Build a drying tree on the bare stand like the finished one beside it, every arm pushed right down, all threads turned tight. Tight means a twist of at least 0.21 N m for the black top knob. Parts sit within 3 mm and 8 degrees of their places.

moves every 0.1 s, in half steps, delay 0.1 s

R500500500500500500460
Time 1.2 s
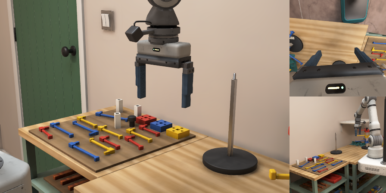C515 R508558452501600501422500563110e426456445

R499498509500496500460
R495496523497490499460
R488492548493478498500
R478490576489464497460
R469488596486452494460
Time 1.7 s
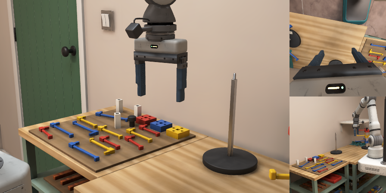C515 R506557460502600497416503554087e425455447

R462486604485444492460
R458484606485442492464
R455486604485442492500
R454486600485444492500
R451486597484444490500
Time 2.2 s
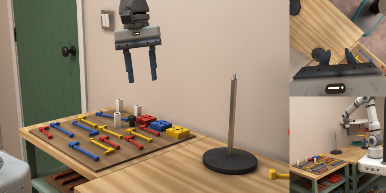C515 R496553487513598486401514504042e418454453

R450488595484444488500
R450488593484442488500
R449488592486442488500
R449490590486444488500
R446490588485444486500
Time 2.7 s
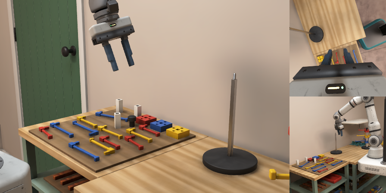C515 R483550512533593483415521451038e412454458

R447492590484444484500
R445492591484446482500
R445494591484446482500
R443496593484446482500
R442500596483446480500
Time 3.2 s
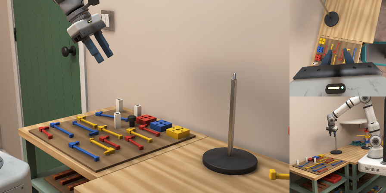C515 R468548537554584491454520414038e408455465

R441502598483446478500
R440506601482448476500
R441510598484450476500
R446514595485454478500
R456514575488464483500
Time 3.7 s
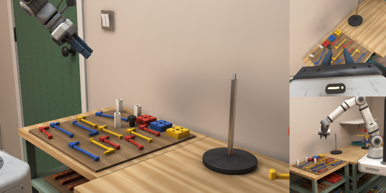C515 R453550563571570508503508400038e403459479

R472512551492476488500
R487506525496488493500
R497500509499496498500
hold
hold
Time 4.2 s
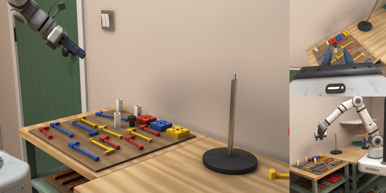C515 R448551573575565515518502402038e400462487

hold
hold
R508512506501500497500
R519526513501498497500
R534552527501498496500
R546574534500496494500
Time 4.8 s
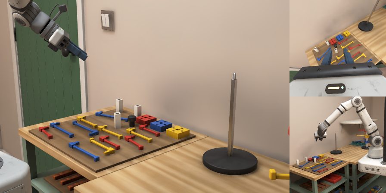C515 R450554574575564516519502402038e401463489

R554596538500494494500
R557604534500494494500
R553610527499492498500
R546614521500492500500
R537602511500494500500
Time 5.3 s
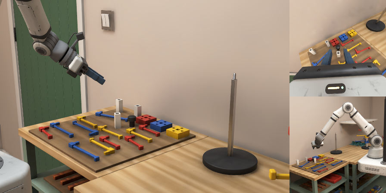C515 R462576582577561518522501403038e408477508

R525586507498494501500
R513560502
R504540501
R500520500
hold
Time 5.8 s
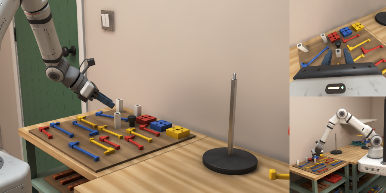C515 R470599585576561521527500404038e413488519

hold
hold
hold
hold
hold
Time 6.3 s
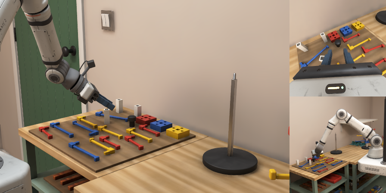C515 R470600585576561521527500404038e413489519

hold
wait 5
R505498509501496502500
R514498523503490501500
R530494543503480501500
R543490562503472501500
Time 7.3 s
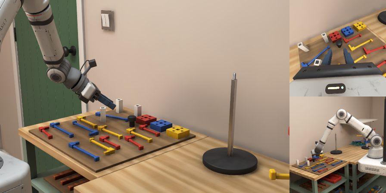C515 R471600587575562524530501405038e414489519

R557482574503462501500
R564480576500456500500
R560490563499458498500
R545504544497466499500
R524516524497480499500
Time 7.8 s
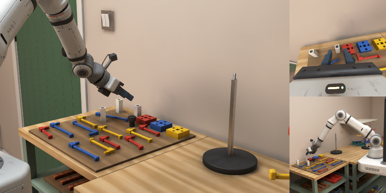C515 R485596604563562547559501419038e426492518

R509520510
R501514502
hold
hold
hold
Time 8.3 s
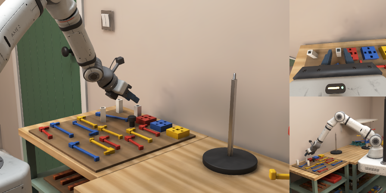C515 R489600607559562552566500425038e430495520

hold
R505514503
R513526507
R516536512500502500500
R516536512
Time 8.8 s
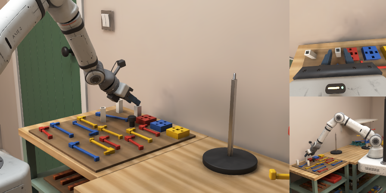C515 R491604608559562552566500425038e431498521

R514532510
R511528509
R509524508
R506520505
R503512503
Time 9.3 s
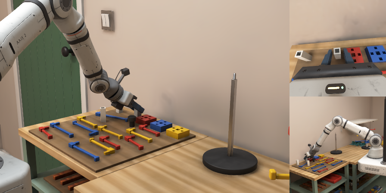C515 R494612611560562551565500424038e433505525

hold
hold
R499498498500500500462
hold
hold
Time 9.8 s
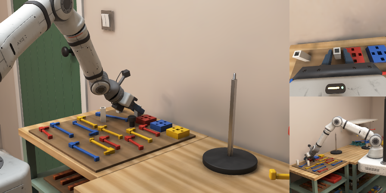C515 R494613611560562551565500424031e434507525

hold
R498500501
hold
hold
hold
R500486500
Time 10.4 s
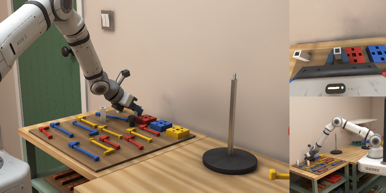C515 R494613611560562551565500424021e434507525

R502470499
R501448497
R503436491500502500500
R517422467501510497500
R533418437501518496500
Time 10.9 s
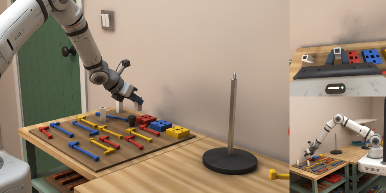C515 R495601610560561551564500423021e433500522

R542420413501524496500
R546428400499528496500
R549432395498532494500
R552434391500534494500
R551438388500534494500
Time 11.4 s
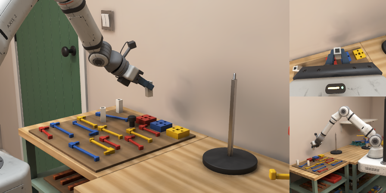C515 R506581585573558535544498410021e432483508

R552440385500536494500
R552440385498540494500
R554442384498542492500
R554442384500544494500
R554444384500548494500
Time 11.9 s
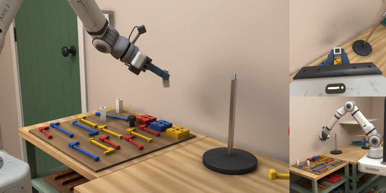C515 R519566555584554508512496401021e431473494

R556444384501552496500
R556446386501556497500
R554446386502560499500
R551448390503562501500
R545448398506562505500
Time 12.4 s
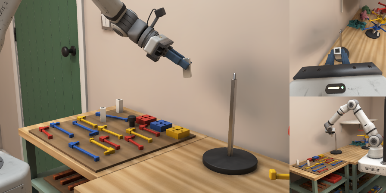C515 R533551525578553468463498407021e435469486

R541452410509560508500
R538462427509552510500
R536476449509542508500
R535492477506524505500
R530506495503510501500
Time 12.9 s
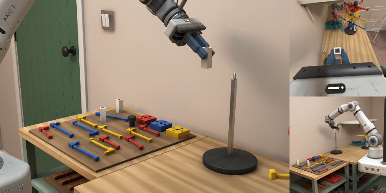C515 R543542505553561441426500433021e444473484

R518508503
hold
hold
hold
R500500500
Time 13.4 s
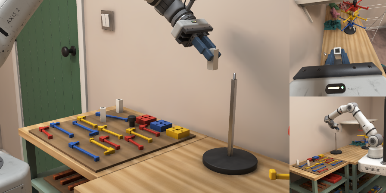C515 R546543506551562441424500435021e448476485

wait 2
R512500505
R526502509
R545506515
R557506520
R559506519
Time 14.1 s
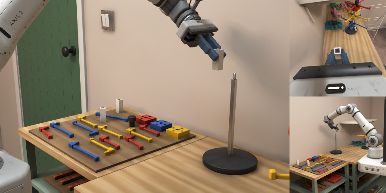C515 R551543507551562441424500435021e452480487

R552506517498500501500
R533508511
R516514505
R504518501
R500522500
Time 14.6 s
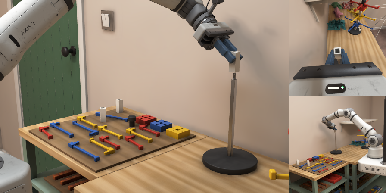C515 R562546511551562440424499435021e460490491

R498524501
R498522501
R500518500
R500516500
hold
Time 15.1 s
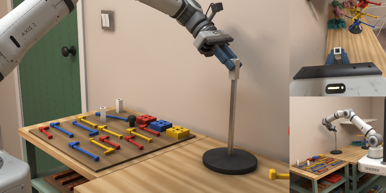C515 R562551511551561440424499435021e461491492

hold
R502508499
R502498499503498503500
R502494499503494503500
R500492500501490502500
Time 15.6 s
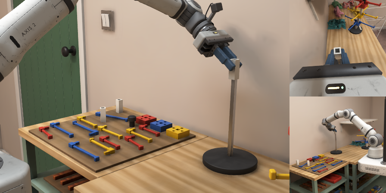C515 R562551511552561440425499434021e461491492

R500494500500488500500
R500498500500486500500
R500504500500488500500
R500510500500492500500
R500514500
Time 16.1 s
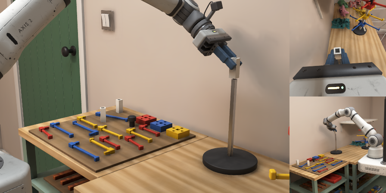C515 R562550511557562446432499427021e458486489

R500516500
hold
hold
R502506499
R502498499
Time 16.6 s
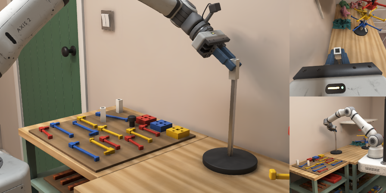C515 R562551511559560447433500426021e458486490

R500494500501506502500
R499492498502512499500
R499496498500514500500
R499498498500516500500
R500500500500518500500
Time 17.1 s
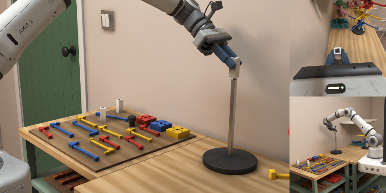C515 R562550511555562443428499430021e459488490

R498498501500518500500
R497500499500516500500
R497502499500514500500
R499504498497510499500
R500510500497506499500
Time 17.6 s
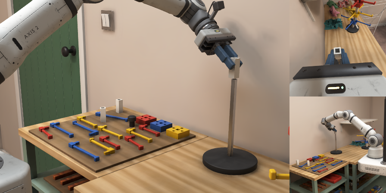C515 R562550511545562436419499442021e463494494

R500514500500502500500
R500514500
R500516500
hold
hold
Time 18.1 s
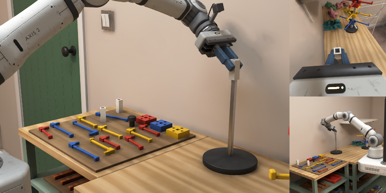C515 R562551511545560434417500444021e464496495

R500508500
R500500500
R500492500
R498486501
R498486501
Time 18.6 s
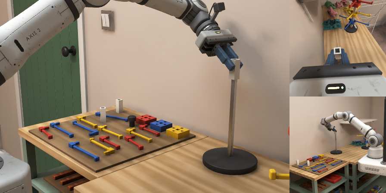C515 R562550511544562434417499444021e464496494

hold
hold
hold
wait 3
R501496497500498500500
R501494497502496499500
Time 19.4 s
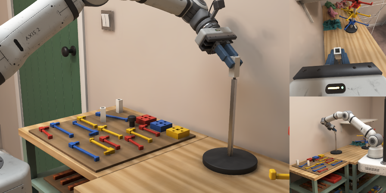C515 R562549511544562434417499444021e464496494

R501498497502492499500
R500502500500488500500
R498506501500488500500
R496506501500488500500
R498510501500492500500
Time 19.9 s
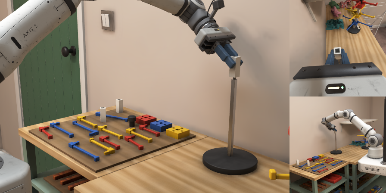C515 R562549511549562438422500438021e462492492

R500512500500496500500
R500514500
R500512500
R498512501501500502500
hold
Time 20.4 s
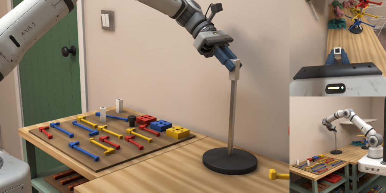C515 R562551511552561440424500435021e461490492

hold
R500504500
R500498500
R502492499
R504490499
R504498499
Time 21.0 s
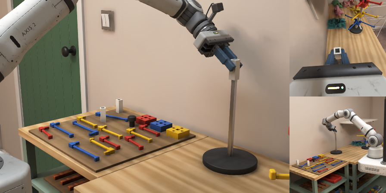C515 R562551511551562440424499435021e461491492

R504510499
R502514499
R500512500
hold
hold
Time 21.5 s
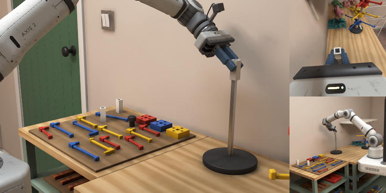C515 R563551511551562440424500435021e462491492

R502502499
R500492500
R499494498
R497500497
R497510497
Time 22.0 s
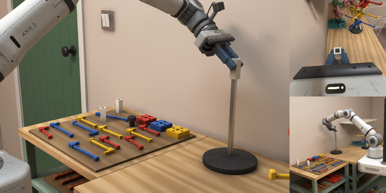C515 R563551511551562440424499435021e461491492

R497512499
R500512500
R500512500
hold
hold
R499500498
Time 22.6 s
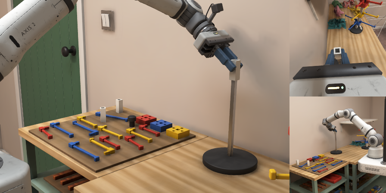C515 R563551511552561440424500435021e461491492

R499492498
R501494502
R499500504
R500510506
R501514502
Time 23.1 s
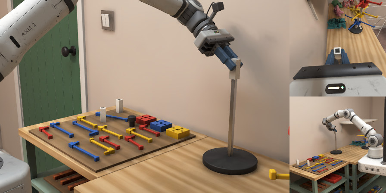C515 R563551511551562440424500435021e461491492

hold
hold
R501510502
hold
R499502503
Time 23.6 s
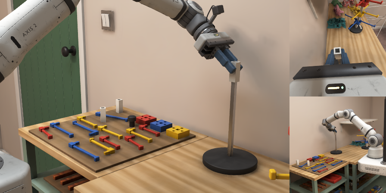C515 R563552511551562440424499435021e462492492

R501514502
R501532502
R501560502
R501582502
R501594502
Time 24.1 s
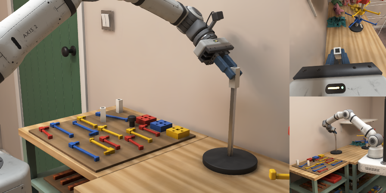C515 R563559511551562440424499435021e463493493

R501600502
R501602502
R501600502
R500600500
R500596500500498500500
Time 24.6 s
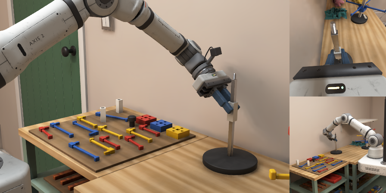C515 R563584511551562440424499435021e468504497

R500588500
R500574500
R500552500
R500534500
R500522500
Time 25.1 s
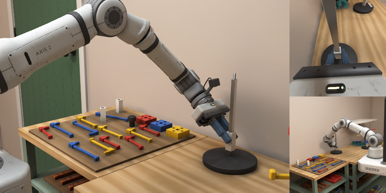C515 R563606511551562441425499434021e472516501

R500516500
hold
hold
hold
hold
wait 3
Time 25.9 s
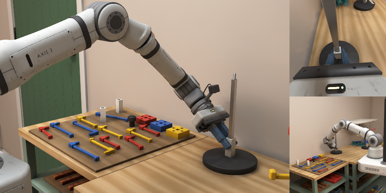C515 R563609511551562441425499434021e473518501

R494498494
R488498489
R479498481
R470498472
R464498465
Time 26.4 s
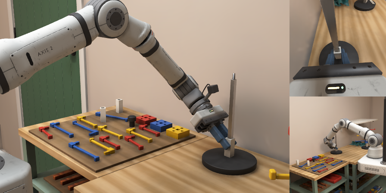C515 R561609510552562442426500433021e472515501

R463498461
R464498459
R468498464
hold
hold
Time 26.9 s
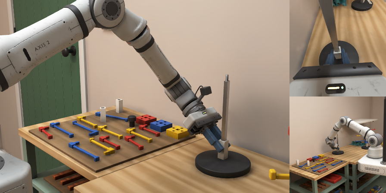C515 R556609506553562442426500432021e470509499

hold
R489498485
hold
hold
R493498492
R496498493
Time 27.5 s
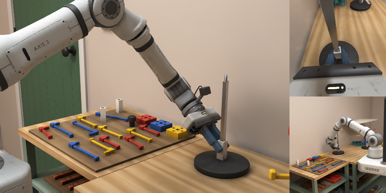C515 R555609505553562442426500433021e470509499

R499498496
R500500500498502501521
hold
R500500500
hold
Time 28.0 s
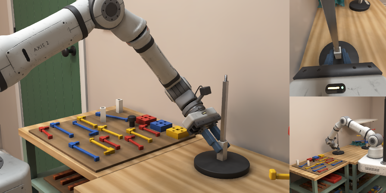C515 R555609505552562441425499434031e470510499

hold
hold
R498498501
R492490509
R485480517
R472468530
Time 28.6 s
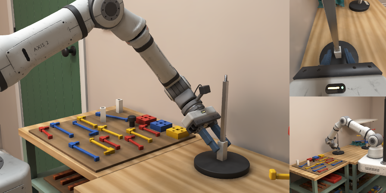C515 R554608506551562441425499434042e470510499

R465458541500498500531
R460458552499490496500
R461462563496478493500
R460472573495462491500
R459476582494448489500
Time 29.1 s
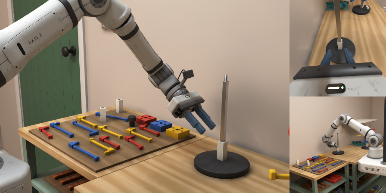C515 R545598520560559446433501426042e461502503

R457482585495442491500
R459486582496440493500
R460492580498440494500
R460494578501440497500
R460500578501440502500
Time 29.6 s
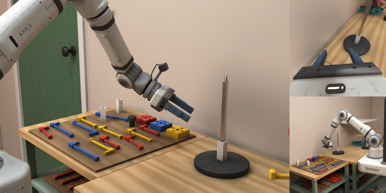C515 R534594542584552484480501402073e449493506

R459506576499440504500
R456510579500440506500
R453514584500440508500
R450516589497440509500
R449518592495442510500
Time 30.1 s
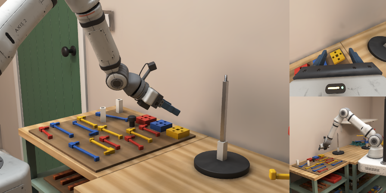C515 R524596561579556525529501404073e445488505

R451520583494450508500
R459524570495460506500
R476528543499476503500
R493530517500490500500
R499518504
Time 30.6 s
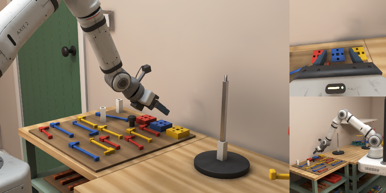C515 R513603581560562551564500424073e445491507

hold
hold
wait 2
R505510503
R508522506
R512536511
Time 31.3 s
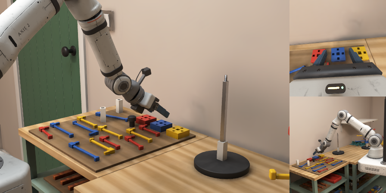C515 R513606581560561551565500424073e446493509

R513544515
R510540512
R506532506
R503524501
R500518500
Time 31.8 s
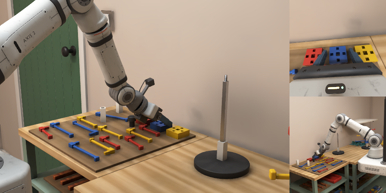C515 R516616584560561551565500424073e450502513

R499512498
hold
hold
R500498500500500500460
R500498500500500500460
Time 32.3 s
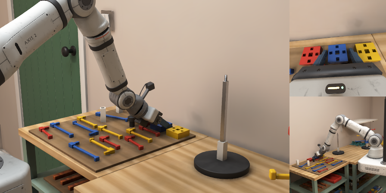C515 R516618584560561551565500424073e450504514

R500498500500500500460
R498500501500500500460
R498500501500500500490
R500500500500500500490
R500500500500500500490
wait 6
R500502500
hold
hold
R499488498
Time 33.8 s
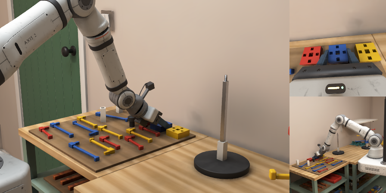C515 R516618584560561551565500424058e450504514

R499470498
R501444496
R502426487500504500500
R506418452499514498500
R506418414501524496500
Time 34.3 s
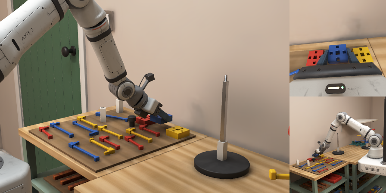C515 R516608583561561551564500423058e448496510

R507418391502532493500
R512416385501538489500
R516412386502544487500
R520406389502548485500
R525400392502554485500
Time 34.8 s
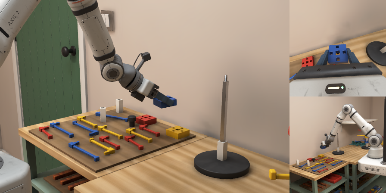C515 R518586556577556531539498408058e439477496

R530398396502558485500
R533402399503562489500
R534406401504566492500
R534418401506568500500
R531432400506566506500
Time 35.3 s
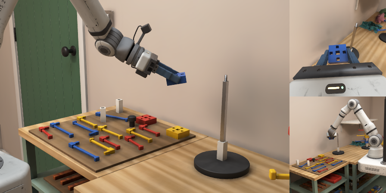C515 R525560529588547488487499401058e432467485

R526446395508564512500
R522458397509562516500
R524472409510554518500
R527488426509544516500
R530502461506526511500
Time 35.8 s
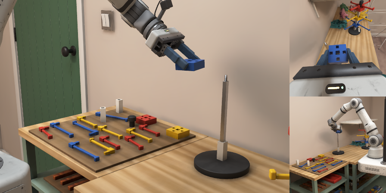C515 R532547503563558449437501422058e436466478

R529512493
R520510504
hold
hold
hold
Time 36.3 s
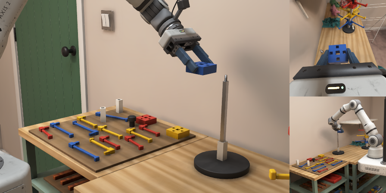C515 R537549498554563444428499430058e442469479

hold
hold
hold
R514500506
R531502513
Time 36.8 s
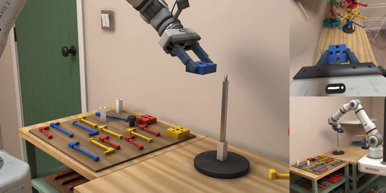C515 R537548498554562444429500430058e442469479

R548506518
R560508523499500498500
R562506524
R559508521
R540510513
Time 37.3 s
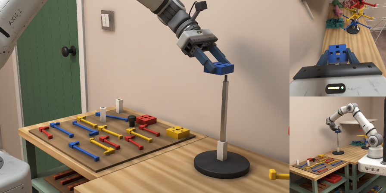C515 R552550504554562444428500430058e451477484

R519514507499498498500
R505518503
R501522502
R500522500
R500522500
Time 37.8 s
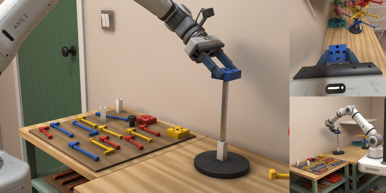C515 R556555505555562444429500430058e455482487

R497520499
R498516501
R500508500
hold
hold
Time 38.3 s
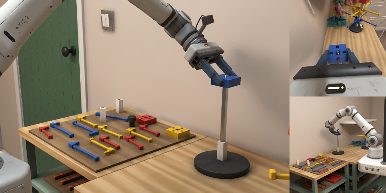C515 R556559505555562444429500430058e456483488

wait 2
R500510500
R500526500
R500550500
R500566500
R500576500
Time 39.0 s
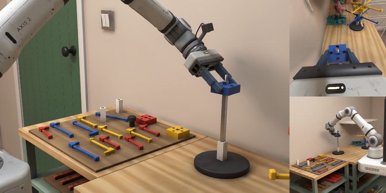C515 R556566505555562444429500430058e458485489

R500574500
R500558500
R500536500
R498514501
hold
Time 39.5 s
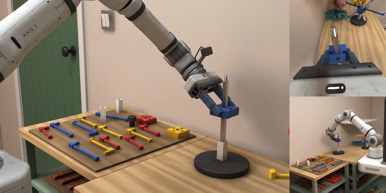C515 R556581505555561444429500430058e462492492

hold
hold
R500500500
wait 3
R499510498
R499524498
R500548500
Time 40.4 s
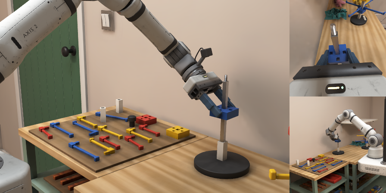C515 R556582505555562444429500430058e463493492

R500564500500498500500
R500566500
R500554500500498500500
R500538500
R500526500
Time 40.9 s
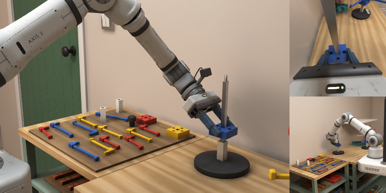C515 R556597505556561444429500429058e467500496

R500516500
R500512500
R500508500
hold
hold
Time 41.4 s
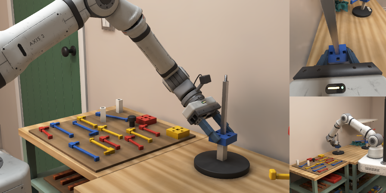C515 R556600505556561444430500429058e468503497

R500504500
R500500500501500502521
hold
hold
hold
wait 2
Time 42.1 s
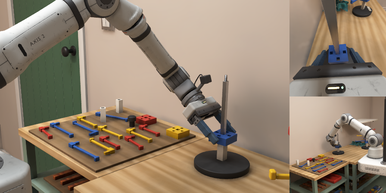C515 R556600505556562444430500429079e468503496

R498498501
R492490507
R482480516
R467466529
R460458540501502497460
R459466551512510492460
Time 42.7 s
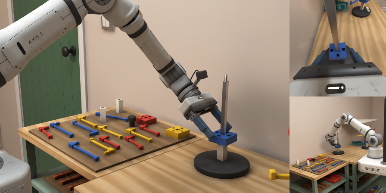C515 R553598508556562444430500429079e465500497

R461484556524520488460
R460500565533530483460
R457508570538536480460
R452512574541540479466
R448510575542540480500
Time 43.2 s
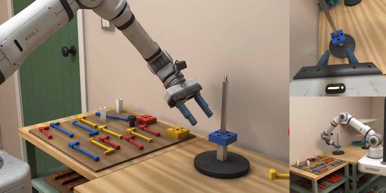C515 R541593525553567447418523447050e458498503

R442508575543540482500
R436508577541542485500
R430506579539544485500
R426508578539544485500
R421506575540546487500
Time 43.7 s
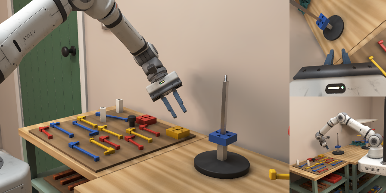C515 R526595545546577455413549495025e450499511

R417504575539546490500
R417504575537548490500
R415506575536550493500
R414506573534550496500
R414504573532550496500
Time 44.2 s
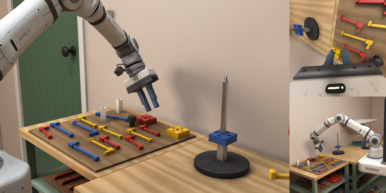C515 R504597566537586465429550549025e441500517

R415504571533552498500
R417506570531554499500
R421506569530554501500
R422508571528554502500
R427508569526556504500
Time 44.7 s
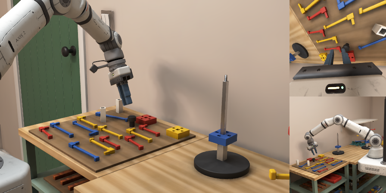C515 R482598586525594476464532588025e433503523

R433508567525556505500
R439510567523556507500
R444512568523556507500
R452514568522556510500
R458516568520556510500
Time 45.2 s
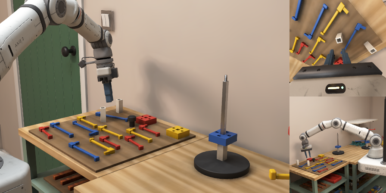C515 R464601604511599488513510599025e428511529

R471522560516550512500
R479528546513540508500
R489532526508524506500
R495530510505510503500
R499520503
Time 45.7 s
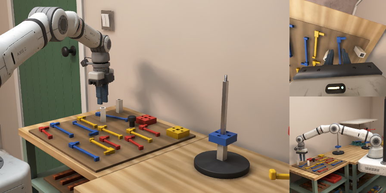C515 R457607618500600499550501587025e428523534

R500506500
hold
hold
hold
R500510500
R501522502
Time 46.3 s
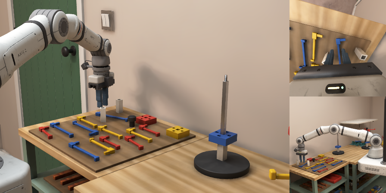C515 R457610619500600500551500586025e428524534

R501534502500498500500
R501538502
R500536500
R500528500
R500522500
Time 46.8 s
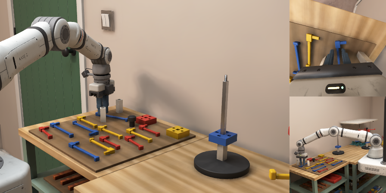C515 R457618619500600500550500587025e429529536

R500516500
hold
hold
R500506500498500501475
hold
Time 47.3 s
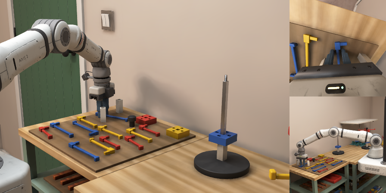C515 R457621619500600500550500587025e429531536

hold
hold
hold
hold
R499506496
hold
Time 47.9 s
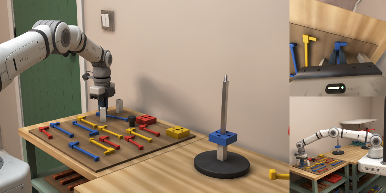C515 R458621620500600500550500587008e429532536

hold
R499492496
R499474496
R501446497
R505426494499498498500
R522414476493492492500
R542412455483484486500
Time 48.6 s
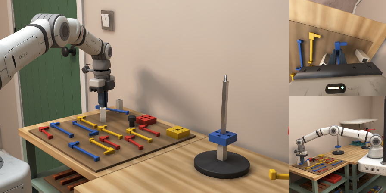C515 R458611619500600500550500587008e429526535

R568428428473476481500
R586452408465472475500
R595468397461468475500
R597472396459468475500
R601474395457468476500
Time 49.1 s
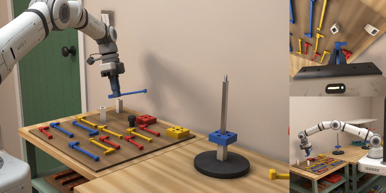C515 R476595599520595478531515594008e431513529

R599474395455470478500
R600472397452470482500
R600470397450470482500
R600472399447472485500
R601470401445474486500
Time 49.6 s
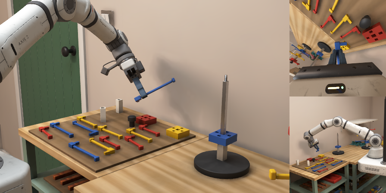C515 R502588571546575452510550586008e437507524

R602470405444474488500
R603470407443476491500
R605474408441478491500
R606478412441480493500
R607486414442484495500
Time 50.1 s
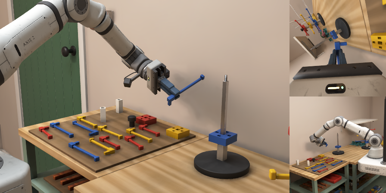C515 R528580546564540434500585552008e447508519

R605494414442488495500
R599506421449492497500
R587516429457496497500
R565526442472498498500
R547534456487500500500
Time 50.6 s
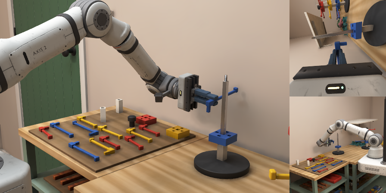C515 R555579524571506430499600507008e463519513

R532534469496500499500
R522528478
R512516490
hold
hold
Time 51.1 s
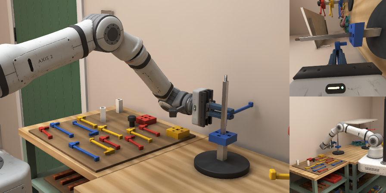C515 R563587516571501429499600500008e469526510

hold
hold
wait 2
R504506492
R508514487
R508518487498500501500
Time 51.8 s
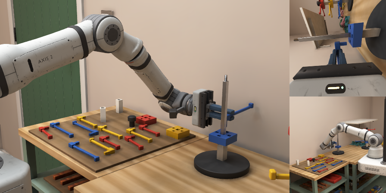C515 R563588515571501430499600501008e469526510

R505518490
R503516495
R501514497
R499510498
hold
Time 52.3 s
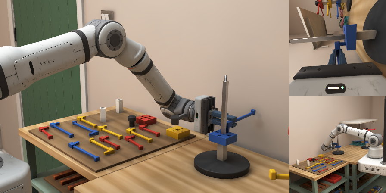C515 R564592514571500430499600499008e471530509

R499504498501502502500
hold
R499504498
hold
R499510498499500504500
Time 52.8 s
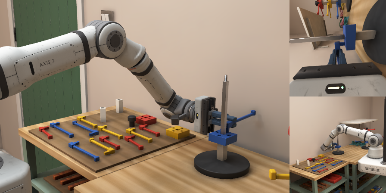C515 R564592514571500429499600499008e471530509

R499516498498500507500
R499522498
R499526496
R499522496
hold
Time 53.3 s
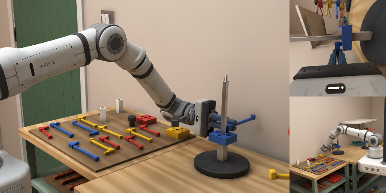C515 R565595514571501429496600497008e471532509

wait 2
R497512497
R497518497
R497520497
R499520496505502503500
hold
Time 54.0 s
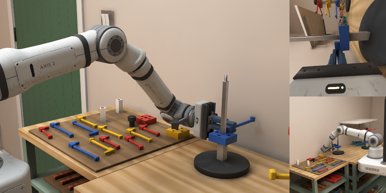C515 R565596514571500430496600497008e471534510

R497520497
hold
hold
R499508496504500499500
R499498496503500497500
R499492496
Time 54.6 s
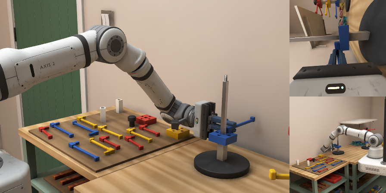C515 R565596514571500430497600497008e471534510

R499488498
R499488498
hold
hold
R500502500
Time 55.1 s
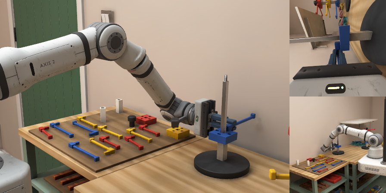C515 R564594514571501430498600499008e471531509

R500506500501500497500
R499508498
R497508499502500499517
hold
hold
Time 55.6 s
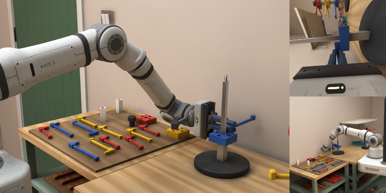C515 R564596513571501429499600500015e471533509

hold
R499500503
R490500509
R479500519
R462498533499502509500
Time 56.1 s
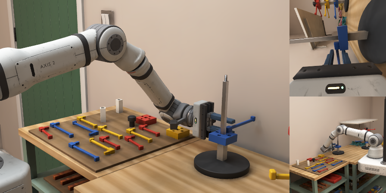C515 R563596515571501429499600500025e471533510

R449500543498502520500
R442502541499500536500
R440506536499498551500
R435506533499496557500
R429512535500494559500
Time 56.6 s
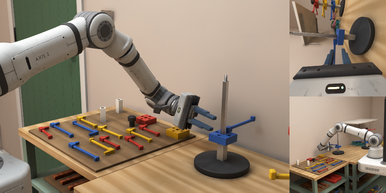C515 R549597525568521430469595499025e463525515

R423514541502490560500
R419514542504486560500
R413514544505482557500
R408516546507480556500
R402514550509476554500
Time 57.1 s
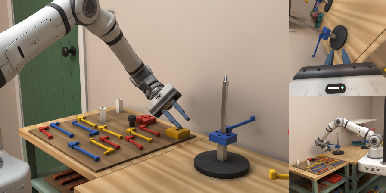C515 R527601537556557439425566494025e453509516

R399514551509474554500
R395512552510470551500
R392512555514468550500
R388510556515466548500
R383508556517466547500
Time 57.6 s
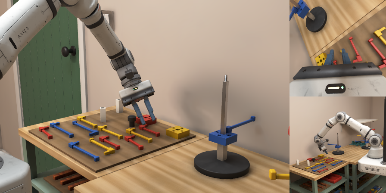C515 R499604551536584460407528475025e442497514

R380504557520464544500
R377502556523462541500
R376500554525460538500
R380500551523462535500
R394504544524466528500
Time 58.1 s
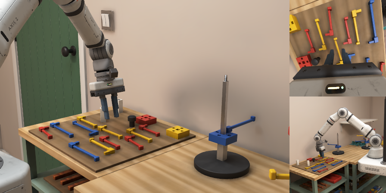C515 R467604567512598487416503445025e431487512

R415510535519472521500
R449520518512484513500
R479528507
R496522501
R500508500501500502500
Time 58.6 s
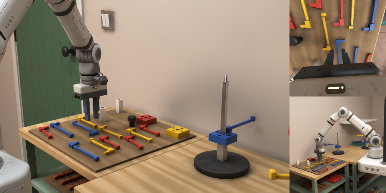C515 R452609573501600500426500432025e426485512

hold
hold
hold
hold
R498510501
R498522501
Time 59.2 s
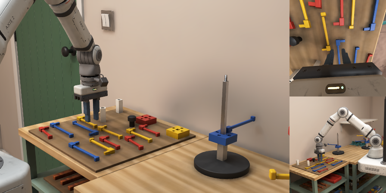C515 R452609573500600500426500432025e427485512

R496534501
R496538501
R496536501
R498528501
R498522501
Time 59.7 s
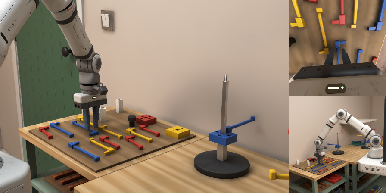C515 R451617574500600500426500432025e428490516

R500516500
R500510500
hold
hold
R499504498500498500475
hold
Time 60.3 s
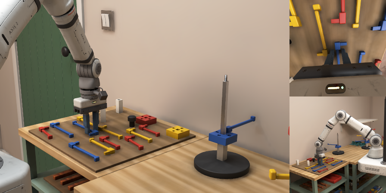C515 R451621574500600500426500432025e428492518

hold
hold
hold
hold
hold
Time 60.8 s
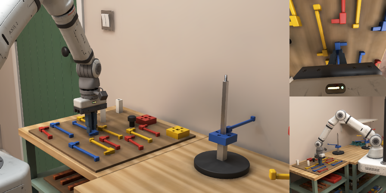C515 R451621574500600501427500432008e428492517

hold
R500490500
R500474500
R502452499
R511440494503502497500
R547448483512502490500
R585464469522502485500
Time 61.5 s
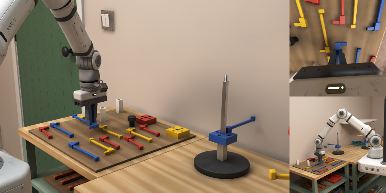C515 R452612573501600501427501432008e427487513

R608478458531502478500
R617486453536502474500
R617486453539500471500
R619482452540500468500
R617476451540500466500
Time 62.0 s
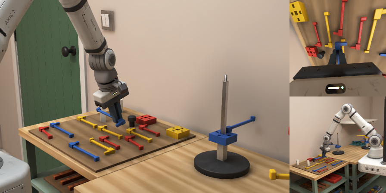C515 R479606562521594528429534438008e435478499

R618468448539500463500
R619462446540500460500
R613458446540502460500
R605454446539502458500
R600450445541500456500
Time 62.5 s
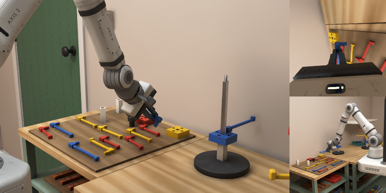C515 R510598548549566557448575458008e448477487

R596448438541500456500
R592446431541502456500
R583450425538506454500
R573460425533506458500
R556486438524504469500
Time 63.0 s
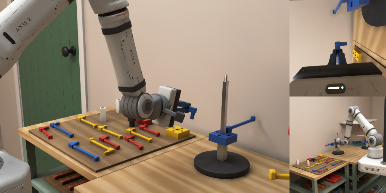C515 R534584530568519571484598489008e466485476

R542512453514502483500
R528526470
R519526481
R510516491
hold
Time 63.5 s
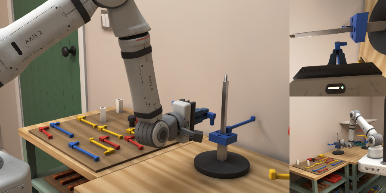C515 R544586519570500571499600501008e478497469

hold
hold
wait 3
R505504496499502498500
R510506493
R513510489499504498500
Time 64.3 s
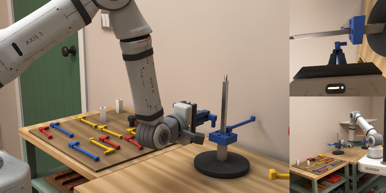C515 R545587518571500571499600500008e479498469

R513510488497504497500
R508512493
R503512497
R500512500
R500510500
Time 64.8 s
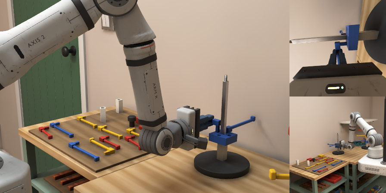C515 R548590516572500569501600499008e481501469

hold
hold
hold
R499510498498498501500
R499516498495498497500
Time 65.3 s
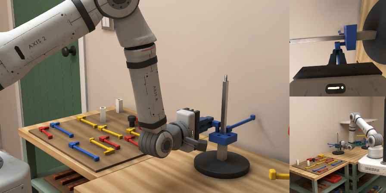C515 R548591516572500569502600499008e481502469

R499524498494500500500
R501530497
R501532497497500505500
R503528497
R501520497
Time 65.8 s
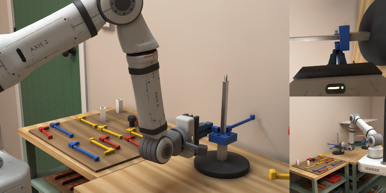C515 R547595516571500570504600496008e483505469

hold
hold
R501508497501502502500
R501494497501500497500
R499468498501500497500
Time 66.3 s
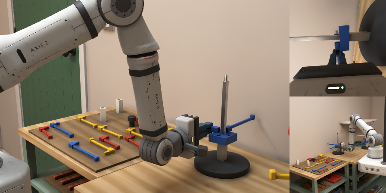C515 R547595516571499570505600497008e484506469

R499436498
R499412498
R502404499
R502400499
R502400499
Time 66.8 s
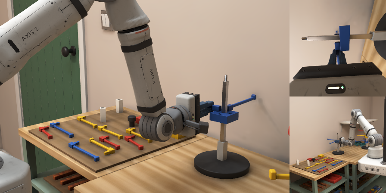C515 R547576516571498570505600497008e476493467

R501400497
R501400497
R501400497499502498500
R502404499499504498500
R504422499499514498500
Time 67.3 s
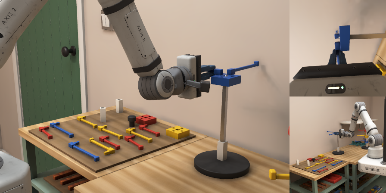C515 R547550516572498570505600497008e459474462

R502444499500528500500
R500468500502538499500
R502484499502542499500
R505494496503544501500
R507494496503546501500
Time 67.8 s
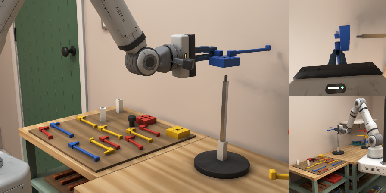C515 R548539515589498546504600496008e446466464

R509494495503546501500
R511496496502546499500
R516498497502548499500
R518498496502552499500
R522498495504556501500
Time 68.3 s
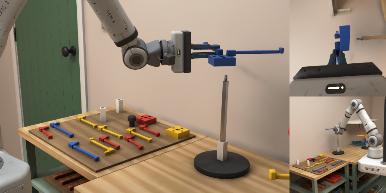C515 R551538514600498505502600497008e443468475

R523498495504558501500
R528500495504558499500
R528504495504556499500
R526506496502552499500
R524504497502548499500
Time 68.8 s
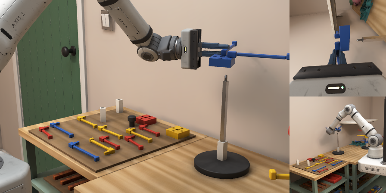C515 R558539513589499454501600500008e450480490

R522504495502542499500
R518506496502534499500
R511512496501522497500
R506516498501512497500
R502510499
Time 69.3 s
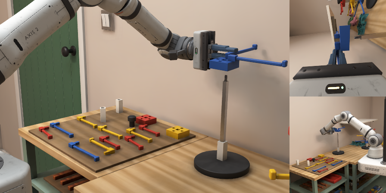C515 R562542513571500429501600501008e460496500

hold
hold
hold
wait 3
R506504500499500503500
R511510503499500504500
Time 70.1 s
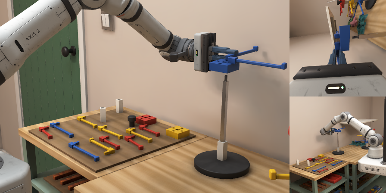C515 R562542513570500429502600501008e461498500

R509518501
R502520499
R500522500
R500522500
R500520500
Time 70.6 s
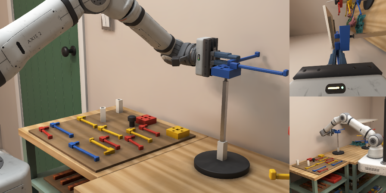C515 R564547513570501429500600501008e462501501

R499518498
R499516498
R500514500
R500508500
hold
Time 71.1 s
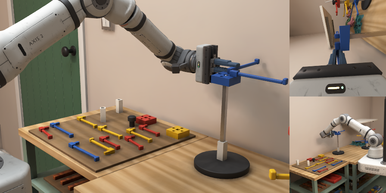C515 R564552513570501429500600501008e463503502

hold
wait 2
R500512500502500499500
R499530498504500499500
R499556498
R499576498
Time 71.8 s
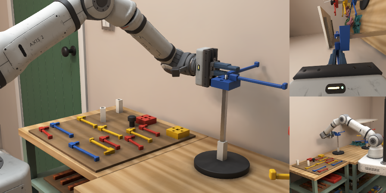C515 R564555513570502429500600503008e464505503

R499586498
R499586498
R499586498
R499584498
R499578498
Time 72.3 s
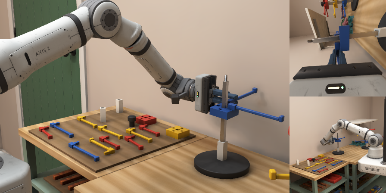C515 R564577513570502429500600503008e468518507

R499568498
R499550498
R499534498498500501500
R500524500496500501500
R500522500495500504500
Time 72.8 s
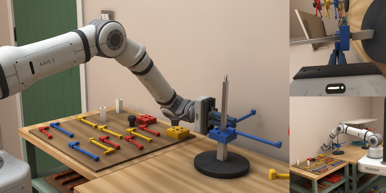C515 R564592513570502429500600503008e471530509

R500518500493500504500
R499518498495500504500
R499518498
R499516496501502502500
hold
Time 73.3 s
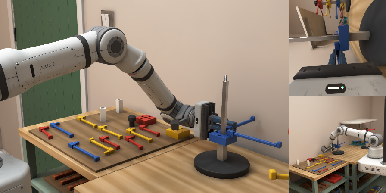C515 R564595513570499429498600496008e471534510

hold
R497510497504500501500
R497506497506500500500
R497500497
R499498496506502500517
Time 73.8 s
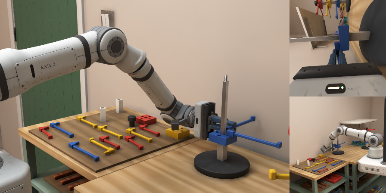C515 R564595513570499429499600497008e471534510

R499498498
hold
hold
R496498501
R487498511
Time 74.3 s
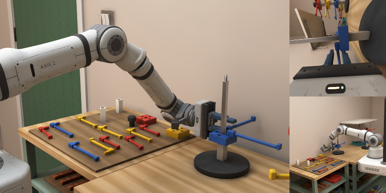C515 R564595513570500428499600500025e471533510

R476498524500498500492
R467492548496490499500
R460482567490480501500
R462468585482466502500
R467458596475452500500
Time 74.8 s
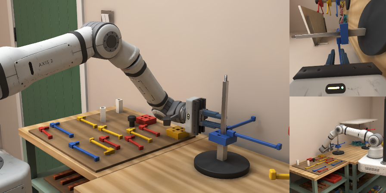C515 R558593523575498433499600496017e466530514

R467460601471444501500
R461462602471444501500
R454468600471444501500
R449474598469442501500
R443480593469442501500
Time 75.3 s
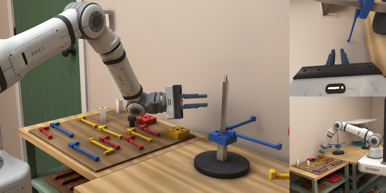C515 R548583549597488478506596472017e456517518

R438482589471444501500
R430490583471444501500
R423496577469442501500
R417502570469442501500
R411504564469444501500
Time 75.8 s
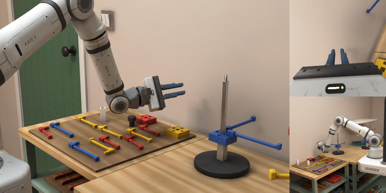C515 R531580573594491533524585454017e448505516

R403508558468444499500
R398512549468442498500
R395516539470442497500
R391518532469444495500
R388520525470444493500
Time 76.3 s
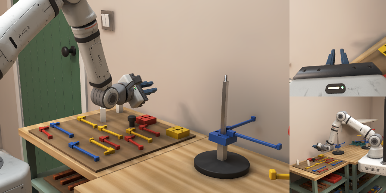C515 R505582588565507575550571450017e444494511

R386520519470442493500
R386522511472442490500
R385522503473442488500
R387524496474442483500
R391522493475442481500
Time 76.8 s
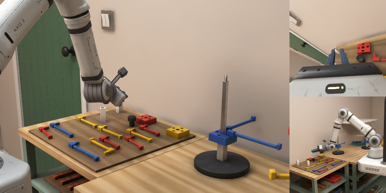C515 R474588592522527594578553467017e440487507

R394522489477444480500
R399522486478444478500
R402524483480442475500
R409522483483442474500
R415520483485444473500
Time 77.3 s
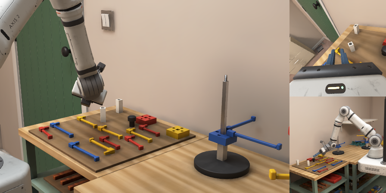C515 R448594590485545588594534499017e436483506

R417520484487444471500
R422520485490444469500
R427520487492446469500
R438522490495452472500
R450524493497458476500
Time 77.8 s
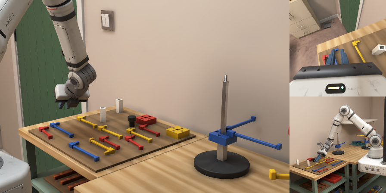C515 R424600586458564564587509548017e429482508

R470530497499474484500
R485534498500488494500
R496522499
R500506500500500500500
hold
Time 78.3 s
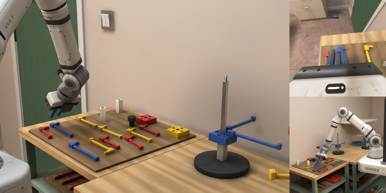C515 R416608585453571553575500566017e426485512

hold
hold
R500510500
R501522502
R501532502
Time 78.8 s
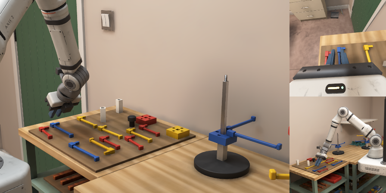C515 R416608585454571554576500565017e426485512

R503538501500502500500
R502536499
R500528500
R500520500
R500516500
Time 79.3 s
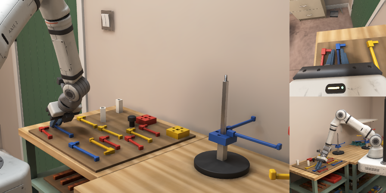C515 R416617585454571554576500565017e428492517

R500510500
hold
hold
R500502500498500501483
hold
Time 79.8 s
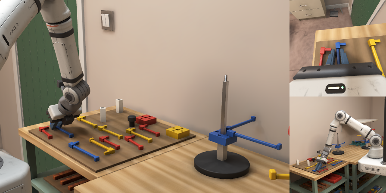C515 R417619585454570554576500565017e428493518

hold
hold
hold
hold
hold
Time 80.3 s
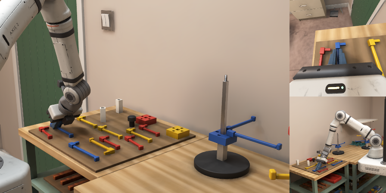C515 R417619585454571554576500564008e428493518

hold
R497488499
R499472498
R504448499
R512436492499506504500
R542444474493520517500
R576464455487534531500
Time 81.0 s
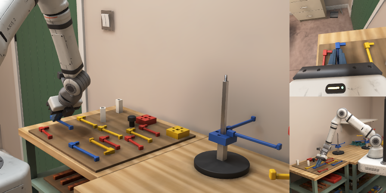C515 R418610585454570554577501563008e427486513

R597480442485542540500
R602486437487546540500
R601486435488546542500
R602484432490546541500
R604484430492546542500
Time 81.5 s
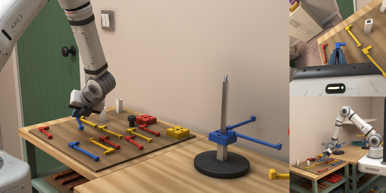C515 R441603569454561565589536530008e443483501

R603480428494546542500
R604478425496546541500
R606478423499546542500
R606478423502544541500
R605476421504542541500
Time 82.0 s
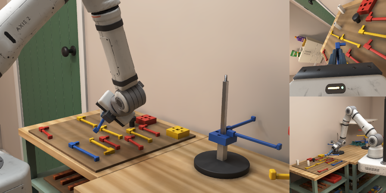C515 R469598549464547580572569492008e461484483

R603476419506540538500
R603474419509538535500
R604474419513534534500
R604474417515532533500
R604474417516528531500
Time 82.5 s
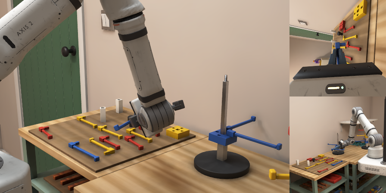C515 R497591527481530593538590479008e473488463

R602472418515526527500
R602472418516522524500
R603472419520518523500
R604472423519514519500
R600474431517510515500
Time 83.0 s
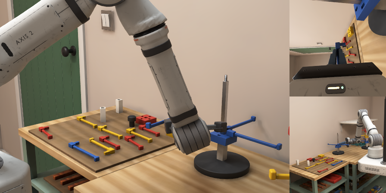C515 R524583504497512599510599489008e481495446

R582490460514506510500
R562512489510502505500
R541526510
R524526516
R510516512
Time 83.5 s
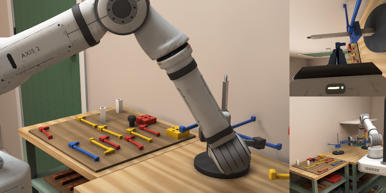C515 R544583495500501600502600499008e489508440

hold
hold
hold
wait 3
R503504503501500502500
R506510506
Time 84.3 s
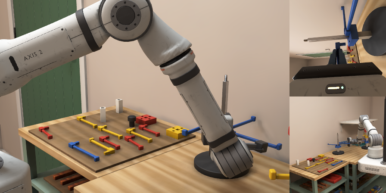C515 R545585497500501600502600499008e490510441

R507514508502502499500
R507516508
R506514505502502499500
R503514501
R500512500
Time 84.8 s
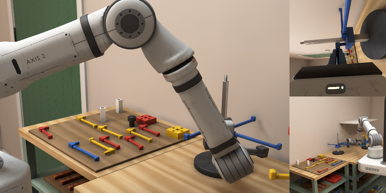C515 R547589498501500600502600500008e492514442

R500510500
hold
R502506499
hold
hold
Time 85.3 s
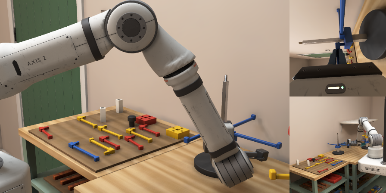C515 R547590498501499600502600501008e492516442

R500510500499500498500
R500516500
R500524500499500498500
R501532502496500499500
R503536503
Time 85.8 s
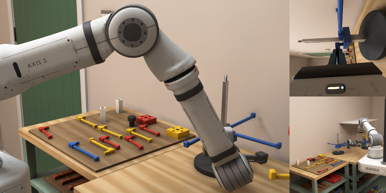C515 R546592498501496600505600504009e493518441

R504536505490500503500
R504534507
hold
hold
R504530507
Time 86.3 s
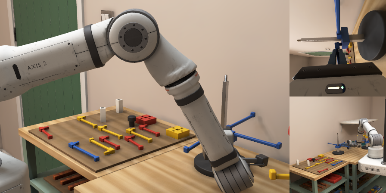C515 R546593497500495600506600505010e494521441

R504528507491502505500
hold
hold
hold
hold
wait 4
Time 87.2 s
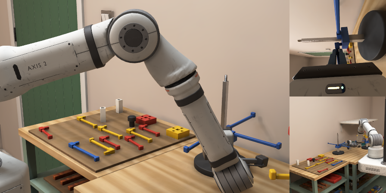C515 R546593497500495600505600505009e494521441

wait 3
R504520507
R504514507
R506506506491500505500
R506500506
R506502505
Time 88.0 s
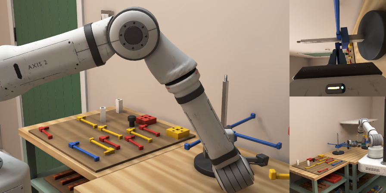C515 R547593498500497600503600503009e494519441

R505506503
R503510503
R503514503498502501500
R503516503
R505518503
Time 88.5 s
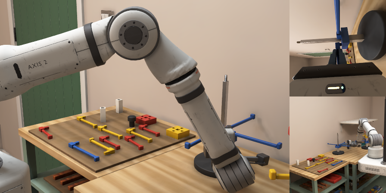C515 R547593498500497600503600503008e494519441

R506516505
hold
hold
R506518505
R506522505
R506524506
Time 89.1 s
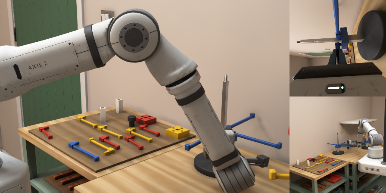C515 R547594498500496600503600504008e494520441

R506526506491502505500
hold
hold
R506516506
R504510505492502502500
R503502503
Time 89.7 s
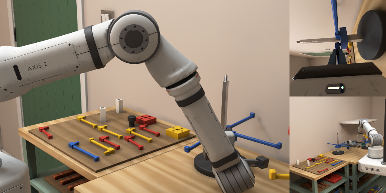C515 R547594497500496600503600504009e494521441

R501496502494502502510
R500494500496502501507
hold
R500498500500500500500
hold
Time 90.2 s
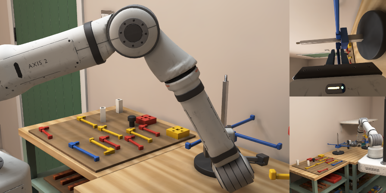C515 R547593498501499600502600501017e493518441

R497500503
R494500506
R490500509
R493500511
R495500506
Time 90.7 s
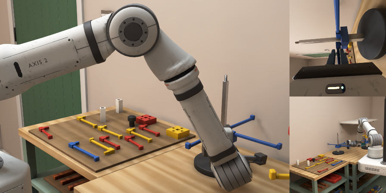C515 R546593499501499600502600501016e493517442

hold
hold
R500500500500500500485
hold
hold
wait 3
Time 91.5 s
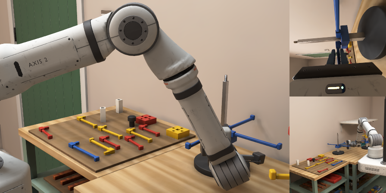C515 R545593500501499600502600501013e493517443

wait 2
R500500500
R500504500
R500508500
R501512502
R503514501500500500500
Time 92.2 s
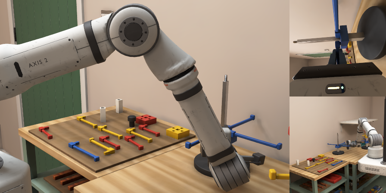C515 R545594500501499600502600501009e493518443

R503518501
R503520503
R503520503
hold
hold
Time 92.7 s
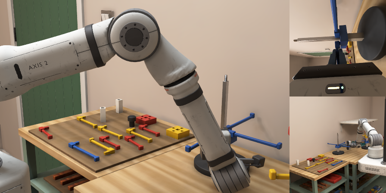C515 R545595500500496600504600504009e494520443

hold
R504518505491502505500
R506516505490502507500
R506516505488502510500
R503514503488500510500
R503514503490502507500
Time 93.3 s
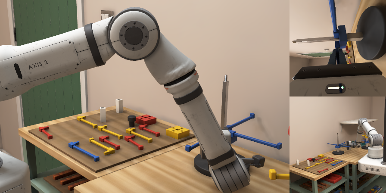C515 R545595500500498600502600502009e494519443

R503514503490502507500
hold
hold
hold
R503518503
R503522503
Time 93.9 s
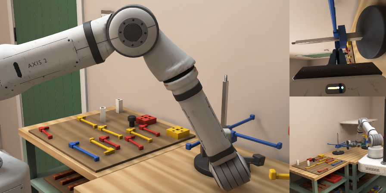C515 R545595500500500600500600500009e493518443

hold
R503522503493502504500
hold
hold
R503510503496502501500
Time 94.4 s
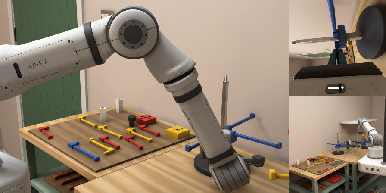C515 R545595500500499600501600501009e494519443

R503500501499502498500
R503492501499500498500
R502488499
R500488500
R500494500502502499500
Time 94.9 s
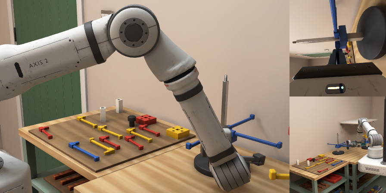C515 R545594500500499600502600501009e493518443

R500498500
hold
hold
R500502500
R500506500500500500500
R500510500498500501500
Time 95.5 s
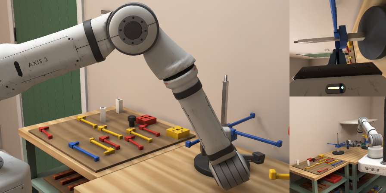C515 R545593500501499600502600501008e493517443

R500508500498500501517
hold
hold
hold
hold
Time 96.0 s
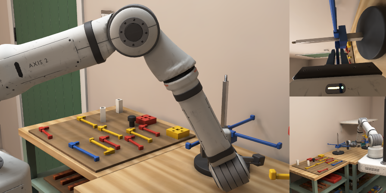C515 R545595500501500600501600500021e493518443

hold
R501500497
R501500483
R500498466
R500488446
R499472435499498496500
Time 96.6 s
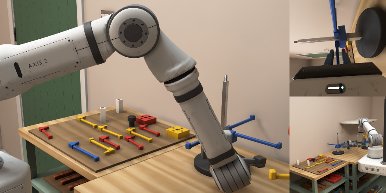C515 R545595496501500600501600500025e493518440

R480444450491496486500
R457422478482494476500
R429424520474488464500
R409446552470482457500
R398470568469476455500
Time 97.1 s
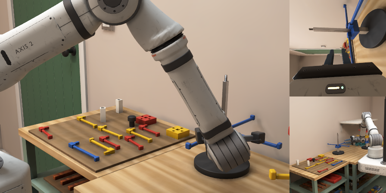C515 R537580488497512599518598489025e484499436

R390486570472472457500
R387500567474470456500
R386508563475466455500
R386514557475462455500
R388520550478460457500
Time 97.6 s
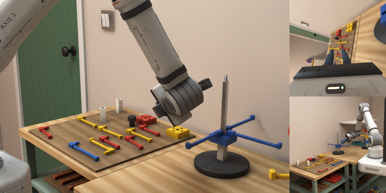C515 R508577507485541590559576475025e465477450

R390524543481458460500
R395528539484456461500
R400530534485454461500
R405530530488452462500
R410532528489450464500
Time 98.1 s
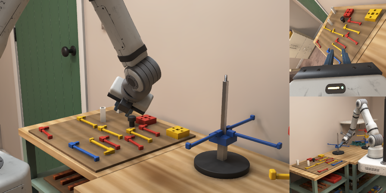C515 R479584519474564572590544494025e449467461

R417534528491448465500
R421536529492448469500
R426536530495448470500
R427540534495446470500
R432540536495446472500
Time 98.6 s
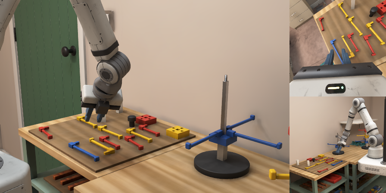C515 R457593527467579552592515536025e440466472

R442544537497454478500
R456544533501464483500
R474542519501478489500
R489536506499490496500
R498520501500498500500
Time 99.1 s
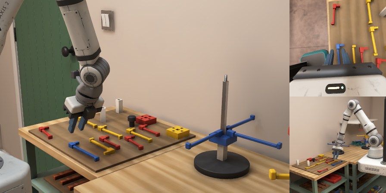C515 R444605536466587537574500567025e437470486

hold
hold
R499500498
hold
hold
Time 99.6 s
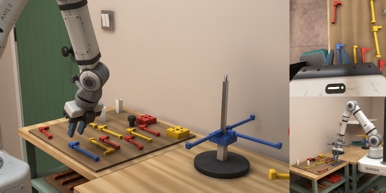C515 R443608536466587537573500568025e438472487

hold
R500510500
R500522500
R500534500
R500540500500502500500
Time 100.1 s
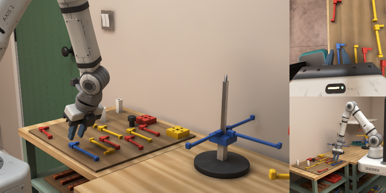C515 R443611536466587537573500568025e440473489

R500538500
R500530500
R500522500
R500518500
R500510500
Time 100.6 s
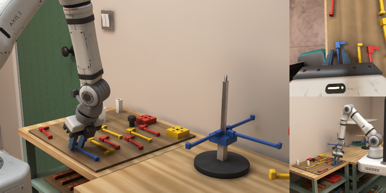C515 R443619536466587537574500567025e445479494

hold
R500506500498500501475
hold
hold
R494506495
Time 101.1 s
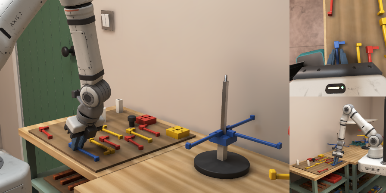C515 R444619536467587537574499567014e445480495

hold
hold
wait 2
R495492497
R497474497
R502446499501504502500
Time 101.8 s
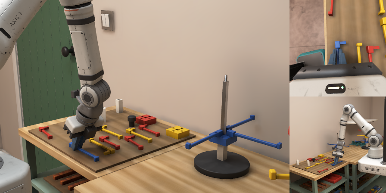C515 R443619536466587537574500567008e445479494

R506430500501512504500
R517434501504528511500
R528448502507546521500
R539462504508556527500
R544468505508558527500
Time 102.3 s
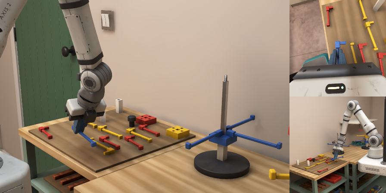C515 R447604536467583546586505551008e440470484

R546472506510558526500
R549474508512558526500
R556474510513558527500
R561474508515558527500
R565476507517556526500
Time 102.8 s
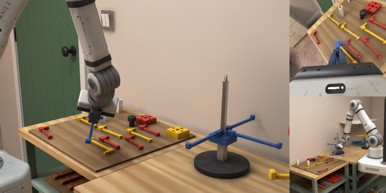C515 R460596537479570568596526502008e444469477

R568476504516556524500
R572478502519556526500
R576478501520556525500
R581482498522556522500
R586482494524556522500
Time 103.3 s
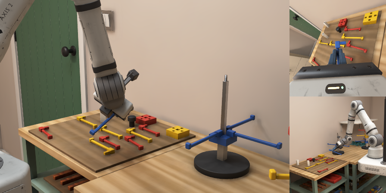C515 R479590538504555584577551463008e449471473

R587484489526556521500
R590484486526556521500
R591486484527556519500
R592488479528556516500
R591490476530556514500
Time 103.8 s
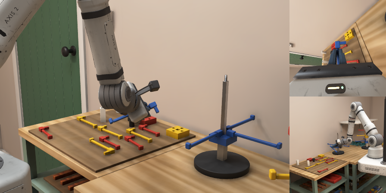C515 R502586535539538584541574447008e455475473

R590490474531554513500
R586490473535554510500
R583490472536554508500
R575490472537554503500
R567488475538552501500
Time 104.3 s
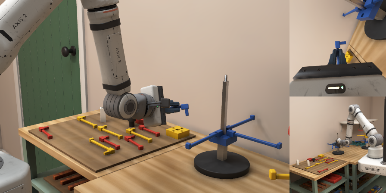C515 R526583527573521565507592461008e461481478

R557486480539552498500
R548486485539548496500
R539498485532538494500
R534514481523526493500
R527524479513514496500
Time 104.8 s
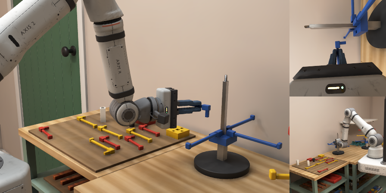C515 R541581521595503531499600493008e463490488

R519524481
R512514490
R503506497500500500500
hold
hold
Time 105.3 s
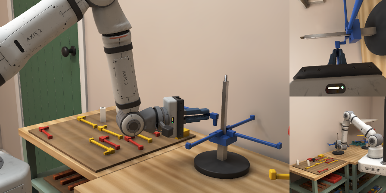C515 R545585517597499525501600499008e468496489

hold
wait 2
R503504497
R506510492
R507516489500498500500
R507516489501498502500
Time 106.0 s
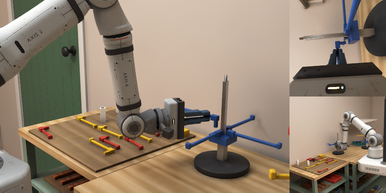C515 R546587516597499526501600499008e469497489

R506516492
R501514497
R500512500
R500510500
hold
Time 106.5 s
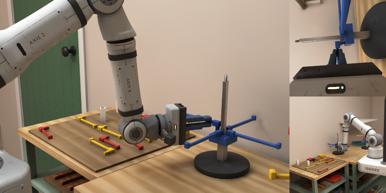C515 R547590515596499526501600499008e471500489

hold
R501506497
hold
R502508499
R502514499499502504500
R502520499
R501526497500502506500
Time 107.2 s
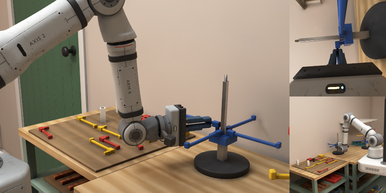C515 R547591515597499526502600499008e472502489

R503532497
R503534497500502508500
R503532497
R503524497499500509500
hold
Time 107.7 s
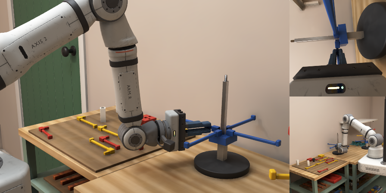C515 R547595515597499525502600499008e473505491

hold
R503508497501500504500
R501498497502500499500
R501492497
R502488499
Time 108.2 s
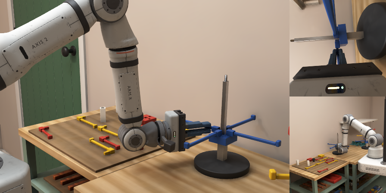C515 R547595515597498526502600498008e474505490

hold
hold
hold
R502500499
R502504499500500500500
R502508499
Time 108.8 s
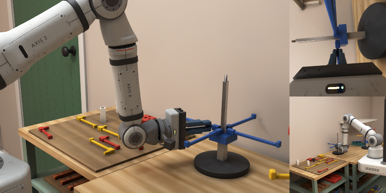C515 R547594515597499526501600499008e473504490

R502510499501500502517
hold
hold
R500502500
hold
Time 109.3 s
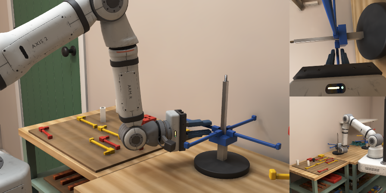C515 R547595515597500525501600499023e473505490

hold
R497500499
R484500495
R468498491498500501513
R451498484491494505500
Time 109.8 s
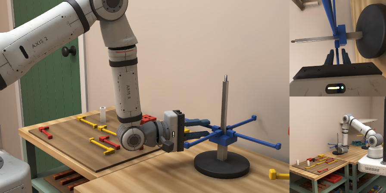C515 R545595514597500526500600499025e473504490

R439498479484486509500
R434494496473474515500
R434492525465460515500
R431492555463452510500
R429494575466448504500
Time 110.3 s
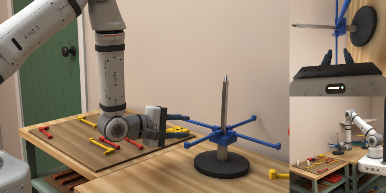C515 R528594515588517545493597476038e468493485

R424492591466444500500
R421490596469442495500
R418492599472442490500
R419494601472444486500
R417492602475444481500
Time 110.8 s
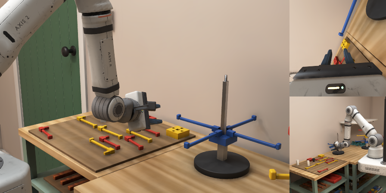C515 R508592540558532575515586451038e458483485

R416492598476444478500
R416494594478444476500
R418496591479444473500
R420498586481446472500
R423498583482448470500
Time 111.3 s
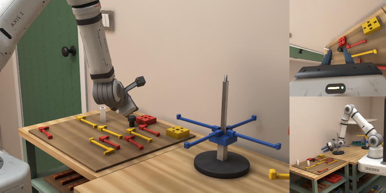C515 R486591565525541588557566452038e449480491

R427500580483448466500
R429502575484448463500
R436504570486450462500
R441504567486454462500
R449506564487456460500
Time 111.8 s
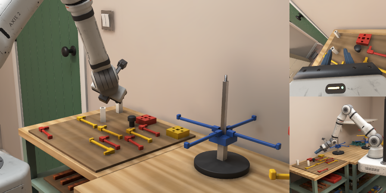C515 R468591586499551586591536479038e441480498

R458508559489456457500
R470516551492462461500
R482522541494470466500
R491530526495480478500
R497530511
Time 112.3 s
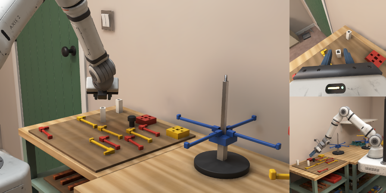C515 R460595600491561579599502510038e436484506

R499520503499498498500
hold
R499500498
hold
hold
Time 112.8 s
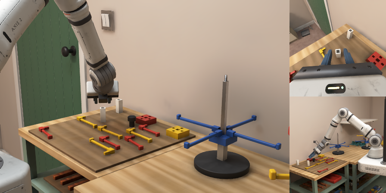C515 R459599601491562578599500512038e437487509

hold
R499514504
R499528509
R500538515
R500538515
R498534513
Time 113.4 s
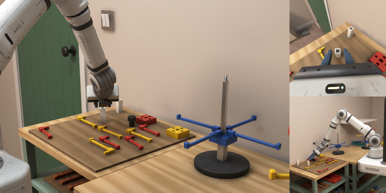C515 R459604602490562578599500512038e438491512

R498530513
R499524511
R499520509
hold
hold
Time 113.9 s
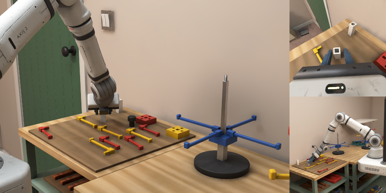C515 R459612606491562578599500512038e439498517

hold
R500500500500498500462
R500500500
hold
hold
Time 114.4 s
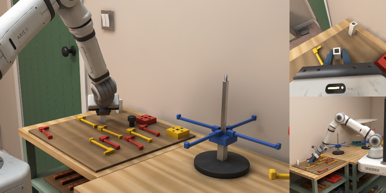C515 R459612606490562578599500513023e440498517

hold
hold
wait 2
R500486500
R500468500
R503444497500502500500
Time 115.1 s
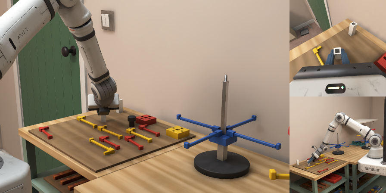C515 R459611606490562578599500513021e439497516

R512430490498508501500
R542428468490524501500
R572434442482542502500
R582442422477554501500
R579450410475558500500
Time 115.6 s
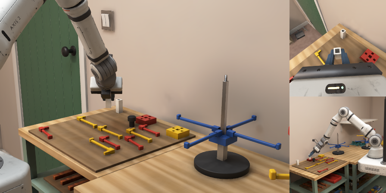C515 R467595599502567574600501496021e436483506

R572456404477560501500
R567458399479562500500
R558460398481564500500
R554460399482562497500
R557458400486562494500
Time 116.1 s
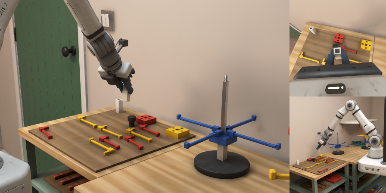C515 R485583574535580549583497445021e429470491

R557456400489564493500
R557452402491566492500
R558450406493566490500
R562448409494566489500
R562446411498564486500
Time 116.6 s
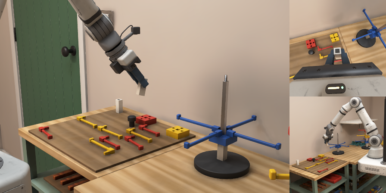C515 R498572550557580518545488411021e425464482

R567444412500564485500
R567442414501564483500
R570442415503564482500
R572440416503564482500
R574438414504562480500
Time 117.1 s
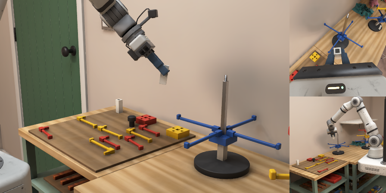C515 R515558526566573481487486402021e428463478

R574442414504562480500
R569450420505556482500
R565462433505546484500
R553484460503528489500
R538504488500512494500
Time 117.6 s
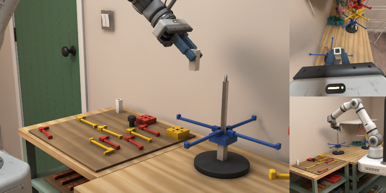C515 R535542503556564448433498425021e438467478

R521510502
hold
hold
hold
hold
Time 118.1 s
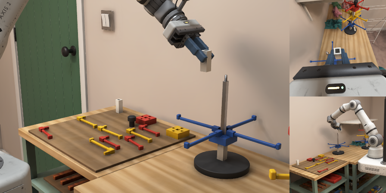C515 R540543501555562445429500429021e442470480

hold
hold
R511500503
R528502508497500499500
R546506513497500497500
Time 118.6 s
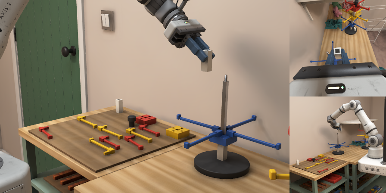C515 R542543502555562445429500429021e443470480

R555506516497500497500
R555504514497500497500
R547506510497498497500
R529512506
R509516503
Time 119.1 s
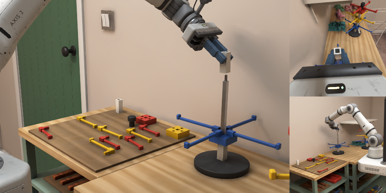C515 R555545505557559443430499429021e452478485

R500520500
R498522501
R500522500
R500520500
R500518500
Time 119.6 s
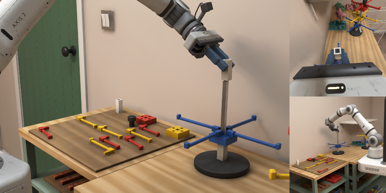C515 R556550505557559443430499429021e454480486

R499516498
R501514497
hold
hold
hold
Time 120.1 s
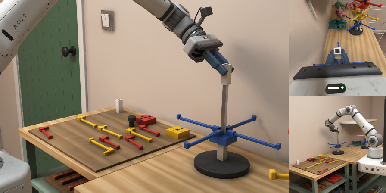C515 R556553505557559443430499429021e454481487

hold
R499514498
R499532498
R502560499
R500584500
R500596500
R500596500
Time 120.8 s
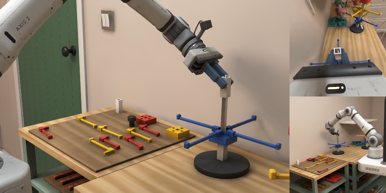C515 R556564505557559443430499429021e457485489

R500590500
R498580501
R498558501
R500534500
R500522500
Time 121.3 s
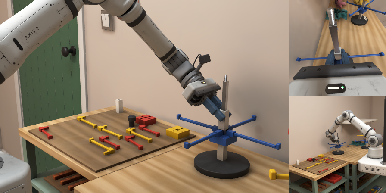C515 R556586505557559443430499429021e464495494

R500516500
hold
hold
R500502500
R500500500500500500520
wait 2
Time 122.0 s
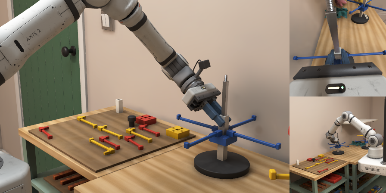C515 R556589505557559443430499429021e464497495

hold
hold
hold
R498496501
R492490507
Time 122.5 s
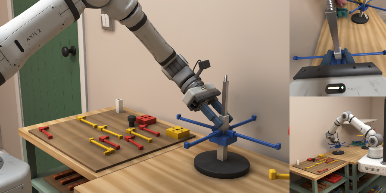C515 R556589505557559443430499429041e464497495

R482482516
R469470529
R462460539500500500534
R462460554502500499500
R467468569504498499500
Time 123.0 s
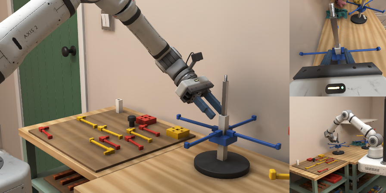C515 R551585510557559443430500429041e460493496

R472480591505496496500
R472490610508494498500
R470500618508496500500
R467512615509500501500
R464536606508506504500
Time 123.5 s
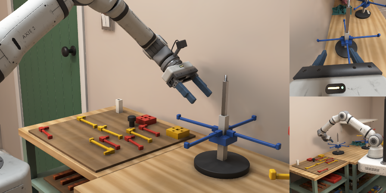C515 R542579536560561448432504427075e453497506

R462556594507510508500
R462572579506512513500
R460578565505514515500
R461570554504510513500
R466558544503506510500
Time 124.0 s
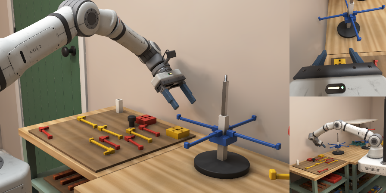C515 R532594560549569447425502434075e453520521

R479544526
R490534509503500501500
R499518503
hold
hold
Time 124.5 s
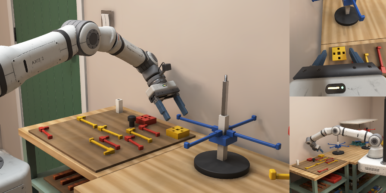C515 R527605567545572447424500436075e452531525

hold
R501500497
hold
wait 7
R501510497
R502522493
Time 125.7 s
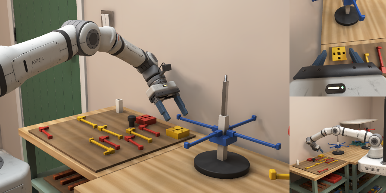C515 R528605567545572447424500435075e452531525

R507536487498498501500
R508544487
R505542490
R503532495
R499524498
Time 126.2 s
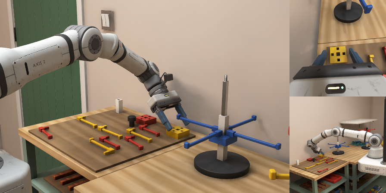C515 R529614564545572447424500435075e454535525

R500518500
R500510500
hold
hold
R500498500502500499460
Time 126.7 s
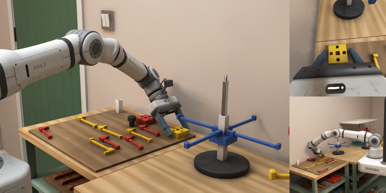C515 R529618564545572447424500435075e454538525

R500500500500500500460
R500500500500500500460
R500500500
R500498500500500500460
R500498500500500500460
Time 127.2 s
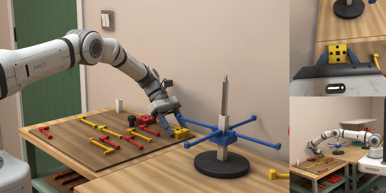C515 R529618564545572447424500435058e454538525

R500500500500500500490
R499500498500500500490
R499498498500500500490
hold
hold
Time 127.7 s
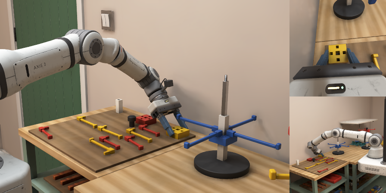C515 R529618564545572447424500435058e454538525

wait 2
R498486501
R500468500
R501444497
R504426492
R515410474
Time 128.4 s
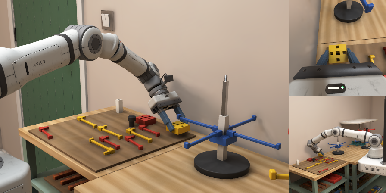C515 R529612564545572447424500435058e454533525

R525400452501498502500
R527394433
R523392421500498500500
R515396415498498501500
R508400412499498503500
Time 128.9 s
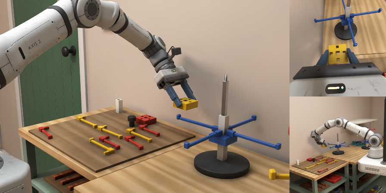C515 R535586550546572448425500434058e454508514

R502404405501498502500
R494410401500498500500
R488416397498498501500
R483420394498498501500
R482428390501496502500
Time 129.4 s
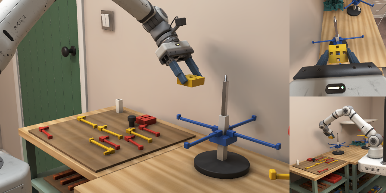C515 R534561525547573449427499432058e447481494

R485436387
R503454403500498500500
R521476428499496498500
R533498466
R532508494
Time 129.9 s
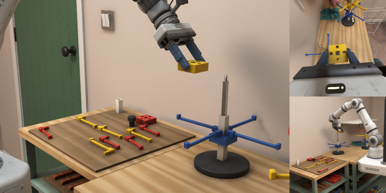C515 R533547499548573452429500429058e439466475

R521508506
hold
hold
hold
hold
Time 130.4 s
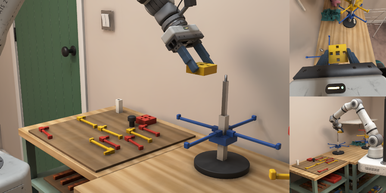C515 R537549498549573452430500429058e441468476

hold
hold
R514500506
R530502514
R548504520
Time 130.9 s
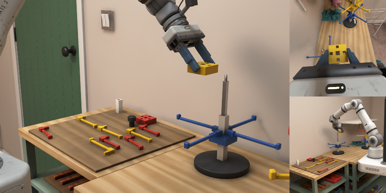C515 R539549499549573452430500429058e442468476

R560504523499500498500
R562504524
R558504524499500498500
R538508515
R519514507
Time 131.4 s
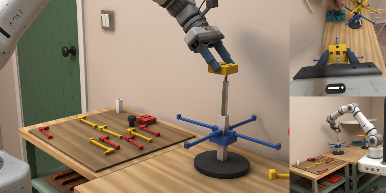C515 R554550505549572451429500429058e453477482

R505518503
R500520500
R500524500
R500522500
R500520500
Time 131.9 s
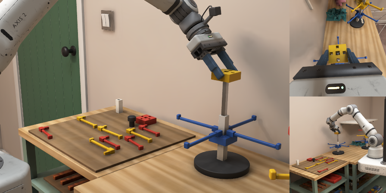C515 R556556505549572451429500429058e456480484

R498516501
R500510500
hold
hold
R500512500
R500528500
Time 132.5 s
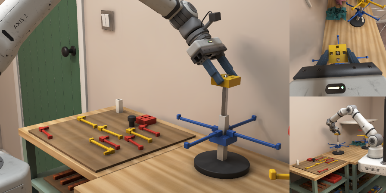C515 R556559505549572451429500429058e456482485

R500554500
R500572500
R500576500
R500564500
R500544500
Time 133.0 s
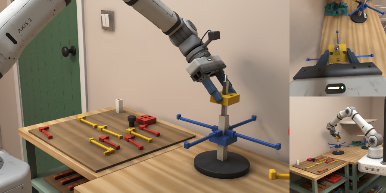C515 R556573505549572451429500429058e460486487

R500530500
R498520501
R498516501
hold
hold
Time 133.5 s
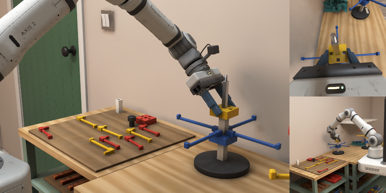C515 R556581505550572451429500429058e462490489

R500502500
R500500500500500500520
hold
hold
hold
hold
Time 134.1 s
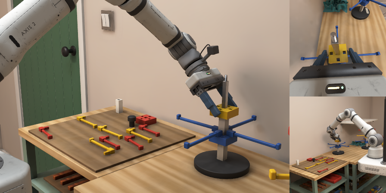C515 R556581505550572451429500429077e462490489

hold
R498496501
R492488507
R484476516
R471460528
R463450537502502499460
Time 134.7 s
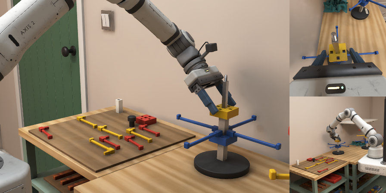C515 R554578507550572451429500429078e461488489

R456466547513512494460
R455490558524522490460
R451512566533532485460
R448522567539540484460
R441526567541544483468
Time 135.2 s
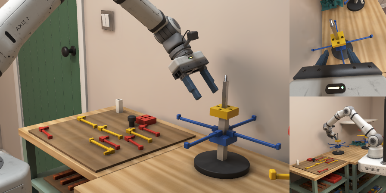C515 R543573521548575455420516441057e453485493

R439524565539546485500
R436522564540548487500
R435520560538548488500
R430518558536550489500
R428518556537550490500
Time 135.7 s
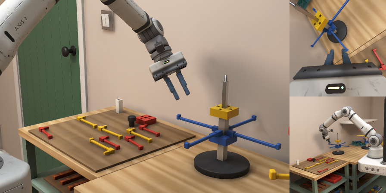C515 R527579538542584465409541490025e448485499

R427518554536552493500
R426518553534552494500
R426516551532554494500
R423516549530554495500
R423514549530556497500
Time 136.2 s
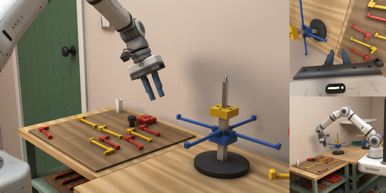C515 R507584553534590473422543545025e441484503

R423516549529556497500
R423516547527556500500
R423516547525556500500
R423516547523558501500
R421516550521558502500
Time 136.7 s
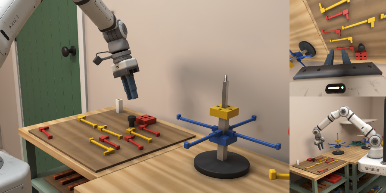C515 R487588566525595482458528586025e434484508

R421518550521560502500
R421520550520560504500
R422520552518560505500
R423522556518560505500
R423524556516560505500
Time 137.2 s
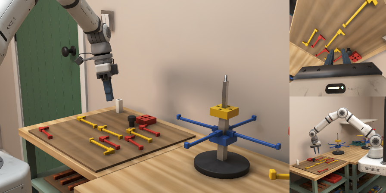C515 R466593580514598489510510599025e427487514

R422526558515560508500
R421530561513560508500
R423532562513558508500
R431536555511552507500
R445538545509542508500
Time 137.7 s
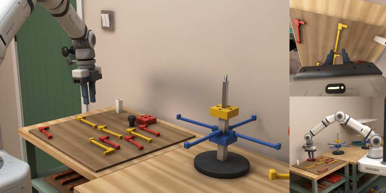C515 R446600597504600496561500580025e421495522

R469538527506524505500
R487534511503510501500
R498520501
R500508500
hold
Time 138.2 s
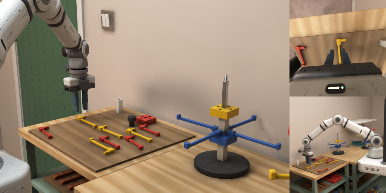C515 R438609603500600500576500565025e418501527

hold
hold
R502508499
R504520499
R504532501
R504538501
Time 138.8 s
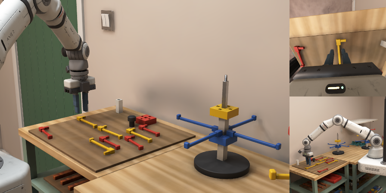C515 R438611603500600500576500565025e419502528

R504536499
R502528499
R500522500
R500516500
R500510500
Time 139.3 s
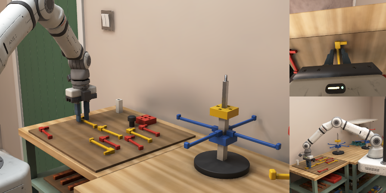C515 R439620603500600500576500565025e420507530

hold
R500502500500500500475
hold
hold
hold
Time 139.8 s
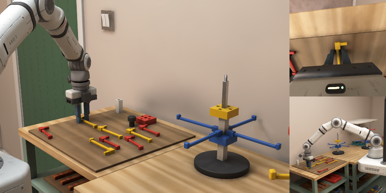C515 R439621603500600500576500565020e420508530

hold
hold
hold
hold
R500488500
R502472499
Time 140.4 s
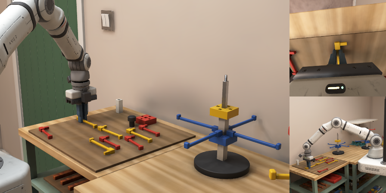C515 R439621603500600500576500565008e420508530

R504448499500498500500
R513432496497494499500
R552438479491482490500
R594452464486466481500
R617464451478456478500
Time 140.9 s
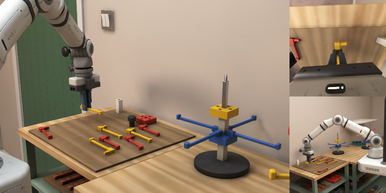C515 R447607600505600496569499572008e421501527

R622468443473454475500
R622468434469452474500
R619466431465452475500
R614464428460454479500
R609460428456456480500
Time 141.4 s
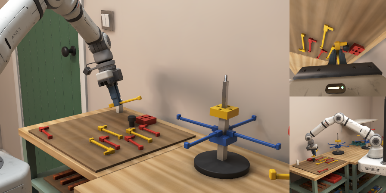C515 R478598583531593478533511594008e429498522

R607458428454458481500
R605456427452460482500
R605454427449464485500
R606450429447466485500
R608448430446470488500
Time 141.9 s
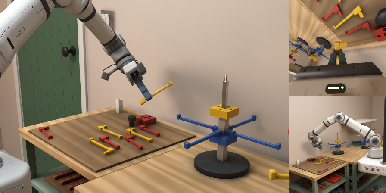C515 R506587564555572458503549587008e436497518

R608446430444472488500
R610448430442476489500
R611448432442482489500
R611450432444488490500
R610452430445492492500
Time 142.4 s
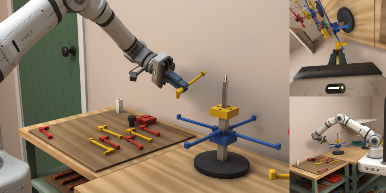C515 R535573545571541442493586551008e446501515

R609454426447496492500
R604458425450500493500
R598466425454504494500
R583474425462506493500
R551500436475504495500
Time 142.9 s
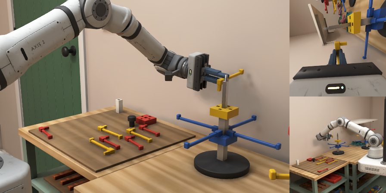C515 R562562525572508431497600508008e461511509

R518524450487502498500
R496534466
R493532477
R494518487
hold
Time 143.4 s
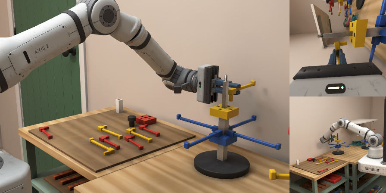C515 R566568514571501429499600499008e467514506

hold
R500500500
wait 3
R495506497
R492512496
R493514498
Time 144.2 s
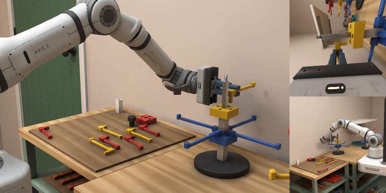C515 R565569514571501429499600500008e467514506

R496514499
R498514501
R500510500
hold
R499506498
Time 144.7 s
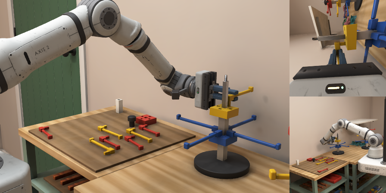C515 R564572514571500429499600499008e467516506

hold
R499506498503500501500
hold
hold
R499510498501500502500
R499518498499500504500
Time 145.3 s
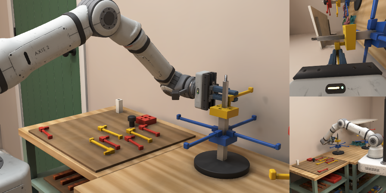C515 R564572514571501430498600500008e467516506

R499526498
R499534498504502505500
R499538496
R499534496
R499526496
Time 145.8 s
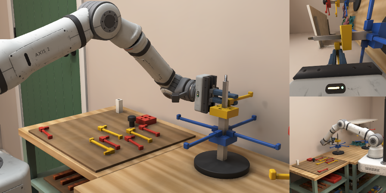C515 R565575514571501430497600498008e468518507

hold
R499520496505500503500
hold
hold
R499510498503502501500
R499498498502502499500
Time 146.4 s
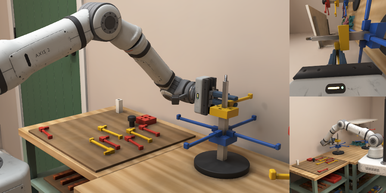C515 R564576514571501430497600498009e468519507

R499492498501500497500
R499488498
R500488500
R500494500
hold
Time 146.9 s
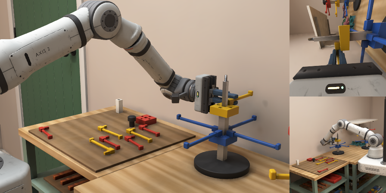C515 R564575514571501430498600499008e468517507

hold
R499502498
R500506500
R500508500502500499500
R500508500502500499517
hold
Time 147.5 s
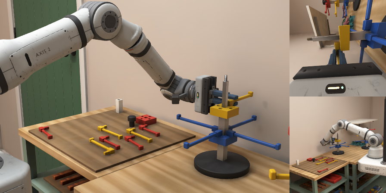C515 R564576514571501430498600499008e468518507

hold
hold
hold
hold
R498500501
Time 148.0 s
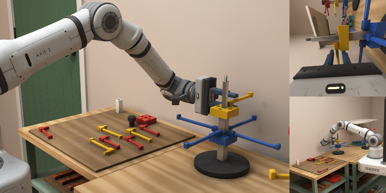C515 R564576514571501430498600500025e468518507

R487500511
R474498523501500502490
R456496541501500510500
R445494551500498521500
R437496551500492540500
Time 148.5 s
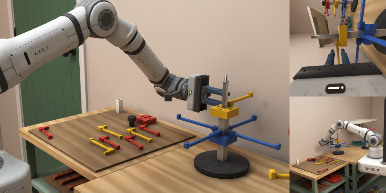C515 R558576520571505430493600500017e465517509

R432496544498490555500
R428500537498486561500
R426508532499484563500
R426512523501482563500
R424516518502478560500
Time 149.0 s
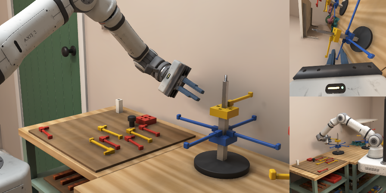C515 R539577531568541439446584496015e453500510

R420520513502476560500
R416524507504474560500
R416528506506472559500
R413532502509470556500
R408534500511468555500
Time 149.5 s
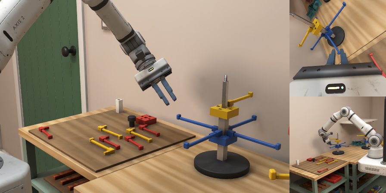C515 R517583534549575456413545480015e443485502

R403536499513466555500
R401540498516464552500
R396546495519464548500
R387550494523462547500
R382554493526460542500
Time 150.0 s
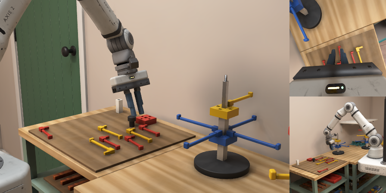C515 R490593535520596481412509454015e437475493

R396556491523466533500
R417556489518474524500
R450552493511484515500
R480542496
R495524497
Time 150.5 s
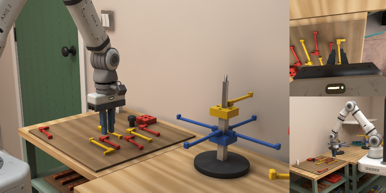C515 R469607533500600500424500435015e436472491

hold
hold
hold
hold
R498516501
R496532501
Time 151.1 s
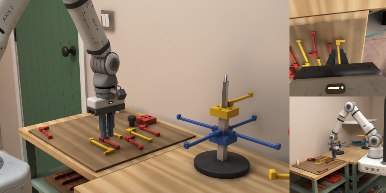C515 R469609533500600500424500435015e437474492

R496544501
R496542501
R497536499
R497526499
R500514500
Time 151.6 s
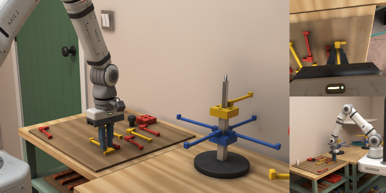C515 R468619533500600500424500435015e440479498

hold
R500500500500500500485
hold
hold
hold
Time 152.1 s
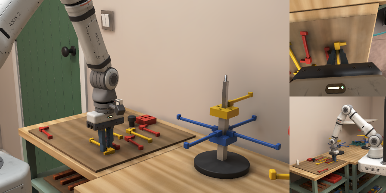C515 R468621533500600500424500435010e441480499

hold
hold
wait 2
R500486500
R500470500
R504448499502500499500
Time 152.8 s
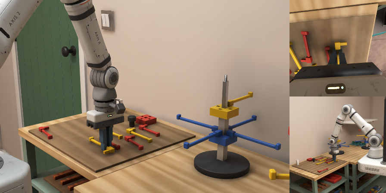C515 R468619533500600500424500435008e441480498

R512434498505500496500
R541432491517502482500
R575436485530502468500
R596440484540502460500
R601442489543500457500
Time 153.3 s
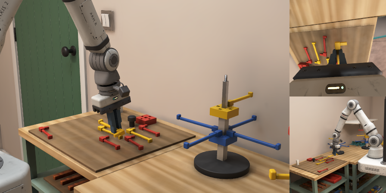C515 R479603531516598515425522437008e435469486

R605438494542500455500
R607432494542500453500
R611428492541500451500
R608426495541498451500
R602422499543496451500
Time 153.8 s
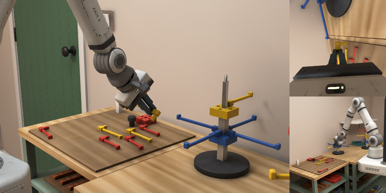C515 R507585528553570548446571455008e437464473

R600420498544496453500
R598422492544496453500
R596426486542496453500
R588440479539496456500
R578458473532496463500
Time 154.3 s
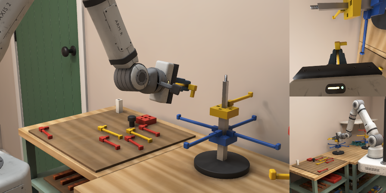C515 R533565526570520568485598486008e450470468

R559494469521498474500
R544522467510500486500
R530532474
R519528481
R509516489
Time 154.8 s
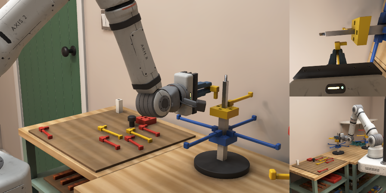C515 R546566518571499570502600499008e466481466

R503506497
hold
R500500500
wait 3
R503506495500502500500
R506512492500504500500
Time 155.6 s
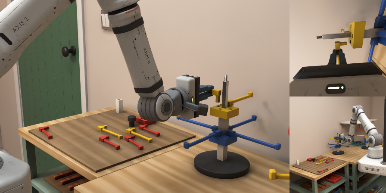C515 R547568517571500570501600499008e468483465

R505514494500504500500
R501514497
R500514500
R502512499
R502508499
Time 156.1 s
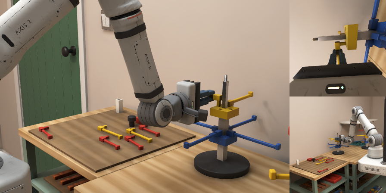C515 R547571516573499569502600499008e470486466

hold
hold
hold
R501512497499500503500
R501518497496500501500
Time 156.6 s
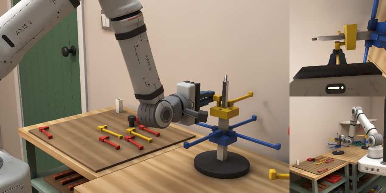C515 R547571516573499569502600499008e471486466

R501526497
R503532497497500505500
R505536496
R505536494
hold
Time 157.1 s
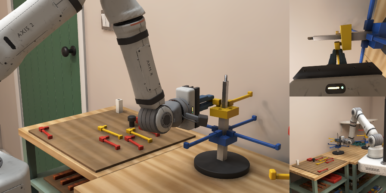C515 R547575516572499570504600498008e473489466

hold
hold
R505518496499502511500
R505518496502502512500
R503518497504502511500
R503518497504502511500
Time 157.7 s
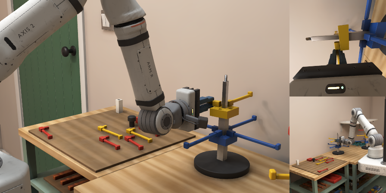C515 R547576516572499570502600498009e474490467

hold
hold
R503512497497500503500
R503506497495500497500
R501490497496502495500
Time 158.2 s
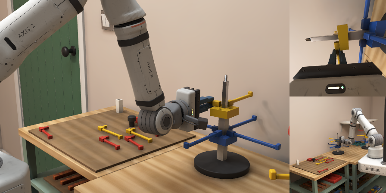C515 R547576516572499570501600500009e474490467

R501468497496502493500
R501432497
R501404497
R501394497
R501394497499502498500
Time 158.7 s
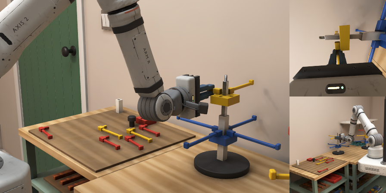C515 R547564516572498569505600497008e466481464

R503400497499508498500
R504410499499516498500
R504440501502528499500
R504472499503540501500
R506492498503546501500
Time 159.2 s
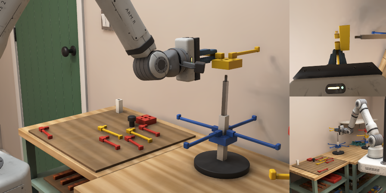C515 R548541516580498560505600496008e449468462

R505494496503548501500
R507494496503548501500
R511494496503548501500
R515496495503550501500
R519498494503552501500
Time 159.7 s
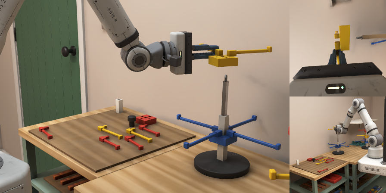C515 R550539515598498522502600497008e443467472

R522498495503556501500
R526500496503558501500
R530502497503560501500
R532504494502560499500
R530506495502556499500
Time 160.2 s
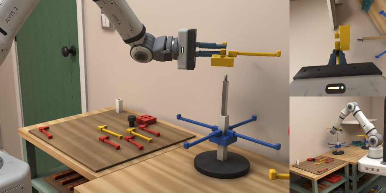C515 R556539514596500471499600499008e448476486

R526506496502550499500
R523504495502544499500
R520506496502536499500
R511514496502524499500
R506518498500514500500
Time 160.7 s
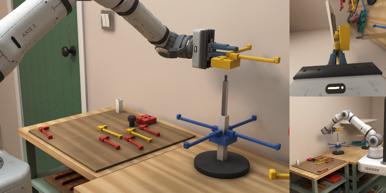C515 R563540513574502433499600502008e459494498

R501510497
hold
R499498498
hold
hold
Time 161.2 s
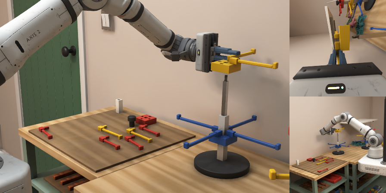C515 R563543512569502428499600502008e461499500

hold
hold
R503504503
R504512505500498500500
R504518505
R501520502
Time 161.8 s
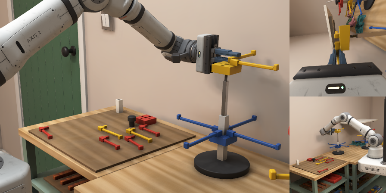C515 R564545513570502429499600502008e462500501

R500520500
R499520498
R499518498
R500518500
R500516500
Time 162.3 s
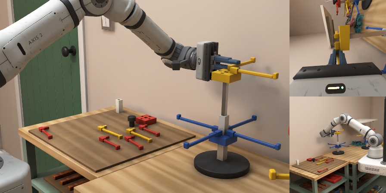C515 R564550513570502429499600502008e463502502

R500512500
R500506500
hold
hold
hold
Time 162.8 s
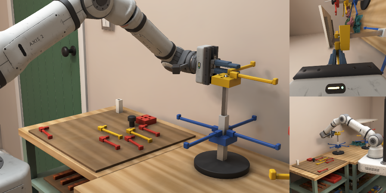C515 R564553513570502429499600502008e463504502

R499512498502500499500
R499530498504500499500
R500554500
R500572500
R500574500
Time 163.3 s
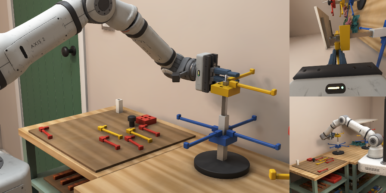C515 R564561513570503429499600503008e465507503

R499564498
R499546498
R500532500498500501500
R500524500496500501500
R500520500494500502500
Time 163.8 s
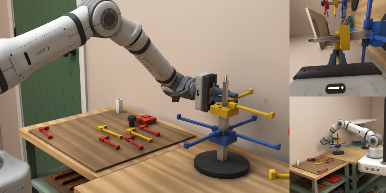C515 R564574513570502429499600503008e468516506

R500518500494500502500
R500520500495500504500
hold
hold
R499516498
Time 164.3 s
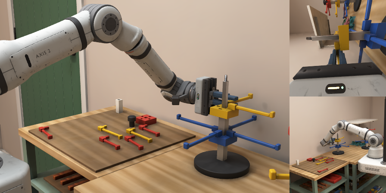C515 R564576514570499429498600497008e469520507

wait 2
R499512498504500501500
R499506498506500500500
R499500498
R499496498506500500517
hold
R499498498
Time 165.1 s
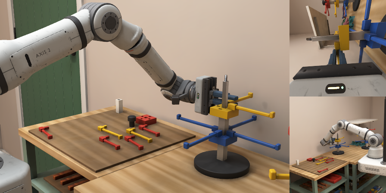C515 R564576514570501429498600499008e468518507

hold
R498498501
R488498510
R478496524
R473486540495490497500
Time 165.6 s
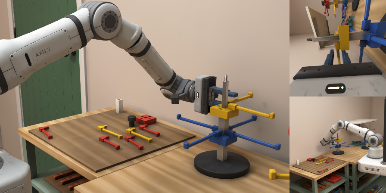C515 R563575514570501429498600500025e468518507

R476470550487480493500
R489452552481466491500
R503440556474454489500
R507440561469448489500
R500448567470444491500
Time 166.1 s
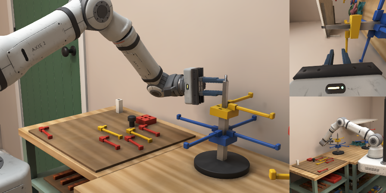C515 R560566527584488448506599487025e462510509

R490456574470444493500
R480460576470444493500
R471470580470444493500
R461480582471444494500
R450488581472444496500
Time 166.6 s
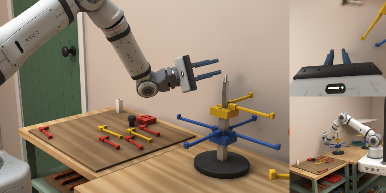C515 R557555547597474501525591468025e458499504

R441492579472442496500
R432500578472442496500
R423508575472444496500
R413516569471444494500
R407520563469442495500
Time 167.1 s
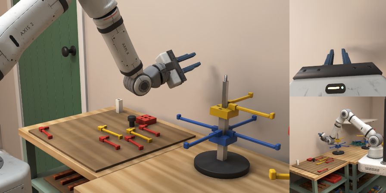C515 R541554568581479554545581463025e454490499

R402526554469444495500
R403526545471448494500
R438520528482466495500
R478506511493486498500
hold
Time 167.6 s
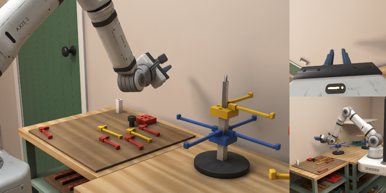C515 R518560581549494587564570469025e452486495

R502498499
hold
hold
hold
R502498499
hold
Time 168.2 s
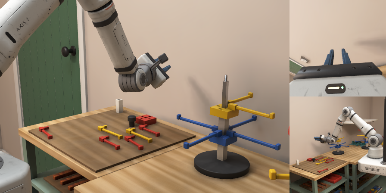C515 R518560581548494588565570469025e452486495

hold
hold
R454516513486478496500
R409532523474456491500
R389542520469448489500
R391546513469446487500
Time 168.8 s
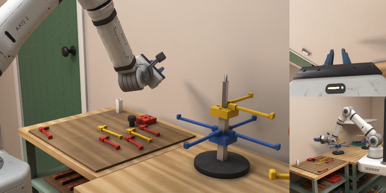C515 R509563584534502594571565473025e452484494

R394548504468446485500
R398550495467446483500
R406552488468446479500
R414554481467448477500
R423554476469448474500
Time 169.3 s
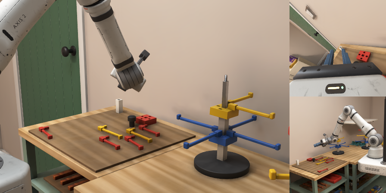C515 R482576585490528595587548495025e450482493

R431552474471448474500
R445552473474450470500
R456552474475452468500
R467548475477452465500
R476546476477452465500
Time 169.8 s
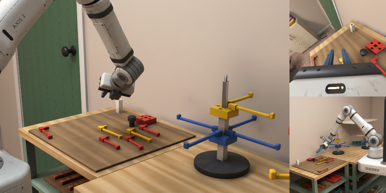C515 R465590579462558573593527527025e448482496

R488542481480452462500
R496538487482454462500
R503536495486458462500
R506538500490464468500
R505540503493476479500
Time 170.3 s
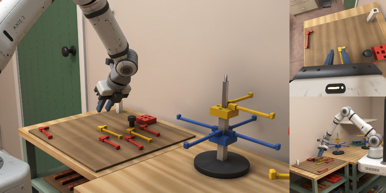C515 R462601575462582543579505561025e445485501

R503536501497490490500
R500520500
R499506498
R500500500500500500500
hold
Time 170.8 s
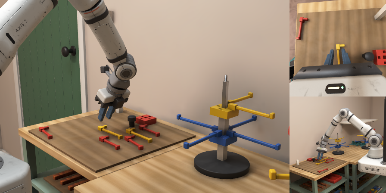C515 R463608575465586537573500569025e445488505

hold
R499498498
hold
hold
hold
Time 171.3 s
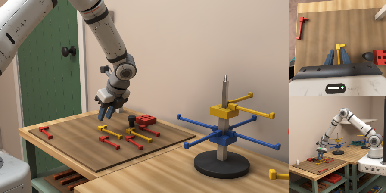C515 R462608575465586536573500569025e445488505

hold
hold
R498500501
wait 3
R500516500
R500532500
R502542499
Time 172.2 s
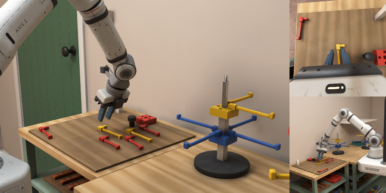C515 R462609575465586537572500569025e445489505

R501542497
R499536498
R500528500
R500514500
hold
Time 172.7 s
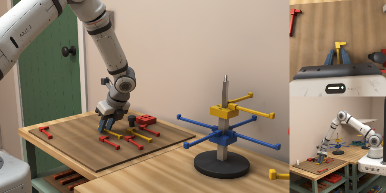C515 R462619575465586536572500569025e448495509

hold
R500502500500500500475
hold
hold
hold
hold
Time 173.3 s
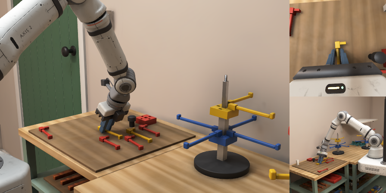C515 R463619575466586537573500569012e448495509

hold
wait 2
R498488501
R498472501
R501450497498502501500
R508438491499504503500
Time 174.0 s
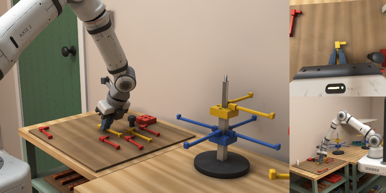C515 R463617575466586537573500569008e447494508

R531434471497518511500
R554440445496532520500
R571448425494542529500
R575454420494548533500
R573458418494548535500
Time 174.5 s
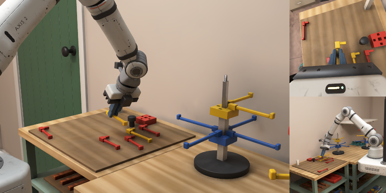C515 R473601565462583542585512552008e450484496

R571458419496548535500
R567456420499548536500
R565454421501548537500
R564454423502546539500
R563454426504544541500
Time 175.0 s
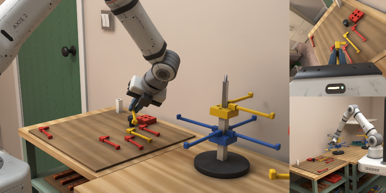C515 R491589543459570559590543511008e460481478

R564452430507542542500
R566450429507542542500
R568450428509540543500
R570450428514538546500
R574450428517536547500
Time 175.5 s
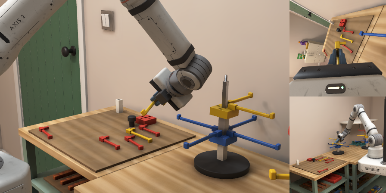C515 R508576523463550578565574484008e467481461

R578450427519532546500
R581452424521528548500
R582456422526524548500
R582466428527518546500
R576478441525512540500
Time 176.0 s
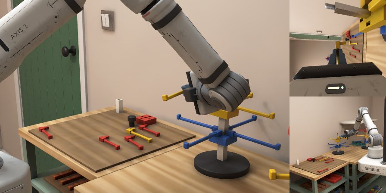C515 R529563503472518594522597488008e477490446

R559506475517506526500
R544528505507502510500
R528534523
R519528519500500500500
R509516510
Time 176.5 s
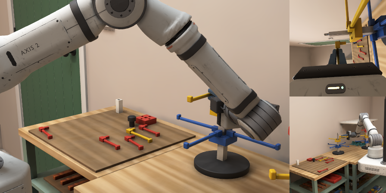C515 R544565497475500597502600500008e487505442

hold
hold
hold
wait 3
R504504501
R509510503
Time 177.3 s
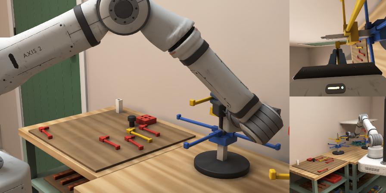C515 R545567498475501597502600500008e489507443

R507514502
R503514501
R500512500
R500512500
hold
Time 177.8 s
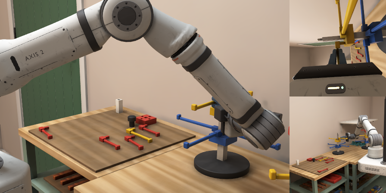C515 R546570498475500597502600500008e490511443

hold
hold
hold
hold
R500504500
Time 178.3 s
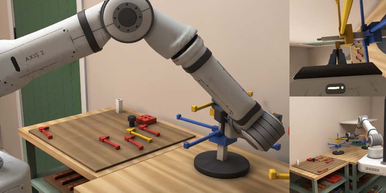C515 R546571498475500597502600501008e490511443

R500510500
R501518502496500501500
R503524501
R503532501494502500500
R503536503
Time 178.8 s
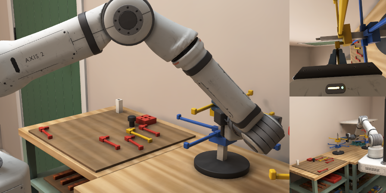C515 R546572498474499597503600502009e491513443

R503536503
R504530505490500503500
hold
hold
R502524508487500506500
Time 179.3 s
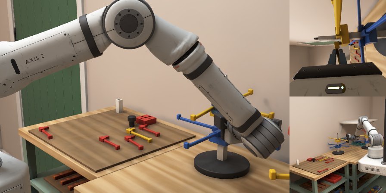C515 R546574498475499597504600502010e492514443

R502522508486500509500
R502514506486502509500
R502510506487502506500
R501508504491500505500
hold
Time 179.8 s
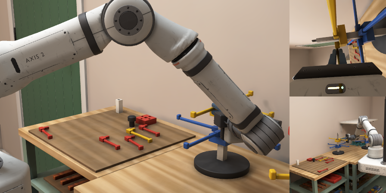C515 R546575498475504597500600496009e491513443

hold
R501506502500500500500
R501504502503500497500
R501500502507500496500
R501496502507500496500
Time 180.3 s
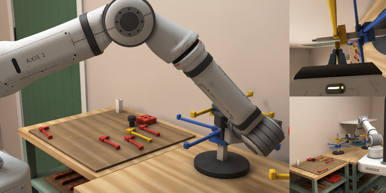C515 R546575498475502597500600498008e491513443

R499492503
R498490501
R498492501502500499500
hold
hold
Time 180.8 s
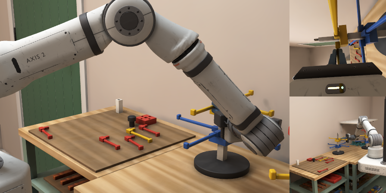C515 R546574498475500597502600501008e491513443

R501502502
R501504502
R500508500500500500500
R501510502498500501517
hold
R498502501
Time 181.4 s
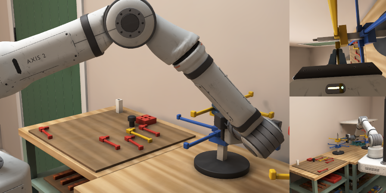C515 R546575498475500597502600501011e491514443

hold
R501500496
R505500484
R508498466
R503486444
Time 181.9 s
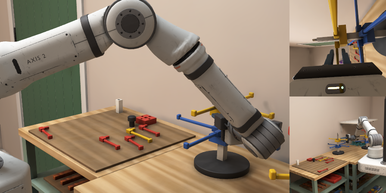C515 R547575497475500597502600500025e492514442

R492468429
R466442425497500497500
R439424431496498493500
R413418450492494488500
R397428474488490481500
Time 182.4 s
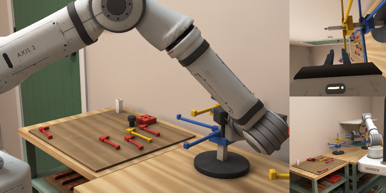C515 R540564480475502597504600499025e485503433

R387454513482484470500
R385482547479478460500
R399514574479472452500
R420536586478466450500
R438550591480462450500
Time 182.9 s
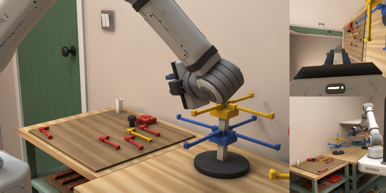C515 R513556486466526590534593486025e465477439

R451556591484462448500
R464560591488460449500
R472562591491458451500
R478562595491458452500
R480562596494456454500
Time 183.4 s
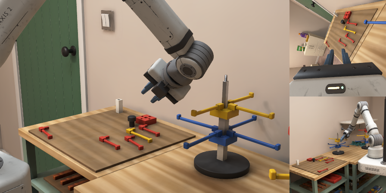C515 R501571510456557570576565495025e460474456

R481560600498454454500
R482560604501454456500
R480560609501454458500
R477560614504454459500
R475560615504454461500
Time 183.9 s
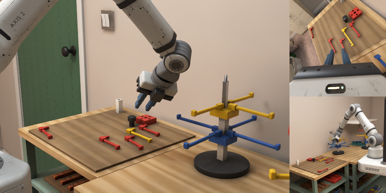C515 R496587538459577549591530530025e459480477

R473558613506456465500
R472554599506460471500
R477552579505468477500
R487546544504482486500
R495538516
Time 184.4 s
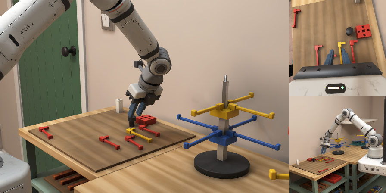C515 R489603565466586538577502563025e457491497

R498522501
hold
hold
hold
hold
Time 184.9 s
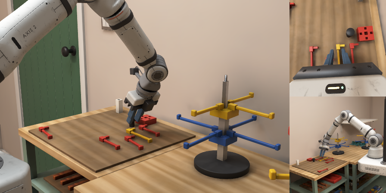C515 R488608567468587538576500565025e458494499

hold
R500508500
R502520499
R501534497
R501540497
R499534498
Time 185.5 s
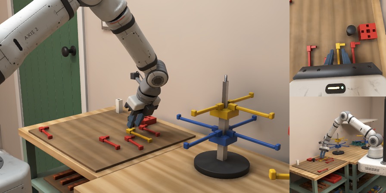C515 R489613567467587538576500565025e459496500

R500528500
R500520500
R500516500
R500510500
hold
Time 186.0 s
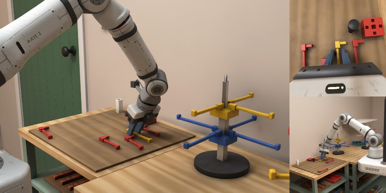C515 R489619567467587538576500565025e461501502

hold
R500502500500500500475
hold
hold
hold
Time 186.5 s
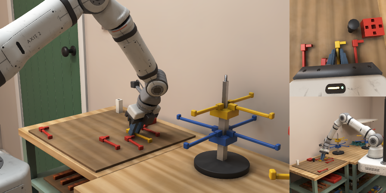C515 R489619567468587538576500565010e461501502

hold
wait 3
R498488501
R500470500
R500444500501504502500
R502430499502510508500
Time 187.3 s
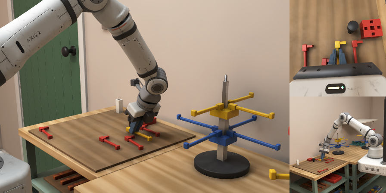C515 R489617567468587538576500565008e460499501

R504432501508526518500
R509442501513540529500
R515450502517548534500
R517456501520550536500
R520458498520550536500
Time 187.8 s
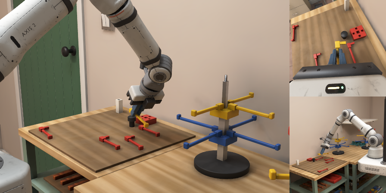C515 R491600568465576554590511543008e460491494

R523456495520550536500
R527456492520550536500
R532456490519550534500
R536456487519550534500
R538456482519550534500
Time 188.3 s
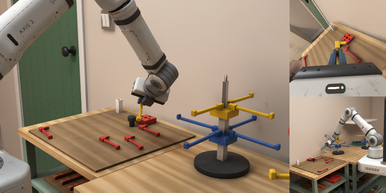C515 R496590566473555579594534508008e462487486

R541456477521550533500
R543458472522552531500
R546462467522552531500
R549464462522552529500
R551466457524552528500
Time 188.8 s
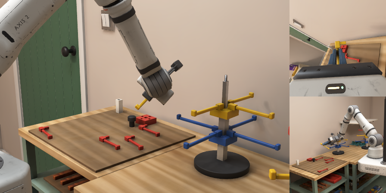C515 R509578559505532595572565474008e461482479

R552468452523554526500
R552472446523554526500
R551472442524554524500
R552476438526556521500
R549478436527556519500
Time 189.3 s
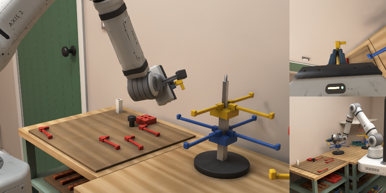C515 R522570545544518588537585464008e458477474

R547478435526556517500
R547478435528556514500
R544480440529558512500
R541478449530556509500
R536478461531554505500
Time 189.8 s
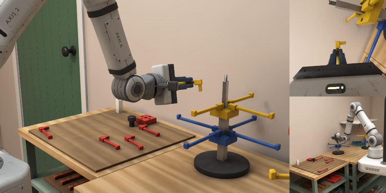C515 R535564527581508558508597477008e454475475

R533482473532548501500
R533506477523534501500
R532526475515520500500
R530530474506510500500
R521528481
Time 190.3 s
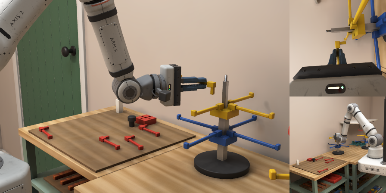C515 R543564518596500526501600498008e455479482

R510516491500500500500
hold
hold
hold
R500500500
hold
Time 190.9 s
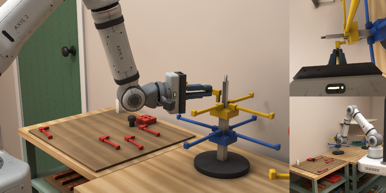C515 R546567516597500525501600499008e459482482

hold
R501506496
R502512493500502500500
R503514495
R501514497
R499512498
R500510500
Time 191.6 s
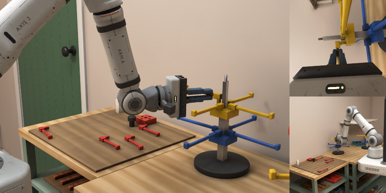C515 R547570515597500524500600499008e461484483

R500508500
hold
hold
hold
R501512497499500504500
R501518497
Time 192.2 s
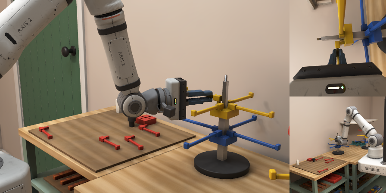C515 R547571515597499524501600499008e462485483

R501526497500500506500
R501530497
R501532497500500508500
R501528497
R501522497
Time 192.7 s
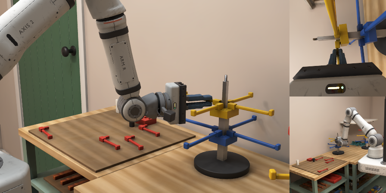C515 R546575515597500525500600499008e464488484

hold
hold
hold
R501506497499502504500
R501498497498502501500
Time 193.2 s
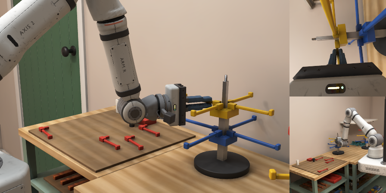C515 R546576515597499525501600498009e464489485

R501490497500500500500
R502486499
hold
hold
hold
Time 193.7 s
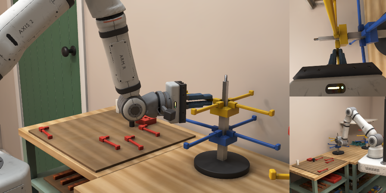C515 R547574515597500525501600498008e463487484

R500502500500500500500
R500506500
R500508500
R500506500501500502517
R500504500
hold
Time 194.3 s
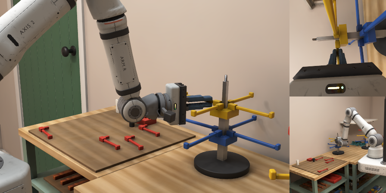C515 R547575515597500525500600498009e463488484

hold
R497498499
R486498496
R474498491500500500475
R465494482499500504500
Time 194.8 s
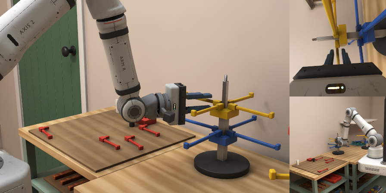C515 R546575514597501525500600498025e463487484

R468486470497500511500
R495472458496500520500
R525464452494500529500
R536464455493500530500
R533472464493500525500
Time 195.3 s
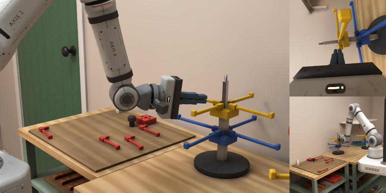C515 R542570506596515525486599496000e456476475

R532492482497502516500
R535510497498502507500
R526520504499500503500
R516520503
R504518501
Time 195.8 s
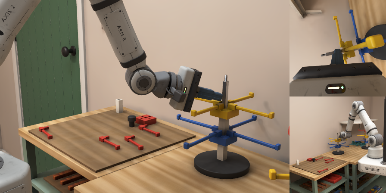C515 R551569502593527524474596493000e454473469

R503516501
R501516502
R501518502
R501520502
hold
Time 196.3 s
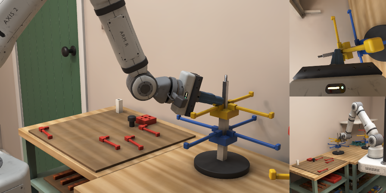C515 R551572502594526524475597494000e457475470

hold
hold
R503504503
R501490502
R485474498
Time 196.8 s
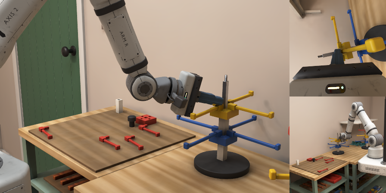C515 R551571502593526524474596493000e457475470

R465460494499498503538
R444464509497492505500
R432480532494484506500
R424498566488472510500
R418510591486462515500
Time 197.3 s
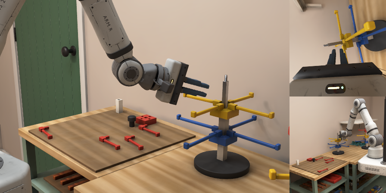C515 R539565506590531530471595488017e446467467

R413518603484458516500
R412522605483456514500
R412524605481454512500
R413526603479452513500
R413526603476452510500
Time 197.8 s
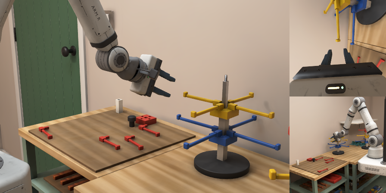C515 R516570534568549555469587461038e437464471

R415530602473452507500
R418532606469450501500
R425534608465450496500
R436534610463452489500
R445532612463454482500
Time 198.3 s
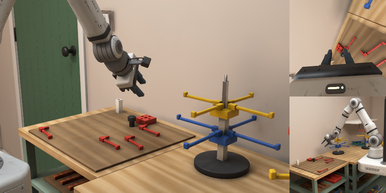C515 R497577559542565563489572432038e433466480

R454530613464458478500
R458530614467460477500
R460528607472464477500
R462526598476468476500
R462522598477472474500
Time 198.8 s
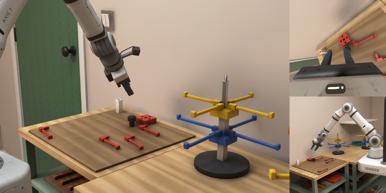C515 R484586591534578552533542416038e431476499

R460522607478472471500
R461522615479472467500
R461518617482474462500
R462516604486480462500
R463518587492486469500
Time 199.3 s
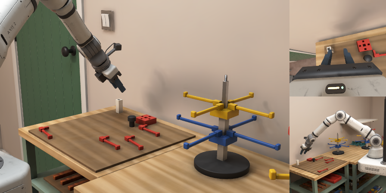C515 R474592621545577546561511422038e424492519

R474524558495490478500
R489528526
R497522505501498497500
R500510500
hold
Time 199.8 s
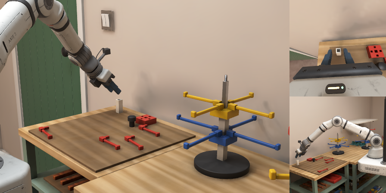C515 R470598631552572546566500425038e420505529

R500500500500500500500
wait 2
R500502500
R505514503
R510528505500502500500
R513540507
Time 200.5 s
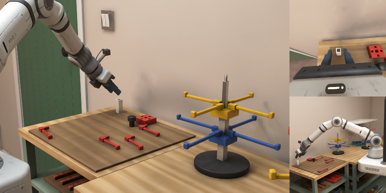C515 R470598631552572546566500425038e420506529

R513542508
R513538508
R511532507
R508526506
R506522505
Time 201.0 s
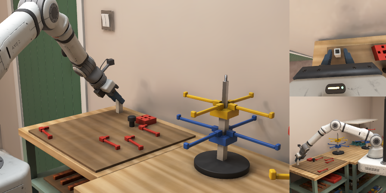C515 R474609633552572546566500425038e422514533

R503510503
hold
R500500500
R500500500500500500462
hold
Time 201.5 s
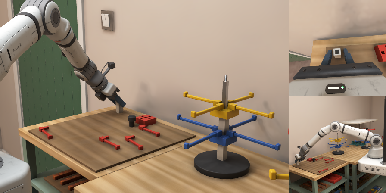C515 R474612634552572546566500425038e423517534

hold
hold
hold
hold
hold
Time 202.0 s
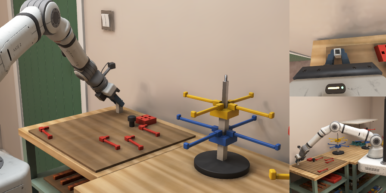C515 R474612634552572546566500425020e423517534

hold
R500486500
R500468500
R503444495500502500500
R507430487500504500500
R524424457496510501500
R540428422494516502500
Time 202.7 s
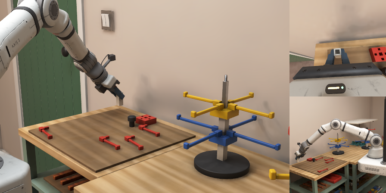C515 R475602633553572545565500424020e422510531

R552434398492522502500
R555442388490526503500
R553448383490528503500
R553450381492528500500
R551450377494528500500
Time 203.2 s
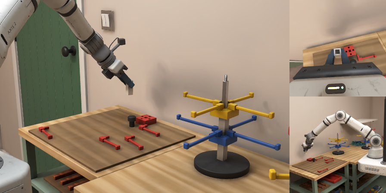C515 R487585607558576530549496413020e425490517

R551452377494530500500
R551454375494532502500
R551456375494534502500
R553456374496536499500
R553456376496538499500
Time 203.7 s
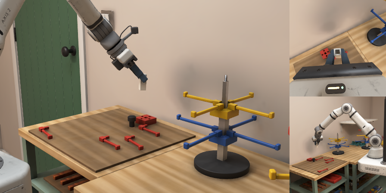C515 R500573574563577509524492403020e428476501

R554454378497542499500
R556454378497544497500
R560452378499544496500
R563452381501546496500
R564450383502550493500
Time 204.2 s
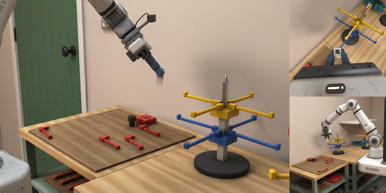C515 R514561542563576484487491401020e430468487

R563446388502550493500
R563442388504552492500
R562442390505552490500
R558450404505546490500
R551460423504538492500
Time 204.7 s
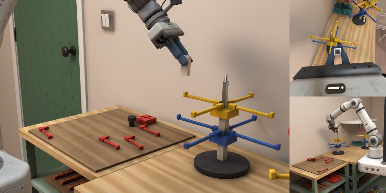C515 R530547512554574460444496417020e436466478

R543484457503522495500
R534504487499508498500
R519510500499502498500
R507504502
hold
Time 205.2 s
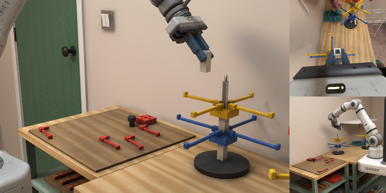C515 R540543501549573452430500429020e442468477

hold
hold
hold
hold
R512500505
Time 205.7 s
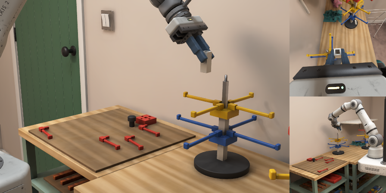C515 R541543501549573452430500429020e442468477

R526500509
R544502513
R555502514
R555502514
R546504513
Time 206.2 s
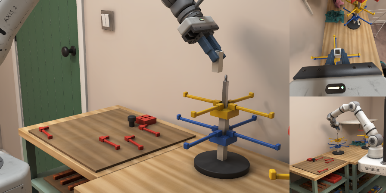C515 R550544504549573452430500429020e449473480

R528510508
R509518503
R500520500
R498522501
R500522500
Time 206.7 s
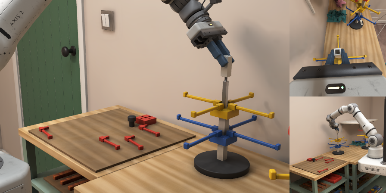C515 R555548505549573452430501429020e454478483

R500520500498500501500
R499516498
R500514500
hold
hold
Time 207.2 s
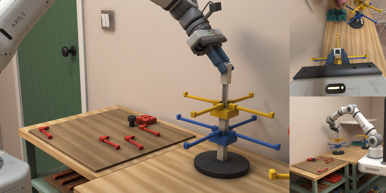C515 R555552505549573451430500429020e455480484

hold
R500514500
R500534500
R500558500
R500568500
R500558500
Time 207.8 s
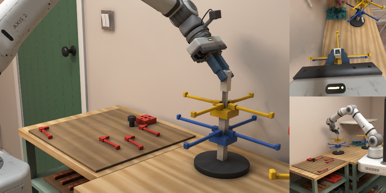C515 R556557505549573451430500429020e457482485

R500540500
R498526501
R500518500
R500510500
hold
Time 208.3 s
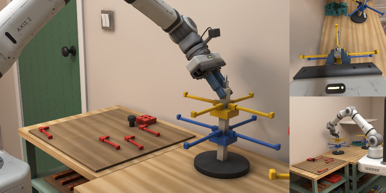C515 R555570505549572451430500429020e459485487

hold
R500502500
R500500500500500500521
hold
hold
R499498498
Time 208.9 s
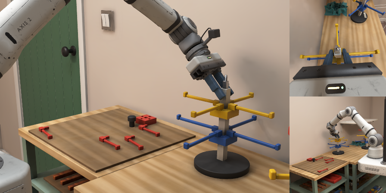C515 R556570506549572451430500429035e459485487

hold
hold
R498496501
R492488507
R482474516
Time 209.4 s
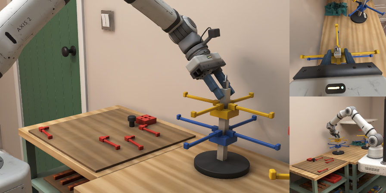C515 R555569506549572452430500429041e459485486

R471458528
R466448538504502499526
R471452543515514495500
R482466548529526493500
R490482549539534492500
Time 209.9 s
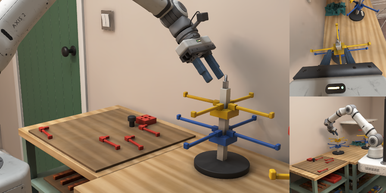C515 R548558515548575454425507434046e453481488

R493492550544540492500
R490500554544544494500
R488504554543544497500
R484510555542546499500
R479516555542548501500
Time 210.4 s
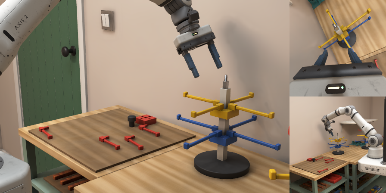C515 R546557529537588469408530474067e454483490

R478522555542548506500
R474524556538548509500
R472528557535550512500
R467532556534552514500
R465536555531552519500
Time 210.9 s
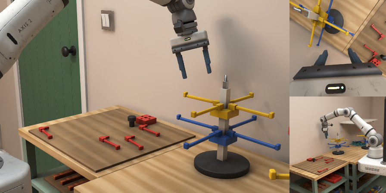C515 R539564544521597489407524528067e457487493

R462538554528552523500
R461540554524552524500
R458540553522552524500
R457540551519552528500
R457540549518552530500
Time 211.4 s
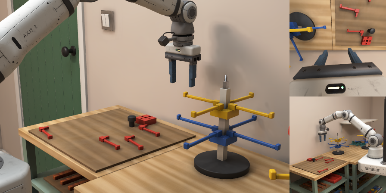C515 R529574559500600507431495572067e460493496

R457542549515552533500
R457542549513552534500
R458540547509552535500
R460538546507552536500
R459536544506550538500
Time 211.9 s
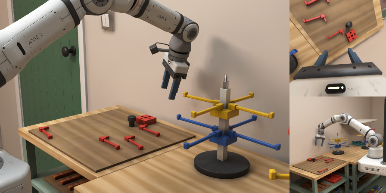C515 R519584571479595523472472592067e464501500

R461534544504550539500
R463532543502548539500
R465530542500548540500
R468528544499546542500
R471524543497546543500
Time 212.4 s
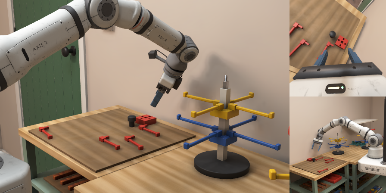C515 R508594584460582541532471590067e467510504

R473522542497546543500
R477520541497544543500
R482522537496538541500
R489526531496532535500
R494530521498520521500
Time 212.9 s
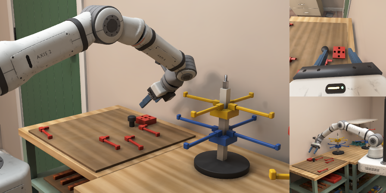C515 R503600595449565556571495570067e469520507

R497528509501508510500
R499520503501502504500
hold
hold
hold
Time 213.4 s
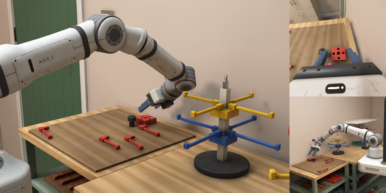C515 R502605597448561560576500566067e471526508

hold
R497510503
R492522509
R488534514500502500500
R486540517
R489538512
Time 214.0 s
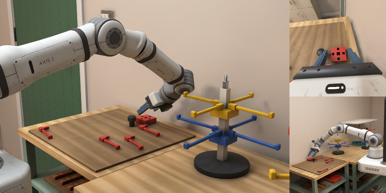C515 R501609599448561560576500565067e470529509

R494532508
R497524503
R498518501
R500510500
hold
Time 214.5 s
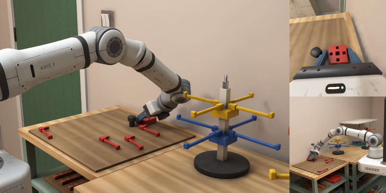C515 R499617601449561560576500565067e470535511

hold
R499498498500500500460
R499498498500500500460
R500500500500500500460
R500500500500500500460
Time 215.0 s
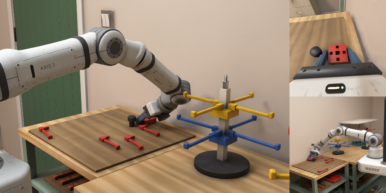C515 R499618601449561560576500565061e470535511

R500500500500500500460
R500500500500500500490
R500500500500500500490
R500500500500500500490
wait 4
R500488500
R500472500
R501450497
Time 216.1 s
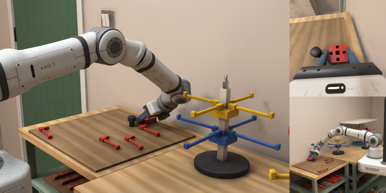C515 R499616601449561560576500565058e470535511

R504434492500502500500
R519422475498510501500
R536416453497520503500
R545414429495528506500
R545418417495532506500
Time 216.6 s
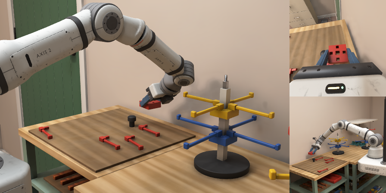C515 R505598594454562564582502557058e469519506

R539422410495536504500
R533424406495538504500
R526426404497540503500
R521428401497542503500
R516430398494546502500
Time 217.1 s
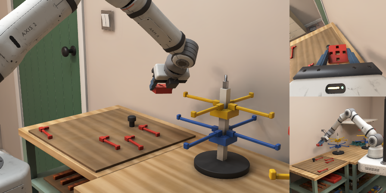C515 R513577569477562575597507524058e464490487

R514430397494552500500
R517434400495556497500
R524438404497558497500
R535440411498558494500
R546442414500560492500
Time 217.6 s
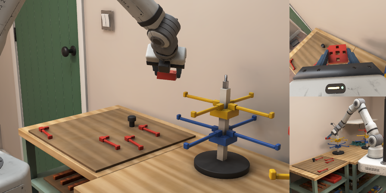C515 R518560542515565575597506475058e446467467

R554442412500560492500
R559446408500556494500
R556462419500544494500
R554480437501532496500
R545498463501518497500
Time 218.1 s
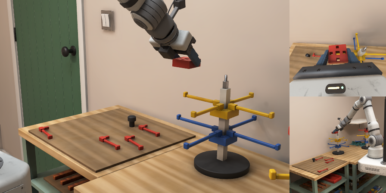C515 R531548519551563559575501433058e431458456

R534508481
R519508494
hold
hold
hold
hold
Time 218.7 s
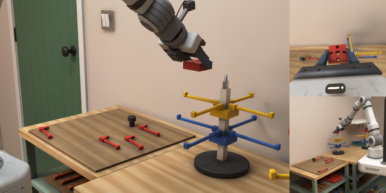C515 R537549515555562556571501430058e434459456

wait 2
R515500493
R530500488
R548500481499502498500
R560498477
R566498475
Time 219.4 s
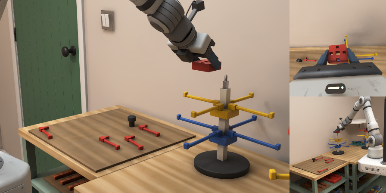C515 R545549512556562556571500429058e438461456

R562500476501500497500
R543506484
R520512491499502498500
R505518496
R500522500
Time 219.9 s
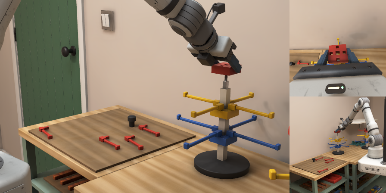C515 R556550508557561555570500429058e447465456

R500524500
R500522500
R498518501
R498516501
hold
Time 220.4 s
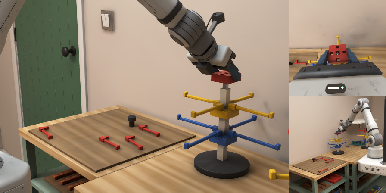C515 R556556508557561555570499429058e449467456

hold
hold
R500506500
R500514500
R500518500
R499514498
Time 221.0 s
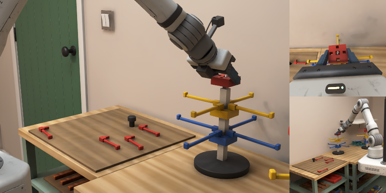C515 R556559508557561555570499429058e451467457

R499508498
hold
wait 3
R500500500500500500520
hold
R500498500
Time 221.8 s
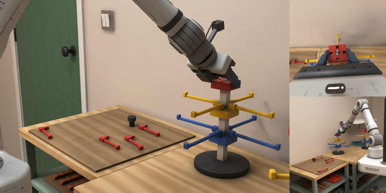C515 R556561508557561555570499429058e452468457

hold
hold
hold
R497498499
R491490490
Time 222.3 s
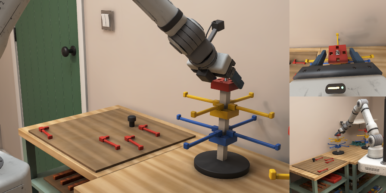C515 R556560508557561555570499429078e452468457

R481478481
R467464468
R456454468500496500460
R450450501497486497460
R445454547492472494460
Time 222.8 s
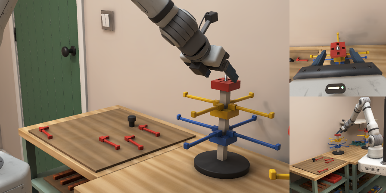C515 R550553502556561556571499429078e444463453

R438468589488456495460
R431484606482446497460
R429510602477444499500
R431532595473444502500
R437556585468446506500
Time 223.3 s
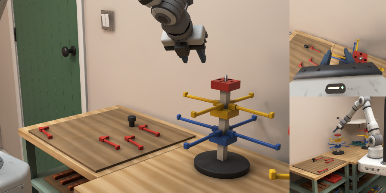C515 R533547523535567565592489462038e438461458

R444572574464448507500
R450588568462450506500
R453598565459452504500
R458602566459454502500
R459600570460456500500
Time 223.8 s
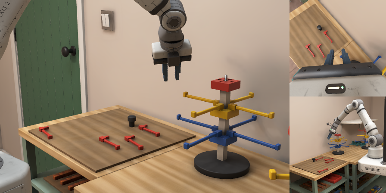C515 R519567544502588548599491512025e448470474

R460598573461458496500
R459594576464460492500
R456586581467462489500
R454578581473466488500
R456568573479470488500
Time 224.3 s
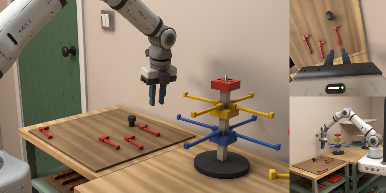C515 R508593564494599513586499551025e454490499

R464560558484478490500
R479548534492488494500
R492538513
R498520501
R499506498
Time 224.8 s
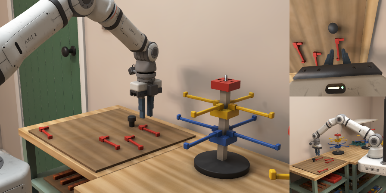C515 R500608577500600500576500565025e451503513

hold
hold
hold
R499510498500498500500
R499522498
R499534498
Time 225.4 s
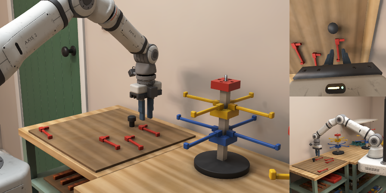C515 R500610577500600500576500565025e451504513

R499540498
R499536498
R499528498
R499522498
R500518500
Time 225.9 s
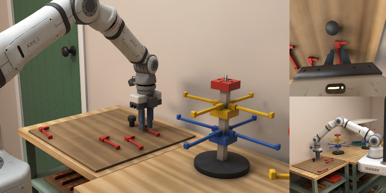C515 R500619576500600500576500565025e453509515

R500510500
R500504500
hold
R500504500500500500475
hold
hold
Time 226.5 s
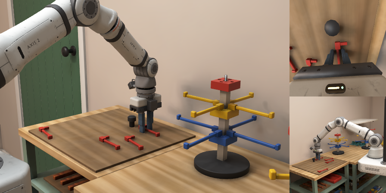C515 R500621576500600501576500565025e453510516

hold
hold
hold
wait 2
R500490500
R500472500
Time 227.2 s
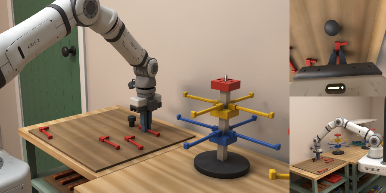C515 R500621576500600501576500565008e453510516

R502444499497498499500
R509426495497494497500
R534416483492478488500
R561414468483462480500
R570416457476452476500
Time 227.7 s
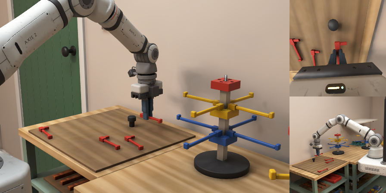C515 R503606575504600498571499570008e451502512

R569420453471450475500
R565422448466450477500
R561422447462452478500
R557426447458454480500
R554426445456456480500
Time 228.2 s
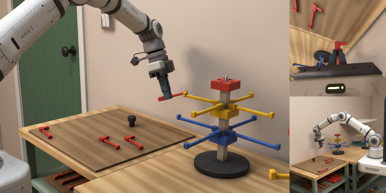C515 R521585562529593478534511593008e450495508

R552428444453458483500
R550428446449460485500
R553430448445464486500
R553432450445468486500
R558434450444472488500
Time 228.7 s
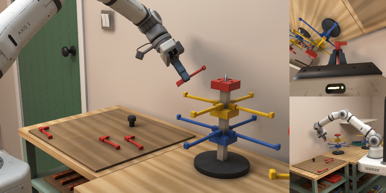C515 R535566547553573457503550587008e448491505

R560436452442476489500
R565440452440480490500
R569444453438484490500
R576448449436488491500
R582454447436494491500
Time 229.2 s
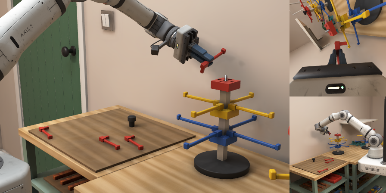C515 R551549534569539439493587548008e452494505

R581466443441500491500
R572480442447504492500
R536506449467504494500
R499530458484502497500
R480534471
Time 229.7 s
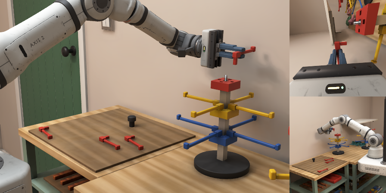C515 R569543519571503429498600502008e464505503

R481528479
R489518487
hold
hold
hold
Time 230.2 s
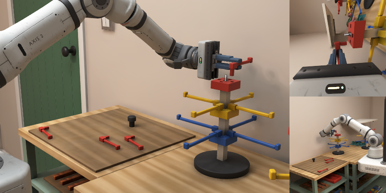C515 R566549514571501429499600500008e463503502

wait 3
R495504497500502500500
R491510497500504500500
R493514498
R497514499
R499514498
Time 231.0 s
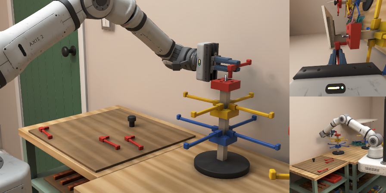C515 R564551514569501428498600500008e463504503

R499512498
hold
hold
hold
hold
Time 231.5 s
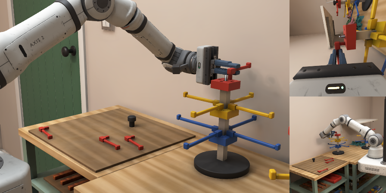C515 R564553514570501428499600500008e464505503

R500508500501500502500
R500512500501500504500
R497516499
R497522499501500504500
R497528499
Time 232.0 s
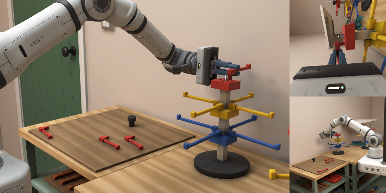C515 R565554514570501428498600499008e464505503

R497528499
R497524499
R497520499
R497520497505500503500
hold
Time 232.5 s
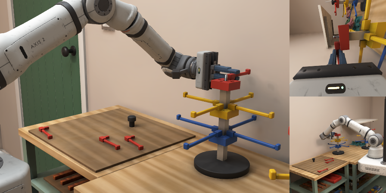C515 R565557514570501429497600498008e465507504

hold
R497506497502502499500
R499496496501502497500
R499490498
R499486498
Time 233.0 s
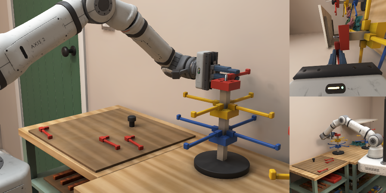C515 R564557514570501429498600499008e465507504

hold
hold
hold
R500502500
R498504501
R500508500502500499500
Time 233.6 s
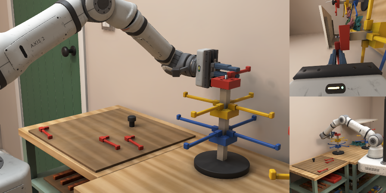C515 R564555514570501429498600499008e464506503

R499508498502500499517
hold
hold
hold
hold
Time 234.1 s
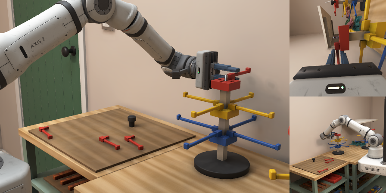C515 R564557514570501429498600500021e464507503

hold
R499500503
R487500512
R472500525502500499500
R453498538510498499500
R435498546521498502500
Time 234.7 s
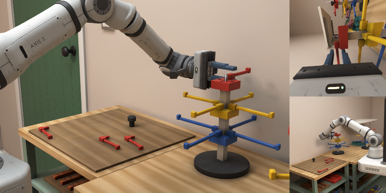C515 R562557516570502429498600500025e463506505

R410502547539496503500
R392508544556496503500
R379514542563500505500
R375524542565504507500
R373534542563508507500
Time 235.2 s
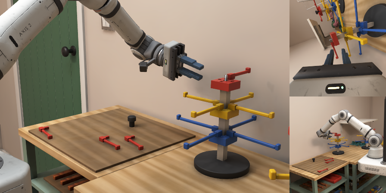C515 R537558529572529436496593538025e447491506

R370536541562512510500
R368540541559516513500
R368542540557520514500
R370544541554522512500
R370544541551526515500
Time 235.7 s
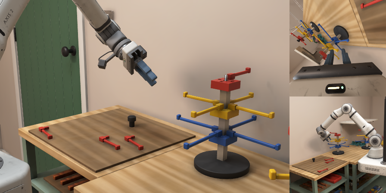C515 R503568540562564455498559581025e430477501

R368546541547530517500
R368548541545532517500
R368548541544534520500
R368546541540536521500
R369548543538540522500
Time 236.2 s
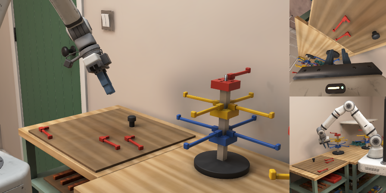C515 R468580552542587474518521596025e418471499

R369548543534542521500
R370550541530544522500
R370550541528546523500
R372554540524550524500
R376556539522552524500
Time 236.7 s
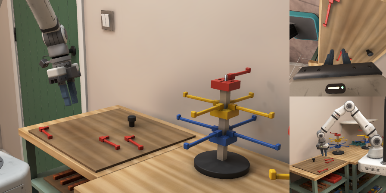C515 R434592563518598490552499585025e410472502

R393556534517546522500
R416554526512536517500
R450548516506522511500
R480540509502510506500
R497524503
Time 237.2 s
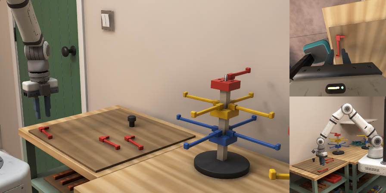C515 R409606571501600499579500561025e403478510

R500508500
R500500500502500499500
R500500500
hold
hold
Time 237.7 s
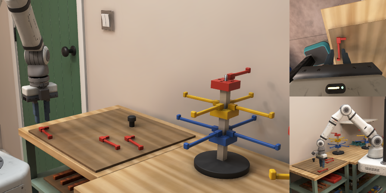C515 R409609571500600500580500560025e403480512

hold
R501508502
R501520504500502500500
R500532506500504500500
R500538506500504500500
R499536504
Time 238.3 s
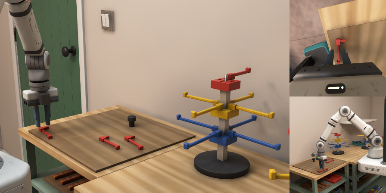C515 R409614572500600500581500558025e404482515

R501530502
R500522500
R500516500
R500508500
hold
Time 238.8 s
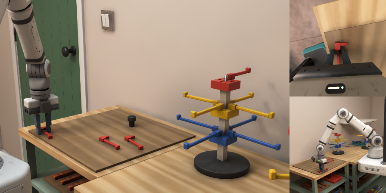C515 R409621573500600500581500558025e404487519

R500502500500502500475
hold
hold
hold
hold
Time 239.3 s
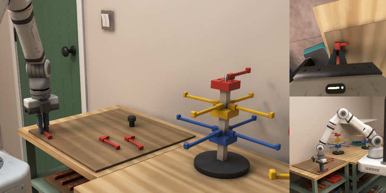C515 R409621573500600500582500557009e404487519

hold
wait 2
R500488500
R502470499
R504446499500498500500
R513430496502492499500
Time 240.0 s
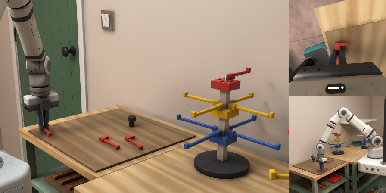C515 R409617573500600500582500557008e404485517

R543430482509474495500
R577438472518456490500
R594448466521446487500
R596456466522444483500
R593462471520444477500
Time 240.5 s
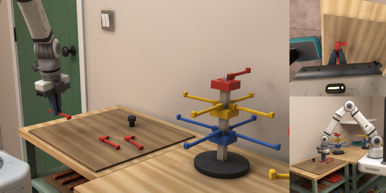C515 R423602568504599512562488577008e409472502

R590462474519444473500
R587462477516444472500
R584462480516446470500
R581464483514448466500
R579462485513448462500
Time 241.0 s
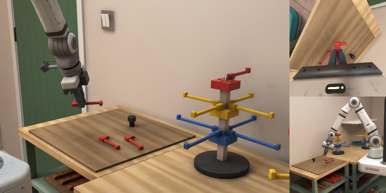C515 R449591560517592536506463593008e416464488

R580460487511450461500
R584458488510452457500
R588458487506456454500
R590456486505460450500
R588456485502462447500
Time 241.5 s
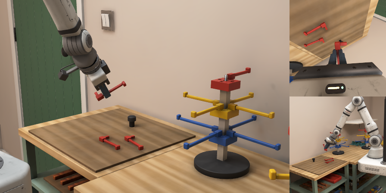C515 R470580556531578554451465580008e420461478

R585456484500464446500
R585456484497466444500
R583456482497468442500
R580456481495470443500
R578454480492472442500
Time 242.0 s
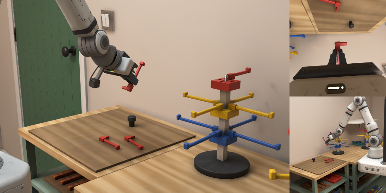C515 R493568551548559565419501559008e425460473

R577454478490474440500
R574456475488478441500
R573458473486480442500
R571458471485482440500
R569458466483484438500
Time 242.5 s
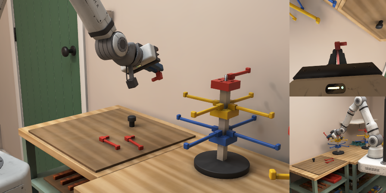C515 R513557545559538571422551537008e431461469

R568460462483488438500
R566460458481490439500
R564464457479492440500
R561464454479496440500
R558466450477498440500
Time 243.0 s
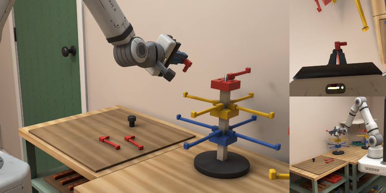C515 R530546534567516572460590517008e439463465

R553472450478500444500
R547482450481500452500
R541504456485502467500
R536524461493502483500
R528534470
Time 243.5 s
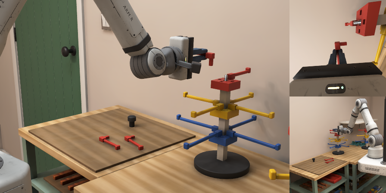C515 R543543521571500571500600499008e448467462

R521530479
R511516488500500500500
R503506497
hold
hold
hold
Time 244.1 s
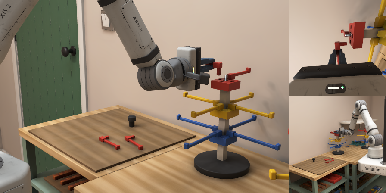C515 R546548517571500571501600499008e455471461

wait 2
R503506497
R505512494500502500500
R505514496
R501514497
R499514498
R499512498
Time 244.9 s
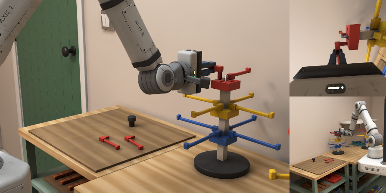C515 R547551516571500570501600499008e457473461

hold
R502506499
hold
hold
R500508500
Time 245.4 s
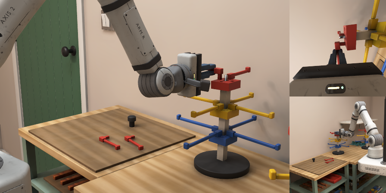C515 R547552516571499570502600499008e458474461

R500512500498500501500
R502518499496500501500
R501524497
R503530497
R503532497
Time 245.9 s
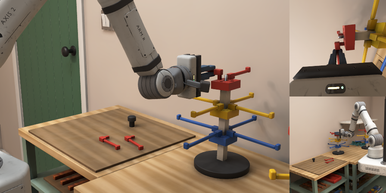C515 R547553516571499570504600498008e460475462

R503530497498502507500
R503528497
hold
hold
R503518497500500508500
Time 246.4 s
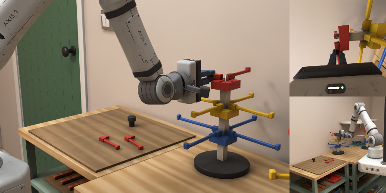C515 R547556516571499570504600497008e462476462

R503518497501500510500
R503518497504502511500
R503518497504502511500
hold
hold
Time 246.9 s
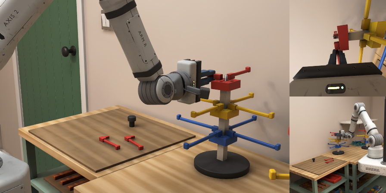C515 R547556516571499570502600500009e462477462

R501512497497502505500
R501504497496502499500
R502488499496500495500
R500468500498500492500
R500434500
R500416500499504496500
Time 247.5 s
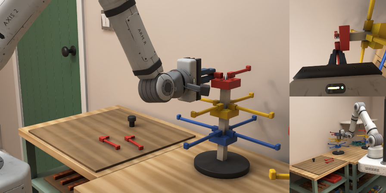C515 R547554516572498570505600498008e460475462

R502434499500520500500
R502462499500536500500
R504482501503542501500
R506490498503544501500
R507494496503544501500
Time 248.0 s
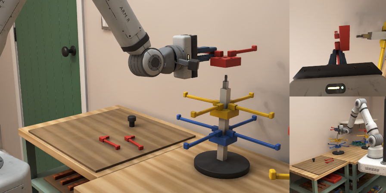C515 R548540516585498553505600497008e447467464

R510496497501544502500
R511496496501544502500
R513498496503546501500
R517498495503548501500
R520498496503550501500
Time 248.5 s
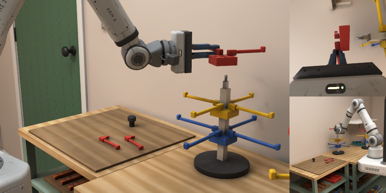C515 R550538515598499519502600497008e443468473

R523500495503554501500
R527500493503556501500
R530504495504556499500
R528506495504554499500
R526506496502550499500
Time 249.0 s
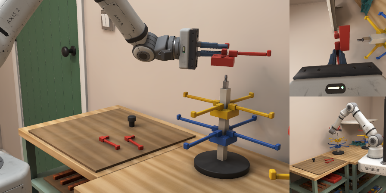C515 R557539514594500467499600500008e449478487

R524504497502546499500
R522504495502540499500
R518506496500532500500
R511512496500520500500
R505516496500512500500
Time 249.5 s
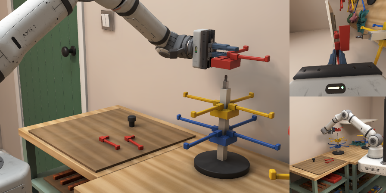C515 R563541513574502433499600502008e459494499

R501512497
hold
hold
hold
hold
hold
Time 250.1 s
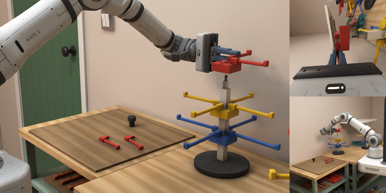C515 R564543513570502429499600502008e461498500

hold
R501504502
R501508504
R501514504
R500518500
R499522498
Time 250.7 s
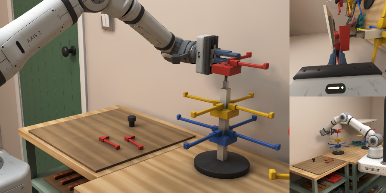C515 R564545513570502429499600502008e462500501

R500522500
R500520500
R500518500
R499516498
R499512498
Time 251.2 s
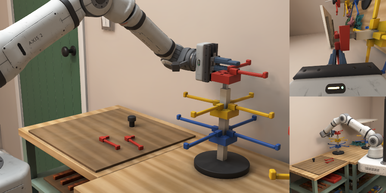C515 R564551513570502429499600502008e463503502

R500506500
hold
hold
hold
R498506501
R500514500
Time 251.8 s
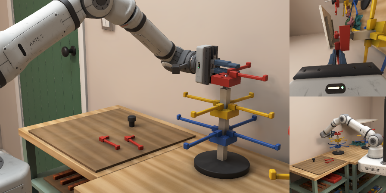C515 R564552513570502429499600502008e463504502

R500520500
R500520500498500501500
R500520500494498502500
R500518500492500502500
hold
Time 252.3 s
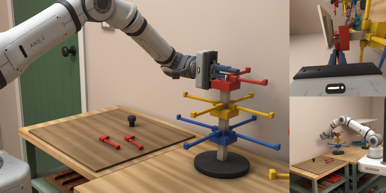C515 R564556513571500429499600499008e464506503

R499516498
hold
hold
R499510498504500501500
R499504498506500500500
R499500498
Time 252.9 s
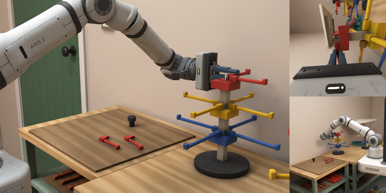C515 R564556514571498429499600497008e465507504

R499496498506500500517
hold
hold
hold
R498500501
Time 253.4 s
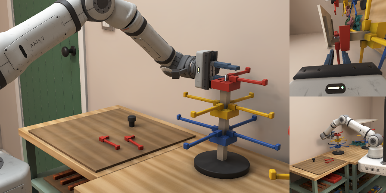C515 R564556513571501429499600500025e464506503

R488498510
R478496522
R472486536494492495500
R475470546489480491500
R488452550479466488500
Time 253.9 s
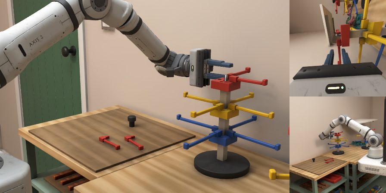C515 R560554519574497432501600497025e462505505

R501438550472456486500
R502440554470450484500
R498446559470446486500
R488456567471446488500
R479466572472446490500
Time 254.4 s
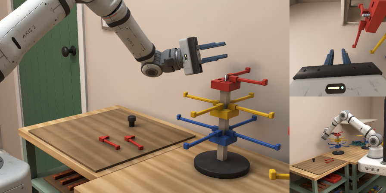C515 R559539534593475472519595477025e456494502

R469476575470444493500
R461486575471444494500
R450496574472444496500
R439504574470444497500
R430512570470444497500
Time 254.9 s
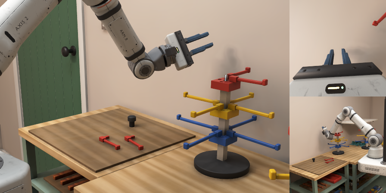C515 R549535554591470528538586467025e451485495

R422522566468446498500
R416532560468446499500
R408536554466446500500
R401544544466446498500
R404544534468450499500
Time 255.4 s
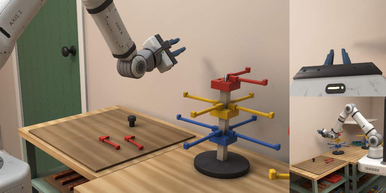C515 R527543571565485574556576466025e448478490

R439532519479468500500
R479510507
hold
hold
hold
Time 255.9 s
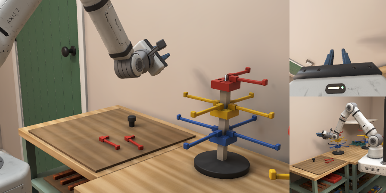C515 R516548574550495587562572469025e447476487

R500500500
R476512503491488499500
R432536511479468498500
R400554508468454498500
R391564501463450495500
R393566492462450493500
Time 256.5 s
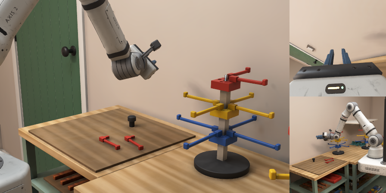C515 R501556576528510596570566473025e446475486

R396568482462450491500
R401568472461450489500
R409568464462450487500
R419566456464450484500
R429566453462450480500
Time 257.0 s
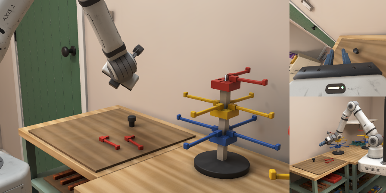C515 R478572571492539592584553485025e444472484

R440564450464450478500
R452560446465452475500
R466558446467452475500
R478552450468452472500
R488548456471452469500
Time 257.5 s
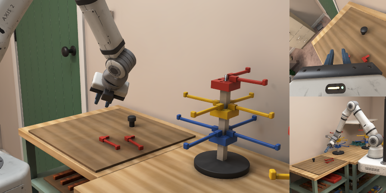C515 R462590557467572561594531514025e443472485

R498544461475454466500
R509538468478454465500
R518532478480452464500
R524530488482454464500
R524530497485460467500
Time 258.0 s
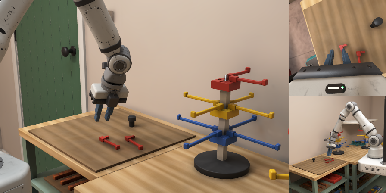C515 R463600549472590532588511546025e441474489

R520530502490470476500
R511532503496484487500
R504528501498494494500
hold
hold
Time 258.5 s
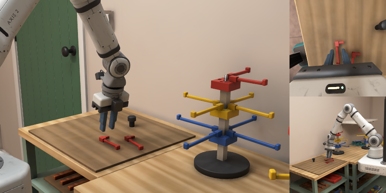C515 R467609549483597520576500565025e441478495

hold
hold
hold
R497516499
R497532497
R497542497500498500500
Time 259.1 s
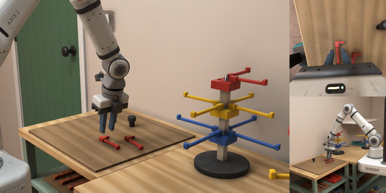C515 R467611548483597520576500564025e442478495

R497542497
R499536496
R499526498
R500514500
hold
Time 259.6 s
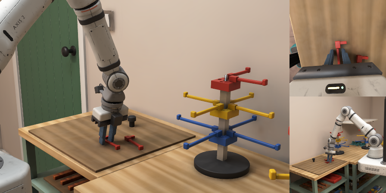C515 R467620548483597519576500565025e445484500

R500502500500500500475
hold
hold
hold
hold
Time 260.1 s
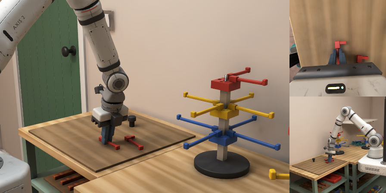C515 R467620548483597520576500565009e445484500

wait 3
R500488500
R500470500
R502444499501504502500
R506430498502512506500
R515438495506530513500
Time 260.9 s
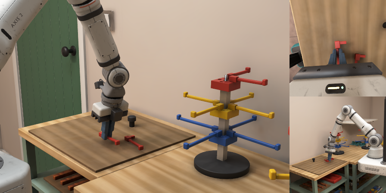C515 R467614548483596520577500564008e443480497

R523454493511548522500
R529464493513556527500
R532466494515556527500
R533466498517556526500
R535466499517556526500
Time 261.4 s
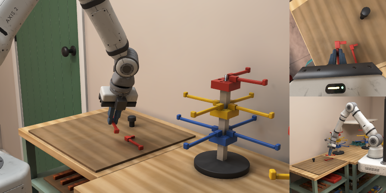C515 R473601546477590537595512529008e445475487

R537464499519556526500
R539460498521556527500
R544456499521554527500
R546454498523554526500
R549452497524554524500
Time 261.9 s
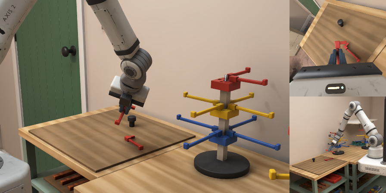C515 R483591546482575563592535484008e448472478

R553448496526554523500
R556446493526554523500
R560446490528554523500
R563446486530554522500
R566444483531552519500
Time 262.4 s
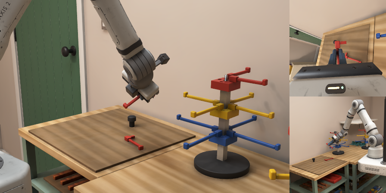C515 R498577544505556583566561455008e448469470

R567442479533552517500
R569442474535552516500
R570442470536552516500
R571442465536552514500
R570442463538552513500
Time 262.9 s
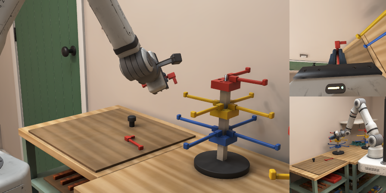C515 R516562538539532586531584455008e446466465

R568442462539552511500
R567442460539552511500
R563444459540550508500
R556448464539546504500
R551460467537540503500
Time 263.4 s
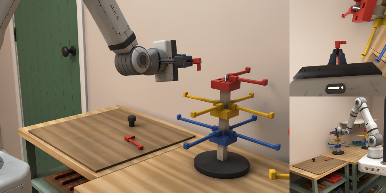C515 R534547527574510567505598480008e443465465

R545490469526528502500
R540518466515516502500
R533530471
R521528481
R509516489
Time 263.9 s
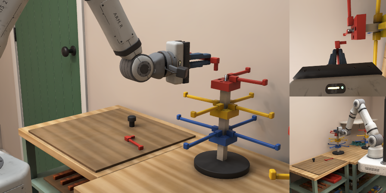C515 R545546518587499550501600499008e448468467

hold
R500500500
hold
hold
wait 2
R501506497500502500500
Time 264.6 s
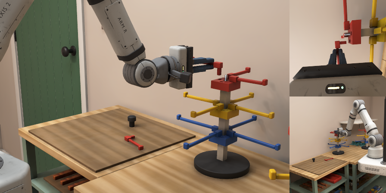C515 R546548516587499550501600499008e451470467

R505514494500504500500
R503516497
R501516497
R499512498
R500510500
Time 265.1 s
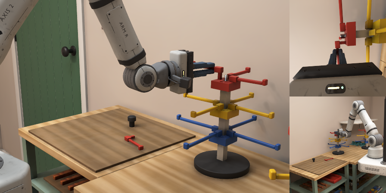C515 R547551516587499548501600499008e453471468

R500508500
hold
hold
hold
R502510499499500503500
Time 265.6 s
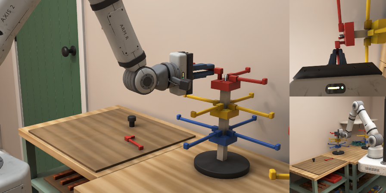C515 R547552516587498549502600499008e454472469

R501518497
R501524497499500504500
R501532497498500507500
R501534497
R503532497
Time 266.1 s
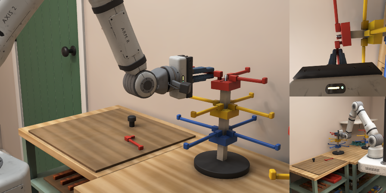C515 R547555516587499549503600498008e455474469

R501524497
R501518497
hold
hold
R503518497502502512500
R503516497504502513500
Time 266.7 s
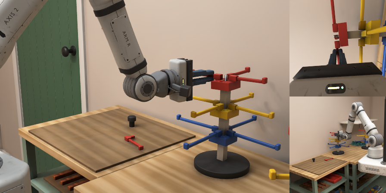C515 R547556516587498549503600498009e457475470

R501516497504500513500
R501516497504500511500
hold
hold
R501512497499502503500
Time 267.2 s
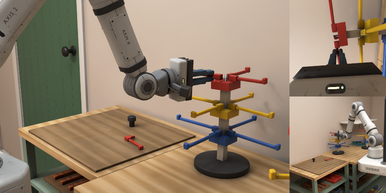C515 R547556516587500549500600501009e456475470

R501506497497502499500
R499494498496502493500
R500478500495500491500
R500442500496500493500
R500416500499502496500
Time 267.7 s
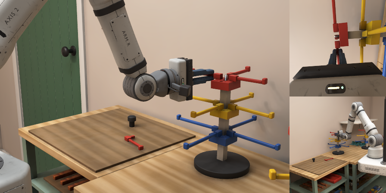C515 R547555516587497549505600498008e456474470

R502426499499518498500
R504454501502534499500
R505478503503544501500
R506488498503548501500
R507492496503550501500
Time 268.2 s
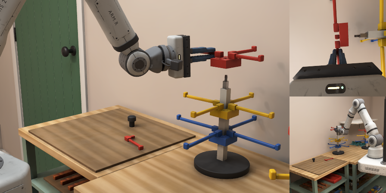C515 R547540516595497529505600497008e444467471

R510494497503552501500
R514496498503556501500
R520496496503558501500
R524498497503560501500
R526500496503560501500
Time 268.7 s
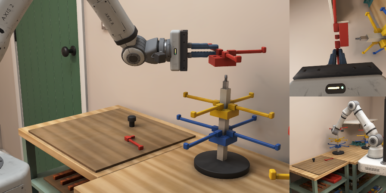C515 R551538514598498481501600498008e444473484

R527502498502556499500
R527502498502552499500
R524504497502546499500
R524504497502542499500
R524502497502538499500
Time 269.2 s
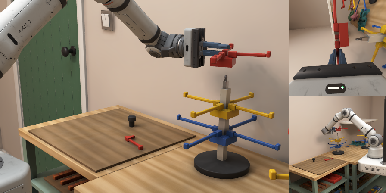C515 R557539514577500436500600500008e455490498

R522502497500536500500
R518502496500530500500
R514506498499526498500
R508510498499518498500
R504516499500510500500
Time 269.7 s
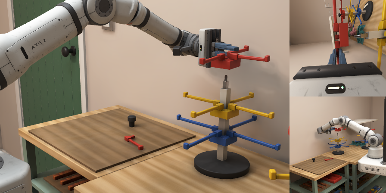C515 R562540513553502415499600501008e466510505

R501510497
hold
hold
hold
hold
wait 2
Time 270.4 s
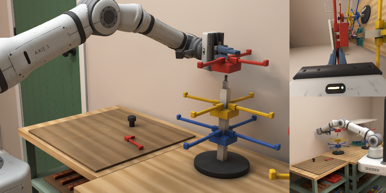C515 R563543513549502413499600502008e468515506

R501508502500498500500
R502516506
R501522504
R501524502
R499524498
R499524498
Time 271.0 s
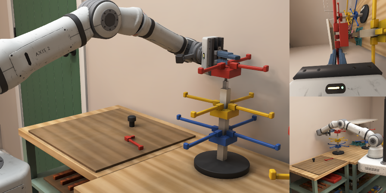C515 R563547514550502413499600502008e468517506

R500520500
R500516500
R498510501
hold
hold
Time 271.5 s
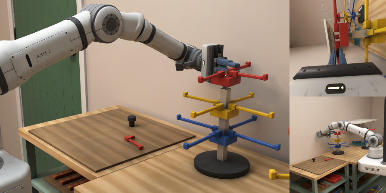C515 R564552514550502413500600502008e469520507

hold
R500506500
R500514500
R500520500
R500520500498500501500
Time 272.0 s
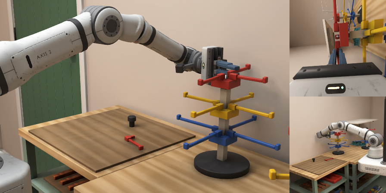C515 R564554514550502413499600502008e469521507

R500518500497500503500
R500518500495500504500
hold
hold
hold
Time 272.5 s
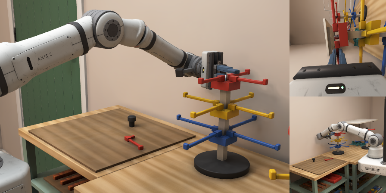C515 R564557514550498414498600497008e470523508

R497508499
R497504499506500500500
R499500498
R499496498506502498517
hold
hold
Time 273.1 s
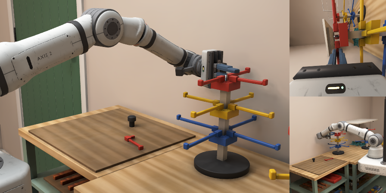C515 R564556514550501413499600500014e469522508

hold
R498498501
R492498513
R480496529
R463484543500498500500
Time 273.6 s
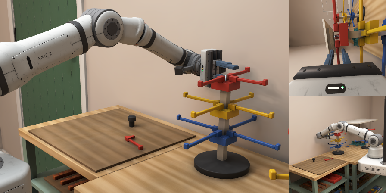C515 R562556516550501413499600500025e469522508

R454464546497494497500
R460420534489484485500
R478382522481474474500
R498370520477464467500
R510376526472458465500
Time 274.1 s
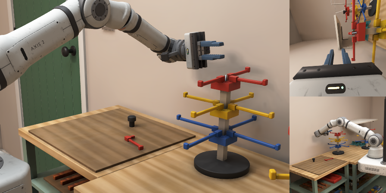C515 R554540525559489420509599493025e461511510

R516390539471454467500
R515402548470452470500
R508414558468450472500
R502424566467450475500
R494436573466450479500
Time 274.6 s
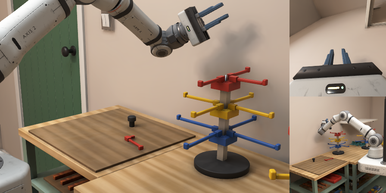C515 R558510537578449462546586478025e456495503

R485450578465448482500
R473464582464448484500
R464478585464448484500
R456492585462450487500
R449506585461450489500
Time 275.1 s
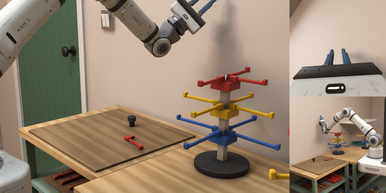C515 R552500559573434518568570480025e453487496

R440518582457450490500
R434532577455452491500
R427546569456454493500
R426552559458458494500
R452536534474472496500
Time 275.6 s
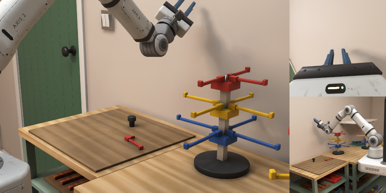C515 R535507580550447569580559487025e451481491

R483512512489488497500
hold
hold
R464532518480484498500
R429568533460466494500
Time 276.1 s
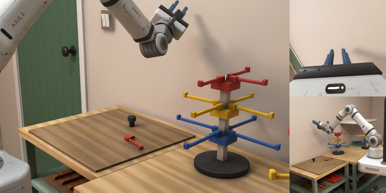C515 R530511583541454579582556490025e451480489

R411586530451458492500
R409594518450458493500
R409600505449460491500
R412606494448462489500
R416610480448462487500
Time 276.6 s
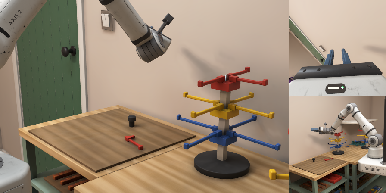C515 R509532589510489599587549496025e450478487

R421612468447462485500
R427610456448464483500
R435608447448464481500
R445606438450464480500
R455604430451464478500
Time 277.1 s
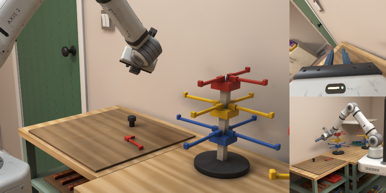C515 R487564579478540589593535507025e449476485

R468600426452464473500
R478592425453464471500
R489584426454464468500
R502576428458464465500
R516568436461462464500
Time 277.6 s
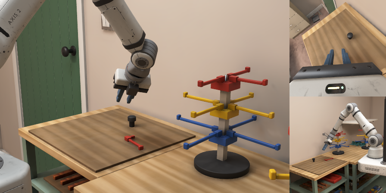C515 R481589559470579554595518526025e449477486

R525562446465462463500
R528554464472464465500
R527548479478470469500
R520544490488480481500
R509538495495490491500
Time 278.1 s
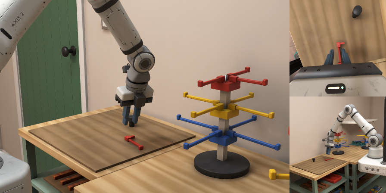C515 R487605549485596523586501552025e449480491

R503522497
hold
R498500501
hold
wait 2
R499508498
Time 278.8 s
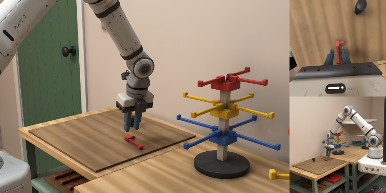C515 R487609549486597522584500554025e451483493

R499520498
R500534500
R498538501
R498536501
R500528500
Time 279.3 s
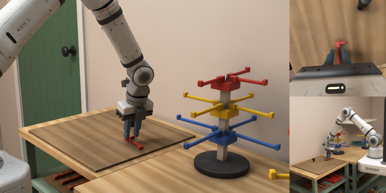C515 R487616548486597522584500554025e453486496

R500522500
R499516498
R499508498
hold
R500504500498500501475
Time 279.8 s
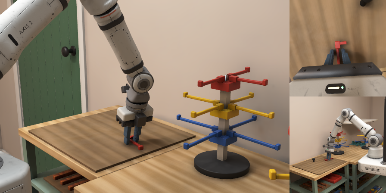C515 R487620548486597522584500554025e455489497

hold
hold
R495504497500500500500
hold
hold
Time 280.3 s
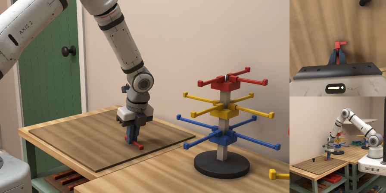C515 R487620549487597522584500554008e455489498

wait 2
R497490499
R497472499
R502448499501504502500
R503434497504510505500
R509436495509526514500
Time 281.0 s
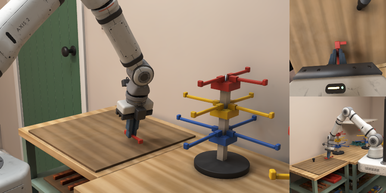C515 R487613548486596522585500552008e453486495

R512446492513542521500
R514458491517550526500
R515464493519552528500
R520464496521552527500
R522460497521552527500
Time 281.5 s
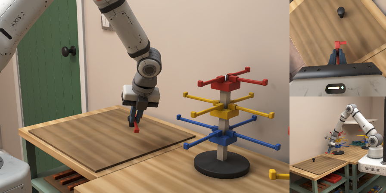C515 R491600547480588543598515515008e453479486

R524458497523552526500
R525456499523552526500
R529452497525550526500
R533450498527550525500
R536448495527550525500
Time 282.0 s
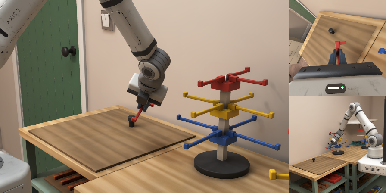C515 R498588546487571569589539476008e454475477

R540446494527550525500
R544444492528550523500
R547444489529550520500
R548442485531550519500
R551442482533550519500
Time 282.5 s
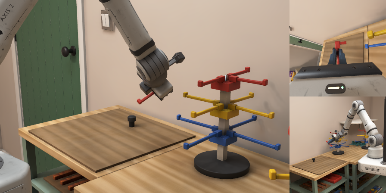C515 R509574543511550586561565455008e452471469

R554442477533550519500
R555444474533550519500
R556442470535550516500
R554444466536550514500
R554446464535550512500
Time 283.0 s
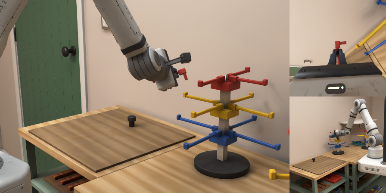C515 R524558536545527585527587459008e448468465

R553446462535550512500
R551448461537550511500
R548450460538548509500
R545456463538546507500
R540468466533540506500
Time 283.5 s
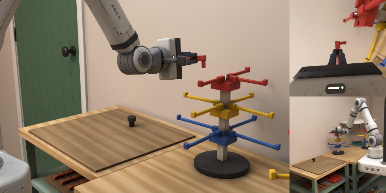C515 R537545525577507564505599484008e444465465

R536496468524528503500
R534522468513516502500
R531532471
R521528479
R509516489
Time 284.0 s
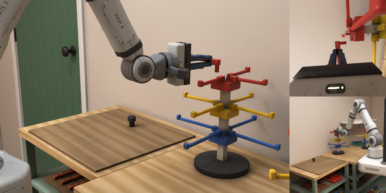C515 R546547517587500549501600499008e448468467

hold
hold
hold
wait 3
R503506495
R504512492
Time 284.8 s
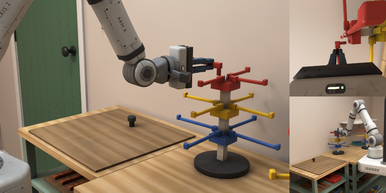C515 R546548516587500549501600499008e450470467

R505514494
R501514497
R499512498
R499512498
hold
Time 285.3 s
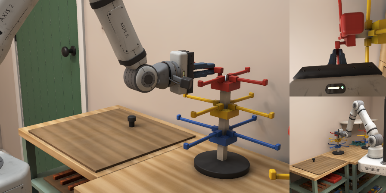C515 R547551515587500549501600499008e453471468

hold
hold
R502510499
R502518499499500503500
R501526497
R501530497497500505500
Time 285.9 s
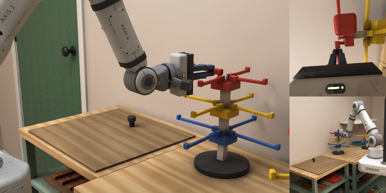C515 R547553515587499550502600498008e454473468

R501532497498502507500
R501528497
R501522497
R501518497500500508500
hold
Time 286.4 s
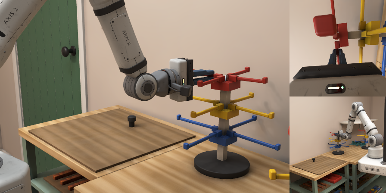C515 R547556515587499549503600497008e457475470

hold
R501508497501500504500
R501498497501500502500
R502490499501502502500
R502486499
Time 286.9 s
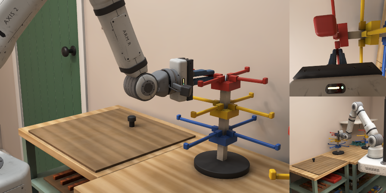C515 R547556515587499550502600498008e456475469

R500488500
hold
hold
R500502500
R500506500
R500508500
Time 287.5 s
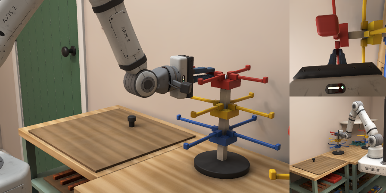C515 R547555515587500549501600498008e455473469

R500508500501500502517
hold
hold
hold
hold
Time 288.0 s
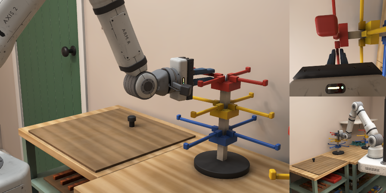C515 R547556515587500549501600499018e456474469

hold
R497500497
R484500490
R469496482500500500524
R452484475500498500500
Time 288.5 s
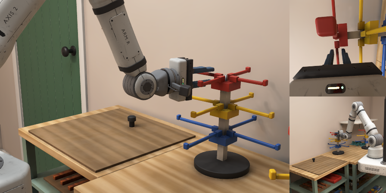C515 R546556515587500549501600498025e455474469

R438472477499496504500
R426472513490492516500
R422482558482486529500
R429512596477482539500
R439540612471480543500
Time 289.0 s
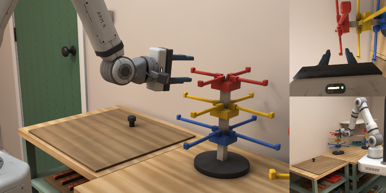C515 R529551517583513554490599492049e439463464

R442556617470480543500
R442558615467482542500
R436560610465482541500
R434562609465482541500
R430562604462482539500
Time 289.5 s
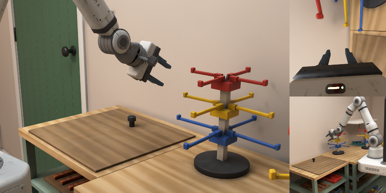C515 R513564547560557556458582462049e432462473

R427562601460484538500
R425560595459488536500
R426560590456488535500
R436558577458490534500
R448558567462494531500
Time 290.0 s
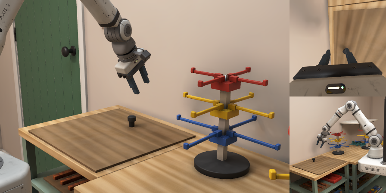C515 R497579572531587538443549435049e434473493

R463556556465496528500
R476556545467498523500
R491556530474500519500
R502556518480502515500
R503548510488502508500
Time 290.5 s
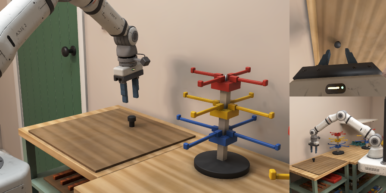C515 R486596588504600505438507422049e441496514

R503540503
R500520500500500500500
hold
hold
hold
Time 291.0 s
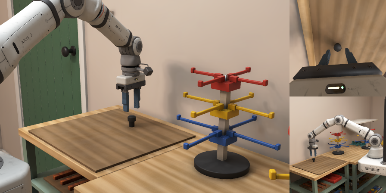C515 R487604590500600500437500422049e443504519

hold
R500516500
R501532502
R499542503
R499542503
R500534500
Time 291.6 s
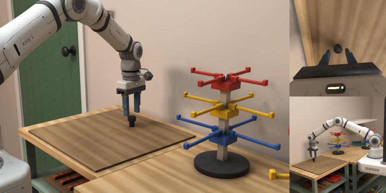C515 R487610590500600500437500422049e444507520

R500526500
R500512500
hold
hold
R500500500500500500460
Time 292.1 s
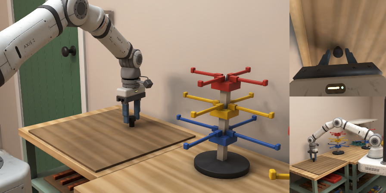C515 R487615590500600500437500422049e445510522

R500500500500500500460
R500500500500500500460
R499498498500500500460
R499500498500500500466
R500500500
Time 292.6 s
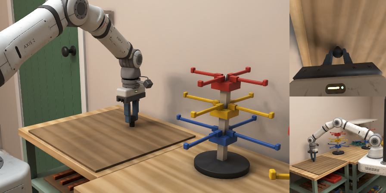C515 R487616590500600500437500422031e445510522

hold
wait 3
R500486500
R500468500
R501446497
R505430490
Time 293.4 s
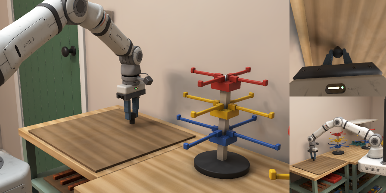C515 R487611590500600500437500422031e444509521

R523420467
R542416441499498503500
R554416420
R555420409498496501500
R552420406498494501500
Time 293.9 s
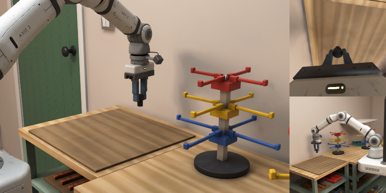C515 R496590576499600500438500421031e446495511

R550422405500492500500
R547422401500492500500
R542422401500490500500
R542422401500486500500
R542422401500484500500
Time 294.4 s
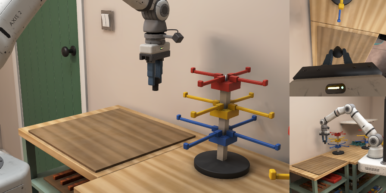C515 R508569550500600500445500416031e446479492

R543422403501480497500
R545422404501476497500
R552422406501470497500
R561428407501464496500
R572438408499458496500
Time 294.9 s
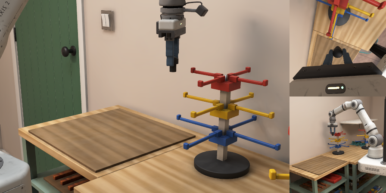C515 R521549524501600502466503406031e444469475

R578452408499456498500
R584474406498456501500
R583494405497460503500
R572510421497470503500
R556522445497480505500
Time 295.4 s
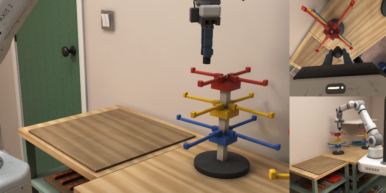C515 R541541499501600502503502400031e453471466

R540526479499488503500
R527524506
R512514513
hold
hold
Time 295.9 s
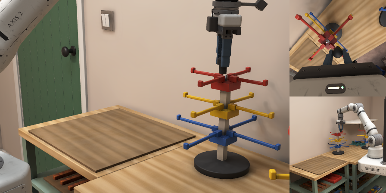C515 R549546496499600501510501401031e462478466

hold
R500500500
hold
hold
R504500511
R510502524
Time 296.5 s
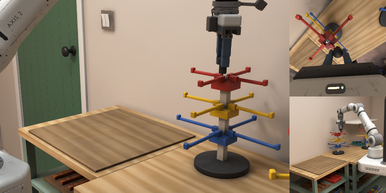C515 R549546496499600501510501401031e462478466

R516504539499500498500
R521506546
R516508539499500498500
R511510528
R504512513
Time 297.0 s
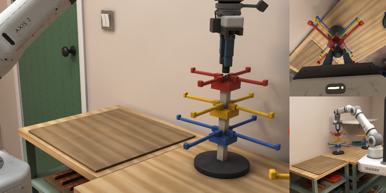C515 R554547506500600501510501401031e467484471

R501514504
R502514499
R499512498
hold
hold
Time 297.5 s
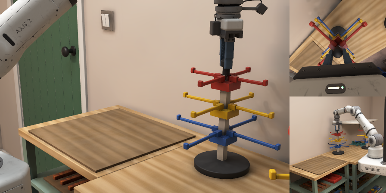C515 R554549507501600501510501401031e468485472

R500506500
R499500498
R501500497
R503502497
R501506497
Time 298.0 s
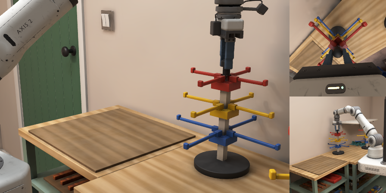C515 R554549507500600501510501401031e468486472

R502510499
R502512499
hold
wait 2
R500502500
R500506500
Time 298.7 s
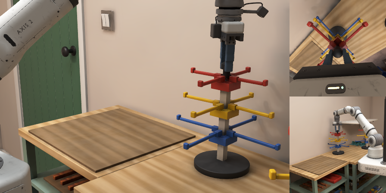C515 R554551507500600501510501401031e468486472

R500508500
R500506500500508500500
R502504499500550500500
R503504501500594500500
R503504501500616500500
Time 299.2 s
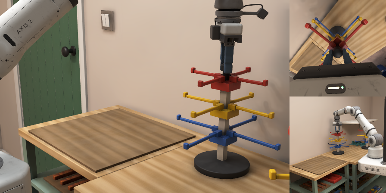C515 R554552507500600501496501400031e468486472

R502504499499620498500
R502504499500620500500
R502504499500620500500
R502504499500622500500
R501504497500622500500
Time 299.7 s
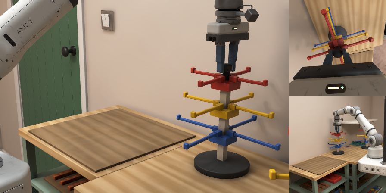C515 R554552507501600501410501456031e468486472

R501504497500622500500
R501504497500620500500
R501504497500620500500
R501504497500622500500
R499504498500622500500
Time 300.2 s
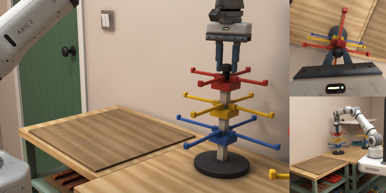C515 R555552507500600501420500560031e469486472

R499504498500622500500
R499504498500622500500
R497504499500620500500
R497504499500620500500
R497504499500622500500
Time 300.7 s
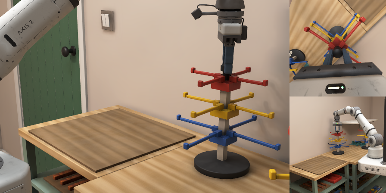C515 R555552507500600501517499598031e469486472

R497504499500622500500
R498504501500620500500
R498504501500620500500
R498504501500622500500
R498504501500622500500
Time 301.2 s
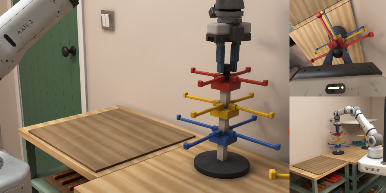C515 R555552506500600501596500529031e469486472

R499504503500622500500
R499504503500622500500
R501504502500612500500
R501504502500572500500
hold
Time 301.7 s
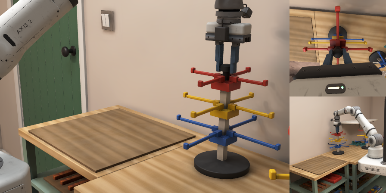C515 R554552506500600501571500429031e468486472

R501504502500506500500
hold
hold
R500504500500500500510
hold
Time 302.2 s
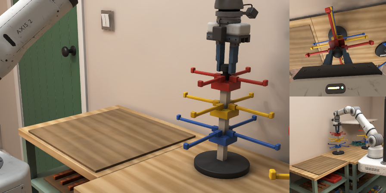C515 R554552506500600501561500421031e468486472

hold
R500500500
R500498500500492500500
R500496500500452500500
R500492500500406500500
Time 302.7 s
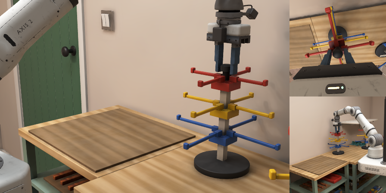C515 R554553506500600501563500422041e468486472

R500492500500384500500
R502496499500382500500
R502500499500380500500
R502500499500380500500
R500500500500380500500
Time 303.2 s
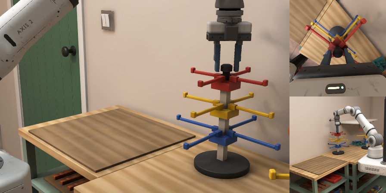C515 R555552507500600501600500510041e468486472

R500500500500380500500
R500500500500380500500
R500498500500380500500
R500498500500380500500
R500500500500382500500
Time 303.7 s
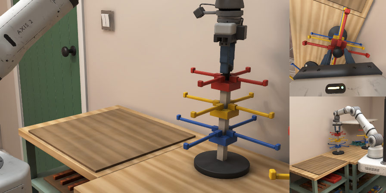C515 R555552507501600501536499593041e468486472

R500500500500382500500
R500500500498380501500
R500500500498380501500
R499500503500380500500
R498500501500380500500
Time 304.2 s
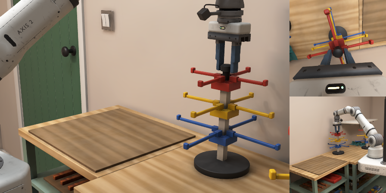C515 R555552507500600500434500575041e469486472

R498498501500380500500
R500500500500380500500
R500500500500380500500
R497500499500380500500
R497498499500380500500
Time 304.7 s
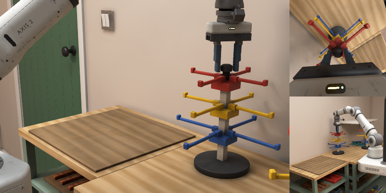C515 R555552507500600501403501475041e468486472

R499498498500380500500
R499500498500382500500
R500500500500382500500
R500500500500388500460
R500500500500428500500
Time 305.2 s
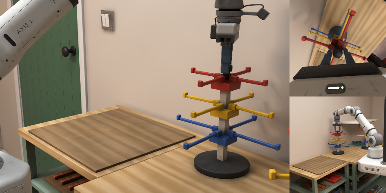C515 R554552507500600501478501402041e468486472

R502500499
R502498499500496500500
hold
hold
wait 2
R500498500499550498500
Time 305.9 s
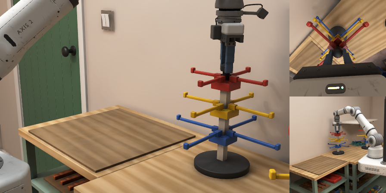C515 R554552507500600501510501401031e468486472

R500498500499598498500
R502498499500618500500
R502498499500620500500
R502498499499620498500
R500498500500620500500
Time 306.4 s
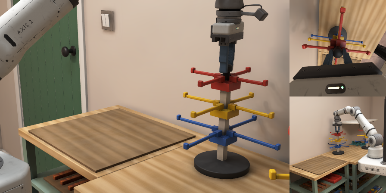C515 R554552507500600501437501422031e468486472

R499498498500620500500
R499498498500620500500
R499498498500620500500
R499498498500620500500
R499498498500620500500
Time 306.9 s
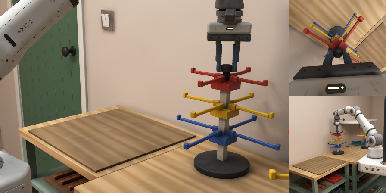C515 R554552507500600501402500521031e468486472

R499498498500620500500
R499498498500620500500
R499498498500620500500
R499498498500620500500
R500498500500620500500
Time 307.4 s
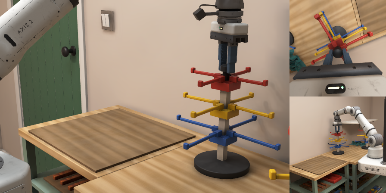C515 R555552507500600501475499597031e468486472

R500498500500620500500
R500498500500620500500
R500498500500620500500
R500498500500620500500
R500498500500620500500
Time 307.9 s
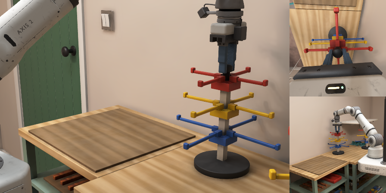C515 R555552507500600501575499566031e468486472

R500498500500620500500
R500498500500620500500
R500498500500620500500
R500498500500620500500
R500498500500612500500
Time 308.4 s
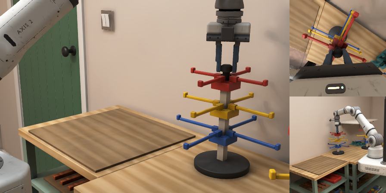C515 R554552507500600501593500463031e468486472

R500498500500570500500
R500498500500526500500
hold
hold
R500498500500500500510
hold
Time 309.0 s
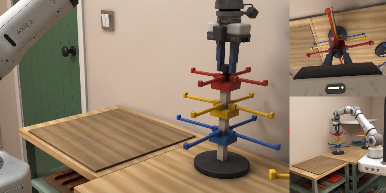C515 R554552507500600501562500421031e468486472

hold
hold
R500500500500492500500
R500500500500452500500
R500500500500406500500
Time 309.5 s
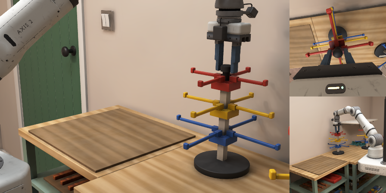C515 R554552507500600501563500422041e468486472

R500500500500384500500
R500500500500382500500
R500500500500380500500
R499500498500380500500
R499500498500380500500
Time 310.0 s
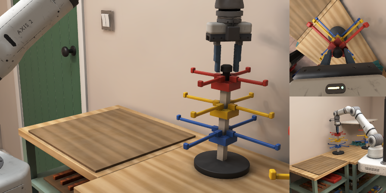C515 R555552507501600501598499521041e468486472

R500500500500380500500
R500500500500380500500
R500500500498380501500
R499498498498380501500
R498498501500380500500
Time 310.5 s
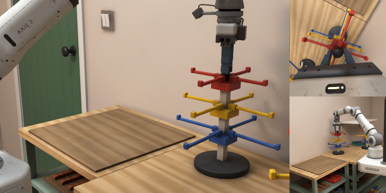C515 R555552507501600500526500597041e468486472

R500498500500382500500
R500500500500382500500
R500500500500380500500
R500500500500380500500
R499498498500380500500
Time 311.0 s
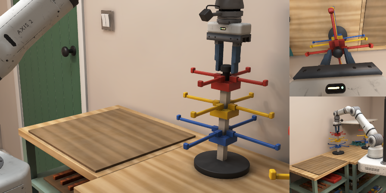C515 R555552507501600501426500567041e468486472

R499500498498380501500
R500500500498380501500
R498500501500380500500
R500500500500380500500
R500498500500380500500
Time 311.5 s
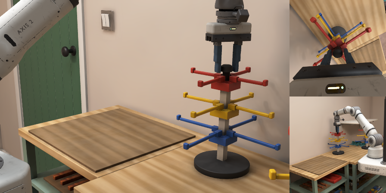C515 R554552507500600501407501464041e468486472

R500500500500380500500
R500500500500380500500
R499498498500382500500
R500498500500390500460
R500500500500428500500
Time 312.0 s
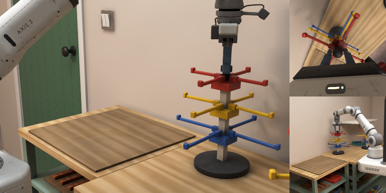C515 R554552507500600500488501401041e468486472

hold
hold
hold
hold
R500500500500548500500
R500500500500598500500
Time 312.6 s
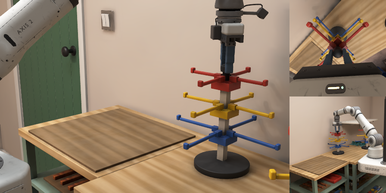C515 R554552507501600500506500400031e468486472

R500500500500618500500
R500500500500620500500
R500500500500620500500
R500500500500620500500
R500500500500620500500
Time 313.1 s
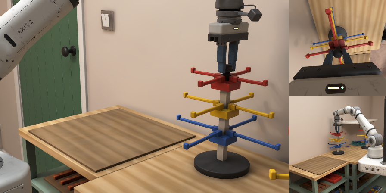C515 R554552507500600500415500447031e469486472

R500500500500620500500
R500500500499620498500
R500500500499620498500
R500500500499620498500
R500500500499620498500
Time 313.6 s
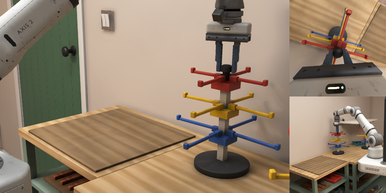C515 R554552507500600501414500552031e469486472

R500500500499620498500
R500500500499620498500
R500500500499620498500
R500500500499620498500
R500500500500618500500
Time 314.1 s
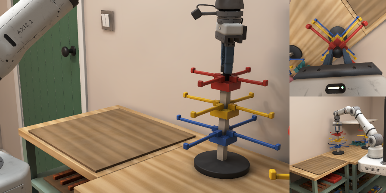C515 R554552507500600501508499600031e468486472

R500500500500618500500
R500500500500620500500
R500500500500620500500
R500500500500620500500
R500500500500620500500
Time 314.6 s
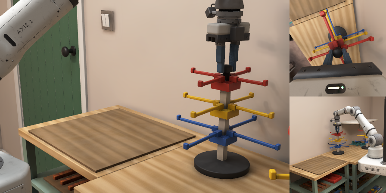C515 R554552507500600501592499539031e468486472

R500500500500620500500
R500500500500620500500
R500500500500620500500
R500500500500612500500
R500500500500572500500
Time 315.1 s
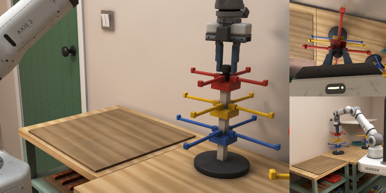C515 R554552507500600501577500436031e468486472

hold
R500500500500504500500
hold
R500500500500500500510
hold
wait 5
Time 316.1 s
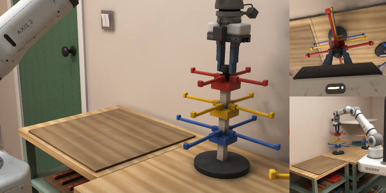C515 R554552507500600501562500421032e468486472

hold
R499500498500492500500
R499500498500452500500
R500498500500408500500
R500498500500386500500
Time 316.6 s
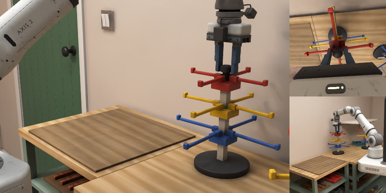C515 R555552507500600501572500431041e468486472

R500500500500380500500
R500500500500380500500
R500500500500380500500
R498500501500380500500
R497500499500380500500
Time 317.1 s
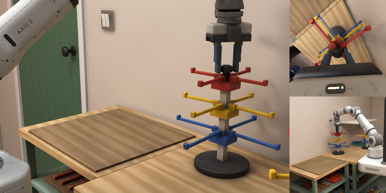C515 R555552507501600501595499531041e468486472

R499498498500380500500
R500498500498380501500
R500500500498380501500
R500500500500380500500
R499500498500380500500
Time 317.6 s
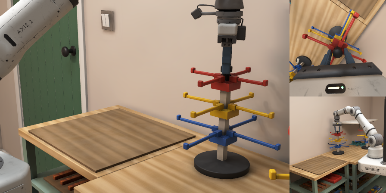C515 R554552507501600500515500599041e468486472

R499498498500382500500
R500500500500382500500
R500500500500380500500
R500500500498380501500
R500500500498380501500
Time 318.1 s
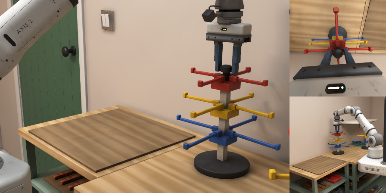C515 R554552507501600501419500559041e468486472

R500500500500380500500
R500498500500380500500
R500498500500380500500
R500500500500380500500
R500500500500380500500
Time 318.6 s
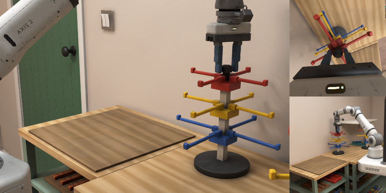C515 R554552507500600501411501454041e468486472

R499498498500380500500
R500498500500380500500
R500500500500390500460
R500500500500430500500
R500500500500472500500
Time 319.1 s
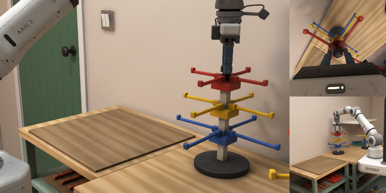C515 R555552507500600501498501400041e468486472

hold
hold
hold
hold
hold
R500500500500550500500
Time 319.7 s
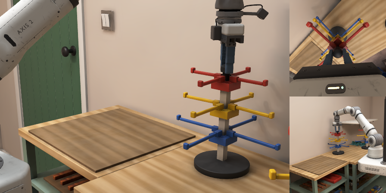C515 R555552507500600501510500401031e469486472

R500500500500598500500
R500500500500618500500
R500500500500620500500
R500500500500620500500
R500500500500620500500
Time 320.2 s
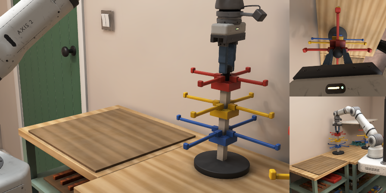C515 R555552507500600501429500430031e469486472

R500500500500620500500
R500500500499620498500
R500500500499620498500
R500500500500620500500
R500500500499620498500
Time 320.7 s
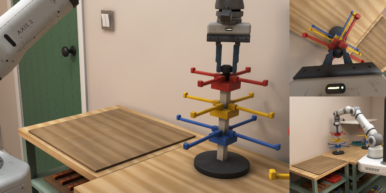C515 R554552507500600501405500532031e469486472

R500500500499620498500
R500500500500620500500
R500500500499620498500
R500500500499620498500
R500500500500620500500
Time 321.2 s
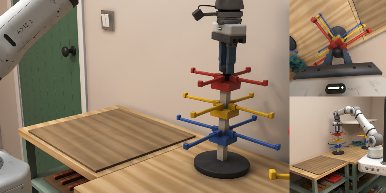C515 R554552507500600501485499599031e468486472

R500500500500620500500
R500500500500620500500
R500500500500620500500
R500500500500620500500
R500500500500620500500
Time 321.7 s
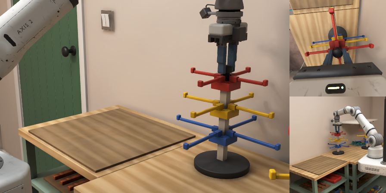C515 R554552507500600501582499558031e468486472

R500500500500620500500
R499500498500620500500
R499500498500620500500
R499500498500620500500
R499500498500612500500
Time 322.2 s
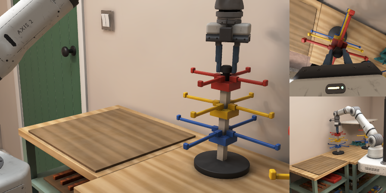C515 R554553507500600501589500454031e468486472

R499500498500570500500
R499500498500526500500
hold
hold
R499500498500500500510
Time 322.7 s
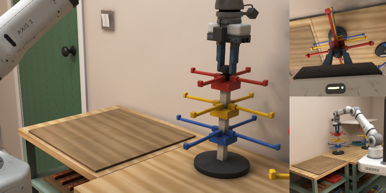C515 R555553507500600501561500421031e468486472

hold
hold
hold
R501498502500492500500
R500498500500452500500
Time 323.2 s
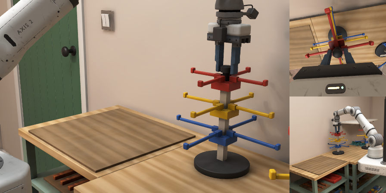C515 R554553507500600501562500421041e468486472

R500500500500410500500
R500500500500390500500
R500500500500386500500
R498500501500386500500
R498500501500386500500
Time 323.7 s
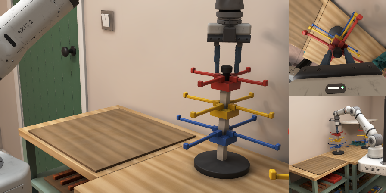C515 R555553507500600501600500495041e468486472

R500498500500386500500
R500500500500386500500
R499500498500384500500
R499500498500384500500
R500498500500386500500
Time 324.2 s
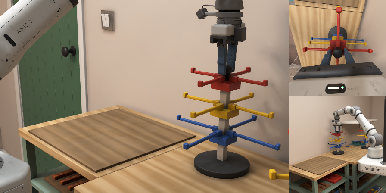C515 R554553507501600501554499584041e468486472

R500500500498386501500
R500500500498386501500
R500500500500386500500
R500498500500386500500
R499498498500386500500
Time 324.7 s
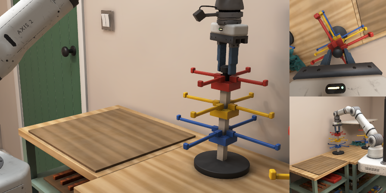C515 R555553507501600501454500589041e468486472

R500500500500384500500
R500500500500392500460
R500500500500432500500
hold
R499500498500496500500
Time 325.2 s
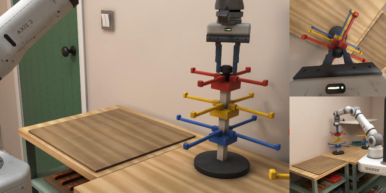C515 R554553507500600501403500526032e468486472

hold
hold
R499500498500544500500
R499500498500586500500
R499500498500604500500
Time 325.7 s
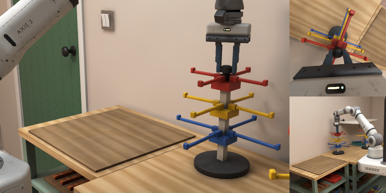C515 R554553507500600501411500545031e468486472

R499500498500604500500
R499500498500604500500
R500500500500604500500
R500500500500606500500
R500500500500606500500
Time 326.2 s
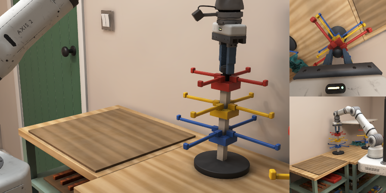C515 R555553507501600501485499599031e468486472

R500500500500604500500
R500500500500604500500
R500500500500606500500
R500500500500606500500
R500500500500606500500
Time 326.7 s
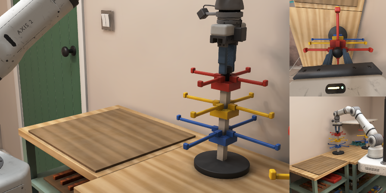C515 R555553507500600500572499569032e468486472

R498500501500600500500
R500500500500566500500
R500500500500526500500
hold
hold
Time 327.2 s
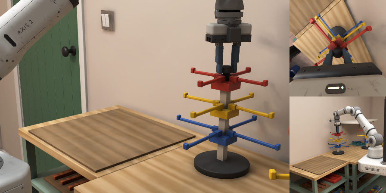C515 R554553507500600501598500520031e469486472

R500500500500504500517
hold
hold
hold
hold
hold
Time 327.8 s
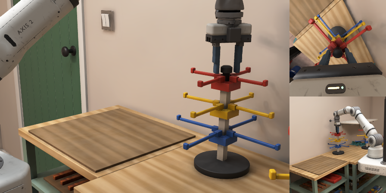C515 R554553507500600501598500519048e469486472

R500490500
R499476498
R487460493
R469450487
R447452479
R432468471
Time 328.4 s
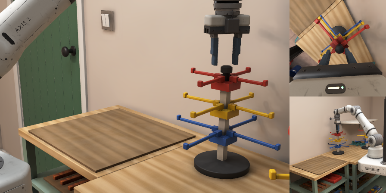C515 R552546505500600501598500519048e465482471

R417482463
R408488460
R403486457
R401486458
R403486457
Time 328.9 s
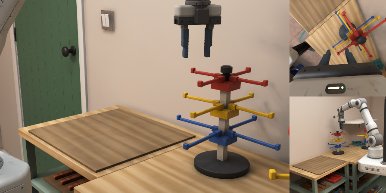C515 R529540496501600501598499519048e445465462

R406486460
R420488466
R445492478
R470496486
R490498495
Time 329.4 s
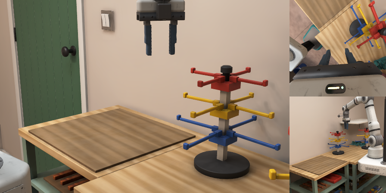C515 R507537487501600501598499519048e424456453

hold
hold
hold
hold
hold
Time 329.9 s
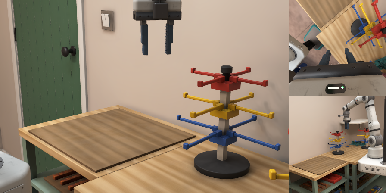C515 R506537487500600501598500519048e423455453

hold
hold
hold
hold
hold
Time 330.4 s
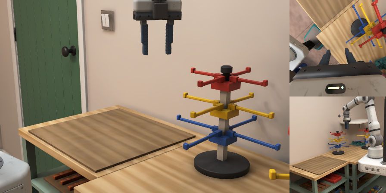C515 R506537487500600501598500519048e423455453

done
